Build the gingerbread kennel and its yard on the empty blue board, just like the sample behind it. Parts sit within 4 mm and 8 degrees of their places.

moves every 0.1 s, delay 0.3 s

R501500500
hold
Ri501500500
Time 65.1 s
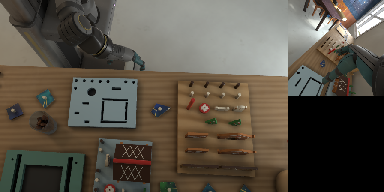C572 R485685335500600500599500485081t513490603i520589604m505590605e436645410

Rm501500500
Ri502500500m502500500
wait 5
R501497500
R501490500e500491500
R500480500e500482500
R500472500e500474500
R500469499e500471499
R501470500e500471500
R501477500e500473500
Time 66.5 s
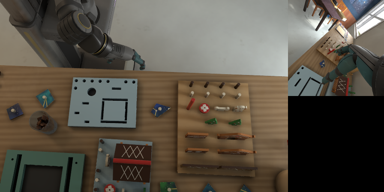C572 R485681335500600500599500485081t513490603i520589604m505590605e436641410

hold
hold
hold
hold
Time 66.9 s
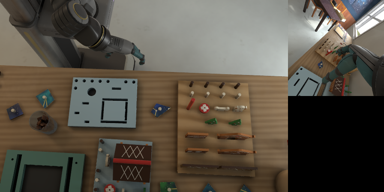C572 R485672335500600500599500485081t513490603i520589604m505590605e436633410

hold
B501502497
B502505492
B503509484
B505514476
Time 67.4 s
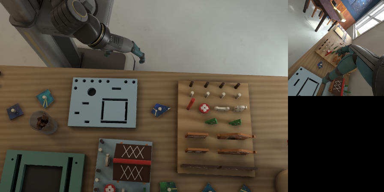C572 R485672335500600500599500485081t513490603i520589604m505590605e437632411

B507518468
B510522461
R502500500 B511526454
B513530447
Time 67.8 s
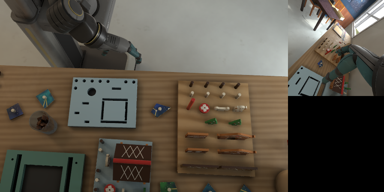C572 R481672336500600500598500479081t513490603i520589604m505590605e438632414

B514533441
B516536435
B517539430
B519542425
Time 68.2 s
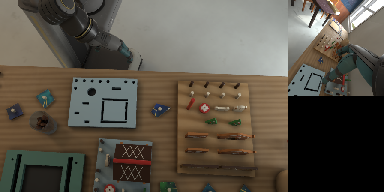C572 R476672338500600500594500467081t513490603i520589604m505590605e442632420

B520544421
B521546417
B522548414
B523549412
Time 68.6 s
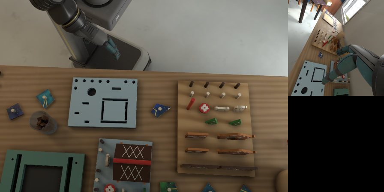C572 R467672342500600500586500449081t513490603i520589604m505590605e450632429

B523550410
B523550409
B524550409
B524550409
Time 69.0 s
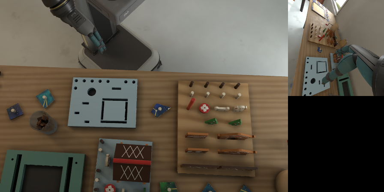C572 R458672351500600500569500428081t513490603i520589604m505590605e466632440

B523550410
B522549412
B522548415
B521546418
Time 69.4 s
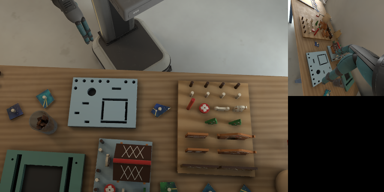C572 R452672360500600500551500414081t513490603i520589604m505590605e477632445

B520544421
B519541425
B518539430
B516536436
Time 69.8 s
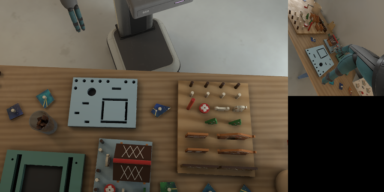C572 R448672373500600500527500404081t513490603i520589604m505590605e496632447

B514533442
B512529448
B511525454
B509521461
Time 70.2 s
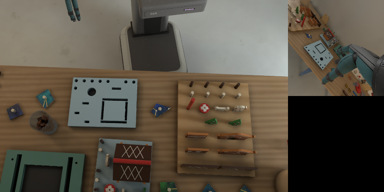C572 R447672381500600500509500400081t513490603i520589604m505590605e508632446

B507518469
B505514477
B504509484
B502504492
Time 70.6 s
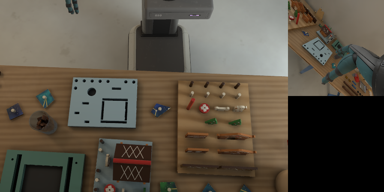C572 R446672387500600500497500400081t513490603i520589604m505590605e515632444

hold
hold
hold
hold
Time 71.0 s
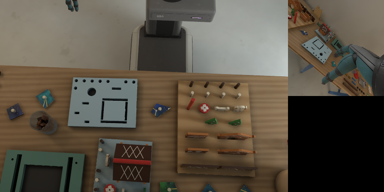C572 R447672388500600500494500400081t513490603i520589604m505590605e517632443

R501502493
R502505486
R505512472500498500500
R508518460500496500500
R515524448500493500500
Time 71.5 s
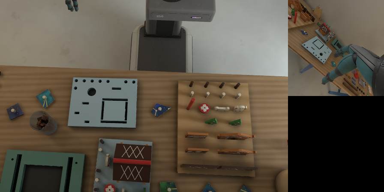C572 R447672388500600500495500400081t513490603i520589604m505590605e517632443

R523527443500491500500
R534529443499488500500
R543529447499486500500t500502501i500495501m500497500
R552529455499485500500t500508501i500489501m500492500
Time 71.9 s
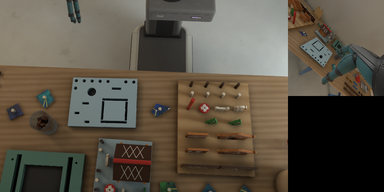C572 R449677376500600500499500400081t513490603i520589604m505590605e514633440

R558529463499484500500t500512501i500486501m500488500
R563529470499484499500t500511501i500488500m500488500
R565530476499484499500t500509500i500489500m500488500
R567530481499484499500t500505499i500489500m500488500
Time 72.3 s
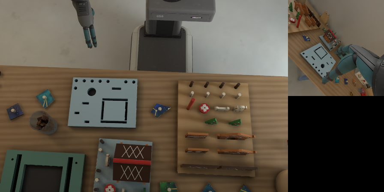C572 R462686360500600500513500401077t513493604i520581606m505584605e514634437

R567530484499484500500t500503498i500489500m500488500
R568529486499484500500t500507500i500488500m500488500
R568530488500484500500t500511500i500494500m500489500
R569529489500484499500t500511500i500495500m500495500
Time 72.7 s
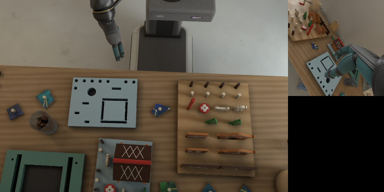C572 R482696352501600499530498405050t513505605i520566606m505569605e519633437

R569530490500484499500t500510500m500496500
R569530490499484499500t500502499i500497499m500497499
R568530490499484499500t501511498i499493498m500493498
R569530490499484499500t500504500i500501500m500499500
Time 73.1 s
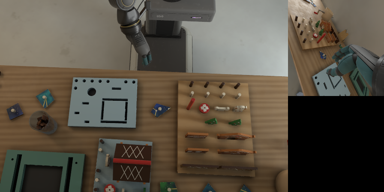C572 R504705349501600498546498411030t513515605i520557606m505558605e521632437

R568529491499484500500t500506499i500498500m500498500
R569530491499484500500t501512497i500496499m500496499
R568529491499484500500t500499500i500502500m500502500
R568529491499484499500
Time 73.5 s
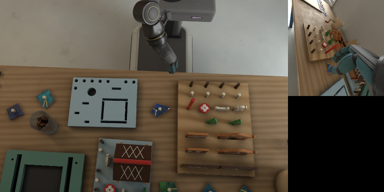C572 R525714346502600498560497420018t513523604i519554605m505554605e521633433

R565528492499485499500e492513468
R555527493499488499500t499497501m500502501
R543526495
R527522496500496500500
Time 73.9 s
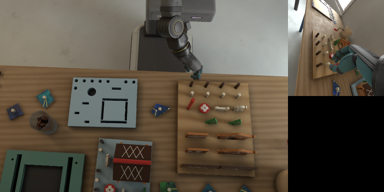C572 R546723343502600498573497432018t513524604i520555605m505555605e520636424

R515517498
R506510499
hold
hold
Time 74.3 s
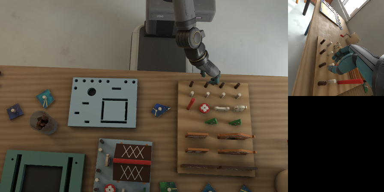C572 R559731341503600497579496438021t513522604i520556605m505556605e518639418

hold
hold
hold
hold
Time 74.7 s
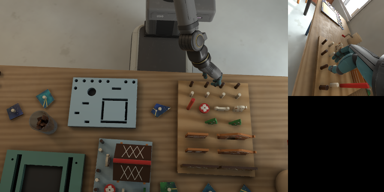C572 R560733341503600498579496439021t513522604i520556605m505556605e518640416

R499499499
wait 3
R499504500
R499509500500500499500
R499515501
R499520501499500499500
R499522501
R500522500
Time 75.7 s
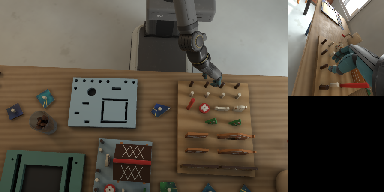C572 R560735341503600498579496439021t513522604i520556605m505556605e517641415

R500519500
R500515500t500503500i500499500m500497500
R500510500t500505500i500496500m500495500
Rt500505500m500494500
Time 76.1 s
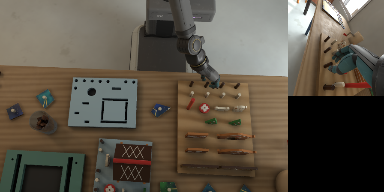C572 R560740341504600497579495439021t513522604i520556605m505556605e515644412

Rt500505500i500496500m500494500
Rt500504500i500496500m500494500
R499500500t500504500i500496500m500494499
R499499500t500504500i500496500m500494499
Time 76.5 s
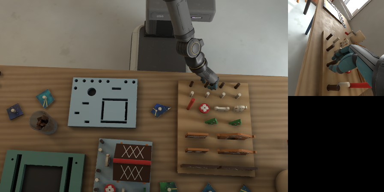C572 R560744341504600497579495439014t513526604i520553605m505552606e513646409

R499494500t500501500i500499500m500499500
R499488500t500505498i500499499m500499499
R498480502t501509497i499497499m500497498
R494475504t501512496i499496498m500495497
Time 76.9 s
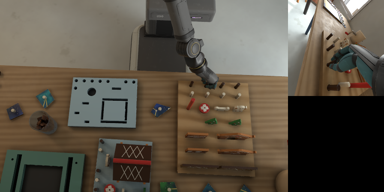C572 R560744341504600497579495439006t513529605i520549605m505546606e513646410

R486470509500502500500t501510497
R475469513500504500500i499494498
R461471517501508500500
R448476519501510500500
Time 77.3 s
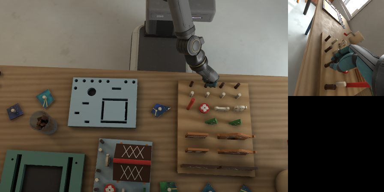C572 R560740342504600497579495439004t513531604i520550605m506546605e514643413

R437483517501513500500
R430490514500515500500
R425495510500516500500
R423499507500517500500
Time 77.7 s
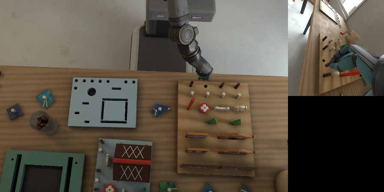C572 R548730347503600497574495433004t513531604i520550605m506545605e516636426

R422500504501517500500
R421501502501517500500
R421501501500517500500
R420501500500517500500
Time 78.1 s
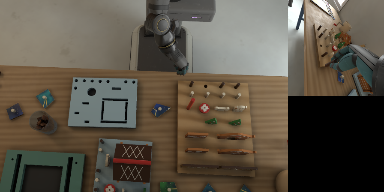C572 R528728350503600496563495423004t513531604i520550605m506545605e516635431

R420501499500517500500
R421501499500517500500
R421502498500517501500
R421502498500517501500
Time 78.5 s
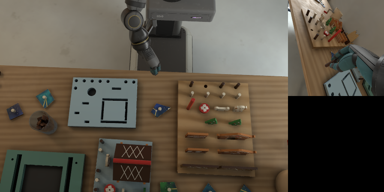C572 R501729350503600496546495411004t513531604i520550605m506545605e509636431

R421501497500517501500
R421501497500518500500
R421501498500518500500
R422502498500517500500
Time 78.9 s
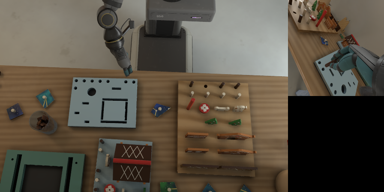C572 R480729350502600495532495405004t513531604i520550605m506545605e503639430

R423505498500517501500
R427508497500516501500
R438515498500513501500
R452519498500509501500
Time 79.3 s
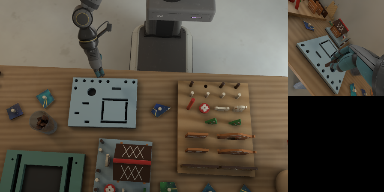C572 R455729349502600495514495401004t513531604i520550605m506545605e494645427

R469520499
R484517499
R493511500
hold
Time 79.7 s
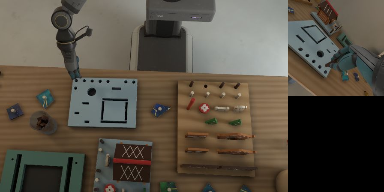C572 R433734348501600495498495400004t513531604i520550605m506545605e484656422

hold
hold
Ri499494498m499496499
hold
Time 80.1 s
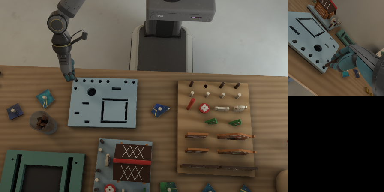C572 R430737348500600495497495400004t513531604i520550605m506545605e483658422

hold
hold
R501500499t501506498i499495499m500501500
hold
Ri499495498
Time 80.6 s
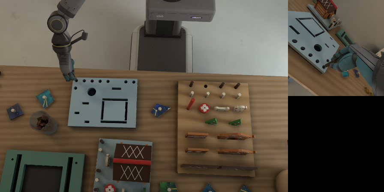C572 R430737348500600495497495400003t513531604i520550605m505544605e483658422

Ri499494498m500499500
hold
hold
R500500500500500499500
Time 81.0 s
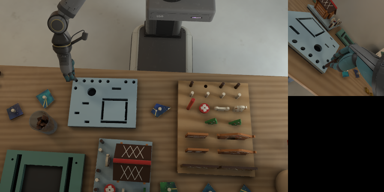C572 R430738348500600495497495400003t513532604i520550605m505545605e483658421

R500502501
R499504501499500498500
R499506501498501497500
R498507501
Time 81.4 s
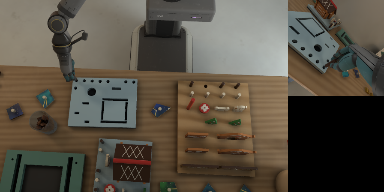C572 R430738348500600495497495400003t513532604i521550605m505545605e483659421

R499507501498501497500
R499506500
R500505500
R500505500
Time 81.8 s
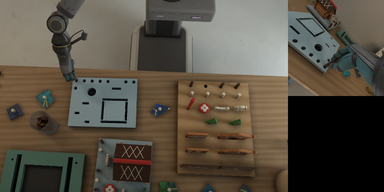C572 R430739349503600494496494400003t513532604i521550605m505545605e481660422

R500504500
R500504500
hold
hold
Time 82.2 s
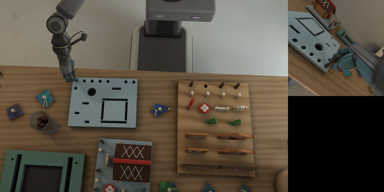C572 R430741349504600493496493400003t513532604i521550605m505545605e480661422

hold
R500502500
R500504500
R500506500
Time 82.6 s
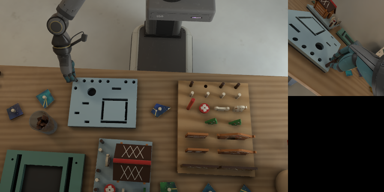C572 R430742349504600493496493400003t513532604i521550605m505545605e480661422

R500507500
R501507500
hold
R501502499
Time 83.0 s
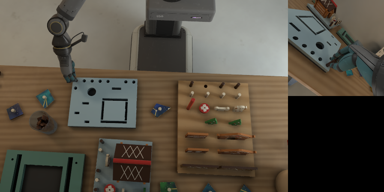C572 R430744349504600493496493400003t513532604i521550605m505545605e479662422

hold
hold
hold
hold
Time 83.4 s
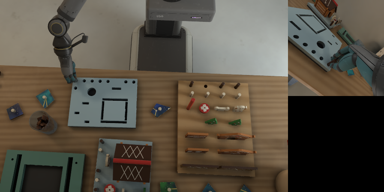C572 R430745349504600493496493400003t513532604i521550605m505545605e479663422

R500501500t500503499i499497499
Rt500501500i500499500m500499500
Rt500499500i500501500m500501500
R500500500t500498500i500502500m500502500
R500499499t500498500i500503500m500504500
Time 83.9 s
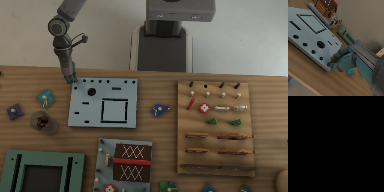C572 R430745349504600493496493400003t513531604i520550605m505545605e479663422

R500497499t500497500i500503500m500504500
R501493499t500494500i500506500m500510500
R501489500i500503500
R501490500t500496500
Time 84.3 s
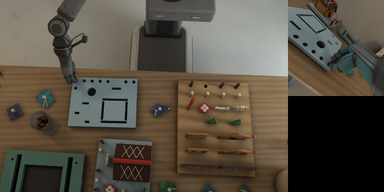C572 R430745349504600493496493400009t512529604i521553606m505548605e479663422

R500491500i499500500
R501489497
R502483493t500499500
R507478482
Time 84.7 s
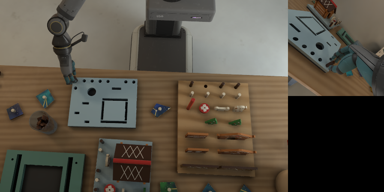C572 R430742349504600493496493400020t512524604i521556606m505556605e480662422

R514476470500501500500
R525478456500502500500
R536481448500504500500
R549485448501506500500
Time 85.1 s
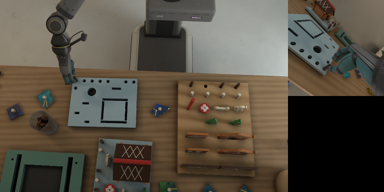C572 R432736345504600493496493400021t512523604i520556606m505556605e482660420

R559486453501508501500
R568487463501509501500
R573487474500510501500
R576487484500510501500
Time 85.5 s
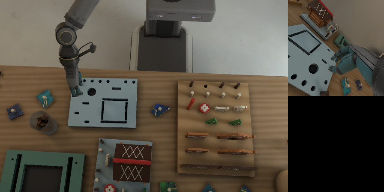C572 R442732331504600493491494401021t512523604i520556606m505556605e487658415

R578487492500509501500
R579487498501509500500
R579487501501509500500
R579487504501510500500
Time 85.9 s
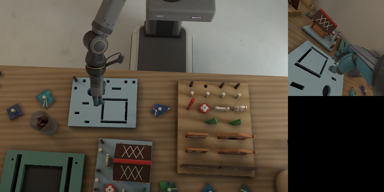C572 R467727322502600494480494402021t512523604i520556606m505556605e504647412

R579487506501510500500
R579487507501509500500
R580487507501509500500
R580487507500509500500
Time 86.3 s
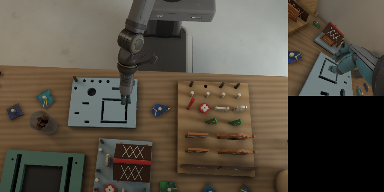C572 R488724323501600494472495404021t512523604i520556606m505556605e517642414

R580487508500510501500
R580488508500510501500e557504521
R580490508500510501500e556508520
R580497508500510500500e555514517
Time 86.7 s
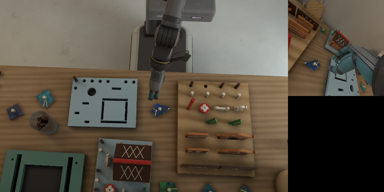C572 R512720325500600495463495407021t512523604i520556606m505556605e535638419

R579504508501509500500
R573513508501508500500
R563519507501507501500
R546527505
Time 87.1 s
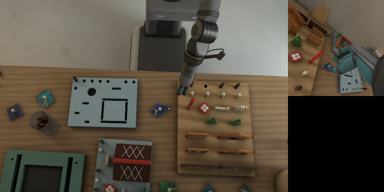C572 R537718328499600496453495412021t512523604i520556606m505556605e552640425

R531533503500503500500
R518539502
R511541501
R506535501
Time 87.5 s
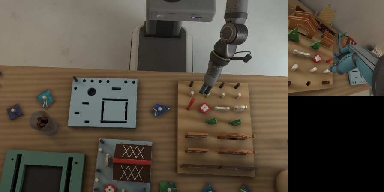C572 R557725330497600496446496416021t512523604i520556606m505556605e568648427

R503526501
R501515500
R500507500
hold
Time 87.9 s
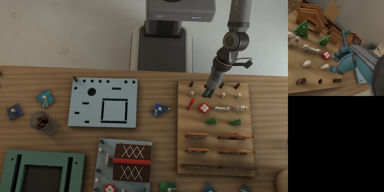C572 R560736331498600496446496416021t512523604i520556606m505556605e572652425

hold
hold
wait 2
R498499500
hold
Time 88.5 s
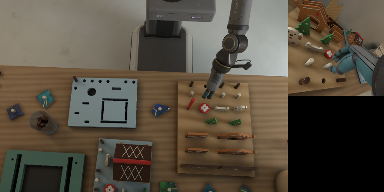C572 R560739331498600496446496416021t512523604i520556606m505556605e573654424

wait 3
R498503500
R498507500500501500500
R498512500
R498515500
R499515500
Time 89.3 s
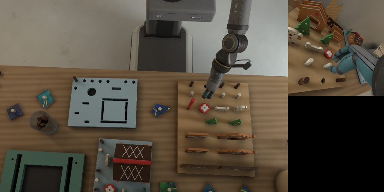C572 R560739331498600496446496416021t512523604i520556606m505556605e573654424

R499512500t500502500i500496500m500497500
R499508500t500505500i500494500m500495500
Ri500494500
R499502500t500504500i500494500m500495500
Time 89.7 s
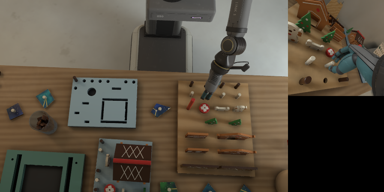C572 R560743331498600496445496416021t512523604i520556606m505556605e575657423

Rt500504500i500494500m500495500
Rt500504500i500494499m500495500
R499499499t500499500i500498499m500495500
R499495499m500495500
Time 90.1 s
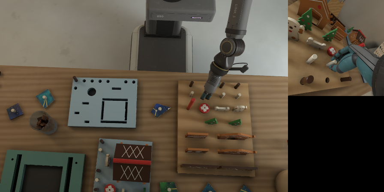C572 R560745331498600496445496416010t512528604i520549606m505550605e575657422

R499488500t501502500i500498500m500499500
R499479500t501508498i499496499m500500499
R498472500t501511497i499495498m500499498
R495469500i499495498m500498498
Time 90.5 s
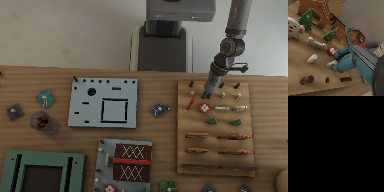C572 R560745331498600496445496416007t512527605i520547605m505545606e575657422

R489468500m500497498
R476470501500501500500i499494499
R463474503500503500500i498494498m500497499
R447478504500505500500
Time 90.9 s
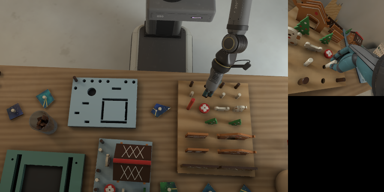C572 R559736331498600496445496416004t512530604i521547606m505546605e572652425

R436484505500506500500
R428490505500507500500
R425497505501507500500
R424501505501507500500t502509498i499493498
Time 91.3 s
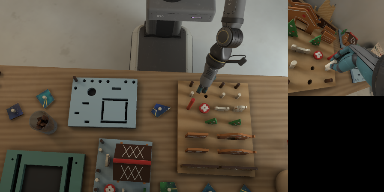C572 R550729331498600496444496418004t512530604i520547606m505545605e567648426

R424504505500507500500t502508498
R424504506500507500500i499494498
R424504506500508501500
R424504506500508501500
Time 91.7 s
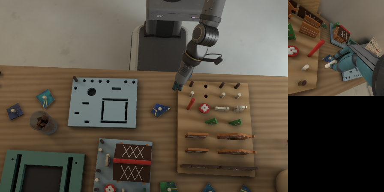C572 R526727333498600497437496422003t512530604i521547606m505545605e557643422

R424504505500508501500
R424504505500507500500
R424504505500507500500
R424504506500507500500
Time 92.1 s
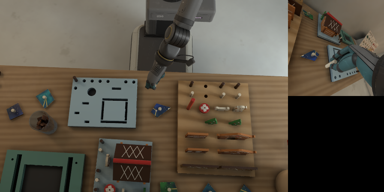C572 R505728335497600497432496427003t512530604i521547606m505545605e550642418

R424504506499507500500
R423504506499507500500
R423504506499508500500
R423504506500508500500
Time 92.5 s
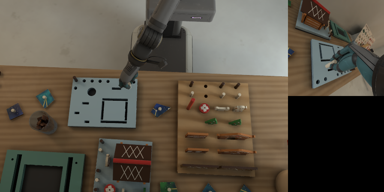C572 R482730336497600498426496432003t512530604i521547606m505545605e538642412

R424504506500508500500
R426507506500507500500
R431511506500506500500
R442516505499505501500i498493497m500498499
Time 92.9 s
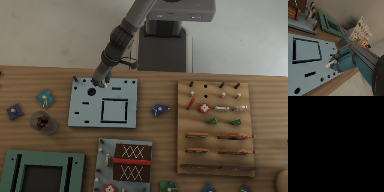C572 R456731338497600498421496439003t512530604i521547606m505545605e521647406

R456520504t502509497
R472519503499502501500t502510497i497492497m500497499
R485516502t502509497i498493497m500498499
R494510501
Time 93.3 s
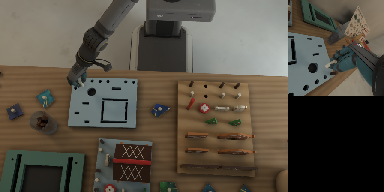C572 R437734339497600498417496444003t512530604i521546606m505545605e511652404

R498505500t502507498i498493498
hold
hold
hold
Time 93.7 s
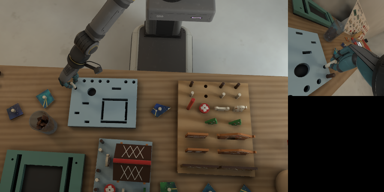C572 R430739340496600498416496446003t512530604i521546605m505545605e505656402

hold
hold
R501500500
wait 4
R500500501499500499500
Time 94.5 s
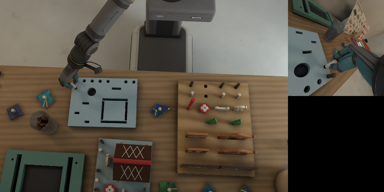C572 R430740340496600498416495446004t512530604i520547606m505545605e505657402

R500501501498500499500
R500502502496500499500
R500502502496500499500
R500503501
R500504501i498493497m500499500
R500504500
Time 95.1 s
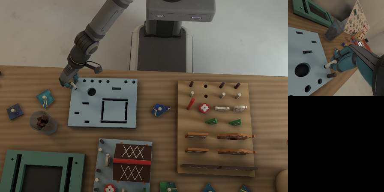C572 R430740340497600495416495446004t512530604i520547606m505545605e504656403

R500504500
hold
R500502500
hold
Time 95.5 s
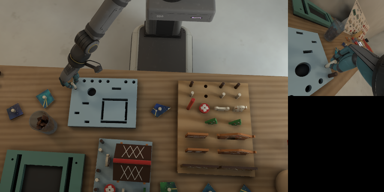C572 R430741341497600493416494446004t512530604i520547606m505545605e503656403

R500501500
R500503500
R500505500
R500507500
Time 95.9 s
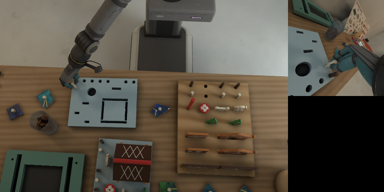C572 R430742341497600493416494446004t512530604i520547606m505545605e503656403

R500507499
hold
R500503499
hold
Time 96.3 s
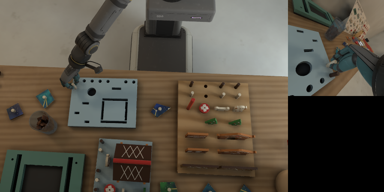C572 R430743341498600493416494446004t512530604i520547606m505545605e503657403

hold
hold
R500500500t502506498i499495498
Rt501502500i500498500m500499500
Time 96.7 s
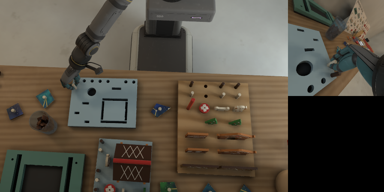C572 R430745340497600493416494446004t512530604i520547606m505545605e502657403

Rt500499500i500501500m500501500
Rt500499500m500502500
R500499500t500498500i499502500m500503500
R500498500t500498500i499502500m500503500
R500493500t500494500i500508500m500508500
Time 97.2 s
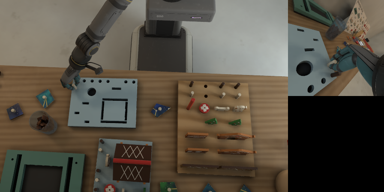C572 R430745340497600493416494446006t512528605i520548606m505546605e502657403

R500490500t500494500i500507499m500508500
R500491500t500497500
hold
R501493500
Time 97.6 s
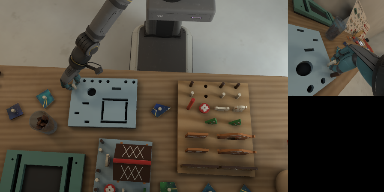C572 R430743341497600493416494446018t512523605i520554606m505553605e503657403

R502488498
R508481494
R516477488500499500500
R529477480500497500500
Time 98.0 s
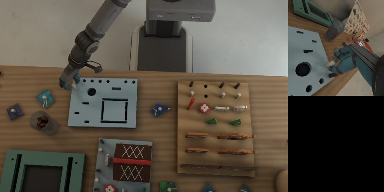C572 R430742341497600493416494446021t512523605i520556605m505556605e503656403

R543479475500494500500
R556482473501492500500
R564484475501490500500t501498500i500502500m500502500
R569485478502490500500t501492500i500507500m500508500
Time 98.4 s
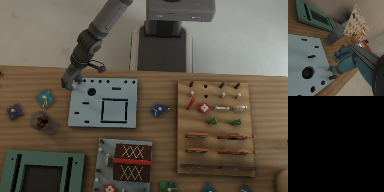C572 R437734336498600493417494444021t512523605i520556605m505556605e509653403

R572486482501490500500t500487500i500513500m500513500
R574486485501490499500t500487500i500513500m500513500
R574486488501490499500
R574486489502489499500
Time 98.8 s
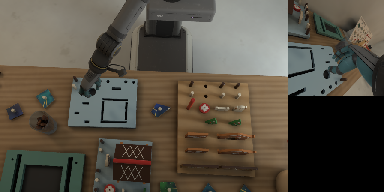C572 R455730329498600494423495437030t513518605i520561605m505561605e518649404

R574486491502489500500
R574486491502489500500t500499500
R574486492502490500500
R574486492502490499500
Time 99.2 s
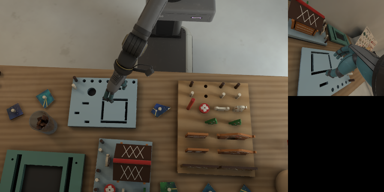C572 R481725325499600495431496427051t513508605i520572605m505571605e532644409

R574486492501490499500
R574486493501490500500
R574486493501490500500
R574487493501489500500
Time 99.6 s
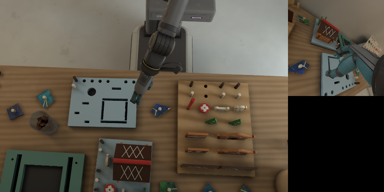C572 R504721322500600497440497420052t513507605i520572605m505571605e540642414

R574490493502489500500
R572497493502490499500
R570505493502490499500
R566515493501491499500
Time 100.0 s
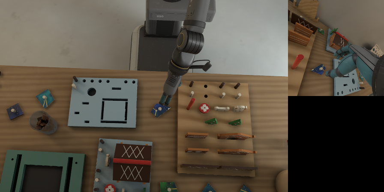C572 R524717321499600498448498415052t513507605i520572605m505571605e545641417

R560523494501492500500
R548528495500494500500
R534531496
R519538498
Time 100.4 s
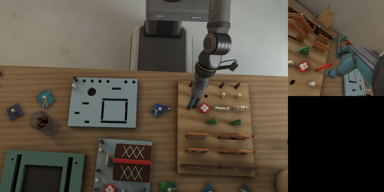C572 R548720318500600500458500409052t513507605i520572605m505571605e553644416

R509544499
R503547500
R500544500
R499535500
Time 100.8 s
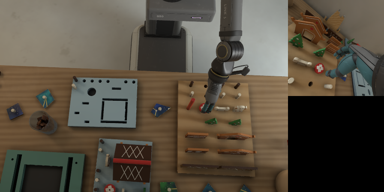C572 R557731317500600500461500408052t513507605i520572605m505571605e559650413

R499524500
R499514500
hold
hold
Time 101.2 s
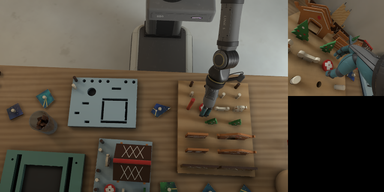C572 R557742317500600499461499408052t513507605i520572605m505571605e562654410

hold
hold
hold
hold
R498499500
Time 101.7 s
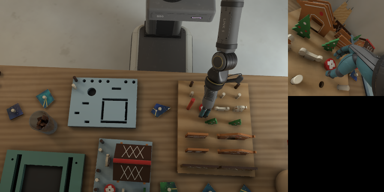C572 R557745317500600499461499408052t513507605i520572605m505571605e563656409

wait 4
R499503499501500500500
R499507499
R498510499
R498510500t500502500i500497500m500497500
R499508500t500504500i500495500m500495500
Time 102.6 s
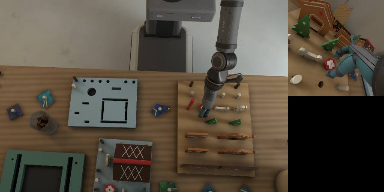C572 R557745317500600499461499408052t513507605i520572605m505571605e562656409

Ri500495500m500495500
Rt500504500i500495500m500495500
Rt500504500i500495500m500495500
Rt500504500i500495500m500495500
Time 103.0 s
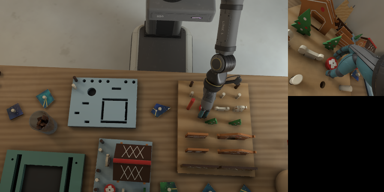C572 R556748317500600500461500408046t513509605i520568605m505568605e563658408

Rt500504500i500495500m500495500
Rt500501500i500495500m500495500
R499499500t500502500i500499500m500499500
R499494500t500508499i500498500m500498499
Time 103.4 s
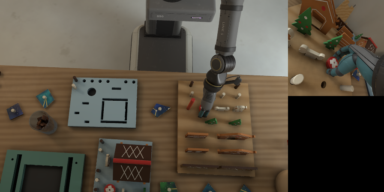C572 R556748317500600500461500408037t513513605i520563605m505562605e563658408

R499488500t501515497i499496499m500496498
R498481498t501515497i499494499m500494498
R495475495t501515497i499492498m500492498
R488472486i499491498
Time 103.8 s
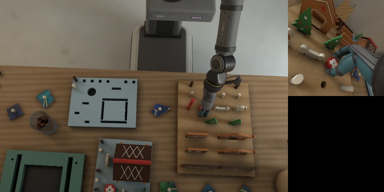C572 R556748317500600500461500408035t513514605i520561606m505561605e563657408

R479471477500499500500
R467471467
R458471462
R449474464
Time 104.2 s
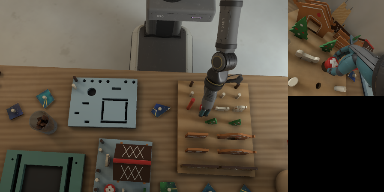C572 R555742316500600500461500408033t513516604i520561605m506561605e561655409

R443480469
R437488478
R432495486
R427500496
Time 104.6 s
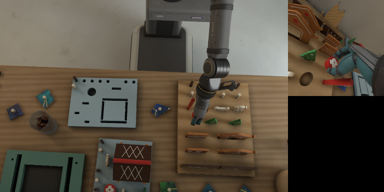C572 R543732304500600500461500408033t513515604i520561605m506561605e549655401

R425502505
R424504513
R425504518
R426505522500499500500
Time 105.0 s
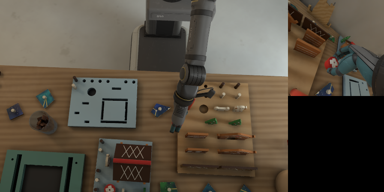C572 R522731300500600500461500408033t513515604i520561605m506561605e537655398

R427505524
R427505527
R428505529
R429505531
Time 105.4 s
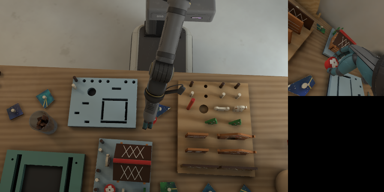C572 R499732305500600500462500408033t513515604i520561605m506561605e525653399

R430504533
R432504535
R434505538
R439507541
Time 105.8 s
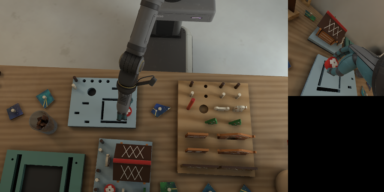C572 R480734313500600500462500407033t513515604i520561605m506561605e514652402

R445511543
R457515539
R468519532
R481519521
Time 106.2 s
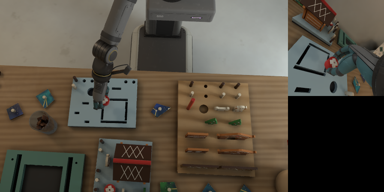C572 R459735324500600500462500407033t513515604i520561605m506561605e502652409

R489517512
R496511505
hold
hold
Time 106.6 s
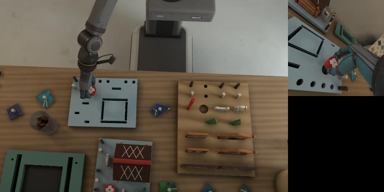C572 R447741335500600500462500407033t513515604i520561605m506561605e492654415

hold
hold
hold
R500500500500499500500
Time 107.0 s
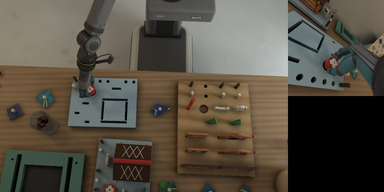C572 R446743336500600500462500407033t513515604i520561605m506561605e491654415

hold
R501500500
hold
hold
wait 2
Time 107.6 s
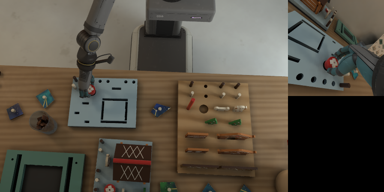C572 R446744336500600500463500407033t513515604i520561605m506561605e491654415

hold
R500501499501501500500
R500502499502501501500
R500503499503501501500
R500503499
R500503500
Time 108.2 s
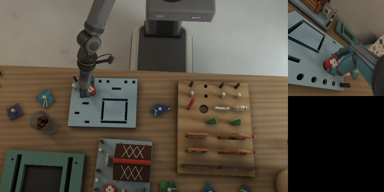C572 R446744336500600501463501407033t513515604i520561605m506561605e491654415

R500503500
R500503500
R500503500
hold
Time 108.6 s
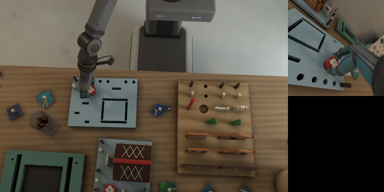C572 R446745336499600503462502407033t513515604i520561605m506561605e492655413

hold
R500501500
R500502500
R500504500
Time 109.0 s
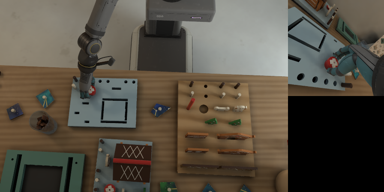C572 R446746336499600503462502407033t513515604i520561605m506561605e492655413

R500506500
R500507500
R500507500
Rt502514498
hold
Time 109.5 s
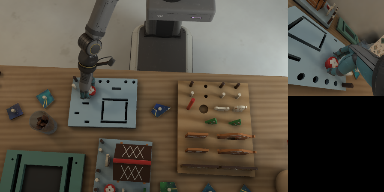C572 R446747336499600503462502407033t513515604i520561605m506561605e492656413

hold
Rt501511498i500494499m499494498
R500501499t500504500i500498500m500498500
Rt499500500i500501500m500501500
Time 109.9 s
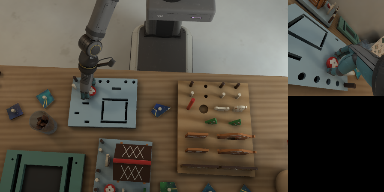C572 R446748336499600503462502407033t513515605i520561605m506560605e491656413

R500500499t500499500i500502500m500502500
Rt500499500i500503500m500502500
R500498500t500498500i500503500m500503500
R500495500t500495500i500507500m500507500
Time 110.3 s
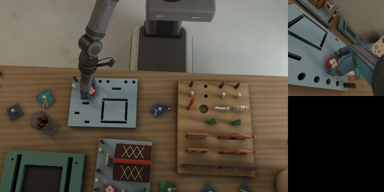C572 R446748336499600503462502407035t513513605i520561605m505561605e491657412

R500492500t500493500i500510500m500509500
R500496500t500496500i500507500
R501502500
R501500500
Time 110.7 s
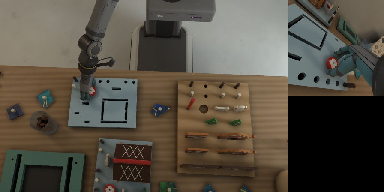C572 R446747336499600503462502407047t513509605i520568605m505568605e491656413

R502492500
R508482499
R517476499
R532476498500501500500
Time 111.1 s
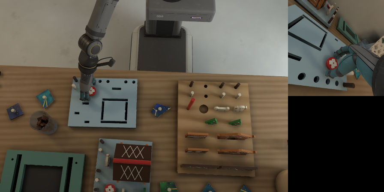C572 R446747336499600503462502407052t513507605i520572605m505571605e491656413

R546479498499503500500
R560483497499503500500
R568487497499504500500t500501500i500497500m500497500
R573489497499504500500t500506500i500491500m500491500
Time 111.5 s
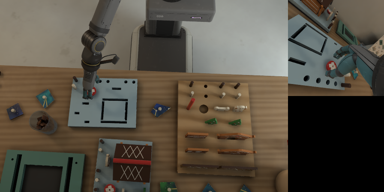C572 R454740335499600503461502408052t513507605i520572605m505571605e498650414

R575491497499504500500t500510500i500488500m500488500
R575491497498504500500t500510500i500488500m500488500
R575491497498504500500t500510500i500495500m500494500
R576491497498505500500t500504500i500496500m500496500
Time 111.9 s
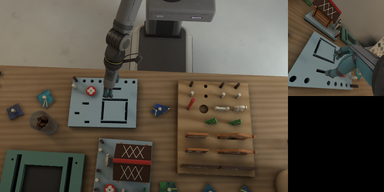C572 R475736334499600501458501409040t513511605i520564605m505564606e514642414

R577491496499504500500t500505500
R577491496499504500500t500503499i500497500m500497499
R576491496499504501500t500508498i499495499m500496499
R576491496498504501500t500501500i500499500m500501500e564510516
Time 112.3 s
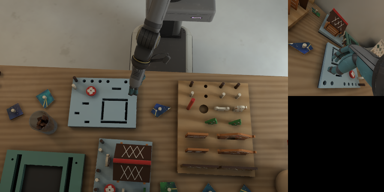C572 R498734334499600500453499412025t513520605i520557605m505557606e533640416

R576492496498504501500i500501500m500501500
R575498496498504500500
R570505497498504500500
R558514498
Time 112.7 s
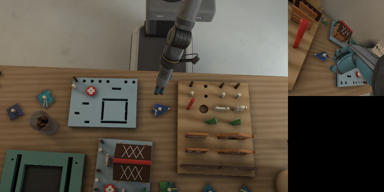C572 R521732333498600498449497414020t513523604i520555605m505556605e552642420

R545519498
R528519499500501500500
R515516499
R506510500
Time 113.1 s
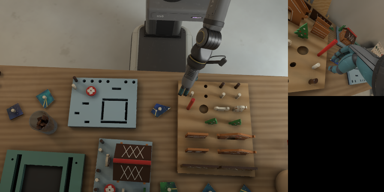C572 R539733332498600497446496416021t513522605i520556605m505556605e564647423

hold
R500502500
hold
hold
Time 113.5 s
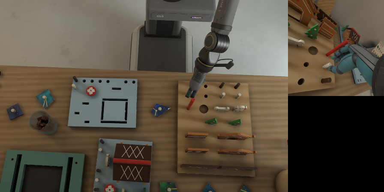C572 R545738332498600497445496416021t513522605i520556605m505556605e569651422

hold
hold
hold
R498500499
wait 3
R499503500
R499506501499500500500
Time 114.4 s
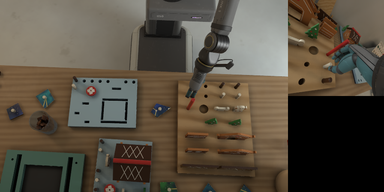C572 R545739331498600497446496416021t513522605i520556605m505556605e569651422

R499511501
R499514500
R499514500
R499512500t500504499i500498500m500498500
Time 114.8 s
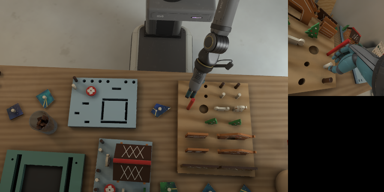C572 R545740332498600496446496416021t513522605i520556605m505556605e570652422

R499508500t500506499i500495500m500496500
R499505500t500506500m500496500
Ri500495500m500496500
Rt500503500i500495500m500496500
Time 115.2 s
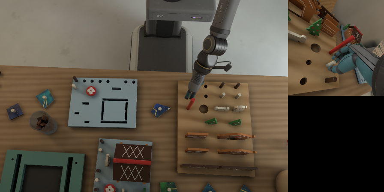C572 R545744332497600496446495416019t513524604i520555605m505555605e571654421

Rt500504500i500495500m500496500
R499499500t500505500i500495500m500496500
R499494500t500499500i500499500m500495500
R499487500t500502499i499498499m500499500
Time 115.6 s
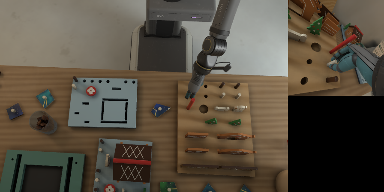C572 R545745332498600496446495416008t513529605i520549606m505550605e571654420

R499478500t501507498i499496499m500499499
R499469500t501511497i499495499m500499499
R498463499m500498498
R496459498i499494498m500497498
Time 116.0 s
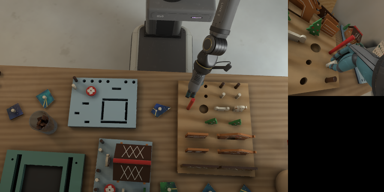C572 R545743332498600496446495416006t513528605i520548606m505547605e571654421

R488461494m500496498
R478465490500498500500
R463471485500496500500
R449476483500494500500
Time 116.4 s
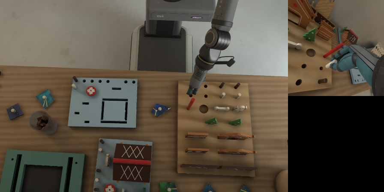C572 R544732331498600496446495416004t513531605i521547606m506548605e568649424

R438485483500492500500
R430494486500490500500
R425502490500489500500
R422506494500489500500
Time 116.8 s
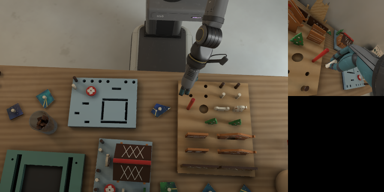C572 R534723327498600496449495414004t512530605i521547606m506547605e560644423

R421507498500489500500
R420508501499489500500t502510497
R420508504499488500500
R419508505499488500500
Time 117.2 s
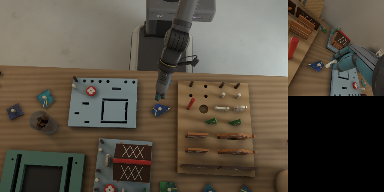C572 R509724324498600497461496408004t512530605i521547606m506547605e538640416

R420508508499488500500i498493498
R420508510499488500500i498493497
R421508514499488500500e444518504
R422509518499489500500
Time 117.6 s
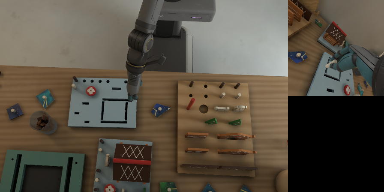C572 R485727325499600496472496404004t513531605i521547606m506547605e517641414

R425510525500489500500
R429510531500489500500t502511496m499496498
R436511539500490500500t502512496
R444513543499491500500
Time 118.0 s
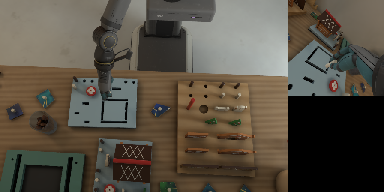C572 R461730330500600496484496401004t513531605i521547606m506547605e501647415

R458517541499493500500
R470521535
R483520524
R491517514
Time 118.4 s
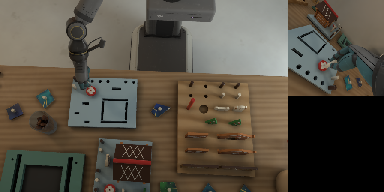C572 R443734342500600495495495400003t513531604i521547606m505547605e489652421

R497511506
R499506502
hold
hold
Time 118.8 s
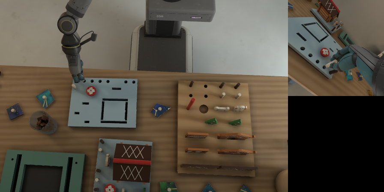C572 R438739348500600495496495400003t513531604i521547606m505547605e485654423

hold
hold
hold
R501500500
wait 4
R501500499
R501501499500499499500
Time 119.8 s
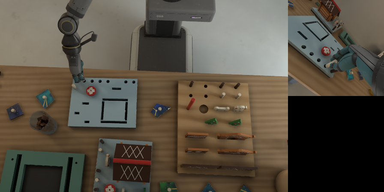C572 R438740348500600495496495400003t513531604i521547606m505547605e485655423

R501502499499499498500
R501503500
R501504500
R500504500
R500504500
R500504500
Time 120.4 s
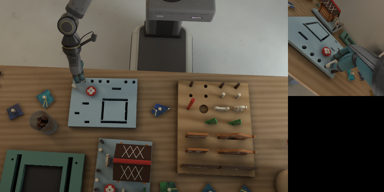C572 R438740348502600494497494400003t513531604i521547606m505547605e484655423

hold
Ri498492497
hold
R500501500
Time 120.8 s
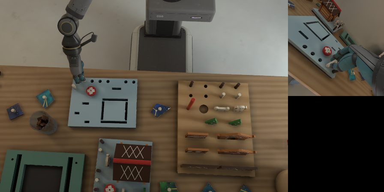C572 R439742348502600494497494400003t513531604i521547606m505547605e483656424

R500503500
R500505499
R500507499
R500507499
R500506500
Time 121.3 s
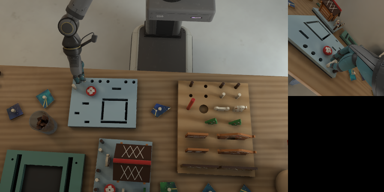C572 R439743348502600494497494400003t513531604i521547605m505547605e483656424

R500503500
hold
hold
Rt502508498i498494498m500497499
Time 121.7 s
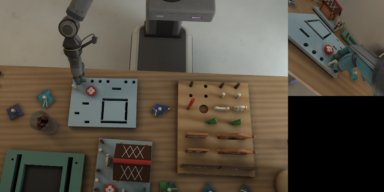C572 R438745348502600494497494400003t513531604i521547605m505547605e483657423

R500501500t501503499i499498499m500499499
R500500500t500499500i500501500m500501500
Rt500499500i500501500
R500499499t500498500i500502500m500502500
R500498499t500498500i500502500m500503500
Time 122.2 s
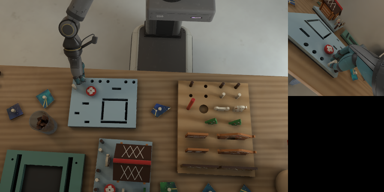C572 R438745348502600494497494400005t513530605i521548606m505548605e482658423

R500493499t500494499i500507499m500507500
R501489500t500494500i499507500m500507501
R501488500m500504501
R501489500m500502500
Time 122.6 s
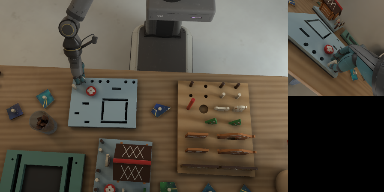C572 R438744348502600494497494400011t512527605i521551605m505551605e482657423

R502486496
R504481491
R510478479500501500500
R516477466500502500500
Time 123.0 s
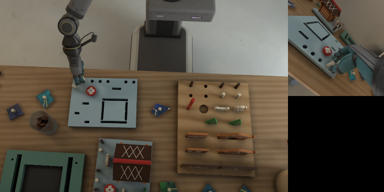C572 R439741348502600494497494400021t512523605i520556606m505556605e484656424

R526482454500504500500
R535488447500505500500
R546493445500507500500
R554496448500508500500
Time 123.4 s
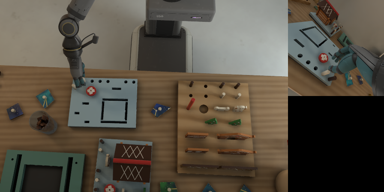C572 R443734340502600494495494400021t512522605i520556606m505556605e488654420

R562497454500510500500
R567497463500511501500
R571497471500511501500
R574497479500511501500
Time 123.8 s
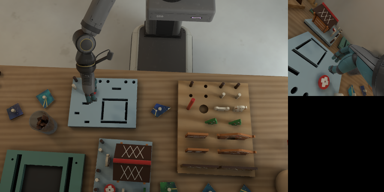C572 R458733324502600495487495401021t512522605i520556606m505556605e496653411

R575497485500512500500
R576498490500512500500
R577498494501512500500
R578498498501512500500
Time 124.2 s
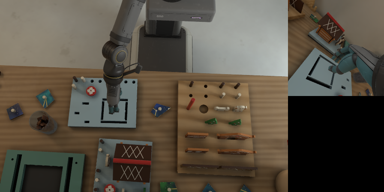C572 R480732316500600495476495403021t512522605i520556606m505556605e512649407

R578497503500512500500
R577497509500511501500
R575497516500511501500
R573497524500511501500
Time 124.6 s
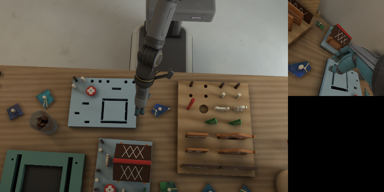C572 R503732315500600496463496407021t512522605i520556606m505556605e533647406

R569496533500510500500
R564497541500509500500
R556500548500508500500e551505550
R547507550501507500500
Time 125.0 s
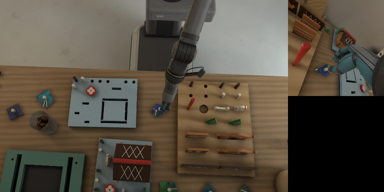C572 R523731320498600496454496411021t512522605i520556606m505556605e550647410

R536514545
R526519536
R516519524500501500500
R508516514
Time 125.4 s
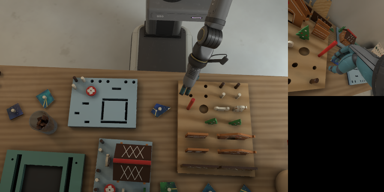C572 R542733336498600496446496416021t512522605i520556606m505556605e569649428

R503511506
hold
hold
hold
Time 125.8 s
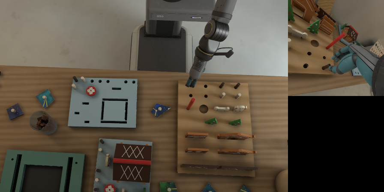C572 R546738342498600496445495416021t512522605i520556606m505556605e573651432

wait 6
R497503500
R497506500501500500500
R497512500
R498515499
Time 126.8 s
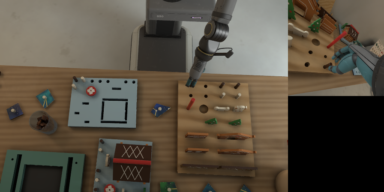C572 R546739342498600496445496416021t512522605i520556606m505556605e573651432

R498515499
R499512500t500504500i500496500m500498501
R499508500t500506500i500494500m500496501
Rt500506500i500494500m500495500
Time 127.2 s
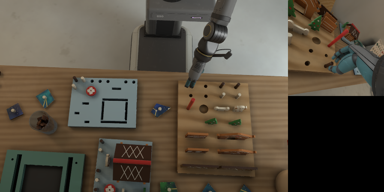C572 R545742342498600497445496416021t512522605i520556606m505556605e574652430

Rt500506500i500493500m500494500
Rt500505500i500493500m500494500
Rm500495500
Rt500500499i499499499m500494499
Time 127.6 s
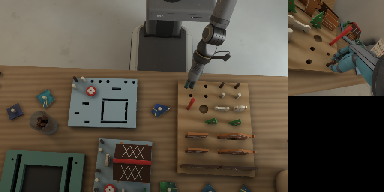C572 R545745342498600497445496416011t512528605i520551606m505552606e574653429

R499495500m500494499
R499489499t501507498i499494498m500499499
R498481498t501513497i499492498m500499499
R496476494
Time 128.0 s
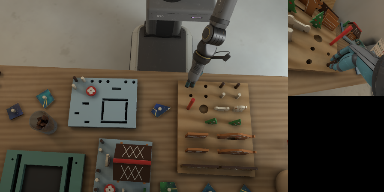C572 R545745342498600497445496416006t512528605i520548606m505546606e574653429

R490473485500499500500m500497498
R483474475500498500500t502509497
R473478462500497500500m500496498
R463484454500495500500t503509497
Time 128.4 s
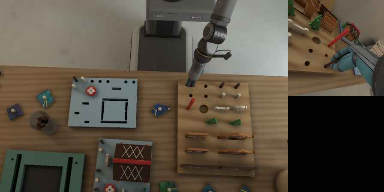C572 R545739341498600497445496416003t511531605i521547606m505547606e572650430

R453490450500493500500
R445494451499492500500
R437497457499491500500t503511497i498492497m500496498
R432498464499490500500t503512496m500495498
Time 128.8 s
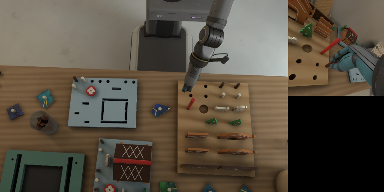C572 R539733332498600497448496415003t511531605i521547606m505546605e567649424

R428499472499489500500i497491497
R426498479499488500500
R424498486499488499500
R422497492499488499500
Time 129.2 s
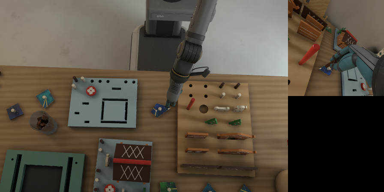C572 R521732318498600497456497410003t511531605i521546606m506546605e551648410

R421498498499488499500
R421498504499488500500t503509497i498492497m499497498
R422498511499488500500
R424498519499488500500
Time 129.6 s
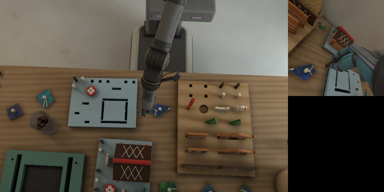C572 R496732312499600497469497405003t512531605i521547606m506546605e524648404

R428499529499488500500e449508518
R433499538500489500500e456505523
R441499547500490500500e464500528
R449500555500491500500
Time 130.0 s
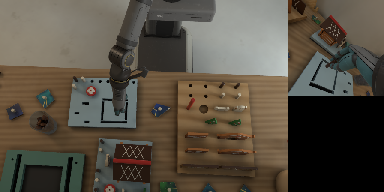C572 R473732315499600496482496402003t512531605i521546606m505546605e505652407

R458503559500493500500
R466508560500494500500
R476515551500496500500
R483520540
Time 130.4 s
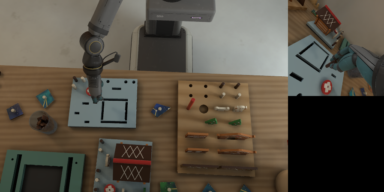C572 R455732330500600496492496400003t512531605i521546606m505546605e494651416

R490520526
R495517515
hold
Rt504510497m500498499
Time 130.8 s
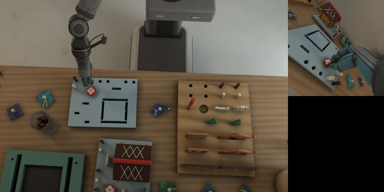C572 R447736345500600496496496400003t512531605i521546606m505546605e489650424

R500502500
hold
hold
hold
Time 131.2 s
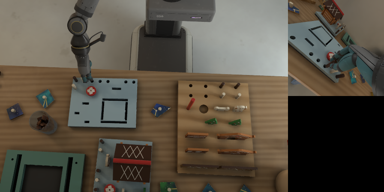C572 R446739348500600496497496400003t512531605i521546606m505546605e488651425

R500500500500500499500
R500501500500500498500
R500502499500500497500
R499503499500500496500
R500503499
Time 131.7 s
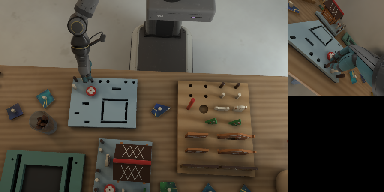C572 R446740348501600496497496400003t512531605i521546606m505546605e488651425

R500504499
R500504499500500499500m500499500
R500504499
R500503500
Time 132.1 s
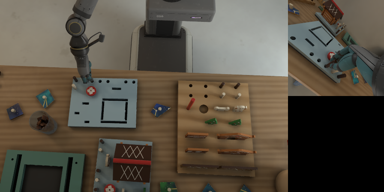C572 R446741348504600496496496400003t512531605i521546606m505546605e487652424

R500502500
hold
R500501500
R500502500i497491497m500498499
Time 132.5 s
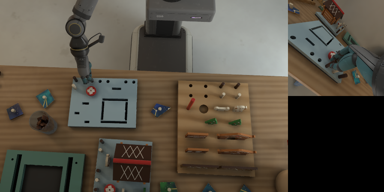C572 R446742347504600496497496400003t512531605i521547606m505546605e486653424

R500504500
R500506499t503511497
R500507499
R500507499
Ri498490496m500497499
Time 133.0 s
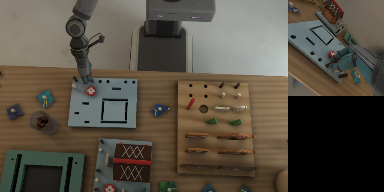C572 R446743348504600496496496400003t512531605i521547606m505546605e486654424

hold
hold
R501500500
hold
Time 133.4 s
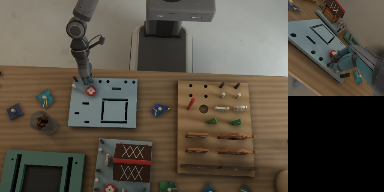C572 R446745347504600496496496400002t512531605i521546606m505546605e485655424

Rt502506498i498495498m500499499
R500501500t501500500i499500500m500501500
Rt500499500i500501500
R500500500t500498500i500501500m500502500
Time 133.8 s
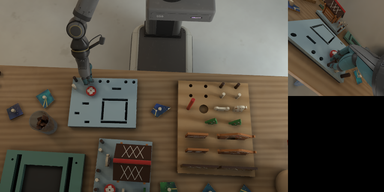C572 R446745347504600496496496400002t512531605i522546606m505545605e485655424

Rt500498500i500502500m500503500
R500499499t500497500i500503500m500503500
R500495499t501493499i499510499m500509500
R500490499i499508499
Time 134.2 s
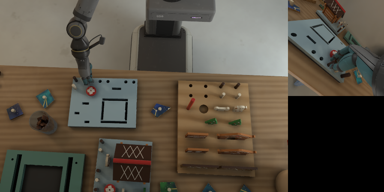C572 R446745348504600496496496400006t512529605i522548606m505547605e485655424

R500488500t501496499
Rt500499500i499501500
R501491500
R503487498
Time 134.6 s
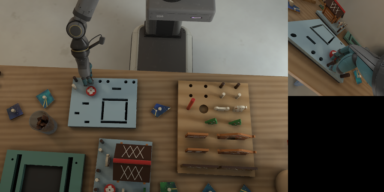C572 R446744347504600496496496400019t512523604i521555606m505554605e485654424

R512480495
R524476490500502500500
R539476484500504500500
R553478478500506500500
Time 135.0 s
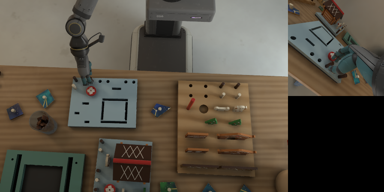C572 R446741347504600496496496400021t512522604i520556606m505557605e487653424

R564481474500508500500
R570482472500509501500
R572482471500509501500
R572482470500509501500m501500500
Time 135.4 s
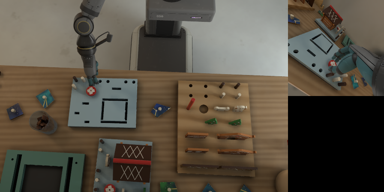C572 R456734344504600496493496400021t512522604i520556606m505557605e494647424

R572482470500509501500
R572482470500509500500
R573482471500510500500
R574482471500510500500
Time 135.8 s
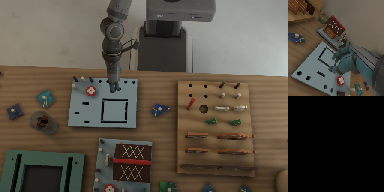C572 R477728335503600496484496401021t512522604i520556606m505557605e507640422

R575482471500510501500
R575482472500509501500
R575482473500509501500
R576483475500510501500
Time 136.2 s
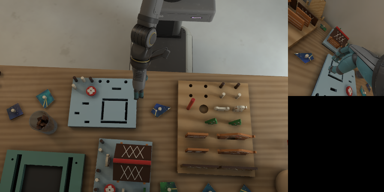C572 R499723326502600496474497403021t512522604i520556606m506556605e523638418

R577488478500510501500
R577495482499510501500
R575505489499509501500
R571513496499509501500
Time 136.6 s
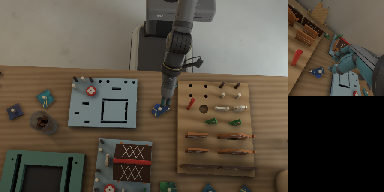C572 R525717317500600497463497407021t512522604i520556606m506556605e543642415

R568522505500508500500
R565529515500508500500e544523508
R562533525500507500500
R557535535500507500500
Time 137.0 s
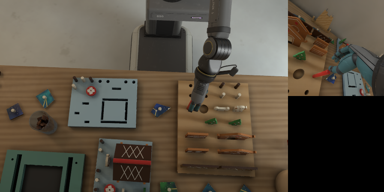C572 R547719313498600496454496411021t512522604i520556606m506556605e557648414

R548534538
R537532537500503500500
R524527528
R514521518
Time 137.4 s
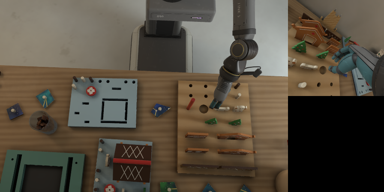C572 R567729321498600496448496415021t512522604i520556606m506556605e570654420

R506515509
hold
hold
hold
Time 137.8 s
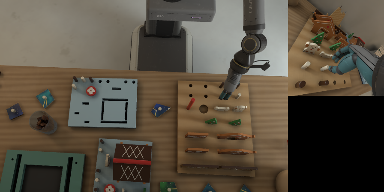C572 R575736329498600496446495416021t512522604i520556606m506556605e574656424

hold
R498502500500501500500
R497506499
R497511499
R497515499
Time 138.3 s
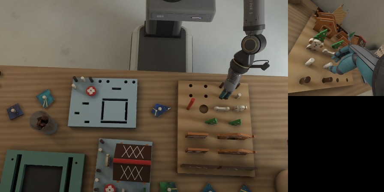C572 R575739330498600496446496416021t512522604i520556606m506556605e575657424

R498514500
R499512500t500503500i500496500m500498500
R499508500t500505500i500494500m500495500
Ri500494500
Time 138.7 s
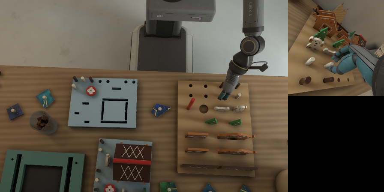C572 R575741330498600496445496416021t512522604i520556606m506556605e576658423

Rt500504500i500494500m500495500
Rt500504500i500494500m500495500
R499500500t500504500i500494499m500495500
R499499500t500499500i500497499m500495500
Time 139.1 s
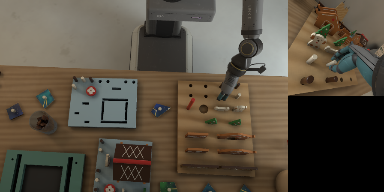C572 R575745330498600496445496416012t512527604i520550606m506552605e577660422

R499495500i499499499m500495500
R499488500t501503499i499498499m499500499
R497481499t501509498i499497499m499500499
R493475499t501512497i499496499m499499499
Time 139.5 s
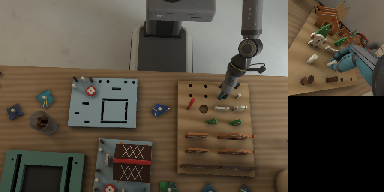C572 R575745330498600496445496416007t512528605i521546606m506547605e577660422

R482470498501499500500t501510498i499495499
R470466496501497500500t501508498i499494498m500497499
R457461495500495500500m500496498
R449457493500494500500
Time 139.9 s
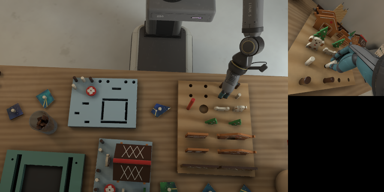C572 R574739330498600496445496416005t512530604i520547606m505547605e574656424

R445457493500494500500
R445461493500493500500t501509497i498494498
R440470493500493501500i498493498
R435478493500492501500t502510496m500496498
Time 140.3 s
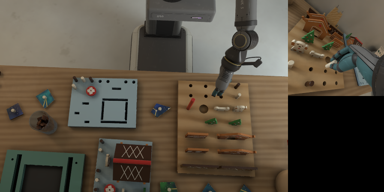C572 R564729329498600496449496414004t512530604i521546606m505547605e567649424

R429488492500491501500t502507498i498494498m500497499
R426497491500491500500
R424504491500491500500
R424509492500491500500m500498499
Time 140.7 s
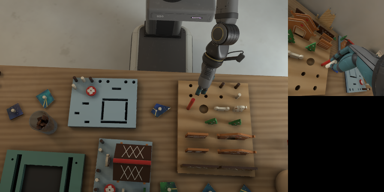C572 R544718326498600496457496410003t512530604i521546606m505546605e552640424

R424512493500490500500
R423513493500490500500
R422513495499490500500
R422514497499490500500
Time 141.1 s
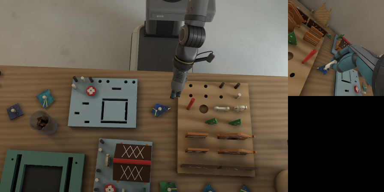C572 R524719324498600497464496407004t512529604i520546606m505546605e542639420

R422513500499490500500
R422514504500490500500
R423513510500490500500
R425514518499490500500t501509498m500497499
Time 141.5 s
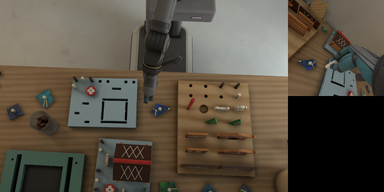C572 R498724322499600497476496403004t512529604i520546606m505546605e521641415

R430514529499491500500
R436514539499491500500t502509497
R446514548500492500500
R456515553500493500500
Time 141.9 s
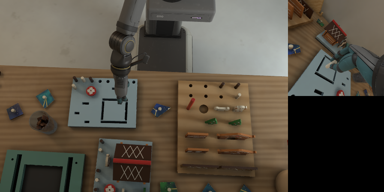C572 R478728324499600497485497401004t512529604i520546606m505546605e508644414

R468519549
R478521540
R488520526
R494517515
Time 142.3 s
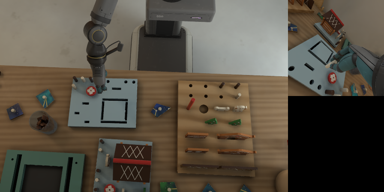C572 R458733339500600496495496400004t512530604i520546606m505546605e493647424

hold
R499506502
hold
hold
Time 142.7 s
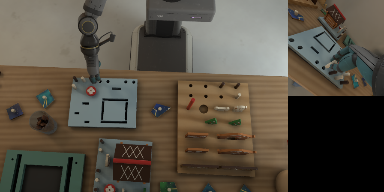C572 R454738347500600496496496400004t512530604i520546606m505546605e490648427

R500500500
hold
R500500500
R500501499499500499500
R500501499498500497500
R500502499497499496500
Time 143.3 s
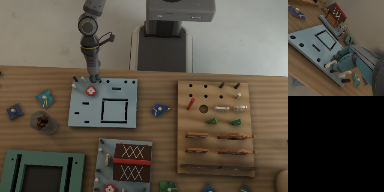C572 R454740348500600496496496400004t512530604i520546606m505546605e489649428

R500503499497499495500
R500504500
R500504499
R500504499
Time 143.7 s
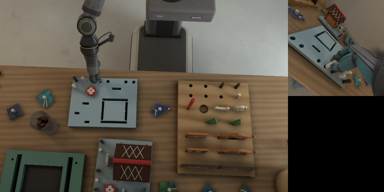C572 R454740347503600494497494400004t512530604i520546606m505546605e487650429

R500504500
R500503500
hold
hold
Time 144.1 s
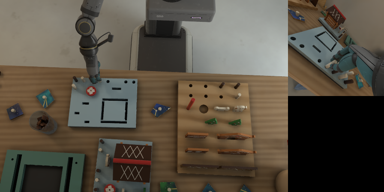C572 R454741347505600493497493400004t512530604i520546606m505546605e486651429

R500501499
R500503499
R500505500
R500507500i499493497m500497498
R500507500
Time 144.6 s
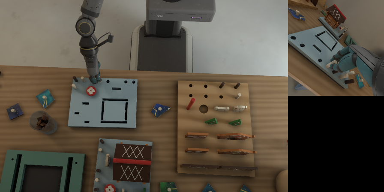C572 R454742347505600493497493400004t512530604i520546606m505546605e486651429

R500506500
hold
Rt501507498i498495498m500498499
hold
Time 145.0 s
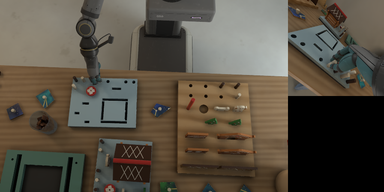C572 R454744347505600493497493400004t512530604i521546605m505546605e485652429

hold
hold
hold
R501500499
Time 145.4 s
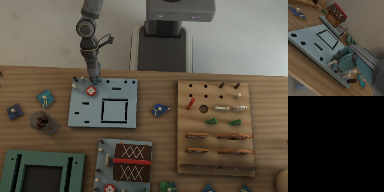C572 R454745347505600493497493400004t511530604i520546605m506547605e484653429

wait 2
R501501500t501503499i499497499m500499500
Rt501500500i500499500m500499500
Rt500499500i500501500m500501500
R500500500t500499500i500502500m500502500
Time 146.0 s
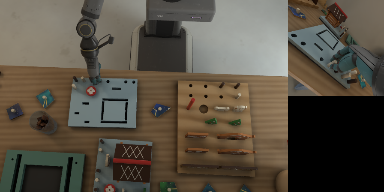C572 R454745347505600493497493400004t511529604i520546605m506547605e484653429

Rt500498500i500503500m500503500
R500498499t500497500i500503500m500503500
R500493499t501494500i500509500m500507500
R500489499t501496500i500507500
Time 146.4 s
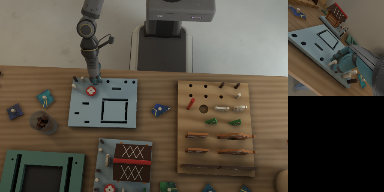C572 R455745347505600493497493400008t511527604i521548606m506549605e484653429

R500488500m500505500
R500489500
R501487497
R504483492t501500500
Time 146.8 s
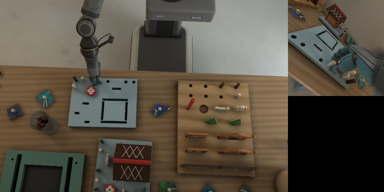C572 R455742347505600493497493400020t512523604i521556606m506555605e486651429

R510479481
R518477470
R529480458
R540485452
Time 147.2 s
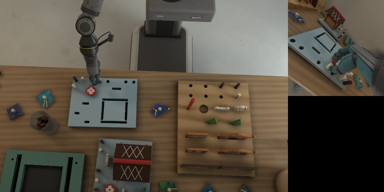C572 R455739346505600493497493400021t512523604i521556606m506556605e487650429

R552489453500501501500
R562491460
R570492471
R574492482500500501500
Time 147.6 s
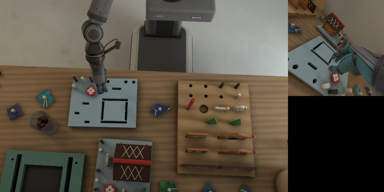C572 R464733334505600493497493400021t513523604i521556606m506556605e492648423

R576493492501500501500
R577492500
R577492505501500501500
R577492509
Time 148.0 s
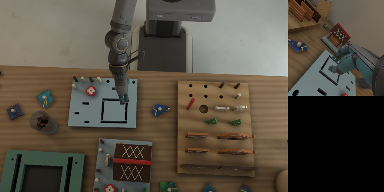C572 R485731325504600493496493400021t513523604i521556606m506556605e502645417

R577492512500500501500
R577493514500501501500
R576493515
R576493515
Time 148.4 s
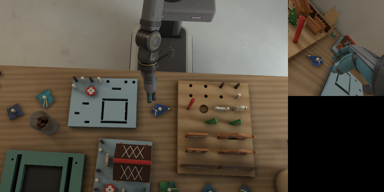C572 R511728327502600494496494400021t513523604i521556606m506556605e519638420

R577496515501500500500
R577500515
R577506515501500501500
R575511515
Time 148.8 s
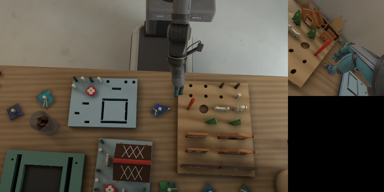C572 R532727331501600494495494400021t513523604i521556606m506556605e530636423

R574515516
R570517515500501501500
R560520513
R547522510
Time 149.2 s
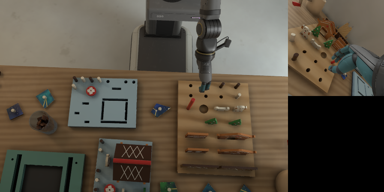C572 R555729336500600495495495400021t513523604i521556606m506556605e546637427

R530521506
R516517503
R506511501
hold
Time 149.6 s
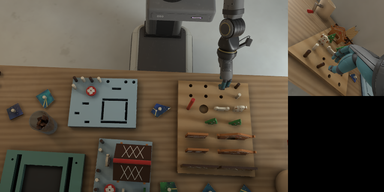C572 R573735340499600495494495400021t513523604i521556606m506556605e561642431

hold
hold
R499500500
hold
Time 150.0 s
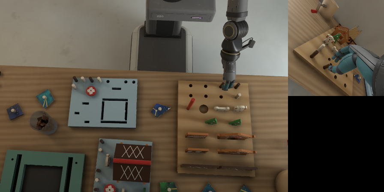C572 R576738340499600495494495400021t513523604i521556606m506556605e565645430

hold
hold
hold
R498499500
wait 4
R499503499501499500500
R498507500
R498512500
R498515500
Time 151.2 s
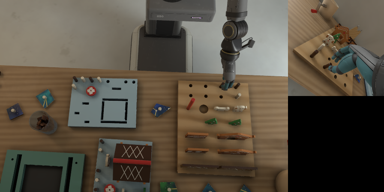C572 R576738340500600495494495400021t513523604i521556606m506556605e565645430

R499515500
R499512499t500503500i499496499m500498500
R499508500t500505500i499493499m500496500
R499504499i500494500m500496500
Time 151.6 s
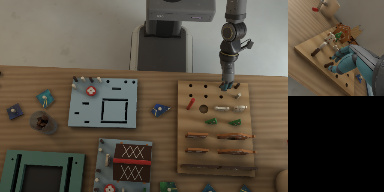C572 R575741341499600496495496400021t513523604i521556606m506556605e565646429

Rt500504500i500496500m500496500
Rt500504500i500496500m500496500
Rt500504500i500495500m500496500
R499499500t500499500i500497500m500495500
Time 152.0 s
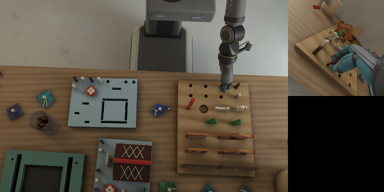C572 R575745340499600496495496400012t513527604i520550605m506552605e567647427

R499495500t500499500i500501500m500495500
R499489500t500503499i499498499m499500500
R498481498t501509498i499496499m500500499
R495475496t501510498
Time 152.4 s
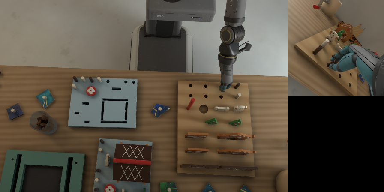C572 R575745340499600496495496400007t513528605i520547606m506548605e566647427

R487471489t501509498i499495499m500498499
R478468482m500496498
R466463475
R458459472t501508497
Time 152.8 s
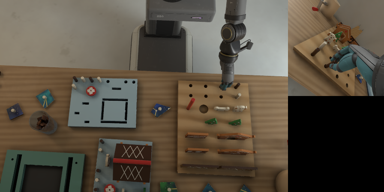C572 R575740340500600496495496400005t513530605i520547606m506549605e565645429

R452460476i499494497
R449464481
R443472488i499495498
R437480493t501509497
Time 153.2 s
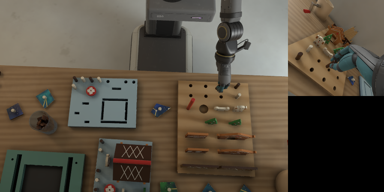C572 R565728333500600496495496400005t513530605i520547606m506548605e553640426

R431487499
R428492504
R427499509500499500500t502509497i498494498
R426506512
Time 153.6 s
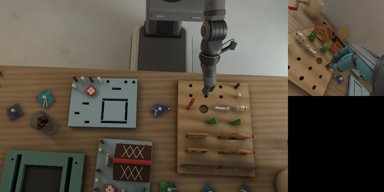C572 R548720329500600496495496400004t512530604i520546605m506548605e541636426

R426512515
R426515516t502510497
R426517517
R426517517m499496498
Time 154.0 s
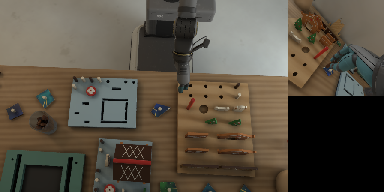C572 R526720331500600496496496400004t512530604i520546606m506548605e531635427

R427517518
R427517518
R427517518
R428517518499499500500
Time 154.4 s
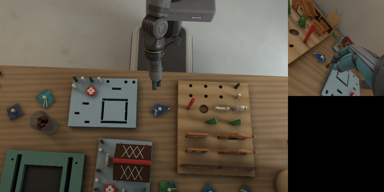C572 R504725336500600496496496400004t512530604i520547606m505548605e522635426

R430517518
R433518518
R444520515500500501500
R457522512
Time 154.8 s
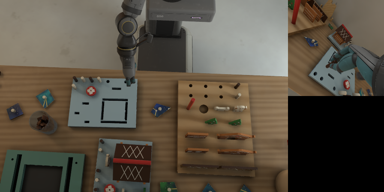C572 R482730342500600496496496400004t512530604i520547606m505548605e513639423

R473520507
R485517504
R493510501500500500500
hold
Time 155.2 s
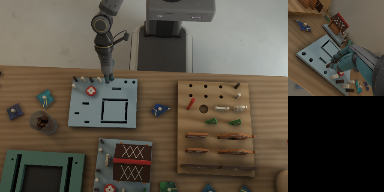C572 R465736346500600496497496400004t512530604i520547606m505548605e504643420

hold
hold
hold
R500500500
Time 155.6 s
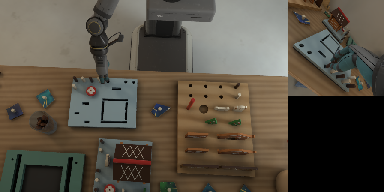C572 R462740347500600496497496400004t512530604i520547606m505548605e502644419

hold
R500501500500500499500
R501502500499500497500i499493497
R501503500499500496500
R501503500498500495500
R500503500
R500504500
R500504500
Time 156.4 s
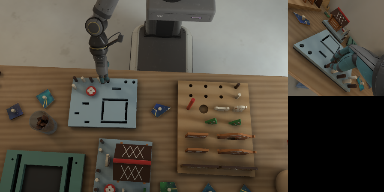C572 R462740347503600495496495400004t512530604i520546605m505548604e501645419

R500504500
R500503500
hold
R500501499
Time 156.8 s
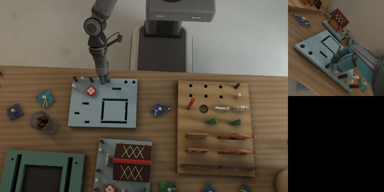C572 R463741347505600494497494400004t512530604i520546605m505548604e500646419

R500501499
R500503499
R500505500
R500507500
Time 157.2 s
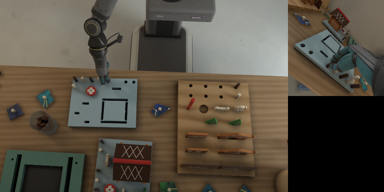C572 R463742347505600494496494400004t512530604i520546605m505548604e500646418

R500507500
R500506500
hold
hold
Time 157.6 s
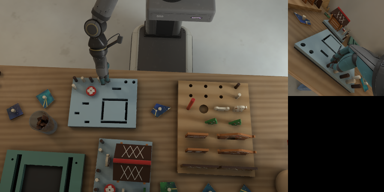C572 R462744347505600494496494400004t512530604i520546605m505548604e499647418

hold
hold
hold
hold
R501500499
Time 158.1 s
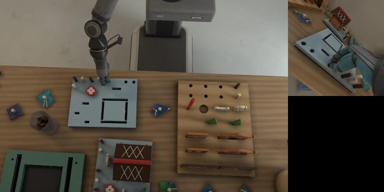C572 R463745347505600494496494400004t512531604i520546605m505548604e498647418

hold
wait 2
R500500500
hold
hold
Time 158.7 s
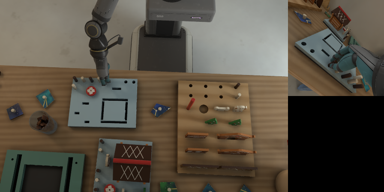C572 R463745347505600494496494400004t512530604i520546605m505548604e498647418

R500501500t501505499i499497499m500498500
Rt500499500i500499500m500499500
Ri500501500m500501500
Rt500499500i500502500m500502500
R500500500t500498500i500503500m500503500
R500498500t500497500i500503500m500503500
R500493500t500494500i500508500m500507500
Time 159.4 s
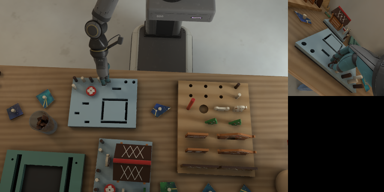C572 R463745347505600494496494400006t512529605i521547605m505548605e498647418

R500489499m500505500
R500489499
R500491499i499502500
R501489497t501500500
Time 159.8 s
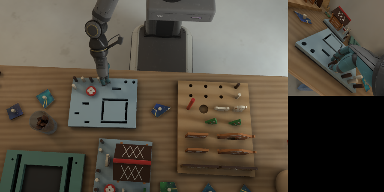C572 R463744347505600494496494400016t512525605i521552605m505554605e499647418

R502484494
R507479484
R512476472500501500500
R523477459500502500500
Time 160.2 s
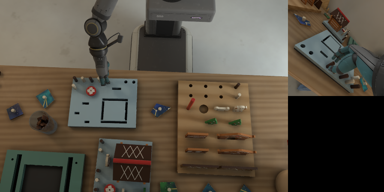C572 R463741347505600494497494400021t512523605i520556605m505556605e501645419

R533479450500504501500
R545480448500506501500
R555481452500508501500
R564481462500509501500
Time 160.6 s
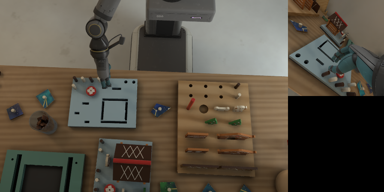C572 R466735340505600494496494400020t513523605i520556605m505556605e504645417

R569481472500509501500
R573481482500510501500
R575482490500510500500
R576481496500510500500
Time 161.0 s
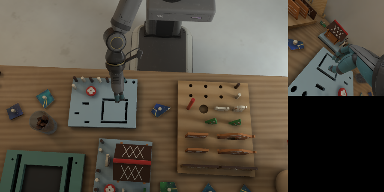C572 R481729326504600495489495401020t513523605i520556605m505556605e513644413

R577482500500510500500
R577482503501509500500e561497517
R577482504501509501500e562502519
R577484505501509501500
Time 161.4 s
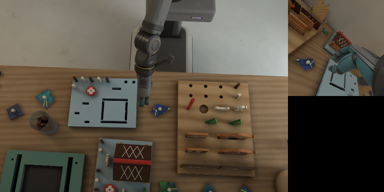C572 R506723321502600495477495403020t513523605i520556605m505556605e533640416

R577487506500510501500
R577495507500510501500
R576504508500510501500
R575515508500509501500
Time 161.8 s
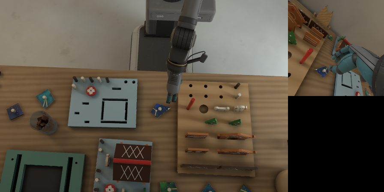C572 R530718323501600496468496405020t513523605i520556605m505556605e551641421

R573522508500509501500
R572527508500509500500
R571529508500509500500
R571530508500508500500
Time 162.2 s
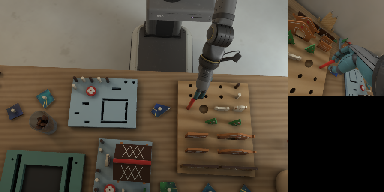C572 R553719325499600496458496409020t513523605i520556605m505556605e568649426

R568530508500508500500
R558529507501506500500
R545528506501505500500
R528523504
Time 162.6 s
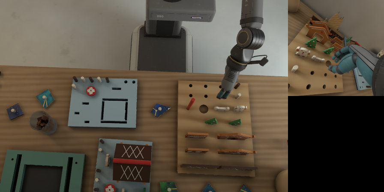C572 R575728327498600496450495413020t513523605i520556605m505556605e580661428

R515518502
R506511501
hold
hold
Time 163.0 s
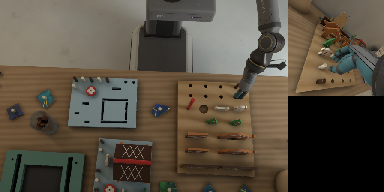C572 R589736329497600497446496416020t513523605i520556605m505556605e585669428

hold
hold
hold
hold
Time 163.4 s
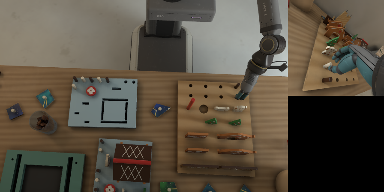C572 R590739329498600497446496416020t513523605i520556605m505556605e585670427

R499499499
R498498499
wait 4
R499503500499500500500
R499507500
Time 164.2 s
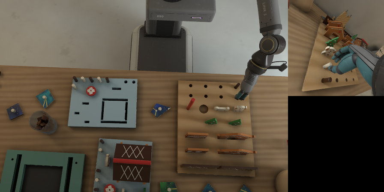C572 R590738329498600497446496416020t513523605i520556605m505556605e585670427

R499513500
R499516500
R499515500
R499512500t500503500i500498500m500498500
R499508500t500505500i500495500m500496500
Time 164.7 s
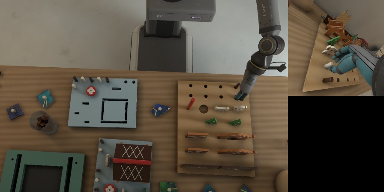C572 R590741329497600496446495416020t513523605i520556605m505556605e586671427

Rt500505500
Rt500505500i500495500m500496500
Rt500505500i500495500m500496500
Rt500505500i500495500m500496500
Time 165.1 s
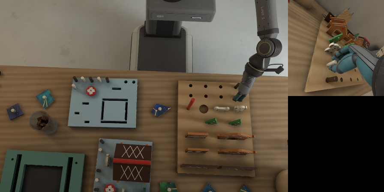C572 R590745329497600496446495416013t513527605i520552605m505553605e586673427

R499499499t500501500m500496500
R499494499t500500499i500500499m500496500e501500502
R498488499t500505498i500497499m500500499
R496480500t501511497i499496499m500499499
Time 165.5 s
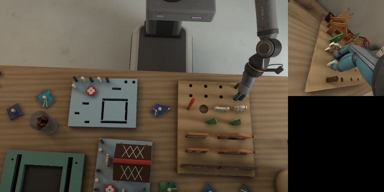C572 R590745329497600496446495416006t513529605i520548606m505549605e586673427

R492475500
R480472500500497500500t501508498m500497499
R467471499500494500500i499494498
R451469498500490500500
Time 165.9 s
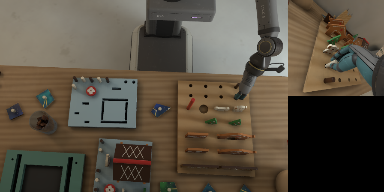C572 R589740329498600496446495416005t513531604i520548606m505549605e586671428

R439468497500488500500
R432468497500486500500t501509497m500496498
R429468498500485500500t501510497i498494498
R429470498500485500500i498493497
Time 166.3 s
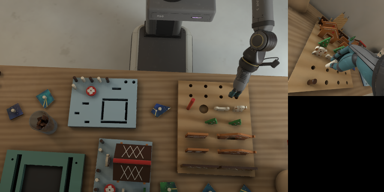C572 R577731329498600496453495412004t513531604i521548606m505549605e580660429

R429473498500485500500m500496498
R427481498501484501500
R425489498501484500500
R423498499500483500500
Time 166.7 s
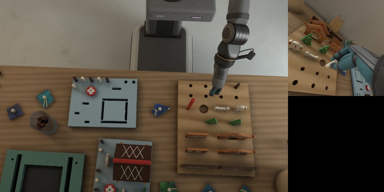C572 R556722328499600495467495406004t513531605i520547605m505548605e564645428

R423505500500483500500e436487488
R422510501499484501500e442494488
R422514503499487501500
R422518506499491500500
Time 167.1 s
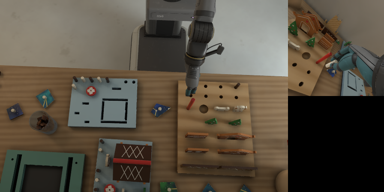C572 R533720328500600497484497401004t513531605i520547605m505548605e543637424

R422519510499495500500
R424520516t502511496i499494498
R427520523
R434521533
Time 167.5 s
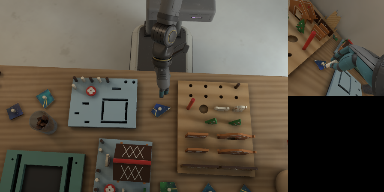C572 R510725329500600496496496400004t513531605i520547605m505548605e528637420

R442522539
R455523539
R468524534
R481521523
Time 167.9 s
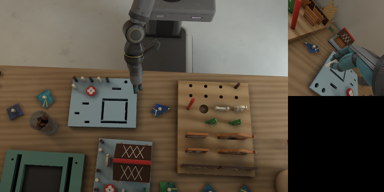C572 R491731336500600495496495400004t513532604i521548605m505548605e520638419

R490518514
hold
R498506502
hold
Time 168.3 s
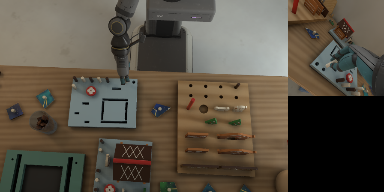C572 R481738346500600495496495400004t513532604i521548605m505548605e512639421

hold
hold
hold
hold
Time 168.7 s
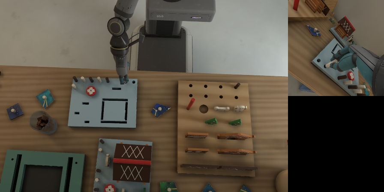C572 R480740347500600495497495400004t513532604i521548605m505548605e511640420

R500500500
R501500500
hold
hold
Rt503510497m499495498
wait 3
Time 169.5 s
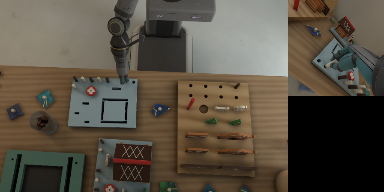C572 R480740347500600495497495400004t513532604i521548605m505548605e512640420

R499501500499500500500
R499502501498500499500
R499503501
R500503501498500499500
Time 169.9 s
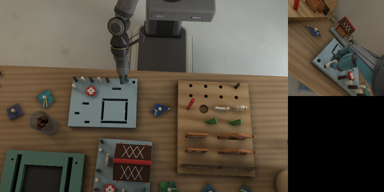C572 R480740347500600495497495400003t514532605i521548606m505547604e511640420

R500504501
R500504500t500510496i498493497m500497498
R500504500
R500503500
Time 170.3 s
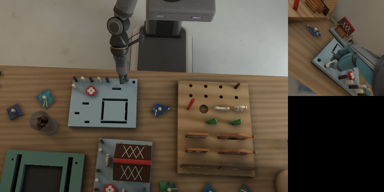C572 R480741347501600493496493400003t514532605i521548606m505547604e510640420

R500502500
hold
R500501500
R500502500
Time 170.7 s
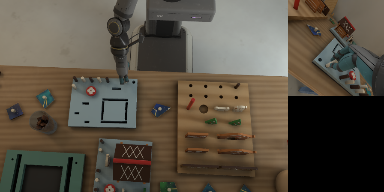C572 R480742347501600493497493400003t513532604i520547605m505547604e510640420

R500504500
R500506500
R500508499
R500507499
hold
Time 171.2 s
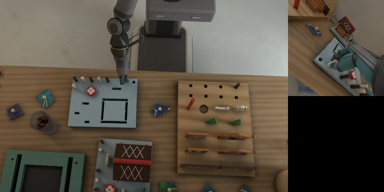C572 R480742347501600493497493400003t513532604i520547605m505547604e510641420

hold
hold
hold
R500501500t500505499i499497499m500498500
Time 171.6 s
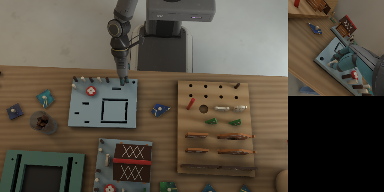C572 R480745347501600493496493400003t513532604i520547605m505547604e509641419

Rt499500500i500499500m500499500
Rt500499500i500501500m500501500
R500499500t500499500i500502500m500502500
Rt500498500i500502500m500503500
R499498500t500497500i500503500m500503500
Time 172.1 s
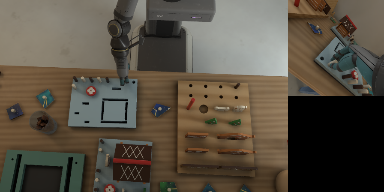C572 R480745347501600493497493400006t513530605i521548605m504548605e509642418

R499494500t500494500i500507500m500507500
R499490500t500494500i500506500
R500490500m501504501
R500493499i499501500
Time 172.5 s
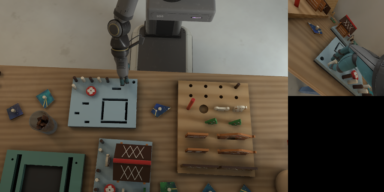C572 R480745347501600493496493400011t513528605i521551605m504551604e509642419

R501492499
R501487496
R505480489
R511476479
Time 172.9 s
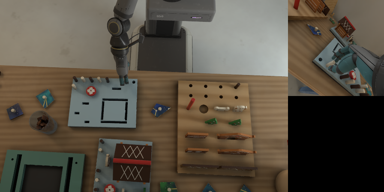C572 R480742347501600493496493400021t513523605i520556605m505556605e510640420

R521476466
R531477457
R542478454
R552479457
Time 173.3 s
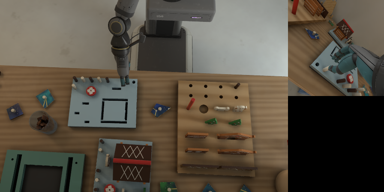C572 R482736343501600493497493400021t513523605i520556605m505556605e512639421

R561479465500500500500
R566479475
R570478486
R571478494500501500500
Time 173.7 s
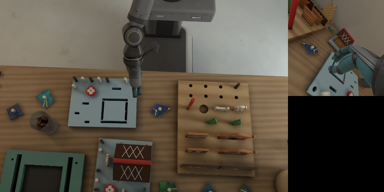C572 R497729329501600493497493400021t513523605i520556605m505556605e520639417

R572479502
R572481506501501500500
R573485509
R573492512
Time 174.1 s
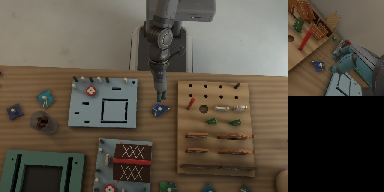C572 R516723326500600494497494400021t513523605i520556605m505556605e528638419

R573500513
R573508514
R572515515
R571520516501501500500e550515511
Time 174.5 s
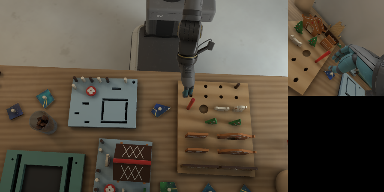C572 R538719328500600494496494400021t513523605i520556605m505556605e539636425

R571523516
R570524515
R569524515
R565524515
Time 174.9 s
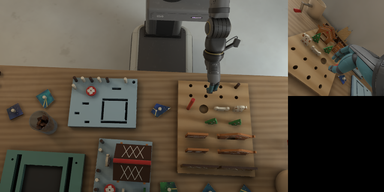C572 R560724333500600495495495400021t513523605i520556605m505556605e551638429

R555524513
R542524510
R526521506
R513517503
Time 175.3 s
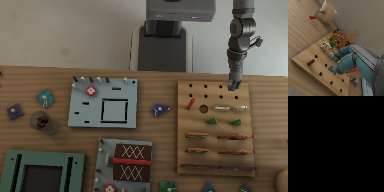C572 R584732338500600495495495400021t513523605i520556605m505556605e570647433

hold
R501505500
hold
hold
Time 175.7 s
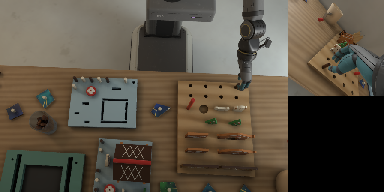C572 R590738340500600495495495400021t513523605i520556605m505556605e575652434

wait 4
R498499500
hold
hold
hold
R499503499501500500500
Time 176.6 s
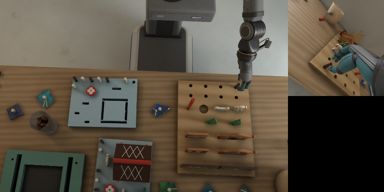C572 R590739340500600495495495400021t513523605i520556605m505556605e575652434

R499506499
R499512499
R499515500
R499515500
R499512500t500503500i500497500m500497500
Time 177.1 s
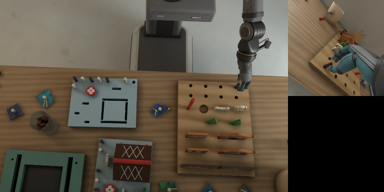C572 R590740340500600496495496400021t513523605i520556605m505556605e575652433

Rt500506500i500495500m500495500
R499504499i500495500m500495500
Rt500505500i500494500m500494500
Rt500505500i500494500m500494500
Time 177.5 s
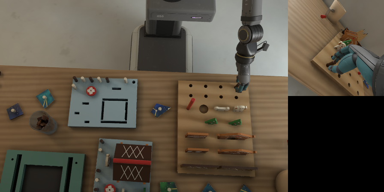C572 R590744340500600496495496400016t513525605i520554606m505554605e576654431

Rt500505500i500494500m500494500
R499499500t500500499i500499500
R499494500t500505498i500497499m500498499
R499489500t501510497i499496498m500497498
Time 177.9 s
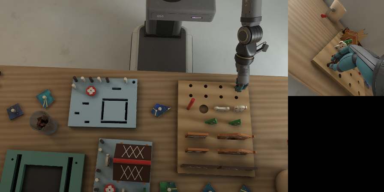C572 R590745340500600496495496400006t513529605i520548606m506548606e576654431

R497481498t501512496m499497497
R495476495t501509498
R488473486
R480472477i499495498
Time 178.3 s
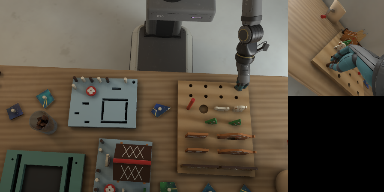C572 R591743340500600496495496400005t513530605i520547606m506547606e576654432

R467472467t501508497
R457471463
R446470465
R438470472
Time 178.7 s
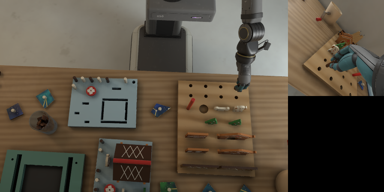C572 R586734334500600496495496400004t513531605i520548605m505547605e571650429

R433470483
R431471493t501509497
R430476502i499494498
R429483509t501510497
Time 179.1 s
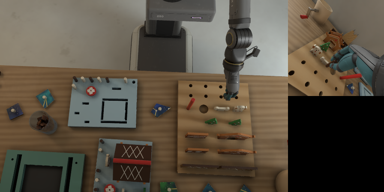C572 R569725325500600496495496400004t513531604i520548605m505547605e560644423

R428491515500499501500m500496499
R428499518
R429508521i498493498
R430515522
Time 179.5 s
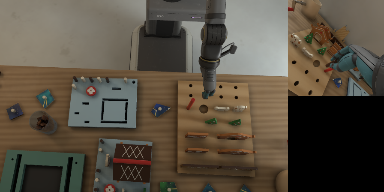C572 R550719326500600496495496400003t513531604i521548605m505547605e549639424

R431520523
R431522524
R430523524e470500499
R430523525
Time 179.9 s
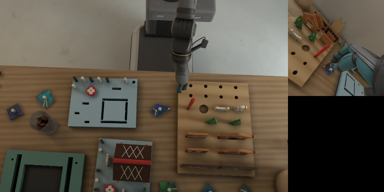C572 R526722333500600496496496400003t513531604i521548606m505546605e533635426

R431524525500499500500
R435524524
R445524520
R457524515
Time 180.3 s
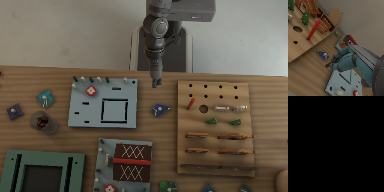C572 R507729339500600496496496400003t513531604i521547606m505546605e526635426

R472521509
R484517505
hold
hold
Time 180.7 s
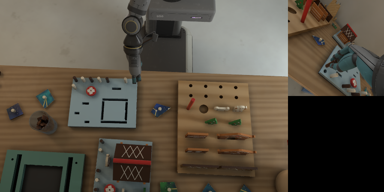C572 R491736345500600496497496400003t513531604i521547606m505546605e519637423

R499502500
hold
hold
hold
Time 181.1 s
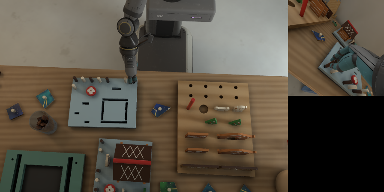C572 R488739346500600496497496400003t513531604i521547606m505546605e516638421

Ri498492497
hold
R501500500
hold
hold
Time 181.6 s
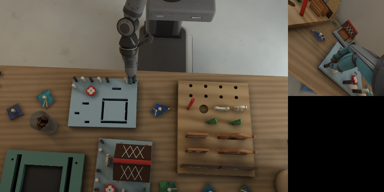C572 R488740346500600496497496400003t513531604i521547606m505546605e516638421

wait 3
R500501500499500499500
R500502500
R499503500498500498500
R499503500
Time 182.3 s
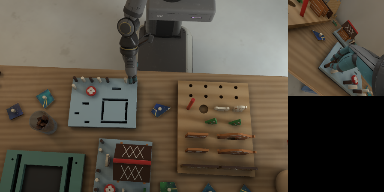C572 R488740346500600496497496400003t513531604i520547606m505546605e516638421

R499503500
R500504500
R500504500
hold
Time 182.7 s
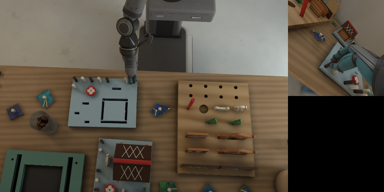C572 R488741346501600494497494400003t513531604i520547606m505546605e515639420

R500502500
hold
R500501500
R500502500
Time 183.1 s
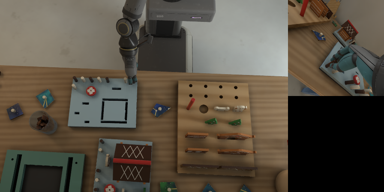C572 R488742346501600494497494400003t513531604i520547606m505546605e515639420

R500504500
R500506499
R499508499
R499507499
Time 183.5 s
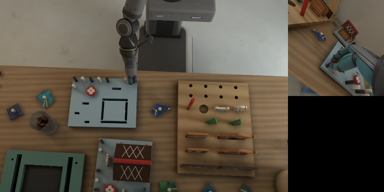C572 R488742346501600494497494400003t513531604i520547606m505546605e514639420

hold
R500502500
hold
hold
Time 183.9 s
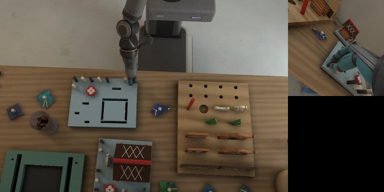C572 R488744346501600494497494400003t513531604i520547606m505546605e514640418

hold
Rt500507498i498494498m500498499
Rt500502499i499498499m500499499
Rt500499500i500501500m500501500
Ri500501500m500501500
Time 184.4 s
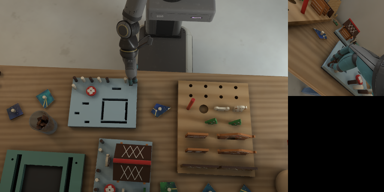C572 R488745346501600494497494400003t513531604i520547606m505546605e514640418

Rt500499500i500502500m500502500
R500498500t500498500i500502500m500503500
R500493500t500494500i500507500m500507500
R499489500t500493500i500507499m500508500
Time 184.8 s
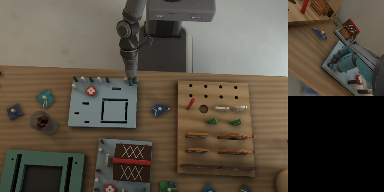C572 R488745346501600494497494400006t512529604i520549606m505548605e514640418

R499487500t500495500
R500488499i500502500m501502500
R501484494
R504480487
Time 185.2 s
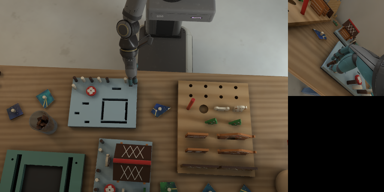C572 R488743346501600494497494400017t512525604i520554606m505554605e514640419

R510476474
R517474461
R528473453
R539472450500501501500t501501500i500499500
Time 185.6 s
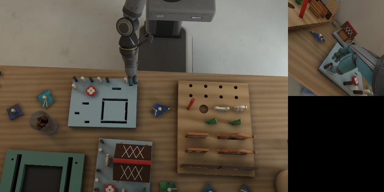C572 R489739345502600494497494400021t512522604i520556606m506556605e516638421

R551471454t501505499i499497499m500498499
R559471461t500502500i500498500m500499500
R565470470500501500500t500504500i500498500
R568471477t500506498i500497499m500498499
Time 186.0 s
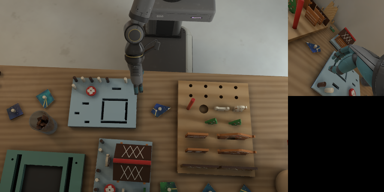C572 R497730331501600495497495400020t513523604i520556606m506556605e522639417

R570473483t500499500i500501500m500500501
R572477487500501500500i500501500
R574485491m500501501
R575494493501501500500e543508503
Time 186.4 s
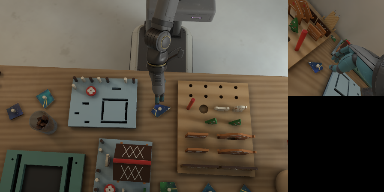C572 R517721321501600495496495400012t513528603i520553605m506554604e534639417

R575503494
R572510495
R563518496
R552527497
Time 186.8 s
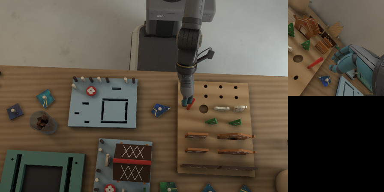C572 R537716319500600495495495400017t513525604i520554605m506555606e542639419

R545538497500500500500
R542546497
R538547498
R532543499500500500500
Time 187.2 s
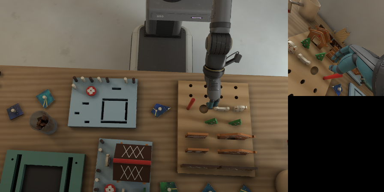C572 R559722317500600496495496400017t513525604i520554605m506555605e557646417

R521532499
R512523500
R505512500500500500500
R502506500
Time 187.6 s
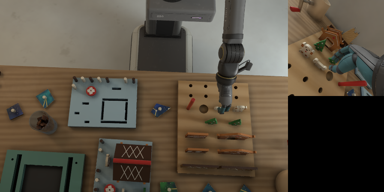C572 R570735317500600496495496400017t513525604i520554605m506555605e563652414

hold
hold
hold
hold
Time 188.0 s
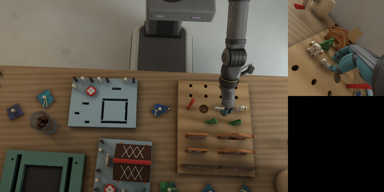C572 R573740316500600496495496400017t513525604i520554605m506555605e566656412

hold
R498499500
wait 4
R499503500
R498506500
R498511500
R498514500
R499514500
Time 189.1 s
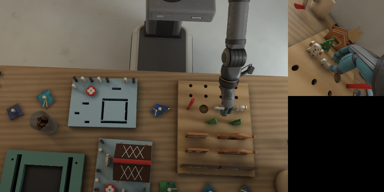C572 R573741317500600496495496400017t513525604i520554605m506555605e566656412

R499511500t500502500i500498500m500497500
R500507500t500504500i500496500m500494500
R499504500t500504500i500496500
Rt500504500i500496500m500494499
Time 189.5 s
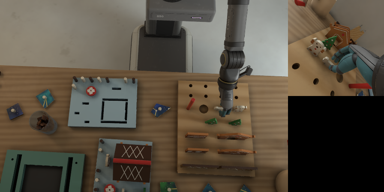C572 R573745317499600496495496400017t513525604i520554605m506555605e566658411

R499501500t500504500i500495500m500494499
Rm500495500
R499499500t500499500i500495500m499500500
R499494500t500503499i499499499m499499499
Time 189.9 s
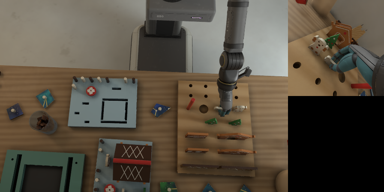C572 R573746317499600496495496400007t513529604i520549605m506548605e566658410

R499488500t501509497i499498499m499497498
R497480498t501514495i499497498m500494497
R493474496i499495498
R484467492t501511496
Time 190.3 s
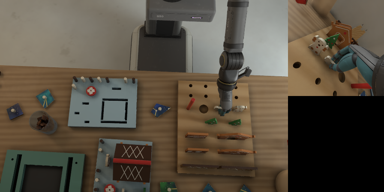C572 R573746317499600496495496400006t513528605i520547605m505547605e566657411

R474462488
R463457485m499494497
R454456484
R449460485
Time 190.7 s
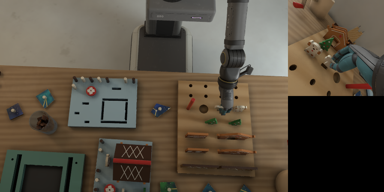C572 R570738315500600496495496400003t513531604i520547605m506546605e563654412

R445466488
R438475491
R432484494
R426493496e463493492
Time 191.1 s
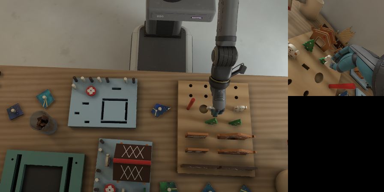C572 R557725311500600496495496400003t513531604i520547605m505546605e554649411

R423501498e462496491
R422507500e461499490
R422510502e459501490
R422511504500499500500e459504490
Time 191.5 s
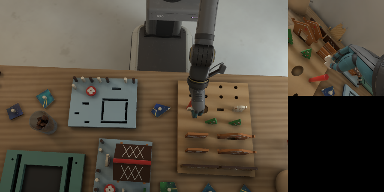C572 R537720308500600496495496400003t513531604i520547605m505546605e542646409

R422512504
R422512505
R422512505
R422512507t500510497
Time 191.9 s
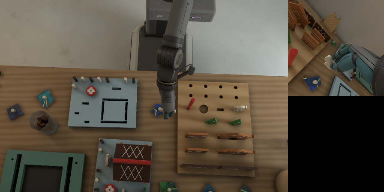C572 R516723309500600496495496400003t513531604i520547605m505546605e533646406

R422512508
R423512509
R423512511
R424513514
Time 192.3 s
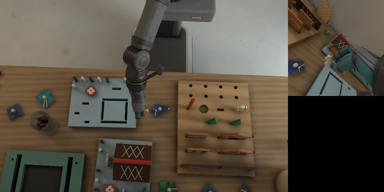C572 R489727310500600497496497400004t513531604i520547605m505546605e517651403

R425513517
R428513521
R434515525
R446518525
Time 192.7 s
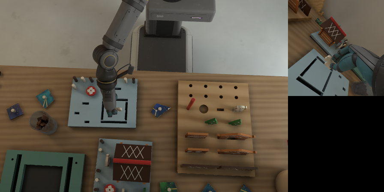C572 R468731313500600497496497400004t513531604i520547605m505546605e507656401

R460521522
R475520516
R486517510
R494511504
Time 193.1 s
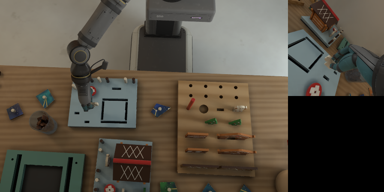C572 R447735320500600497496497400004t513531604i520547605m505546605e496663402

hold
R500502500500499500500
hold
hold
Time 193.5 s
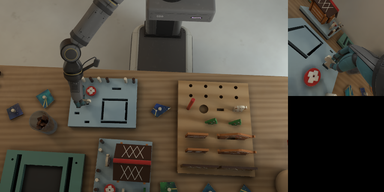C572 R441741324500600496496496400004t513531604i520547605m505546605e491667403

hold
R500499500
hold
R500500500
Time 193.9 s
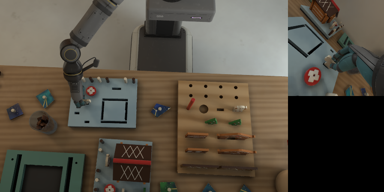C572 R441741324500600496497496400004t513531604i520547605m505546605e491667403

R500501500500498500500
R501502500500497500500
R501502500499495500500
R501503499
R500503499
R500503499
R500503500
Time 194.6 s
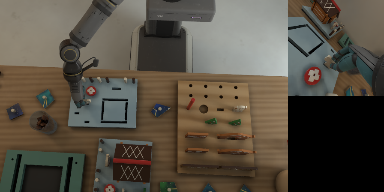C572 R441742324500600496500496400004t513531604i520547605m505546605e490668403

R500503500
hold
hold
R500501500
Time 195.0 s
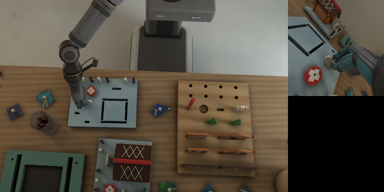C572 R441743324500600495501495400004t513531604i520547605m505546605e490669403

R500502500
R500504500
R500506500
R500507500
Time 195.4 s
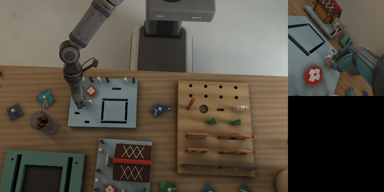C572 R441744324500600495501495400004t513531604i520547605m505546605e490669403

R500507500
hold
hold
hold
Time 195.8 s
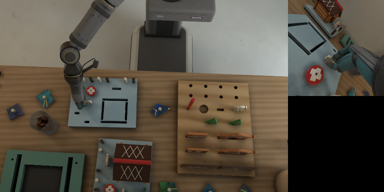C572 R441746324500600495501495400004t513531604i520547605m505546605e489670403

hold
Rt499510497i499494498
hold
R502499500e503499497
hold
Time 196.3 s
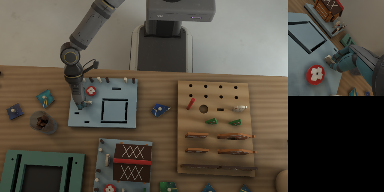C572 R441746324500600495501495400004t512530604i520547605m505546605e489671403

hold
hold
hold
hold
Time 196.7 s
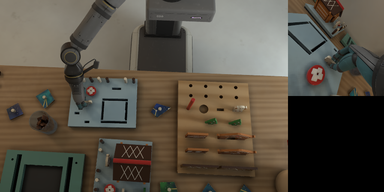C572 R441746324500600495501495400004t512530604i520546605m505546605e490671402

R500500500t500506498i499498499m500497498
R500501500t501500500i500499500m500499500
R500500500t500499500i500501500m500501500
R500499500t500498500i500502500m500502500
R500494500t500498500i500503500m500503500
R500490500t500497500i500503500m500503500
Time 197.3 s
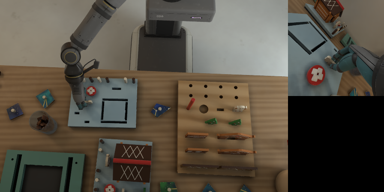C572 R441746324500600495501495400005t512529604i520547605m505547605e490670402

Rt500496500i500505500m500506500
R501493500i500505500
R502491499t501498500
R504485497
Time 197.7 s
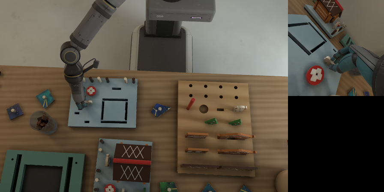C572 R441745324500600495501495400011t512526605i520550605m505550605e490670402

R512479492
R523476487
R539477482
R554479480
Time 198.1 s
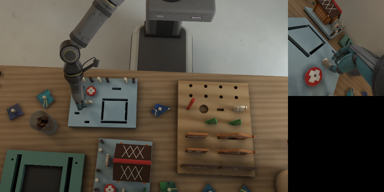C572 R442741323500600495501495400018t513524604i520554605m505554605e491668403

R564481481
R571482484501501500500
R574483489
R575483492
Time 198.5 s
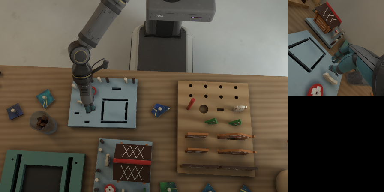C572 R456734318500600495501495400018t513524604i520555605m505554605e499660402

R575484495500501500500
R575484497
R575484499
R576483500500501499500
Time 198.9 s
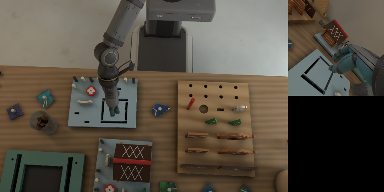C572 R476730315500600496500496400018t513524604i520555605m505554605e509653403

R575483500
R575483501
R575483501501501500500
R575484501e543493513
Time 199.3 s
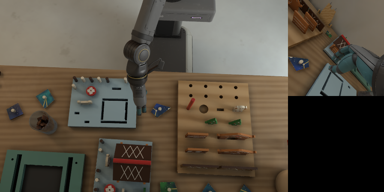C572 R499725314500600496499496400018t513524604i520555605m505554605e520646408

R575484501
R575486501500501500500
R576492501
R576499501500501500500
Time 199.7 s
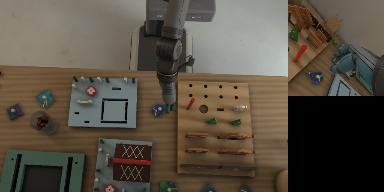C572 R522720314500600496498496400018t513524604i520555605m505554605e532642412

R575509501500501500500
R574515502
R574520502500501500500
R573522502
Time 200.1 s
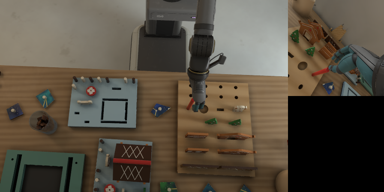C572 R549718315499600497497497400018t513524604i520555605m505554605e548643415

R572522501500501500500
R569523501500501499500
R559523501
R545524501
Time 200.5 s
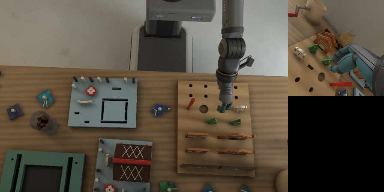C572 R569723315499600497496497400018t513524604i520555605m505554605e558647416

R528521501
R515517501500500500500
R506510500
R502505500
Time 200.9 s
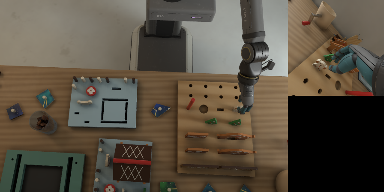C572 R587731316500600497495497400018t513524604i520555605m505554605e568656415

hold
hold
hold
hold
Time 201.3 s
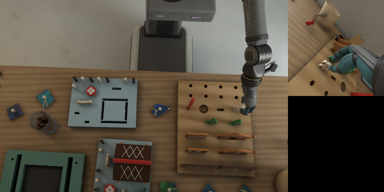C572 R590734316499600497495497400018t513524604i520555605m505554605e571659414

hold
R498499500
R497499500
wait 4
R499503499
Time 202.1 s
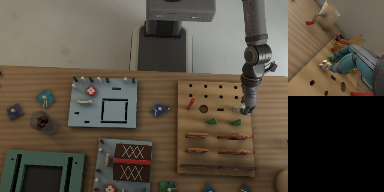C572 R589734316499600497495497400018t513524604i520555605m505554605e571659414

R499507499500501499500
R499513499
R499515500
R499515500
R499512500t500503500i500498500m500498500
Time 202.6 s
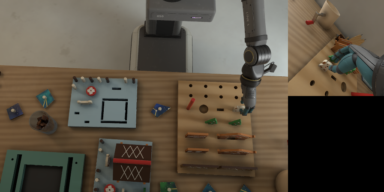C572 R589736316500600497495497400018t513524604i520555605m505554605e571660414

R499508500t500505500i500496500m500495500
R499505500t500505500i500495500
Rt500505500i500495500m500495500
Rt500505500i500495500m500495500
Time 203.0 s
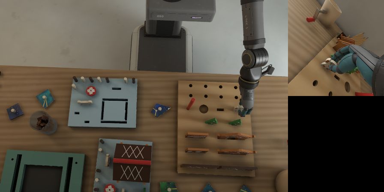C572 R589740316500600497494497400016t513525604i520554605m505554605e572661413

Rt500504500i500495500m500495500
R499498500t500500499m501500500
R499494500t500505498i499498499m500498499
R498488500t501511496i499497498m500497497
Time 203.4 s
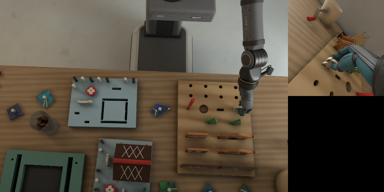C572 R589741316500600497494497400005t513530605i520548606m505547606e572662413

R496480500t502514495i499496498m499494497
R491474501
R480467503t501512496
R468462506i498494498e483473513
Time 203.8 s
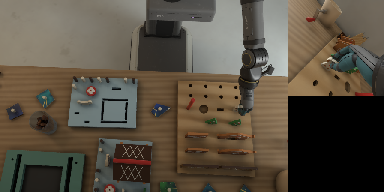C572 R589738316500600497495497400004t513531604i520547605m506547605e572660414

R456456509
R449452510500500500500
R445450511
R444451511
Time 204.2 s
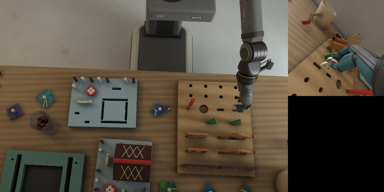C572 R582728317500600497495497400003t513532604i520547605m505547605e567653417

R443459511
R441467511
R436477512
R431485514
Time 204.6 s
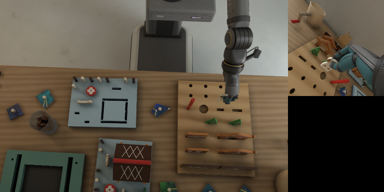C572 R565713320500600496495496400003t513531604i519547605m505547605e556642423

R426492515500499500500
R424499515
R425508515
R427517514
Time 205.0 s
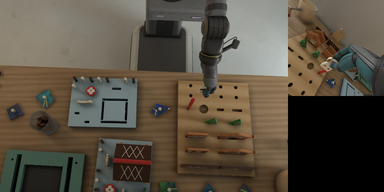C572 R545707324500600496495496400003t513531604i519547605m505547605e544636427

R428524514
R428527514
R428529514500500501500
R428530514
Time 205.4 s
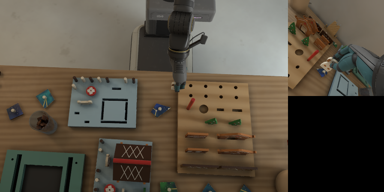C572 R522711329501600496495496400003t513532604i519547605m505547605e535634427

R427530514e479509478
R427530514
R428530514500499500500
R431529514
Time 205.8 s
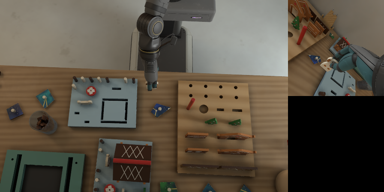C572 R503718332500600497495497400003t513532604i519547605m505547605e530635424

R440528512
R453527510
R469523506t501510497
R483518504
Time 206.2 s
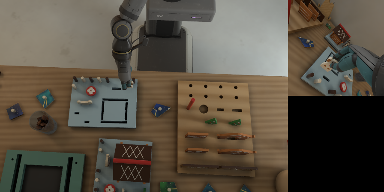C572 R481728337500600497496497400003t513532604i519547605m505547605e522639417

hold
R497505501
R499502500
hold
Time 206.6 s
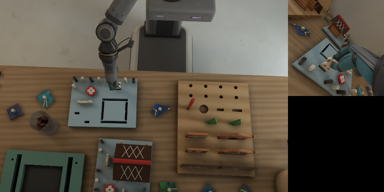C572 R471735339500600497496497400003t513531604i519547605m505547605e515644411

hold
hold
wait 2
R501500500
R502500500
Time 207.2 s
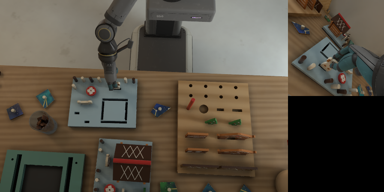C572 R471736339500600497496497400003t513531604i519547605m505547605e515644411

hold
hold
hold
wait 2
R499501500499499500500
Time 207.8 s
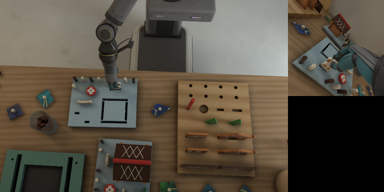C572 R471736339500600497496497400003t513531604i519547605m505547605e515644411

R499502500498499499500
R499503500
R500503500498499499500
R500504500
R500504501
R500504500
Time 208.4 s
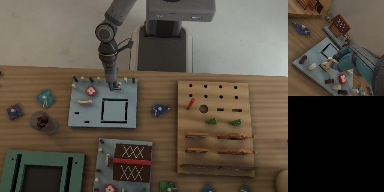C572 R471736339501600495497495400003t513531604i519547605m505547605e514644411

R500503500
hold
hold
R500501500
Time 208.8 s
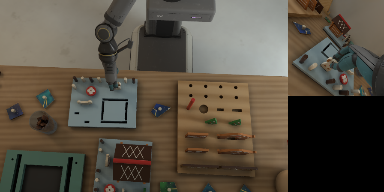C572 R471738339501600494498494400003t513531604i519547605m505547605e513645411

R500502500
R500504500
R500506500
R500508500
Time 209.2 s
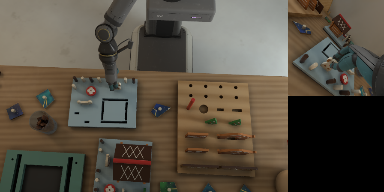C572 R471738339501600494498494400003t513531604i519547605m505547605e513645410

R499507500
hold
hold
hold
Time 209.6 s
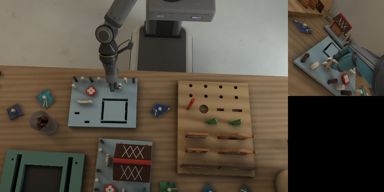C572 R471740339501600494498494400003t513531604i519547605m505547605e513646410

hold
R500500499t500506498i500497499m500497499
Rt499500500i500499500m500499500
Rt500499500i500501500m500501500
R500499500t500499500i500502500m500502500
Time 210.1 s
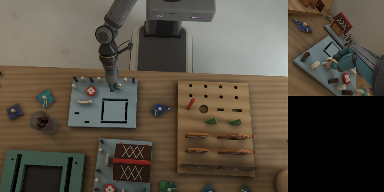C572 R471741339501600494498494400004t513531604i520547605m505547605e512646409

R500494500t500498500i500503500m500503500
R501487500t500497500i500503500m500503500
R504481500t500495500i500505500m500505500
R509478500
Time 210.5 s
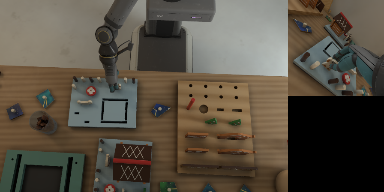C572 R471741339501600494498494400008t512529605i520549605m505549605e512646410

R522476499
R534476498
R540477498
R539480498
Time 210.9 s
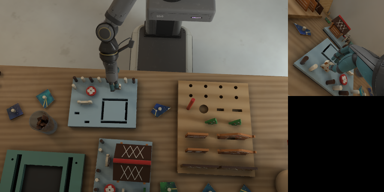C572 R473735339501600494498494400017t512525605i520554605m505554605e514644412

R530484499
R521489499
hold
hold
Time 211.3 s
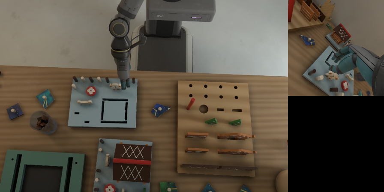C572 R485728338501600494498494400018t512524605i520554605m505554605e521638419

R502499500
hold
hold
hold
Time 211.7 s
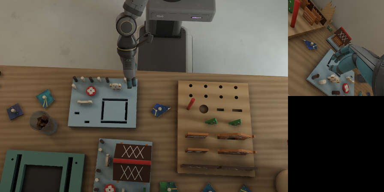C572 R488726338501600494498494400018t512524605i520554605m505554605e522637421

B501500500
B509502500
B523505500
B539509501
B550511501
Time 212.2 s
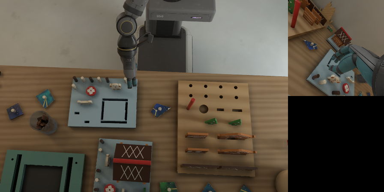C572 R488726338501600494498494400018t512524605i520554605m505554605e522637420

B555513501
B552512501
B543510501
B528506501
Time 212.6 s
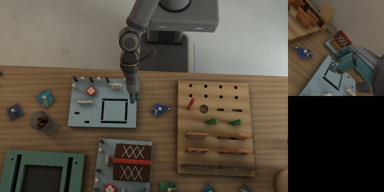C572 R492726319501600494498494400018t512524605i520554605m505554605e525637401

hold
hold
hold
hold
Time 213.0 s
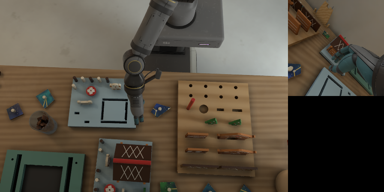C572 R495727305501600494498494400018t512524605i520554605m505554605e528637389

R500501498
hold
hold
R504499497
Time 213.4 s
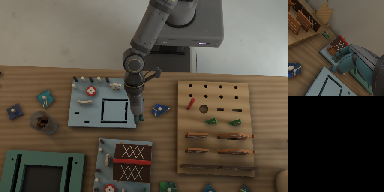C572 R494726307501600494498494400018t512524605i520554605m505554605e528637389

R510498492
R523497486
R536496481
R550495481501501500500
R561494483
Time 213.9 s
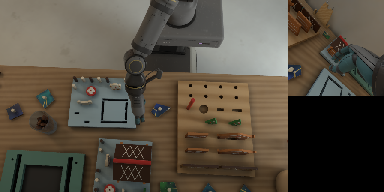C572 R497726305501600494498494400018t512524605i520554605m505554605e528637389

R568493488
R571493494500501501500
R572493499
R572493503500502500500
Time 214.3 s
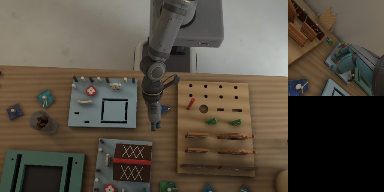C572 R514725300501600495497495400018t512524605i520554605m505554605e534637390

R572494506501502500500
R572496507
R569501508
R564507508e542508510
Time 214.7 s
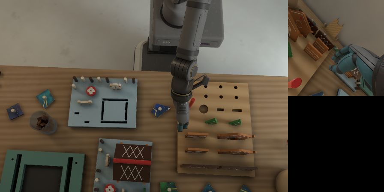C572 R533723300500600495496495400018t512524605i520554605m505554605e540636393

R553514507e538510506
R540518506500501500500e531511501
R525518503e520509498
R513515502
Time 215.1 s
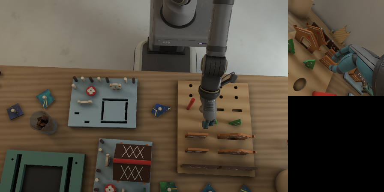C572 R556724302500600496495496400018t512524605i520554605m505554605e555637397

R506510501
hold
R500502500
hold
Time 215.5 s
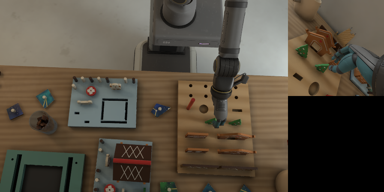C572 R562729303500600496494496400018t512524605i520554605m505554605e560640396

hold
hold
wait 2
R498500500
hold
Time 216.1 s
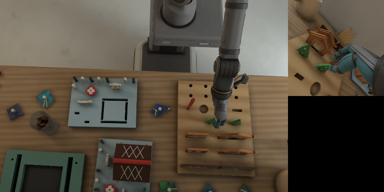C572 R562730303500600496494496400018t512524605i520554605m505554605e561640396

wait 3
R499504499
R499508499501499500500
R499515499
R500520500
R500523500
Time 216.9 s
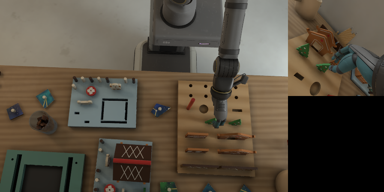C572 R562730303500600496494496400018t512524605i520554605m505554605e560640396

R500523500
R499519500
R499514500t501504500i500497500m500497500
R499509500t501506500i500495500m500495500
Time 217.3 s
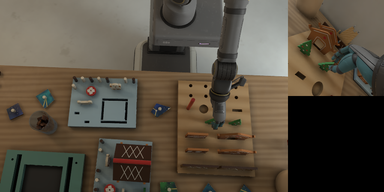C572 R562736303500600497495497400018t512524605i520554605m505554605e560641392

Ri500494500m500495500
Rt500505500i500494500m500494500
R499501499t500505500i500494500m500494500
Rt499500500i500494500m500494500
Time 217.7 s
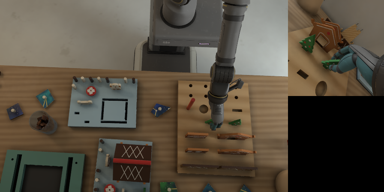C572 R562740303500600497495497400013t513527605i520552606m505552606e560642390

R499500500t500504499i500498499m500498499
R499495500t501510496i499497497m500498497
R499489500t502516494i499496497m500497497
R498481498t502514495m499495497
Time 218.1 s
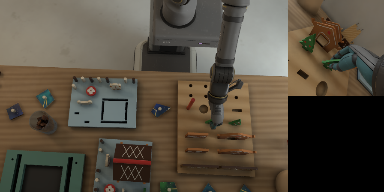C572 R562741303500600497495497400005t513528605i520546607m505546606e560642389

R494475496t501512496i498493498
R485469491m499493497
R475464486
R465461484
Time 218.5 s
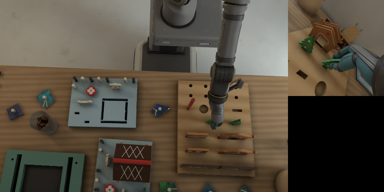C572 R562738303500600497495497400003t513532604i521547605m505548605e560641391

R458460483
R450466484
R443474485
R435484488
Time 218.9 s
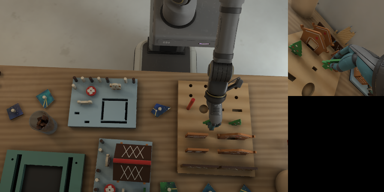C572 R555727299500600497495497400003t513531604i520547606m505547605e554638393

R429492490
R425499494
R423504495e471504483
R423508498e472507482
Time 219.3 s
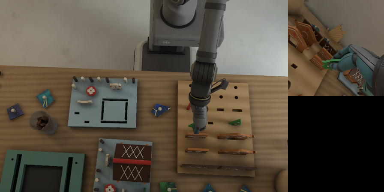C572 R538719295500600497495497400003t513531604i520547606m505547605e545637391

R423509499499499500500e472509481
R423510501
R423509502
R423510503
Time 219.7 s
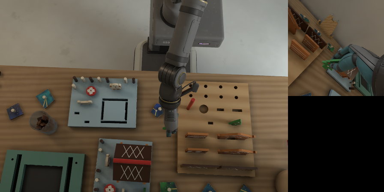C572 R515720293500600497495497400003t513531604i520547606m505547605e536639385

R423510504m500495498
R423510506
R424510508
R424510511
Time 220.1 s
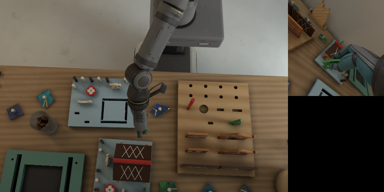C572 R494723294500600497496497400003t513531604i520547606m505547605e529642381

R426510514
R429511519
R435513522
R447517523e470523497
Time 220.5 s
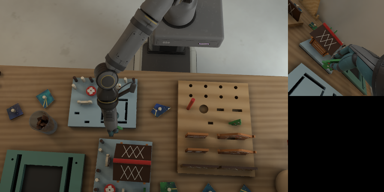C572 R470726296500600497496497400003t513531604i520547606m505547605e517648375

R461520520
R476520514500499501500
R487516508
R494511504
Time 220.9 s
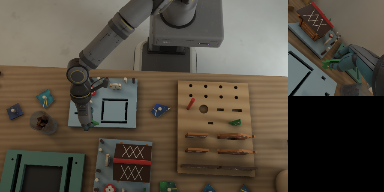C572 R448731302500600497496497400003t513531604i520547606m505547605e504657373

R498505501500500500500
hold
hold
hold
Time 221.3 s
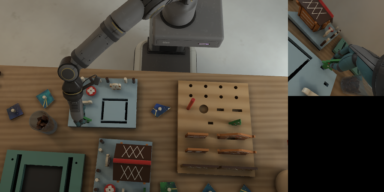C572 R443736305500600497497497400003t513531604i520547606m505547605e502660373

hold
R501500500
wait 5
R500501500500501500500
R500502500500501501500
R500503499500502501500
R501503499
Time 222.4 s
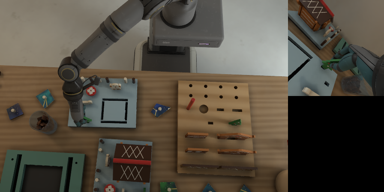C572 R443736305500600497497497400003t513531604i520547606m505547605e501660373

R501503499
R500503500
R500503500
R500503500
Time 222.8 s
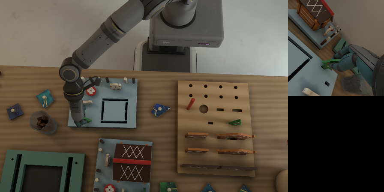C572 R444737305499600497495497400003t513531604i520547606m505547605e502660373

R500503500
hold
hold
R500502500
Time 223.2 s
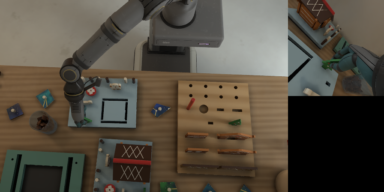C572 R444738305499600497495496400003t513531604i520547606m505547605e502660373

R500504500
R500506500
R500507500
R500506500
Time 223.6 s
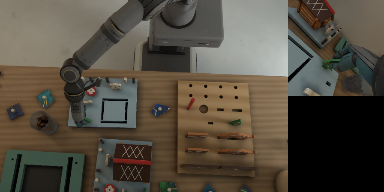C572 R444739305499600497495497400003t513531604i520547606m505547605e501660373

hold
hold
hold
hold
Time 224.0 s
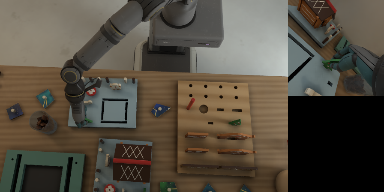C572 R443741305499600497495497400003t513531604i520547606m505547605e501661373

R500500500t501506499i499496499m500497499
R500501500t500499500i500499500m500499500
Ri500501500m500501500
R500499500t500499500i500502500m500502500
R500493500t500499500i500503500m500503500
R500486499t500498500i500503500m500503500
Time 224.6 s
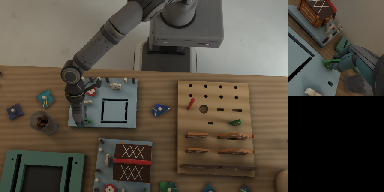C572 R443741305499600497495496400005t513529605i520547606m506548606e501661372

R501478499t500495500i500506500m500505500
R501475500
R500480500
R500487500
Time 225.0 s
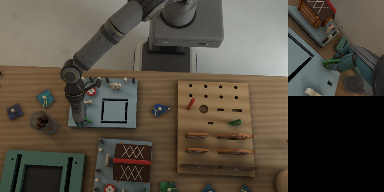C572 R443740305499600497495497400009t512528605i520550606m506550606e501661373

R501490499
R503486498
R511480494
R521476489
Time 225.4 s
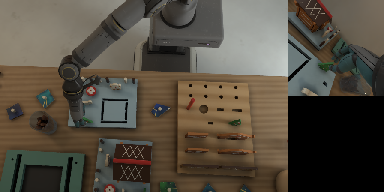C572 R444733305499600496495496400018t512524605i520555606m506554606e503658374

R537478484
R551482481
R564488482
R572493486
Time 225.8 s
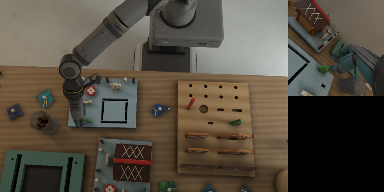C572 R446729304499600497495496400018t512524605i520555606m506554606e505656374

R576496490
R578498495e539476517
R579499498e537478519
R579499500
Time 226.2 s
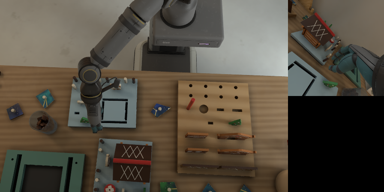C572 R463724298499600496495496400018t512524605i520555606m506554606e515649376

R579498501
R578498502500500499500
R578498503
R578498504
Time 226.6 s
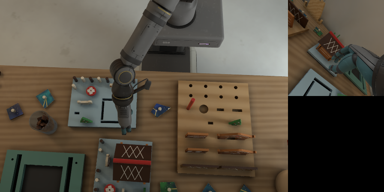C572 R490723297499600496495496400018t512524605i520555606m506554606e529640384

R578498504
R579498504
R578499504
R579498504
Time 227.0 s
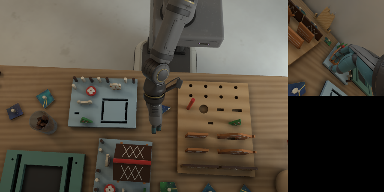C572 R511723298499600496495496400018t512524605i520555606m506554606e535637389

R579498504e542504512
R580498504e546507512
R580498504e549510513
R579498504e549514513
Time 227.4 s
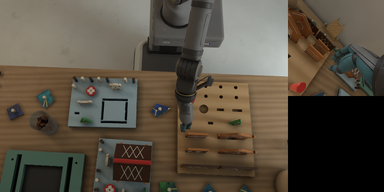C572 R535722299499600496495496400018t512524605i520555606m506554606e544636394

R578501504
R574507504
R562514504
R548519503
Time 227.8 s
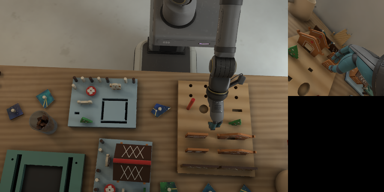C572 R563722301499600497495497400018t512524605i520555606m506554606e562640398

R530520502500500499500
R516517501
R507511500
hold
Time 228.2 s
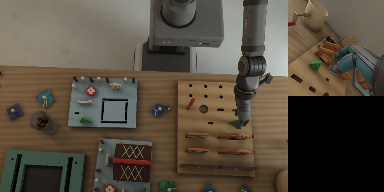C572 R580725302499600496495496400018t512524605i520555606m506554606e571645400

R500502500
hold
hold
hold
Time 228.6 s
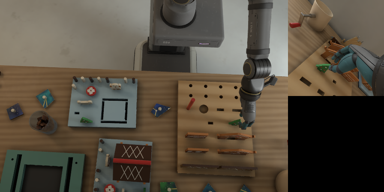C572 R585730302500600496495496400018t512524605i520555606m506554606e574647399

hold
hold
R497499500
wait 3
R499500499
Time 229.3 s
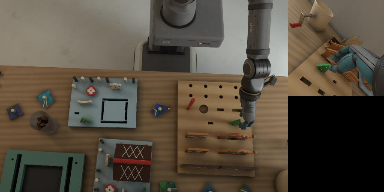C572 R585730302500600496495496400018t512524605i520555606m506554606e574647399

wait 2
R499504500
R499509500
R499515500
R499520499
R499523500
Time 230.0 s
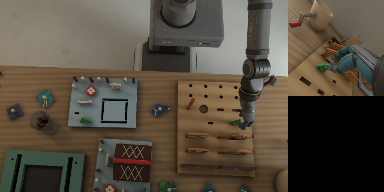C572 R585730302500600496495496400018t512524605i520555606m506554606e574647398

R499522499
R499519500
R499514500t500504500i500495500m500496500
R499509500t500507500i500493500m500494500
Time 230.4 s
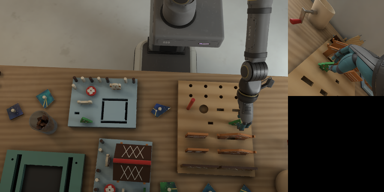C572 R585735302499600496495496400018t512524605i520555606m506554606e575649397

Ri500492499m500494499
R499503500t500506499i500492499m500494499
Rt500506500i500493500m500494500
Rt501503499i500498499m500499499
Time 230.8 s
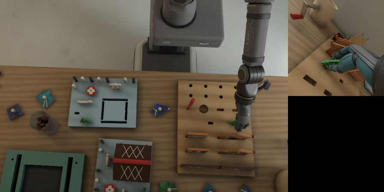C572 R585741302500600496495496400012t512527605i520551606m506551606e576651395

R499499499t501508497i499497498m499498498
R499495499t502513495i498496497m499497497
R499488499t502514495i498494498m499495498
R499479499i498493498
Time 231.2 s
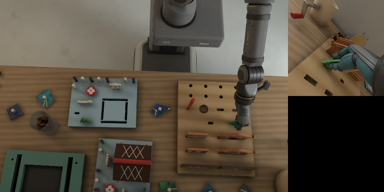C572 R585741302500600496495496400005t512529605i521546606m506547606e576651394

R497473499t501512496i499493497
R489469495m500494497
R478469492
R463471488
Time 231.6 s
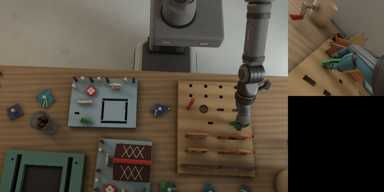C572 R585738302500600496495496400003t513531604i520547606m505548605e575649396

R449475487
R436482489
R428489492
R423495497
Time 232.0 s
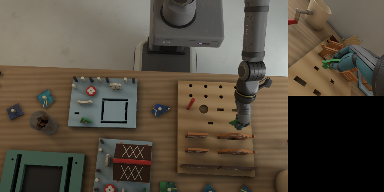C572 R578728300500600496495496400003t512531604i520547605m505547605e568644396

R421498501
R421499505
R421500507500499500500
R421500509
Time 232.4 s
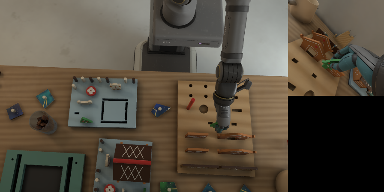C572 R560725297500600497495497400003t512531604i520547605m505547605e558640393

R420500510e460496500
R419501511
R419501511
R420501511
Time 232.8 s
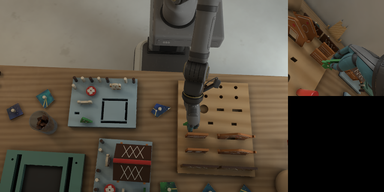C572 R533725299500600497496497400003t512531604i520547605m505547605e539636392

R420501512
R420501513
R420501513
R421501513
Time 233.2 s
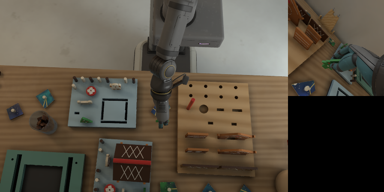C572 R508726302500600497495497400003t512531604i520547605m505547605e530636391

R421501512
R422501512
R421501513
R422502513500499501500
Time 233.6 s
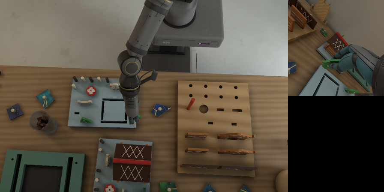C572 R484726306500600496496496400003t512531604i520547605m505547605e521639387

R422503513
R425508512
R429514512e459537486
R441520510
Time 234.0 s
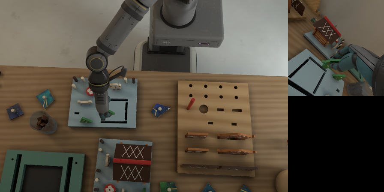C572 R460726310500600497496497400003t512531604i520547605m505547605e510646382

R454524507
R471522504
R484518502
R493511501
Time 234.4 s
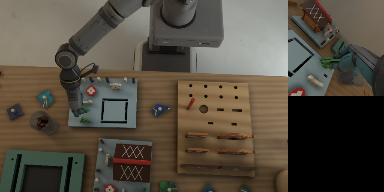C572 R439730313500600497497497400003t512531604i520547605m505547605e498657378

hold
hold
hold
hold
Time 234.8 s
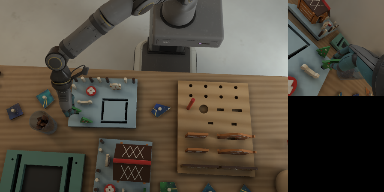C572 R433736314500600497497497400003t512531604i520547605m505547605e495662378

hold
hold
R502499500
hold
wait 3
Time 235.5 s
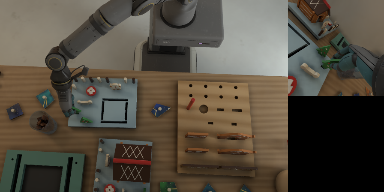C572 R433736314499600496497496400003t512531604i520547605m505547605e495661378

R500500499
R500501499500501500500
R500502499501502501500
R500502499501503501500
R500502499501503501500
R500503499501503501500
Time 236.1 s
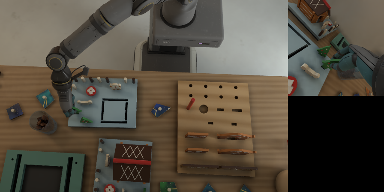C572 R433736314499600496496496400003t512531604i520547605m505547605e495661378

R500504500
R500504500
R500503500
hold
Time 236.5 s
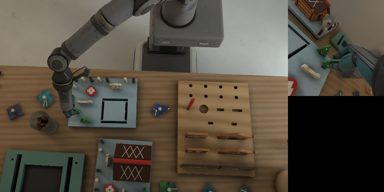C572 R433737314498600498493497400003t512531604i520547605m505547605e496661377

R500502500
hold
hold
R500503499
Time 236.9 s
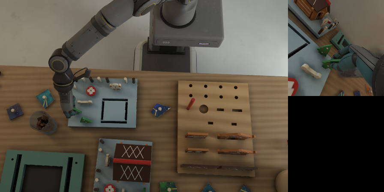C572 R433738314498600498493498400003t512531604i520547605m505547605e496661377

R500505499
R500507499
R500507500
hold
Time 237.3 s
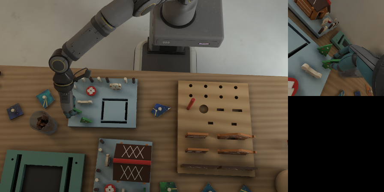C572 R433739314498600498493498400003t512531604i520547605m505547605e495662377

R501503500
hold
hold
hold
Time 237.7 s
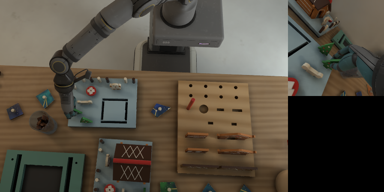C572 R433741314498600498493498400003t512531604i520547605m505547605e495662377

R500500500t502509497i498495498m500496498
Rt501503499i499498499m500499499
Rt500499500i500501500m500501500
R500499500t500499500i501501500m500501500
R500493500t500498500i501502500m500502500
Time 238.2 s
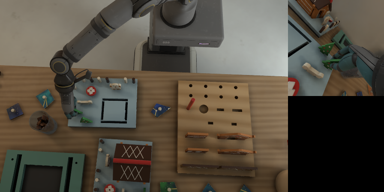C572 R433741314498600498493498400004t512531604i520547605m505547605e495662376

R500487500t500498500i500502500m500502500
R500479500t500495500i500505500m500505500
R500475500i500505500
R500479499i500504500
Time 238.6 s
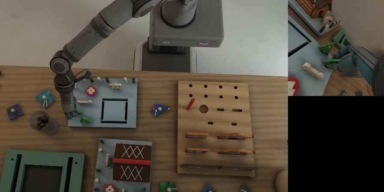C572 R433741314498600498493498400008t512529605i521549605m505550605e495662377

R500488499
R500497499m500501500
R500500500
R502494500
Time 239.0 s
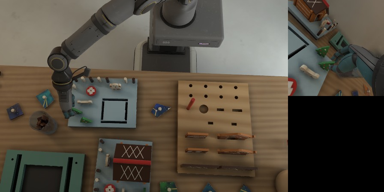C572 R433735314498600498493498400016t512525605i521554605m505554605e496660377

R504485499
R513477497
R525474495
R542477491
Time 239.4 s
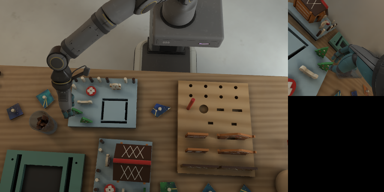C572 R433734314498600498493498400018t512524605i520554605m506555605e497659378

R556483488
R566490486500499499500
R572495485
R574499485e538476510
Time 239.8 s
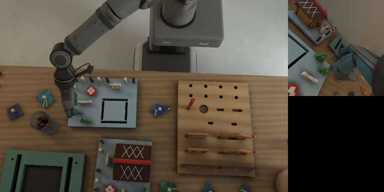C572 R439727313498600498492498400018t512524605i520554605m506555605e502654379

R575500485e537479511
R575501484e534483511
R575501484e531485512
R575500484499499499500e528488512
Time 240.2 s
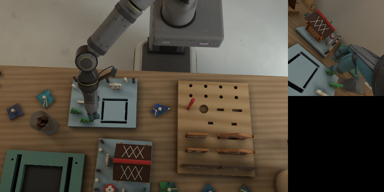C572 R463724308498600497493497400018t512524605i520554605m506555605e516643383

R575500484
R575500484
R574501484
R574501484
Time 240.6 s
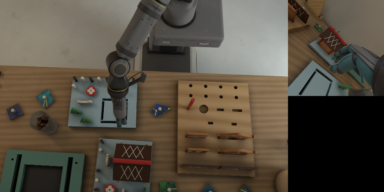C572 R486724303498600497493497400018t512524605i520554605m506555605e525639386

R574500484
R575501485500499499500
R575501485
R572504485
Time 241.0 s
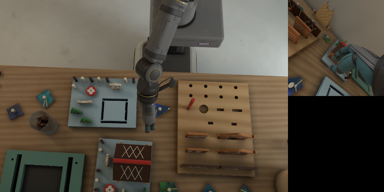C572 R506725299499600497494497400018t512524605i520554605m506555605e531638388

R568508485
R557514488
R544519490
R528520494
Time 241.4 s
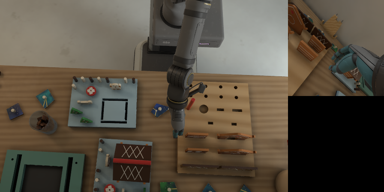C572 R532725293499600497495497400018t512524605i520554605m506555605e544639387

R515517497
hold
R502505500
hold
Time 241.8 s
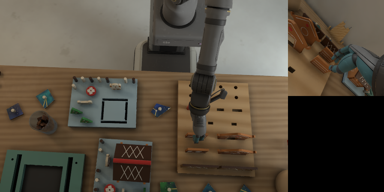C572 R545731291499600497495497400018t512524605i520554605m506555605e550642383

hold
hold
hold
hold
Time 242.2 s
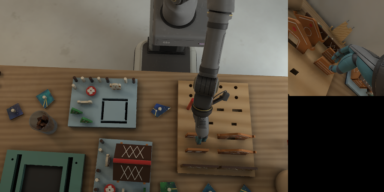C572 R547733290500600497495497400018t512524605i520554605m506555605e551643383

hold
R498500500
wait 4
R500503499
R500508499
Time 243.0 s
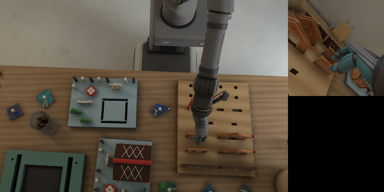C572 R546733290500600497495497400018t512524605i520554605m506555605e550643383

R500513499
R500517500
R499516500
R499513500t500503500i500497500m500497500
R499509500t500506500i500495500m500495500
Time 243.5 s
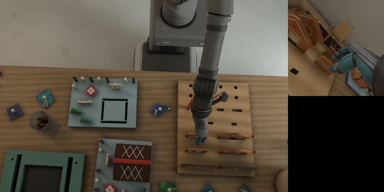C572 R546735290500600497495497400018t512524605i520554605m506555605e550643382

Rm500495500
Rt500505500i499495500m500495500
Rt500505500i499495500m500495500
Rt500503500i500495500m500495500
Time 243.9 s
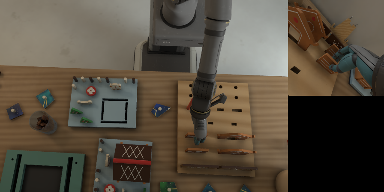C572 R546740290499600497495497400009t512529605i521550605m506551605e549645379

Rt501503499i500499499m500499499
R500495500t501508497i499498498m499498498
R499488500t502513495i499496498m499496497
R499480502t501513495i499494498m499495497
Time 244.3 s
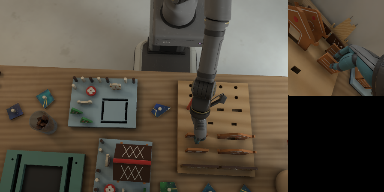C572 R546740290500600497495497400005t512529605i520547606m506547606e549645379

R497474506
R494470516499504500500t501511496m500494498
R490467527500510500500
R485469535500516500500e522486543
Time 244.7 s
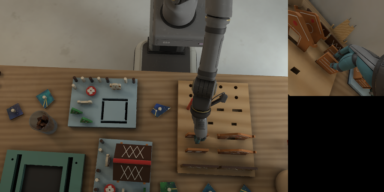C572 R546735291500600497495497400003t513532604i520548605m505548605e550643382

R480473538500521500500e526490543
R475480537500524500500e529496539
R471486535500526500500e531502532
R468491531500527500500e532508524
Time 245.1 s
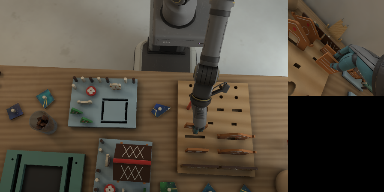C572 R543726300499600496482496402003t513532604i520548605m505548605e554638393

R467494527500527500500e533512517
R465497523500527500500e532515509
R464500520500527500500
R463503518500527500500
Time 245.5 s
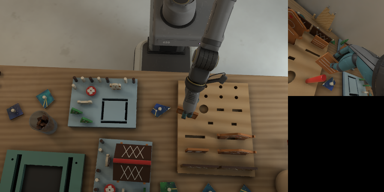C572 R535723309499600497459496409003t513532604i520548605m505548605e561638401

R462505516500527500500
R461505514500527500500
R460505511500527500500
R460505509500527501500
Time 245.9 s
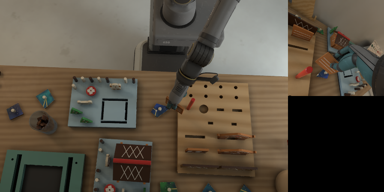C572 R524723316498600497435497424003t513532604i520548605m505548605e570643403

R459505507501527501500
R458506506501527500500
R457506504500526500500
R456506501500526500500
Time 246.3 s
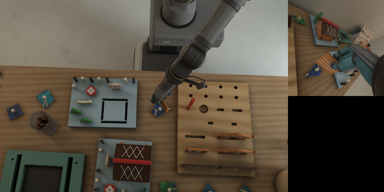C572 R512724319497600497416496446003t513532604i520548605m505548605e576649397

R455506498500526500500
R454507494500527500500
R454510491500526500500
R459515489500521500500
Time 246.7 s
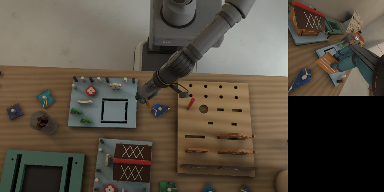C572 R497726320497600499403497475003t513532604i520548605m505548605e576658383

R465520489500515500500
R476520492500509500500
R486517495
R494510498
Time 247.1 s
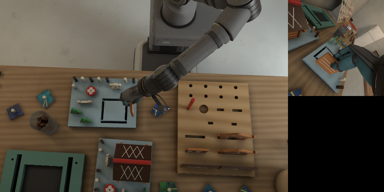C572 R484730317497600500400497499003t513532604i520548605m505548605e570666370

hold
hold
R499500500
R499500500
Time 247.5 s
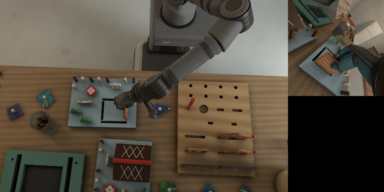C572 R481735316497600500400497503003t513532604i520548605m505548605e567669367

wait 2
R500501500501500501500
R500501500501501503500
R500502500502501504500
R500502500502501504500
R500503500
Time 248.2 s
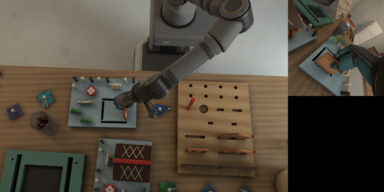C572 R481735316496600500400496503003t513532604i520548605m505548605e567669367

R500504500501500502500
R500504500
R500504500m500493497
hold
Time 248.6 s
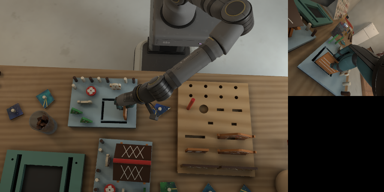C572 R481736316492600502400492504003t513532604i520548605m505548605e569672366

hold
R499501500
R499501500
R499503500
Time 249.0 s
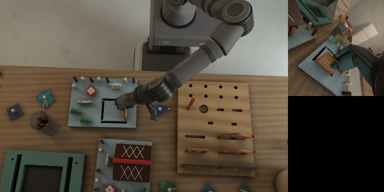C572 R481737316492600502400491504003t513532604i520547605m506547605e569673366

R499505500
R499507500
R500507500
R500506500
hold
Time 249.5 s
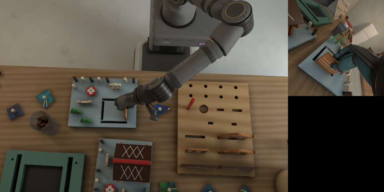C572 R481738316492600502400491504003t513532604i520547605m506547605e569673366

hold
hold
hold
Rt500505498i499497499m499497498
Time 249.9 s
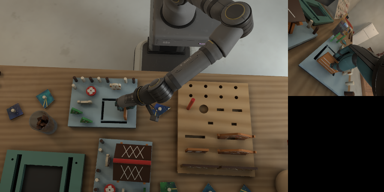C572 R481740316492600502400491504003t513532604i520547605m506547605e569674365

R499500500t499500500i500499500m500499500
Rt500499500i500501500m500501500
R499499500t500499500i500502500m500502500
R500494500t500499500i500503500m500503500
R500489500t500498500i500503500m500503500
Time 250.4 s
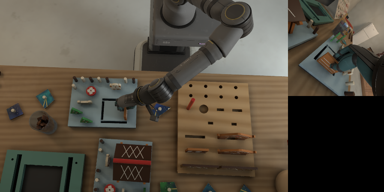C572 R481740316492600502400491504005t512530604i520548605m506548606e569674365

R500488500t500495500i500505500m500505500
R499490500
R499492500
R500491499m499501500
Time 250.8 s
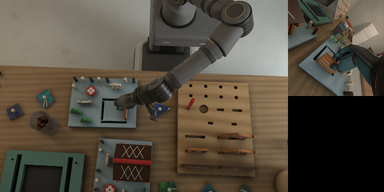C572 R481738316492600502400492504012t512527605i520552605m506552605e569673366

R504486497500499500500
R509480494500496500500e505494507
R518478489500490499500
R526480484500483499500
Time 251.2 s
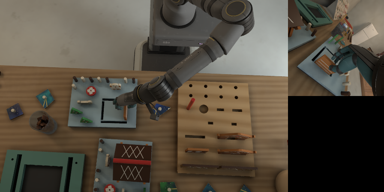C572 R481735316492600502400491504017t512524604i520554605m506554605e569672366

R532485480500478499500
R535489478500475499500
R537493477501473499500
R537496477501472499500
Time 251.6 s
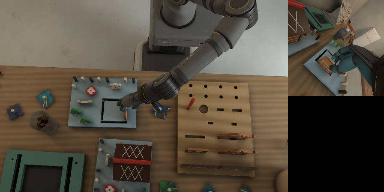C572 R488729312492600501401492490017t512524604i520554605m505554605e572668371

R537497477501472499500
R537497477500473499500
R537497477500473498500
R537497477500473498500
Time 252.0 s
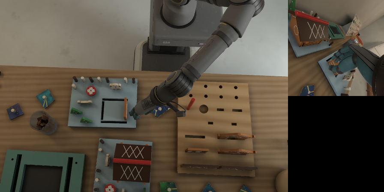C572 R498727306493600500406493465017t512524604i520554605m505554605e573663376

R537498477500472498500
R538498477500472499500
R537497477500472499500
R537497477500472499500
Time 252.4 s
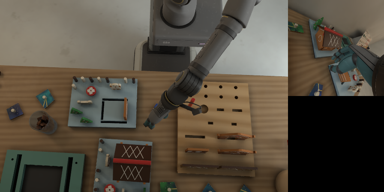C572 R510726299494600499420495440017t512524604i520554605m505554605e572657380

R537497477500473498500
R537498476500473498500
R537498476500473498500
R537500476500472499500
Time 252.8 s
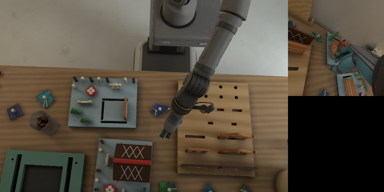C572 R523726291496600498445496417017t512524604i520554605m505554605e565650382

R537503477500472499500
R536507477500473498500
R532512480500477498500
R527516483499482498500
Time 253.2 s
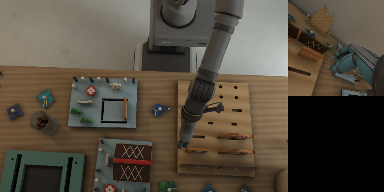C572 R535726283498600497471497404017t512524604i520554605m505554605e557647380

R519518488499489499500
R511516493
R505511497
hold
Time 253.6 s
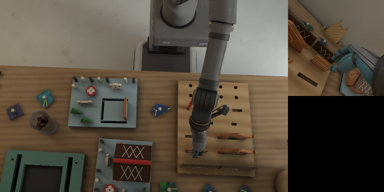C572 R544730278500600497492497400017t512524604i520554605m505554605e552649375

hold
hold
hold
R499504499500499500500
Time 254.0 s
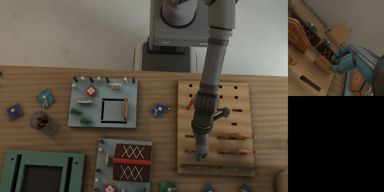C572 R546733277500600496494496400017t512524604i520554605m505554605e552650374

R499508499
R499513499
R499516499
R500516500
R499514500t500503500i500497500m500497500
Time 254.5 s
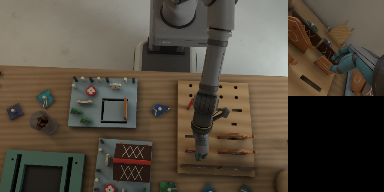C572 R546734277500600496495496400017t512524604i520554605m505554605e551650373

R499509500t500505500i500495500m500495500
R499505500t500505500i500495500m500495500
Rt500505500i499495500m500494500
Rt500505500i499495500m500494500
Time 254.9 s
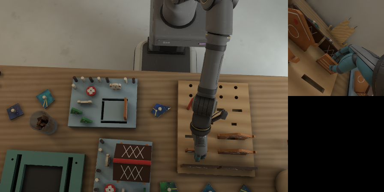C572 R546739277500600496495496400013t512526605i521552605m505552606e550652371

Rt500505500i500494500m500494500
Rt500502499i500498499m500498499
R499495500t501507498i499498499m500497498
R499489500t502512496i499496498m500496497
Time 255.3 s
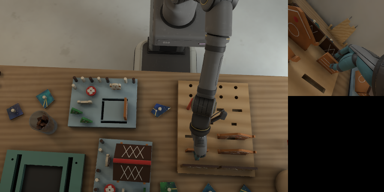C572 R546740277500600496495496400005t512530605i520548606m505547606e550652371

R497480498t502514495i499495498m500494497e506496506
R493474496i499494498e505495506
R483469491500503500500t501514496i498493498m499493497e503497503
R471466487500507500500e499500499
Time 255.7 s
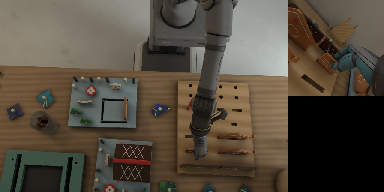C572 R545738277500600496495496400004t513531605i520547606m506547606e551652372

R456463486501514500500t501513495
R446460488500519500500
R442459496500524500500
R443461504500526500500
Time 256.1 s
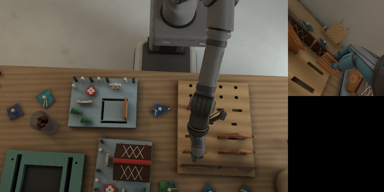C572 R539728273500600497489497401003t513531605i520547606m505547606e551651372

R446467514500527500500
R448474520500527501500
R450482527500527501500
R452489531500527501500
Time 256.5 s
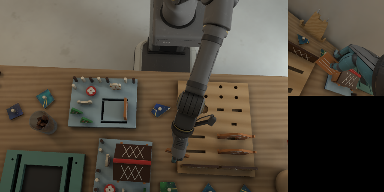C572 R523717273499600497467497405003t513531604i520547606m505546606e551651372

R453497534500527500500
R454503536500527500500
R455508538500527500500
R455510539501527501500
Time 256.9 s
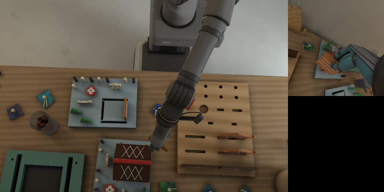C572 R506711282498600497439497421003t513531604i520547606m505546606e554650375

R456510540501527501500
R456510539501527500500e509512492
R455512539500528500500e506513489
R455513538500528500500e503515486
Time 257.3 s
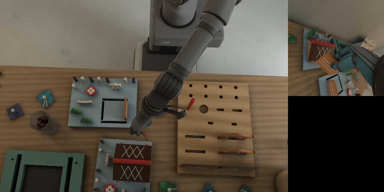C572 R492714294497600498419497441003t513531604i520547606m505546606e557651375

R455518536500527501500e498517483
R454524535500527500500e494521479
R453530531500526500500
R453534528501526500500
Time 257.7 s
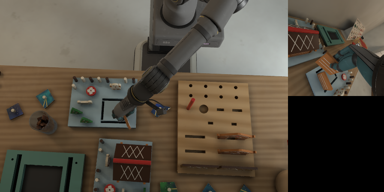C572 R479718305497600499405497468003t513531604i520547606m505546606e558655371

R457533522501522500500
R464531516501516500500
R474524509500510501500
R485518505
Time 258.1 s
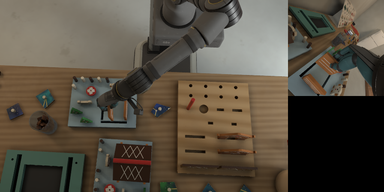C572 R466726314497600500400497492003t513531604i520547606m505546606e555660366

R493511502
hold
hold
hold
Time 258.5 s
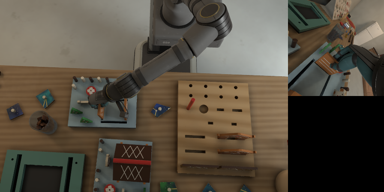C572 R458734317496600501400496503003t513531604i520547606m505546606e550667360

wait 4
R500500500499499501500t500513496i499493497
R500501501498498503500
R501502501497498504500
R501502501
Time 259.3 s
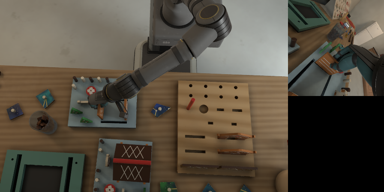C572 R458735317496600501400496503003t513531604i520547606m505546606e550668359

R500503501498499502500
R500503500
R499504500
hold
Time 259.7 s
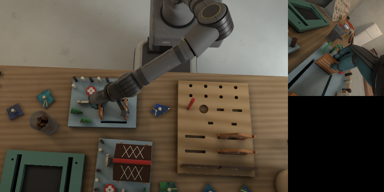C572 R458736317493600498400493502003t512530605i520546605m505547606e551668360

hold
R500502500
hold
R499500500
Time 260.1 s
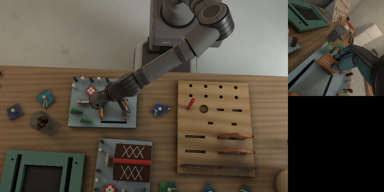C572 R458736317492600497400492501003t512530605i520546605m505546606e551668360

hold
hold
hold
R500500500t502513495i499495498
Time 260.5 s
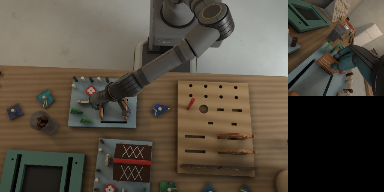C572 R458736317492600497400492501003t512530605i520546605m505546606e551668360

hold
hold
R500497500
R500495500
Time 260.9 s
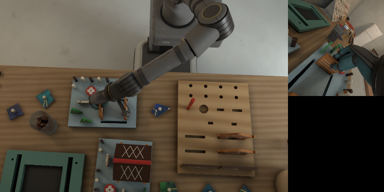C572 R458736317492600497400492501003t512531605i520546605m505546606e551668360

R500494500
hold
hold
R499499500
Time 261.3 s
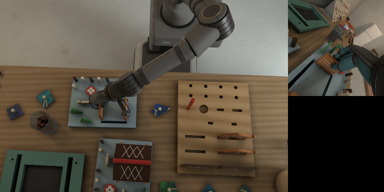C572 R458736317492600497400492501003t512531604i520546605m505546606e551667360

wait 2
R499500500501500500500
R499501500502501499500
R499501500502502499500
R499502500502503499500
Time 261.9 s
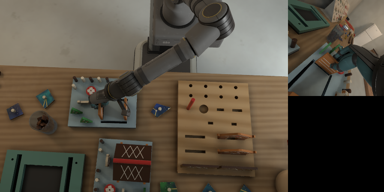C572 R458735317492600497400492501003t512531604i520546605m505546606e552667360

R500502500502503499500
R500503500
R500503500
R499503499
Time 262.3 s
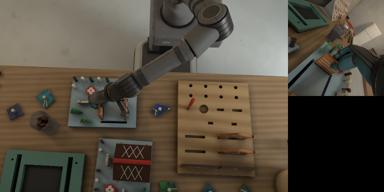C572 R458736317493600500400493504003t512531604i520546605m505546606e551668359

R499503499
hold
R500502500
hold
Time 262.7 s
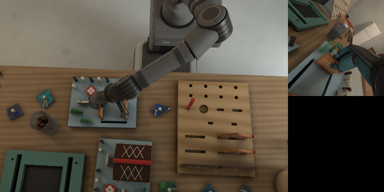C572 R458737317494600501400494504003t512531604i520546605m505547606e551669359

R500502501
R500504500
R499506500
R499507500
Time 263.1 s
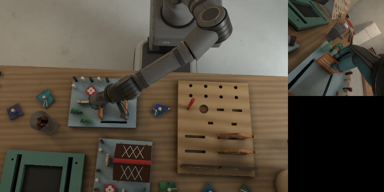C572 R458737317494600501400494504003t512531604i520546605m505547606e551670359

R499506500
hold
hold
hold
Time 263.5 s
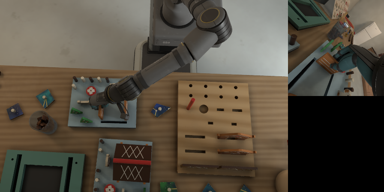C572 R458739317494600501400494504003t512531604i520546605m505547606e550670358

Rt503513496i499494498
R500500500
hold
hold
hold
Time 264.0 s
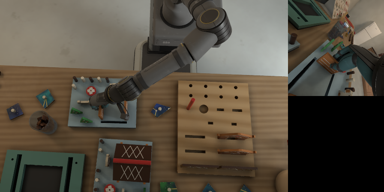C572 R458740317494600501400494504003t513531605i520546605m505546606e550671358

R500500500
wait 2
R500501500t501507498i499496499m500496498
Rt500501500i500499500m500499500
Rt500499500i500501500m500501500
R500499500t500499500i500502500m500502500
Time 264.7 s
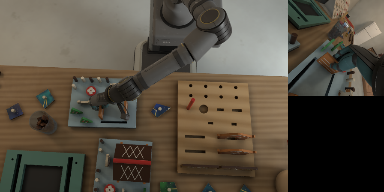C572 R458740317494600501400494504003t513531605i521547606m505546606e551671358

R500494500t500498500i500503500m500502500
R499488500t500498500i500503500m500503500
R499487500t500494500i500506500m500507500
R499490500t500496499m500506499
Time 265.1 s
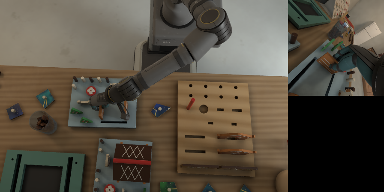C572 R458740317494600501400494504007t513529605i521548606m506548606e551671358

hold
Ri499501500
R502492499
R506484498
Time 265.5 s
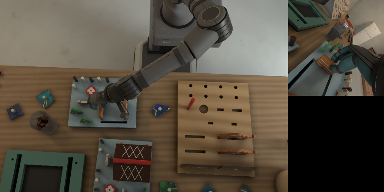C572 R458736317494600501400494504018t513524604i521554606m506555605e551669359

R517477494500496500500
R530475490500492500500
R545478485501485500500
R557483480501479499500
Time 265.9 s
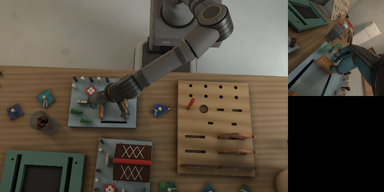C572 R460733317494600500400494504018t513524604i520554606m506555605e552667360

R565487477501475499500m500499500
R569490476500474499500
R570492476500473499500
R570492476500473499500e522485530
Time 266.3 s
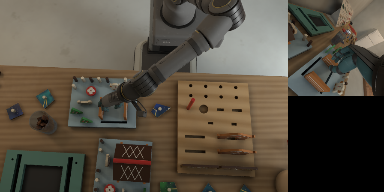C572 R475727311494600500401494485018t513524604i520554606m506555605e561661368

R570492476501473499500
R570492476501473499500
R570492475500473499500
R569492475500473499500
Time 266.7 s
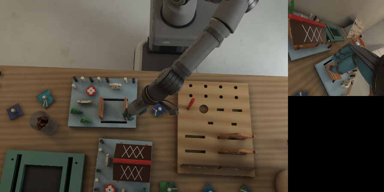C572 R497724304495600498410494458018t513524604i520554606m506554605e568656377

R569492475500473499500
R570491476500473499500
R570491476500472499500
R570491475500472499500
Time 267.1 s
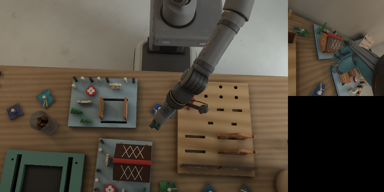C572 R516722297495600498423495436018t513524604i520554606m506554605e570653383

R570491475500472499500
R569492475501473499500
R569492476500473499500
R569493476500473499500
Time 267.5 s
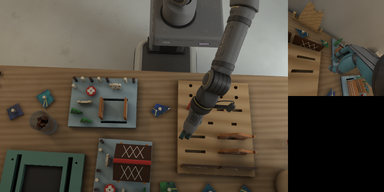C572 R540719288497600497448496415018t513524604i520554606m506554605e570650387

R568498476500473499500
R565504477500475499500e500513482
R556513480500480499500e503517482
R544519484500485499500e506518483
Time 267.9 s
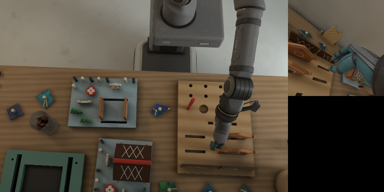C572 R562717281498600497475496403018t513524604i520554606m506554605e569651384

R528520490
R515517494
R506511498
hold
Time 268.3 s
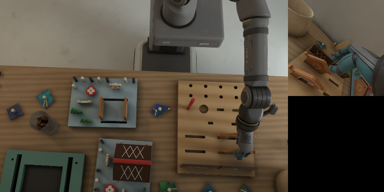C572 R577721276499600497492497400018t513524604i520554606m506554605e570655380

hold
hold
hold
hold
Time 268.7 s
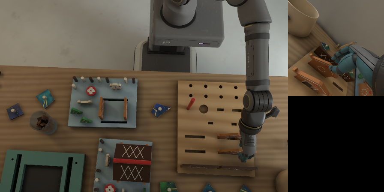C572 R580725275500600497494497400018t513524604i520554606m506554605e571657378

hold
R498499500
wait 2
R498504499
R498510499
R498517499500499499500
R498521499
R498520500
R499516500500500500500t500502500i500496499m500498500
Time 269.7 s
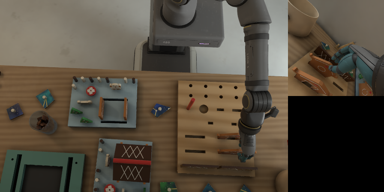C572 R579726275500600497494497400018t513524604i520554606m506554605e571658377

R499510500t500504500i500493499m500495500
R500506500
Rt500503500i500496500m500495500
Rt500503500i500496500m500495500
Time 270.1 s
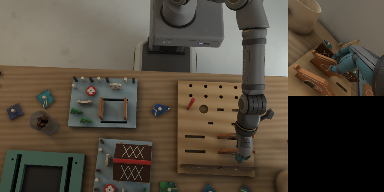C572 R579732275500600497495497400016t513525604i520552605m506553605e571660376

Rt500503500i500496500m500495500
R499498500t500502500i500495500m500495500
R499494500i500499500m500499500
R498488500t501507498i499498499m499498498
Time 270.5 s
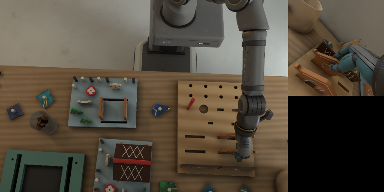C572 R579733275500600497495497400006t513528604i520547605m506547605e571660376

R497481498t501513496i498496498m499496497
R494476497t501514495i498495497m499495497
R485473491t501514495i499493497m500493497
R474471486t501513496
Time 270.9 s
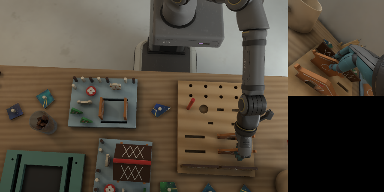C572 R579732275500600497495497400005t513528605i520545606m506546606e571659376

R460468482t501512496
R450466482
R443468487
R439472494
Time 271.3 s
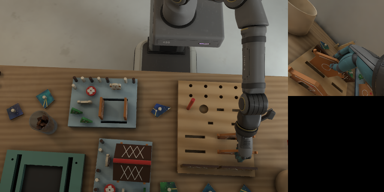C572 R575723272500600497495497400003t513530604i520545605m506546605e567657375

R435478503500499500500
R432483510e470481506
R430485516
R430487521
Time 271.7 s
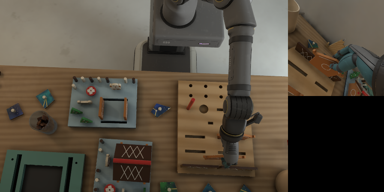C572 R560715268500600497495497400003t513530604i521545605m506546605e560654373

R430487525
R430488528
R432492530
R433498531
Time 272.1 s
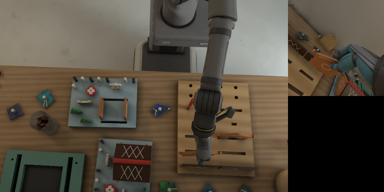C572 R540710272500600496496496400003t513530604i521545605m506546605e550648375

R435507531
R435514531
R436520531
R436522531500499500500
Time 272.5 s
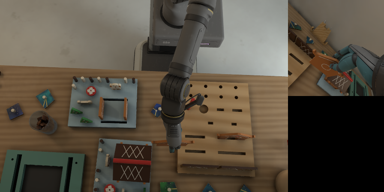C572 R516708282500600496496496400003t513530604i521545605m506546605e538641381

R436524532e475502499
R436524532
R438524531t502513496
R440523529
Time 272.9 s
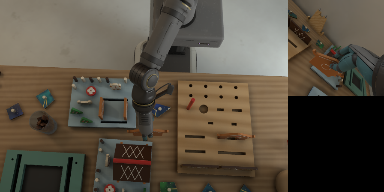C572 R496713291500600496496496400003t513530604i521545605m506546605e529640383

R450524525
R461524519
R476521512
R486516507
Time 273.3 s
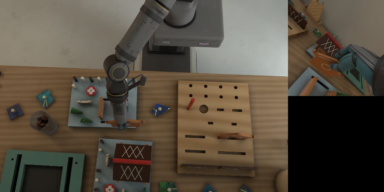C572 R479720300501600496497497400003t513530604i521545605m506545605e524642381

R494510503
hold
hold
hold
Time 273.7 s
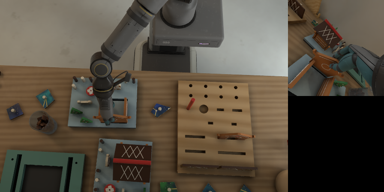C572 R469727305501600496497496400003t513530604i521545605m506545605e518645380

hold
hold
hold
hold
R501500500
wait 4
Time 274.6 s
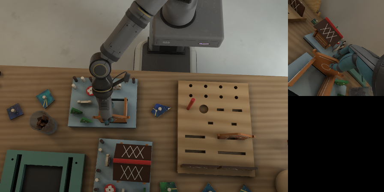C572 R469728305500600496497496400003t513530604i521545605m506545605e517645379

hold
R498500499500501499500
R497500499500501498500
R497500499500502497500
R497501499
R498502499500501498500
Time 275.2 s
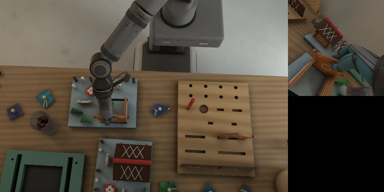C572 R469728305501600496496496400003t513530604i521545605m506545605e517645379

R499503499
R500504500
R500503500
R499503500
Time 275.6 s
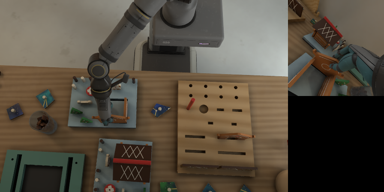C572 R468729304503600497495497400003t513530604i521545605m506545605e516646378

R498502500
R498501500500500501500
R499501500
R501502500500500503500
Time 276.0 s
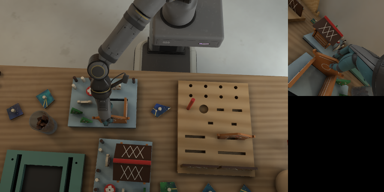C572 R468730305504600496495497400003t513530604i521545605m506545605e516646378

R502503500500500503500
R503505500500500504500
R503506500
R503507500501500502500
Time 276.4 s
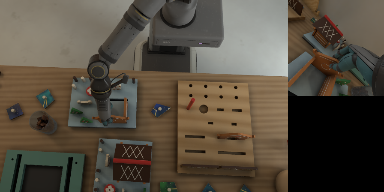C572 R468730305502600496495497400003t513530604i521545605m506545605e516646378

R503506499
R502504499500500501500
hold
hold
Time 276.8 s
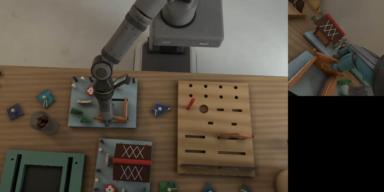C572 R469733305499600497495497400003t513530604i521545605m506545605e517646378

hold
hold
R500500500t501508498i499497499m499496498
Rt500501500i500499500m500499500
Rt500499500i500501500m500501500
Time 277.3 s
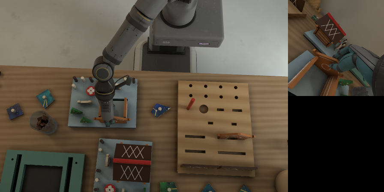C572 R469733304498600497495496400003t513529604i521545605m506546605e517646378

R500499500t500499500i500502500m500502500
R500493500t500498500i500502500m500502500
R500487500t500498500i500503500m500503500
R500482500t500495500i500507500m500507500
R500481500t500497500
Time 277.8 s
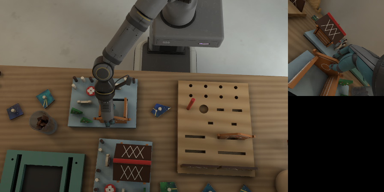C572 R469733304498600497495496400008t513527605i521547605m506548606e517646378

R499485500
R501489500i499502500
R506487498
R514481496
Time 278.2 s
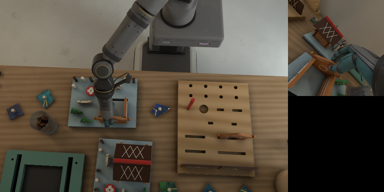C572 R469728305498600496495496400018t513524605i521554605m506554606e518644380

R528477492
R543478489m499500500
R558484486
R568490483
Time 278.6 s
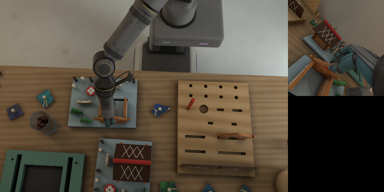C572 R471724304498600496495496400018t513524605i520554605m506555606e519643381

R574494482
R576496481500500499500
R576497481e530496505
R576498481
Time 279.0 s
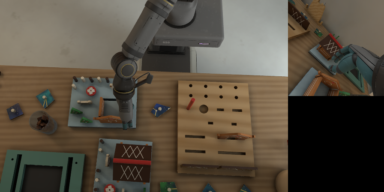C572 R488719300498600497495496400018t513523605i520554605m505555606e527639385

R576498482
R577498482
R577497483
R577497483
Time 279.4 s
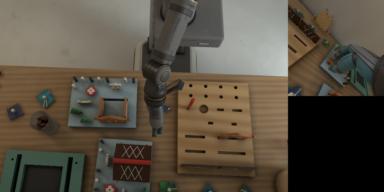C572 R515718293499600497495497400018t513523605i520554605m505555606e538638387

R577497485500500499500
R578497486
R578498490
R578499493
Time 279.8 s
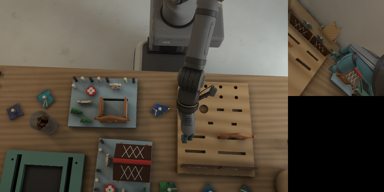C572 R538717288499600497495497400018t513523605i520554605m505555606e548639387

R575502499e542517506
R570507504
R558514508
R544519510
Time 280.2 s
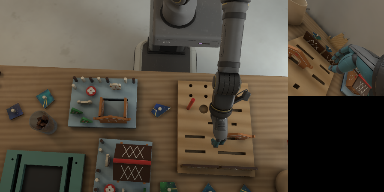C572 R563717285499600497495497400018t513523605i520554605m505555606e561644387

R528520508
R514516505
R506510502
hold
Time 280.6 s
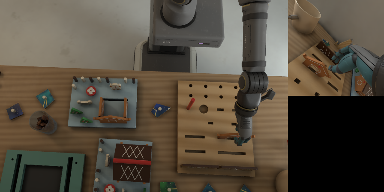C572 R579722288499600497495497400018t513523605i520554605m505555606e570648389

hold
R499501500
hold
hold
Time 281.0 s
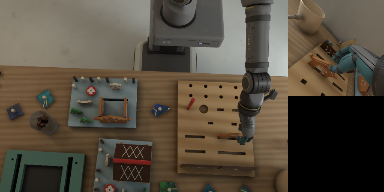C572 R580724289499600497495497400018t513523605i520554605m505555606e571649389

hold
hold
R498499500
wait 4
R499505499
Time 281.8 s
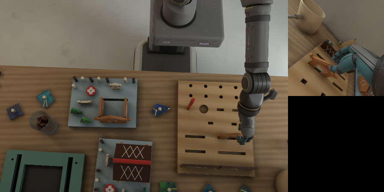C572 R580724289499600497495497400018t513523605i520554605m505555606e571649389

R499510499500500499500
R499517499
R499521500
R498520500
R499517500t500504500i500497500m500496500
R499511500t500506500i500495500m500494500
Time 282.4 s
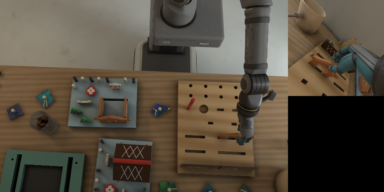C572 R580728288500600497495497400018t513523605i520554605m505555606e571650388

R499506500t500506500i500495500m500494500
Rt500506500i500495500m500494500
Rt500506500i500495500m500494500
Rt500501499i500495500m500499499
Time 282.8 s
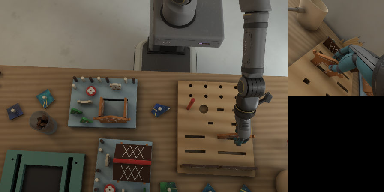C572 R580733289500600497495497400013t513526605i520552605m505552606e572652386

R499499499t500503499i500499500m500498499
R499495499t500509497i499497499m500496498
R499490499t501515495i499496497m500493497
R499489500t501517494i499494497m500492496
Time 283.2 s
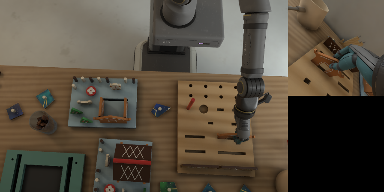C572 R580733289500600497495497400005t513529605i520547606m505547606e572652386

R499490500i499493497
R499491500t501515495m499492496
R498489499
R493483495
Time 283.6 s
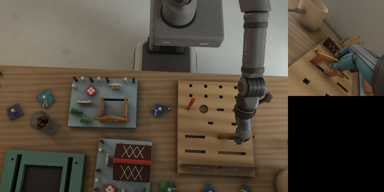C572 R580731289500600497495497400003t513531605i520547605m506547606e572651387

R486478489
R472476480
R459478473
R444482472
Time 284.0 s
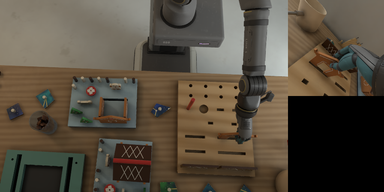C572 R579727288500600497495497400003t513531605i520547605m506547606e570650387

R434486476
R426487487
R423488499
R424488512
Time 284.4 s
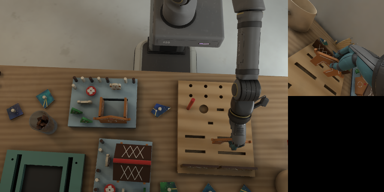C572 R567721280500600497495497400003t513531605i520547605m506547606e562648381

R426488522e463479514
R429489531e465479521
R430489536e466480525
R432489540500499500500e467481527
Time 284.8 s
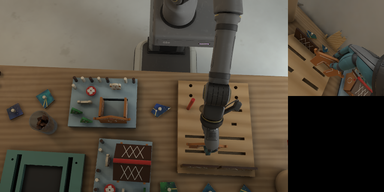C572 R544718280500600497495497400003t513531605i520547605m506547606e549643381

R433489542
R434489543
R435489544t502515494
R435489544
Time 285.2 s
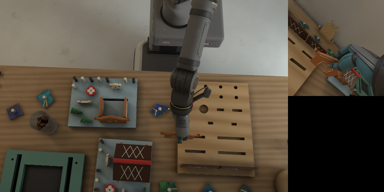C572 R523714290500600496495496400003t513531605i520547605m506547606e539637389

R436489545
R436490545
R437491545
R441495542
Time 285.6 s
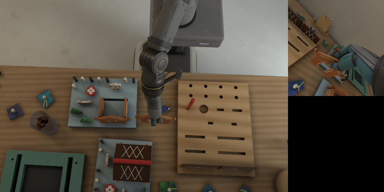C572 R505711302501600496496496400003t513531605i521547605m506547606e533634395

R446500538
R456506531501499500500
R465510524
R475512517
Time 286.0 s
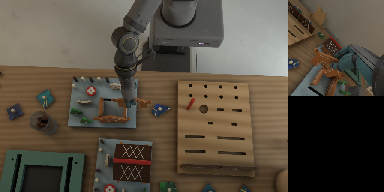C572 R486708316501600496496496400003t513531605i521547605m506547606e529633401

R482512512
R488511508
R492511506
R495511504
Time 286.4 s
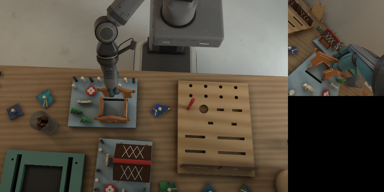C572 R474711325501600497497497400003t513531605i521547605m506547606e526634399

R496511502
R497512501
R498513500
R500514500
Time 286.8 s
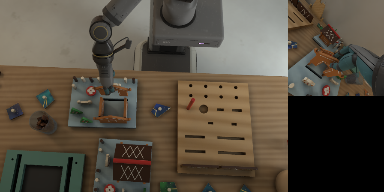C572 R470715327501600497496497400003t513531605i521547605m506547606e524635397

R500516500
R500521500
R499525500
R500524500
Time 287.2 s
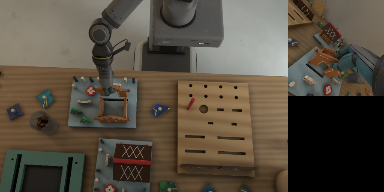C572 R470719328501600497497497400003t513531605i521547605m506547606e523635395

R500520500
R500512500
hold
R500502499
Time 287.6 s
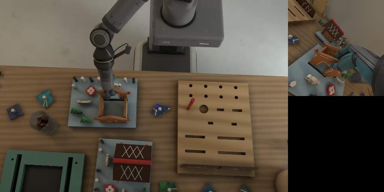C572 R470725328501600497497497400003t513531605i521547605m506547606e522637392

hold
hold
hold
hold
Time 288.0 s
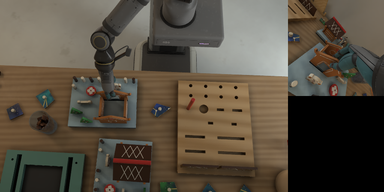C572 R470728328501600497496497400003t513531605i521547605m506547606e521638390

hold
hold
R501500499
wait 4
R499499500
R498500500499499499500
R497500500499498498500
R497500500499497497500t503514495
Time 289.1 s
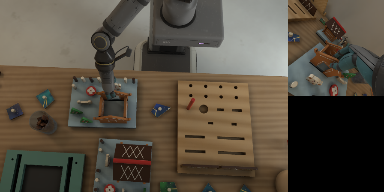C572 R470728327501600497496497400003t513531605i521547605m506547606e521638390

R497501500499497497500
R498502500
R499503500
R499504500
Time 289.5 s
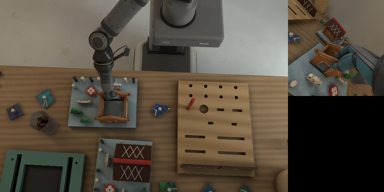C572 R469728327503600496498496400003t514531605i521547605m506547606e520638390

hold
R498503500
R498502500500500501500
hold
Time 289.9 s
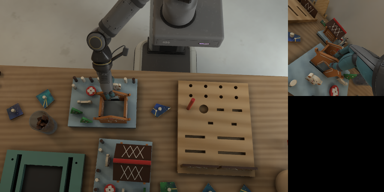C572 R469729328504600495500495400003t514531605i521547605m506546606e519639389

R499502499500500502500
R501502499500500503500
R502503499500500503500t501514495
R504505500500500503500
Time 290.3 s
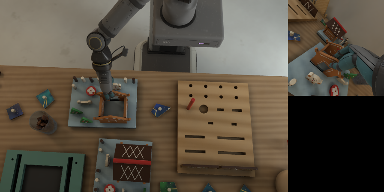C572 R468730328503600495500495400003t514531605i521547605m506546606e519639388

R500500500500500500500
R500499500500500501500
hold
hold
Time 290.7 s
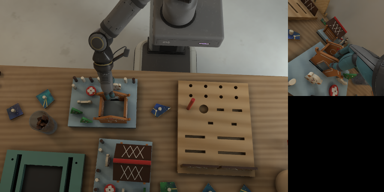C572 R469730328500600495500495400003t514531605i520547605m506546605e520639389

R500499499500500500500
hold
hold
R501498500500500501500
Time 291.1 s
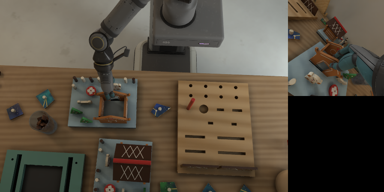C572 R469730328500600495500495400003t514531605i521547605m506546606e520639389

R501497500
R501495500
R500494500
R500495500
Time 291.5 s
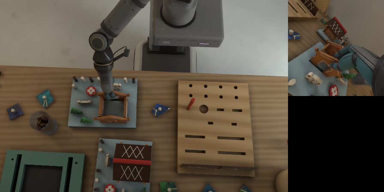C572 R469730327500600495500495400003t514531605i521547605m506546606e520639389

hold
hold
hold
hold
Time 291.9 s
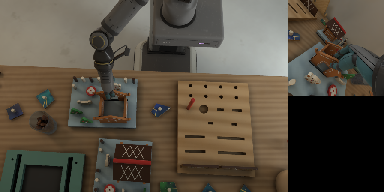C572 R469728328499600495500495400003t514531605i521547605m506546606e520638390

R500499499501499499500
R500500499501498498500
R499500499501498497500
R499500500501497496500
R499501500501498496500
R499502500
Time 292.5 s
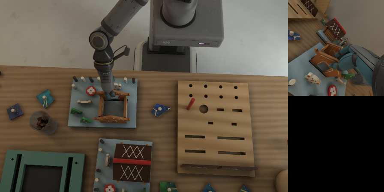C572 R469728327500600496501496400003t514531605i521547605m506546606e520638390

R500503499
R500504499
R499503499
R498502500
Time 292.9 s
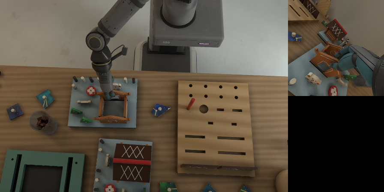C572 R469729328504600497503497400003t514531605i521547605m506546606e519639388

R498502500
R498501500500500501500
R500502500500500502500
R501502500500500503500
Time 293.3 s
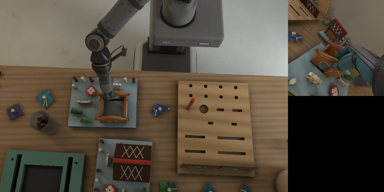C572 R469730327504600497503497400003t514531605i521547605m506546606e518640388

R503504500500500504500t500514495m499493497
R504505499
R504506499500500503500
R503507499
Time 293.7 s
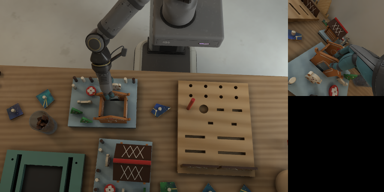C572 R469730328502600497503497400003t514531605i521547605m506546606e519639388

R502506500
hold
hold
hold
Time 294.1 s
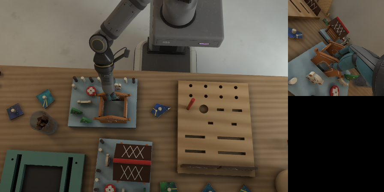C572 R470732327499600497503497400003t513531605i521547605m505547606e519639388

hold
Rt500507498i499497499m500497499
Rt500499500i500501500m500501500
hold
R500499499t500499500i500502500m500502500
R500493499t500498500i500502500m500502500
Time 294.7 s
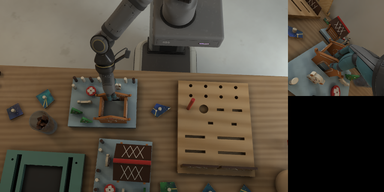C572 R470733328499600497503497400006t513529605i521549605m505548606e519639388

R500487499t500497500i500503500m500503500
R500482500t500495500i500505500m500506500
R500482500m500505499
R500490500
R500499500
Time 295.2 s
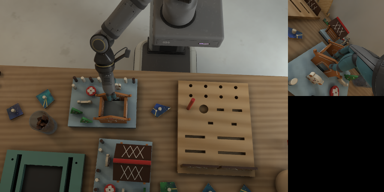C572 R470730327499600497503497400012t513527605i521552605m505551606e520638389

R500497499
R500490498
R503480491
R508476482
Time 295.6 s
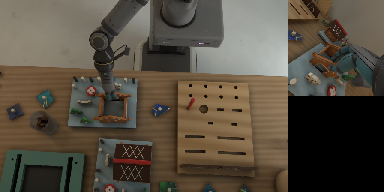C572 R470728328499600497503497400018t513524605i521555605m505555605e520638390

R517477469
R527481458500501500500
R537489451
R546497447500502500500
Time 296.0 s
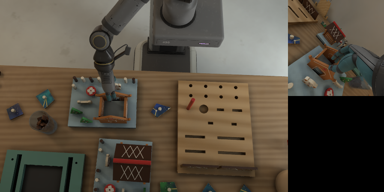C572 R472722323499600497503497400018t513524605i521555605m505555605e522637392

R553503447500502500500
R557506449500502500500
R560507451
R561508453499502500500
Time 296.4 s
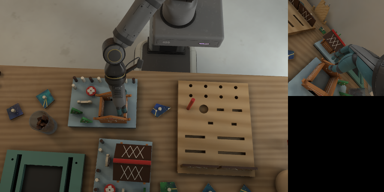C572 R484719308499600497501497400018t513524605i521555605m505555605e527638388

R562508454e527512478
R563508455499502500500
R563508455500502500500
R564508456
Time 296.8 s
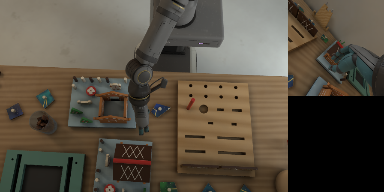C572 R500722295499600497500497400018t513524605i521555605m505555605e531639384

R563508456500502499500
R563508457499502499500
R562510458
R559512460499502500500
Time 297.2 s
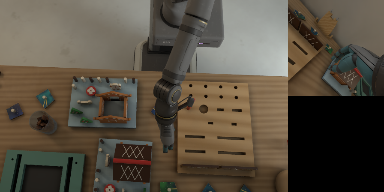C572 R520724281499600498498498400018t513524605i521555605m505555605e541645377

R550517466
R538520474
R524520484
R513516491
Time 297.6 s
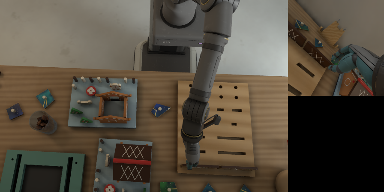C572 R541728267499600497495497400018t513524605i521555605m505555605e553657367

R505510496
hold
R499502500
hold
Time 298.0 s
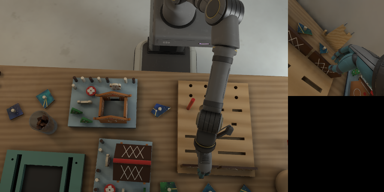C572 R547733263499600497495497400018t513524605i521555605m505555605e556663364

hold
hold
hold
hold
hold
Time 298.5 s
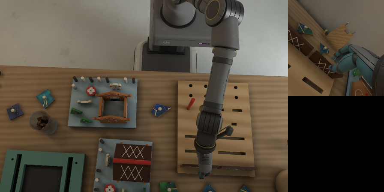C572 R547734263499600497495497400018t513524605i521555605m505555605e556663364

R499499501
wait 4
R499505500
R499511499500500499500
R499515499
R499514499t500505500i499497500m500497500
R499510500t500507500i499495500m500495500
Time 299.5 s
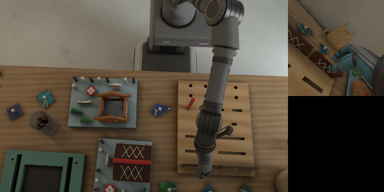C572 R547735263499600497495497400018t513524605i521555605m505555605e556663364

R499506500t500507500i500494500m500495500
Rt500506500i500494500m500495500
Rt499506500i500494500m500495500
Rt500501499i500499500m500495500
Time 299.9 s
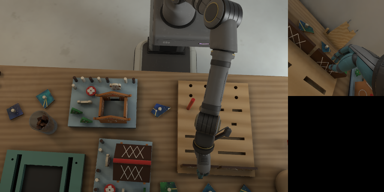C572 R547738263500600497495497400012t513527605i520552606m505552605e555664363

Rt500508497i499497498m500498498
R499495501t501515494i499494497m499496497
R499488501t502520492i498492497m499494496
R497479500t502518493
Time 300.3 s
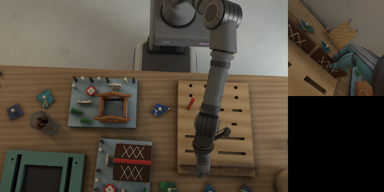C572 R547739263500600497495497400005t513530606i520548606m506547606e555665363

R492473501500501500500e501492506
R480467502501506498500i498491497
R468463504503512497500
R458459507504518495500
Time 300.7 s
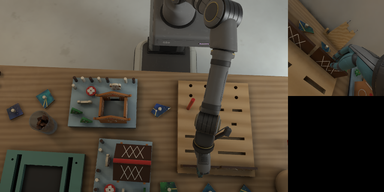C572 R547737263500600497495497400003t513533604i520548606m505548605e555664363

R452457511505522494500
R450458515506524493500
R450461517507525493500
R451469519507525493500
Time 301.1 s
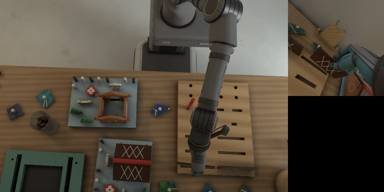C572 R538725264503600499483500401003t513533605i519548606m505548605e554660365

R451478521507525493500
R452487523507525493500
R453494524507526493500
R455499525507526493500e492501496
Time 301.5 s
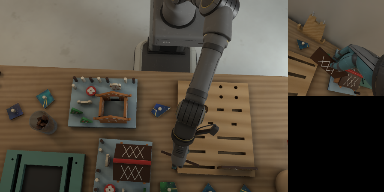C572 R523713269511599504458509410003t513533605i519548606m505548605e550657366

R455501526507526493500e492502496
R456502528507526493500e491503496
R457502529507526493500
R457502530507526493500
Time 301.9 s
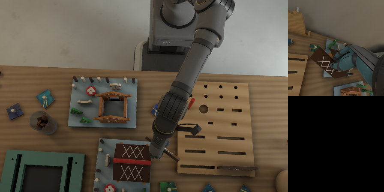C572 R510711276519598507439518423003t513533605i519548606m505548605e547657366

R459502531507525493500
R460502533507525493500
R461503535507525493500
R464503538507526493500
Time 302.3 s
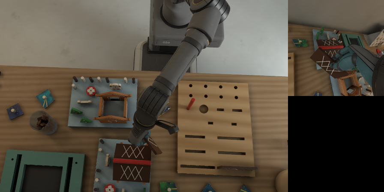C572 R496712285530595507420529447003t513533605i519548606m505548605e543658364

R467503542507526493500
R471505546507526493500
R475508549506524493500
R481515547505520494500e501495504
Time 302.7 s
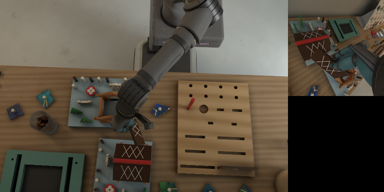C572 R485713296539592504412539473003t513533605i519548606m505548605e539657364

R487519541504514496500
R493520528503508498500
R497517516502504499500
R499511507
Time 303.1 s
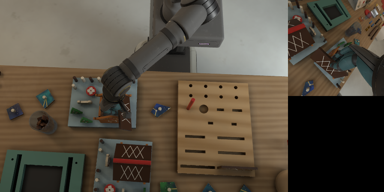C572 R477716310546589499411546498003t513533605i519548606m505548605e538655365

Rt502516494i499491496
R500502501
hold
hold
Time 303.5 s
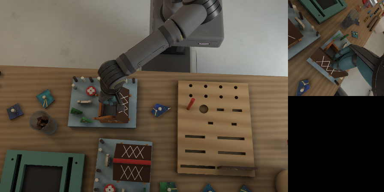C572 R476721316547588499412547503003t513533605i519548606m505548605e539655365

hold
R500500500500501500500
R501502500500502500500
R501504501
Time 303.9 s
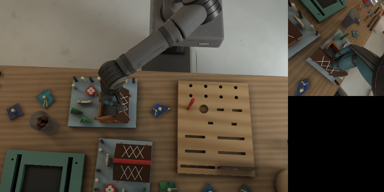C572 R476721316547588499412547503003t513532605i520547605m505548605e539655365

R501505500t501512496i499494498m500495498
R500504500t500504499i500498499m500498499
Rt500499500i500501500m500501500
Rt500499500i500501500
Rt500499500i500502500m500502500
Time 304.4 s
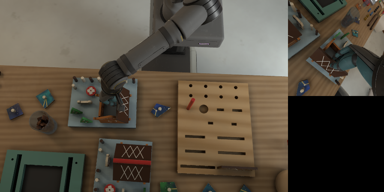C572 R476722316547588498412547505003t513532605i520547605m505548605e540655365

Rt500498500i500502500m500503500
Rt500494500i500506500m500506500
hold
R500500500m500502500
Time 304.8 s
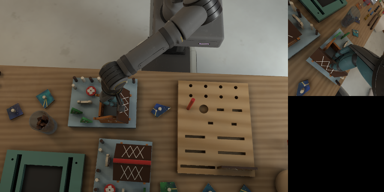C572 R476723316547588498412547505008t512530605i521550605m505550605e540656365

Rt500498499
hold
R499500500500500498500i499499500
R497501500500500495500
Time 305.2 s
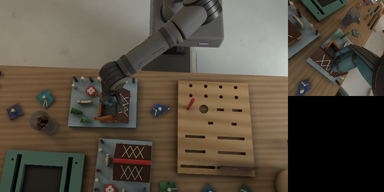C572 R476723316547588498412547505018t512524605i521555605m505555605e540656365

R494502500499499489500
R491503500499499484500
R489504500499498480500
R488505500499498479500
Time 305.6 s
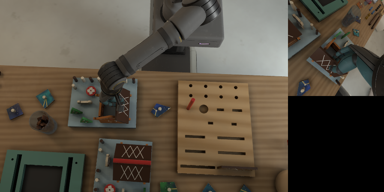C572 R476723316551586498414551505018t512524604i520555605m505555605e537656365

R488506501498499481500
R489505501498499484500
R488503501499500489500
R488501501
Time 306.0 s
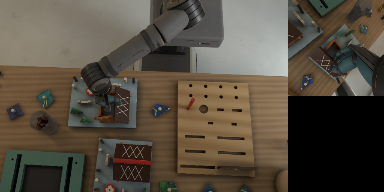C572 R474724316566576498425566503018t512524604i520555605m505555605e528658363

R488497501
R490494500
R493494500
hold
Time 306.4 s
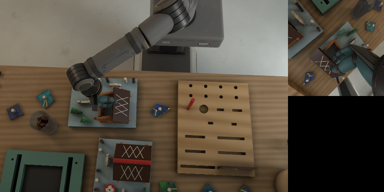C572 R470725317574567498433574502018t512524604i520554605m505555605e518663363

hold
hold
hold
hold
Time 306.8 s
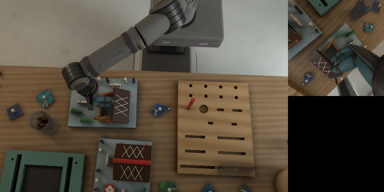C572 R468723317574567498433574502018t512524604i520554605m505555605e516663363

hold
R501500500
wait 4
R500495500
R500492500
R500494500
R500499500
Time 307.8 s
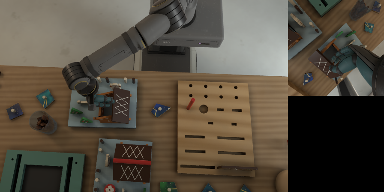C572 R468723317574567498433574502018t512524604i520554605m505555605e516663363

R500501500
R500498499
R502489498
R507480496500499500500
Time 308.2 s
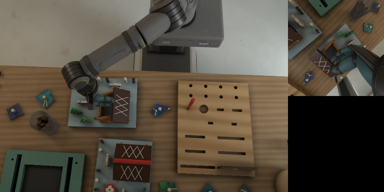C572 R468722317574567498433574502018t512524604i520554605m505555605e516663363

R518475491498496502500
R530474485496491504500
R543480479493486507500e537481504
R552487474492481509500
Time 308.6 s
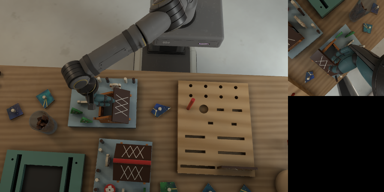C572 R470718315574567498433574501018t512524604i520554605m505555605e517661364

R557495471491479510500
R559501470490478511500
R559505470490478511500
R560507471489477511500
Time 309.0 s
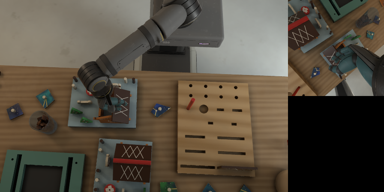C572 R484713309568573505428567484018t512524604i520554605m505555605e529655365

R560508471490477511500
R560508471490477511500
R560509471490477511500e532499508
R560508470490478510500
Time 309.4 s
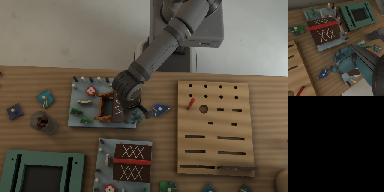C572 R502715300557582511428556459018t512524604i520554605m505555605e541651369

R560509471489478510500
R560508471489478510500
R560509471489477511500
R560509471490477511500
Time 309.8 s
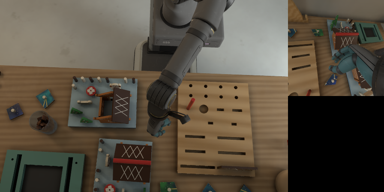C572 R518718292545588515433544440018t512524604i520554605m505555605e548651371

R560509471490477511500
R560509472490478511500
R560508472489478511500
R559508472489478511500e522519497
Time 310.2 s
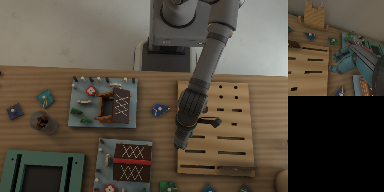C572 R538721282529595513448527419018t512524604i520554605m505555605e557654372

R559509472489477510500e521522495
R560510472490477510500e519525493
R559511473490478510500
R557512474490479510500
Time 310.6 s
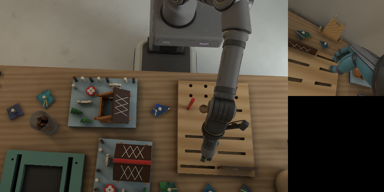C572 R556724273515599508467512406018t512524604i520554605m505555605e563659371

R549517477491483508500
R539520482494487506500
R525520488
R513517493
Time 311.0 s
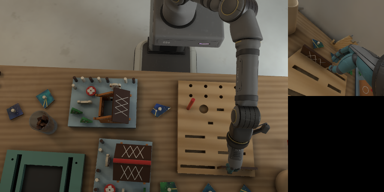C572 R574728264503600500488500401018t512524604i520554605m505555605e568667368

R505510497499499500500
R502505499
hold
hold
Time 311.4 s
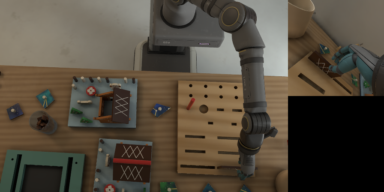C572 R580734261500600497495497400018t512524604i520554605m505555605e569674366

hold
hold
hold
R498499500
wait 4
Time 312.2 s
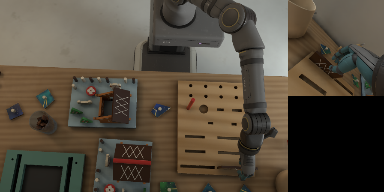C572 R581734261500600497495497400018t512524604i520554605m505555605e569674366

R499504500
R498510500
R498514500
R499514500t500502500i500497500m500497500
R499510500t500504500i500495500m500495500
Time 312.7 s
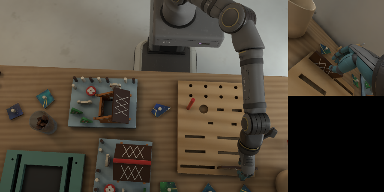C572 R581735261500600497495497400018t512524604i520554605m505555605e569674365

Ri500495500m500495500
Rt500504500i500494500m500495500
Rt500503500i500494500m500495500
R499500500t500503500i500494500m500495500
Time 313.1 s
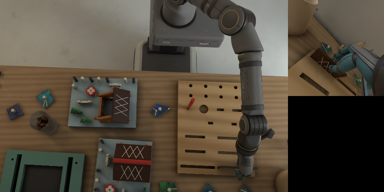C572 R580739261500600497495497400011t512527604i520550606m505550605e569675365

R499499500t500499501i500497500m500495500
R499495500t501503499i500497499m500499499
R499490500t501510497i499495498m500497498
R499488500t502517494i498493497m500495497
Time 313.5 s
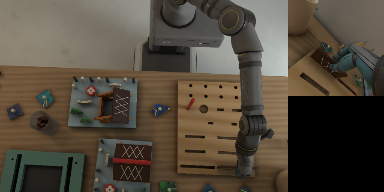C572 R580739261500600497495497400005t512528605i520546606m505546606e569676365

R499490500t502517494m499494497
R499494500t502517494i498491496m499492496
R499495500
R497490501
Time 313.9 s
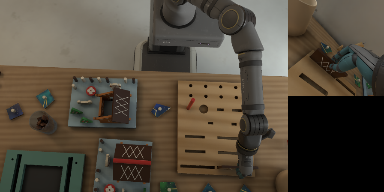C572 R580736261500600497495497400003t513530604i520545606m506546605e569674365

R493482503
R482477507499504502500
R470475512498508503500
R455476517496514504500
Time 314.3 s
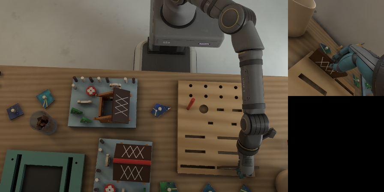C572 R580735261500600497495497400003t513530604i520545605m505545605e569674365

R444478522495519505500
R437480524494523506500e517483527
R435481526494525507500
R434481526494525507500
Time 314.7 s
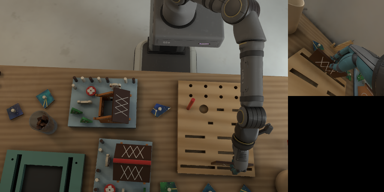C572 R571728264497600494486494401003t513529604i521544605m505545605e570667369

R433480526494525508500
R433480526494525508500
R433481525494525508500
R434481525493525507500
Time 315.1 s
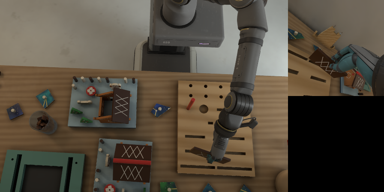C572 R549721273487599489460485410003t513529604i521544605m505545605e576662378

R433481525493525507500
R433481526493525507500
R434482526494525508500
R434483526494525508500
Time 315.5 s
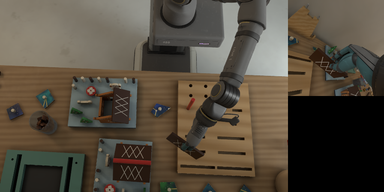C572 R528715281477596487439475425003t513529604i521544605m505545605e579664381

R435485526494525508500
R435488526494525507500e499525482
R435491528494525507500
R436494529494525507500
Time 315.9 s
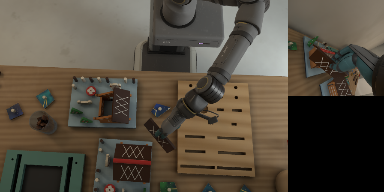C572 R507710288466593488424465445003t513529604i521544605m505545605e580669379

R437496530494525507500
R439501532494524507500
R442507534494524507500
R447517537494522507500
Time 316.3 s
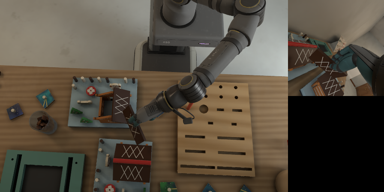C572 R488708297457590493415457469003t513529604i521544605m505545605e579676372

R453525538495520506500
R462529536496516505500
R472528530497511503500
R482524521
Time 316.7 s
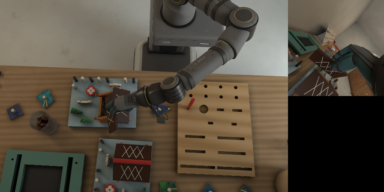C572 R470711308450586499414450493003t513529604i521544605m505545605e575685366

R490517513
R495511506
hold
hold
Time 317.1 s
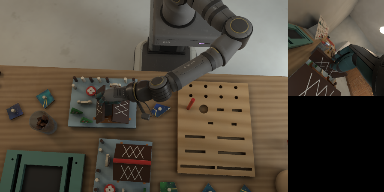C572 R463719316447585501415447503003t513529604i521544605m505545605e573691364

hold
hold
hold
hold
R500500499
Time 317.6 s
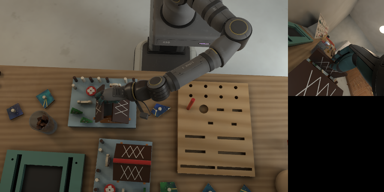C572 R463721317447585501415447503003t513529604i521544605m505545605e573692364

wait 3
R500500500500501501500
R500501501499502501500
R500502501498503501500
R499503501498503501500
R499504501
R499504501t502513496i498494498m500495498
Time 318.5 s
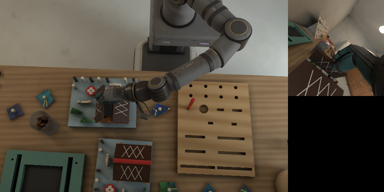C572 R463721317447585501415447504003t513529604i521544605m505545605e574693364

Rt501505499i499498499m500498499
Rt500499500i500501500m500501500
Rt500499500
Rt500498500i500502500m500502500
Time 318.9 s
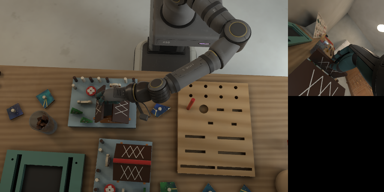C572 R463722317446584501416446506003t513529604i520545606m506545605e573694364

Rt500498500i500502500m500502500
Rt500495500i500507500m500507500
Ri500508500m500507500
hold
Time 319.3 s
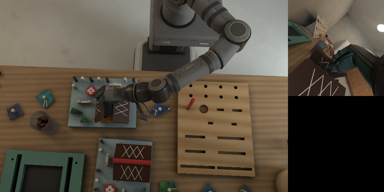C572 R463723317446584501416446506007t513527605i521546606m506547606e574695364

hold
hold
R499501500500500498500
R499501499500499495500
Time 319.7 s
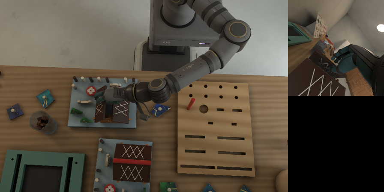C572 R463723317446584501416446506019t512522605i520554606m506554605e574695364

R500502499501498489500
R500503499502498484500
R500504500501498480500
R501504500501498480500
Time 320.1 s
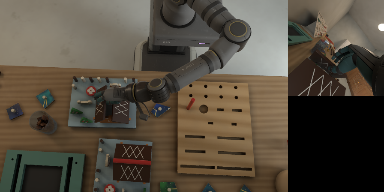C572 R463723317448586501415448506020t512522605i520555606m506555606e573694363

R503503499500499483500
R505500499500499488500
R506496499500500493500
R506491500
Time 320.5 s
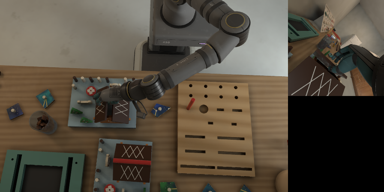C572 R464725317466594502406466504020t513522605i520555606m506555606e569682362

R506489500
R505488500
R504491500t500501500
Rt500502500
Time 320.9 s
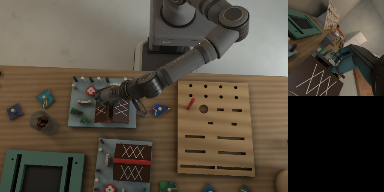C572 R466723317474596502404474503020t513522605i520555606m506555606e567675363

hold
hold
hold
R499494500
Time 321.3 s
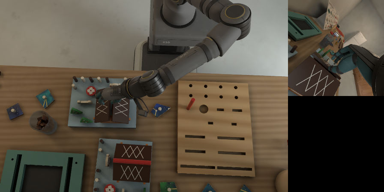C572 R467721317474596502404474503019t513523605i520555606m506555606e568674364

R500488499e500497502
R503481498499499499500e500492504
R507478497498497497500e502487508
R511479496495492494500
R513483496493488491500
R515487496491484488500
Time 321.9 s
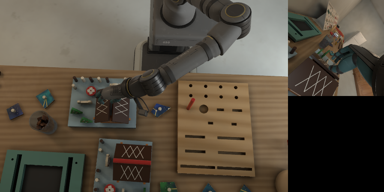C572 R468718316474596501404474503018t513524605i520555606m506555606e568673365

R515490497490482486500
R516492497489481485500
R516494497489481485500
R517496497489481486500
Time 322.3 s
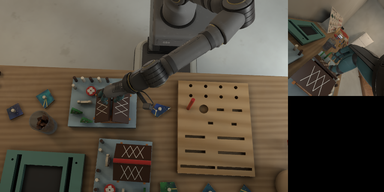C572 R472712315484598492402483492018t513524605i520555606m506555606e567660372

R517498497489480486500
R517499498489480486500
R516500498489480485500
R516501499489481485500
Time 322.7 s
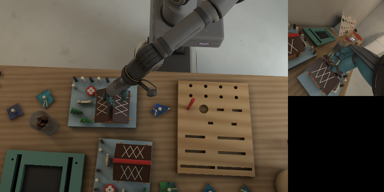C572 R477710314500598480403495476018t513524605i520555606m506555606e561648380

R516502499489481485500t500498500i500502500m500502500
R516501499489481485500t500496500i500504500m500504500
R516502499489481485500
R517502498489480485500
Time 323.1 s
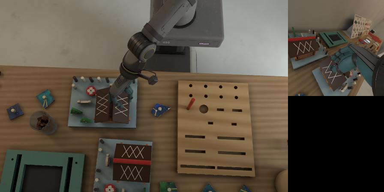C572 R484711313523593470412507454018t513524605i520555606m506555606e542635395

R517505498488480486500
R517507498488480486500
R516509498488480486500
R516509498488480485500
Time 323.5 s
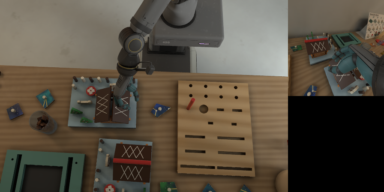C572 R490711312543584467424514436026t512520605i520559606m506558606e533633398

R516510498488481485500
R516511499488481485500
R516511499488481485500
R516511500488481485500
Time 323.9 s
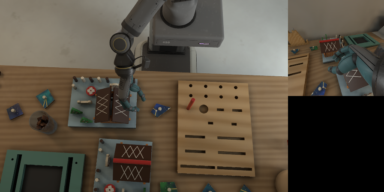C572 R495713312560574468440515422026t513520605i520559606m506559606e531635393

R517512500489480485500
R517512500489480485500
R518512500489480485500e482529469
R518512500489481485500
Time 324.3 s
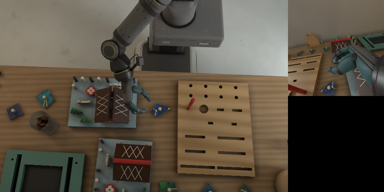C572 R501716312576559474459513409026t513520605i520559606m506559606e527641383

R520512500489482486500
R531517502492486489500
R543523505494490493500
R555528510497495496500
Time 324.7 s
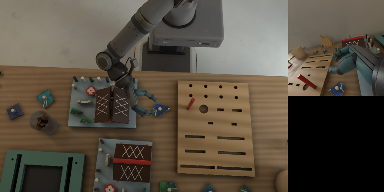C572 R507719312589544486481506402026t513520605i520559606m506559606e521649373

R559531513
R552530515
R541528514e514504492
R526523510
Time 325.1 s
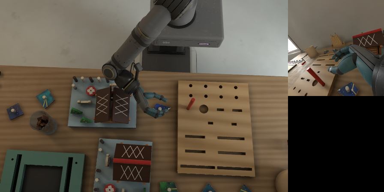C572 R521726314594534495494499400026t513520605i520559606m506559606e521654368

R515518506
R506511503
hold
hold
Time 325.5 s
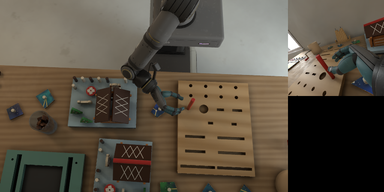C572 R533735318594533495495499400026t513520605i520559606m506559606e525655366

hold
hold
R503501499501500500500
R507502499501500501500
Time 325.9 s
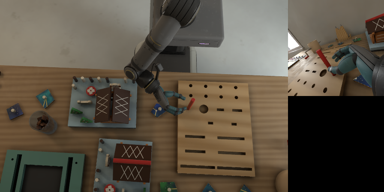C572 R534737319594534495495499400026t513520605i520559606m506559606e525656365

R512504499
R515505499
R514505499
R511504499t500505500i500496500m500496500
R508502499t500507500i500494500m500494500
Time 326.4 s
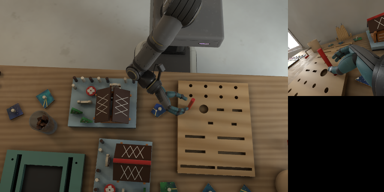C572 R537738319594534495495500400026t513520605i520559606m506559606e526656365

Rt500507500i500494500m500494500
Rt500506500i499493500m500494500
Rt500505500i499493500m500494500
R500500500i500493500m500494500
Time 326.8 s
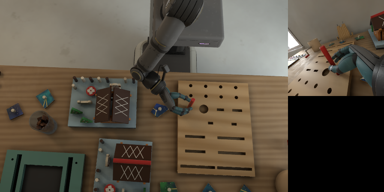C572 R540739318594534495495500400016t513525605i521554606m506554606e527656365

Rt500505499i500497499m499498499
Rt501511496i499496497m499497497
Rt502516494i498495497m499495496
R500495500i498494497
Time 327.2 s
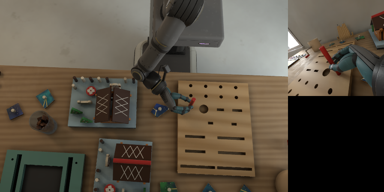C572 R541739318594534495495500400010t512526606i521549606m506549606e527656365

R500490500t501515495i499492498m500493498
R499489500t501514495
R499492500m500493497
R499500500
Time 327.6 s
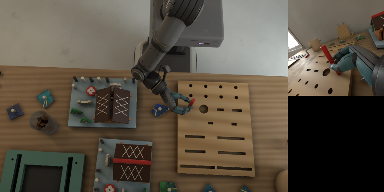C572 R541739318594534495495500400008t513529604i520550605m505550605e527656365

R500506500
R500502500
R499492499
R495481499499499501500
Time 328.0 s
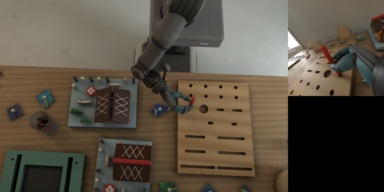C572 R541737319594535495495500400008t512529604i521550606m506550605e527654366

R491475499498498502500
R484476500495494506500
R478479499492490509500
R474482498488487513500
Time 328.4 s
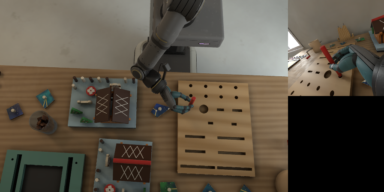C572 R540734318593535495495499400008t512529604i521550606m506550605e527652368

R471485498487485514500
R471487498485485515500
R470488499485484516500
R470488499485484516500e495504498
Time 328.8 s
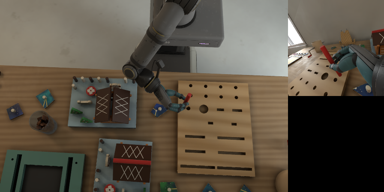C572 R533728318589546502508489401008t512529604i521550606m506550605e526650371

R471488499485484516500
R471488499485484516500
R471489499485484516500
R470489499485485516500
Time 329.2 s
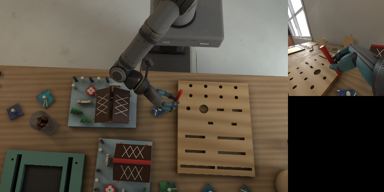C572 R524725318581559507525478406008t512529604i521550606m506550605e524651370

R471489500486485516500
R471489500486484516500
R471488500485484516500
R471489499485484516500
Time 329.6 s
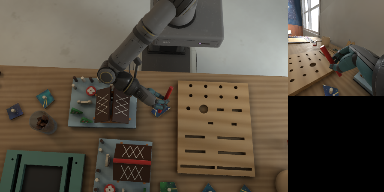C572 R514722318566575509546469417008t512529604i521550606m506550605e521652370

R471489500485484516500
R472489500485484516500
R472489500485484516500
R472489500485485517500
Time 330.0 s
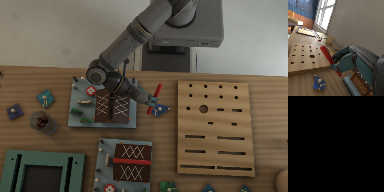C572 R504719318551586506565466432008t512529604i521550606m506550605e519653370

R471490500485485517500t503514495i498492497e495503499
R471491501485485516500
R471493501486484516500
R472496501486484516500
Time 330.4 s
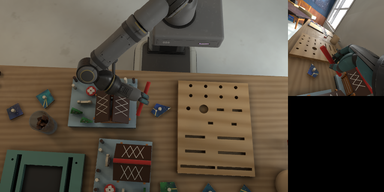C572 R496716317537593500579469447008t512529604i521550606m506550605e517653370

R471498501486484516500
R471501501485484516500
R471504501485484516500
R471507501485484516500
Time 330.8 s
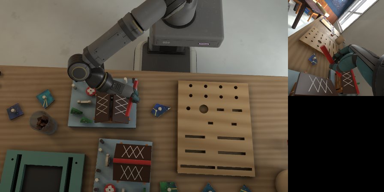C572 R486714317519597488592478468008t513529604i520549606m506550605e514655370

R472510501486485516500
R474513501488487514500
R478516501490490511500
R484516500494494507500
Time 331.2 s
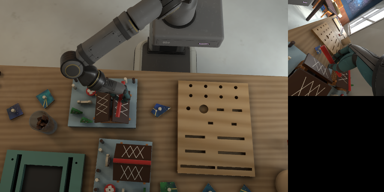C572 R476716317506597475599491487008t513529604i520549606m506550605e511656370

R490514500
R495510500
hold
hold
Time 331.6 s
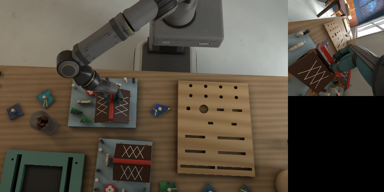C572 R470721317499594467600500497008t513529604i520549606m506550605e509658370

hold
hold
R500501499500499500500
R500502499500498500500
R500504499t501514495m499494498
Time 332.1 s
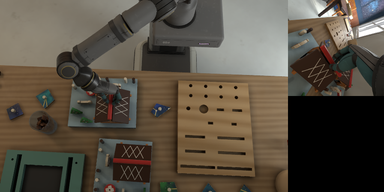C572 R470722317499594467600500497008t513529604i520549606m506550605e509658370

R500505500
R500505500
hold
hold
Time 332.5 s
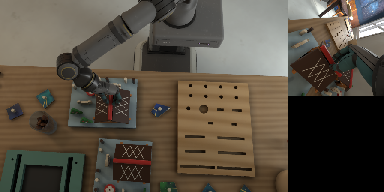C572 R470723317499594467600500498008t513529604i520549606m505550606e508659369

hold
hold
R500500500
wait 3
Rt501509497i499495498m500496498
Rt500501500i500499500m500499500
Rt500499500i500501500m500501500
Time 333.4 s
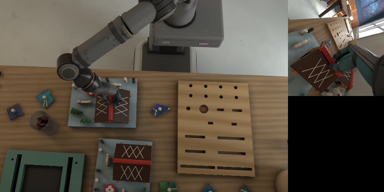C572 R470724317499594467600500498008t513529604i520549606m505550606e508659369

Rt500499500i500502500m500502500
Rt500499500i500502500m500502500
Rt500498500i500503500m500503500
Rt500495500i500506500m500506500
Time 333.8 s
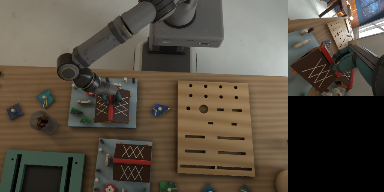C572 R470724317499594467600500498012t512526605i520551606m505551606e508659369

hold
hold
hold
hold
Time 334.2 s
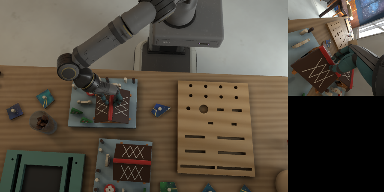C572 R470724317499594467600500498019t512523605i520555606m505555606e508659369

hold
R500498500
R500493500
R500483501t501497500i500503500m500503500
R500469505t501491500i500508500m500508500
R500455510t500486500i500513500m500513500
R500443515t500483500i500516500m500516500e501476522
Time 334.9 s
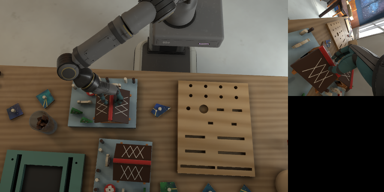C572 R470723317499594467600500498024t512521605i520558606m506558606e509659370

R501438517t500486499i500513499m500513499e499475526
R501443516e498479524
R501454513t500496500e498484520
R500467508e497490514
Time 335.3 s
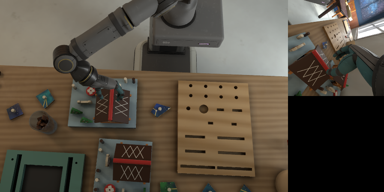C572 R470709320499594466600500498054t513506605i520573606m506573606e509652375

R500479505e497494509
Re497497505
hold
hold
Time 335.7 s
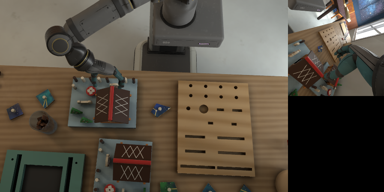C572 R470696324499594466600500498065t513500605i520578605m506578605e509648380

hold
hold
hold
hold
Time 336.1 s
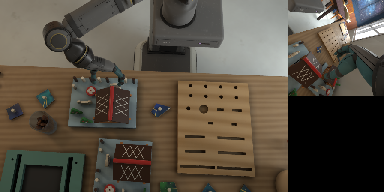C572 R470694324499594467600500498065t513500605i520578605m506578605e508648381

hold
hold
hold
R500499500
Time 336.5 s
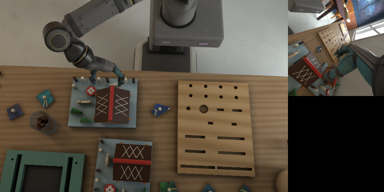C572 R470694324499594467600500498065t513500605i520578605m506578605e508648381

hold
hold
hold
hold
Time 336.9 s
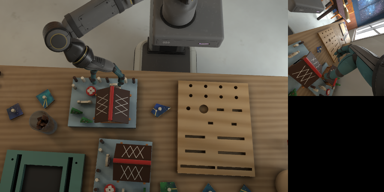C572 R470694324499594467600500498065t513500605i520578605m506578605e508648381

done
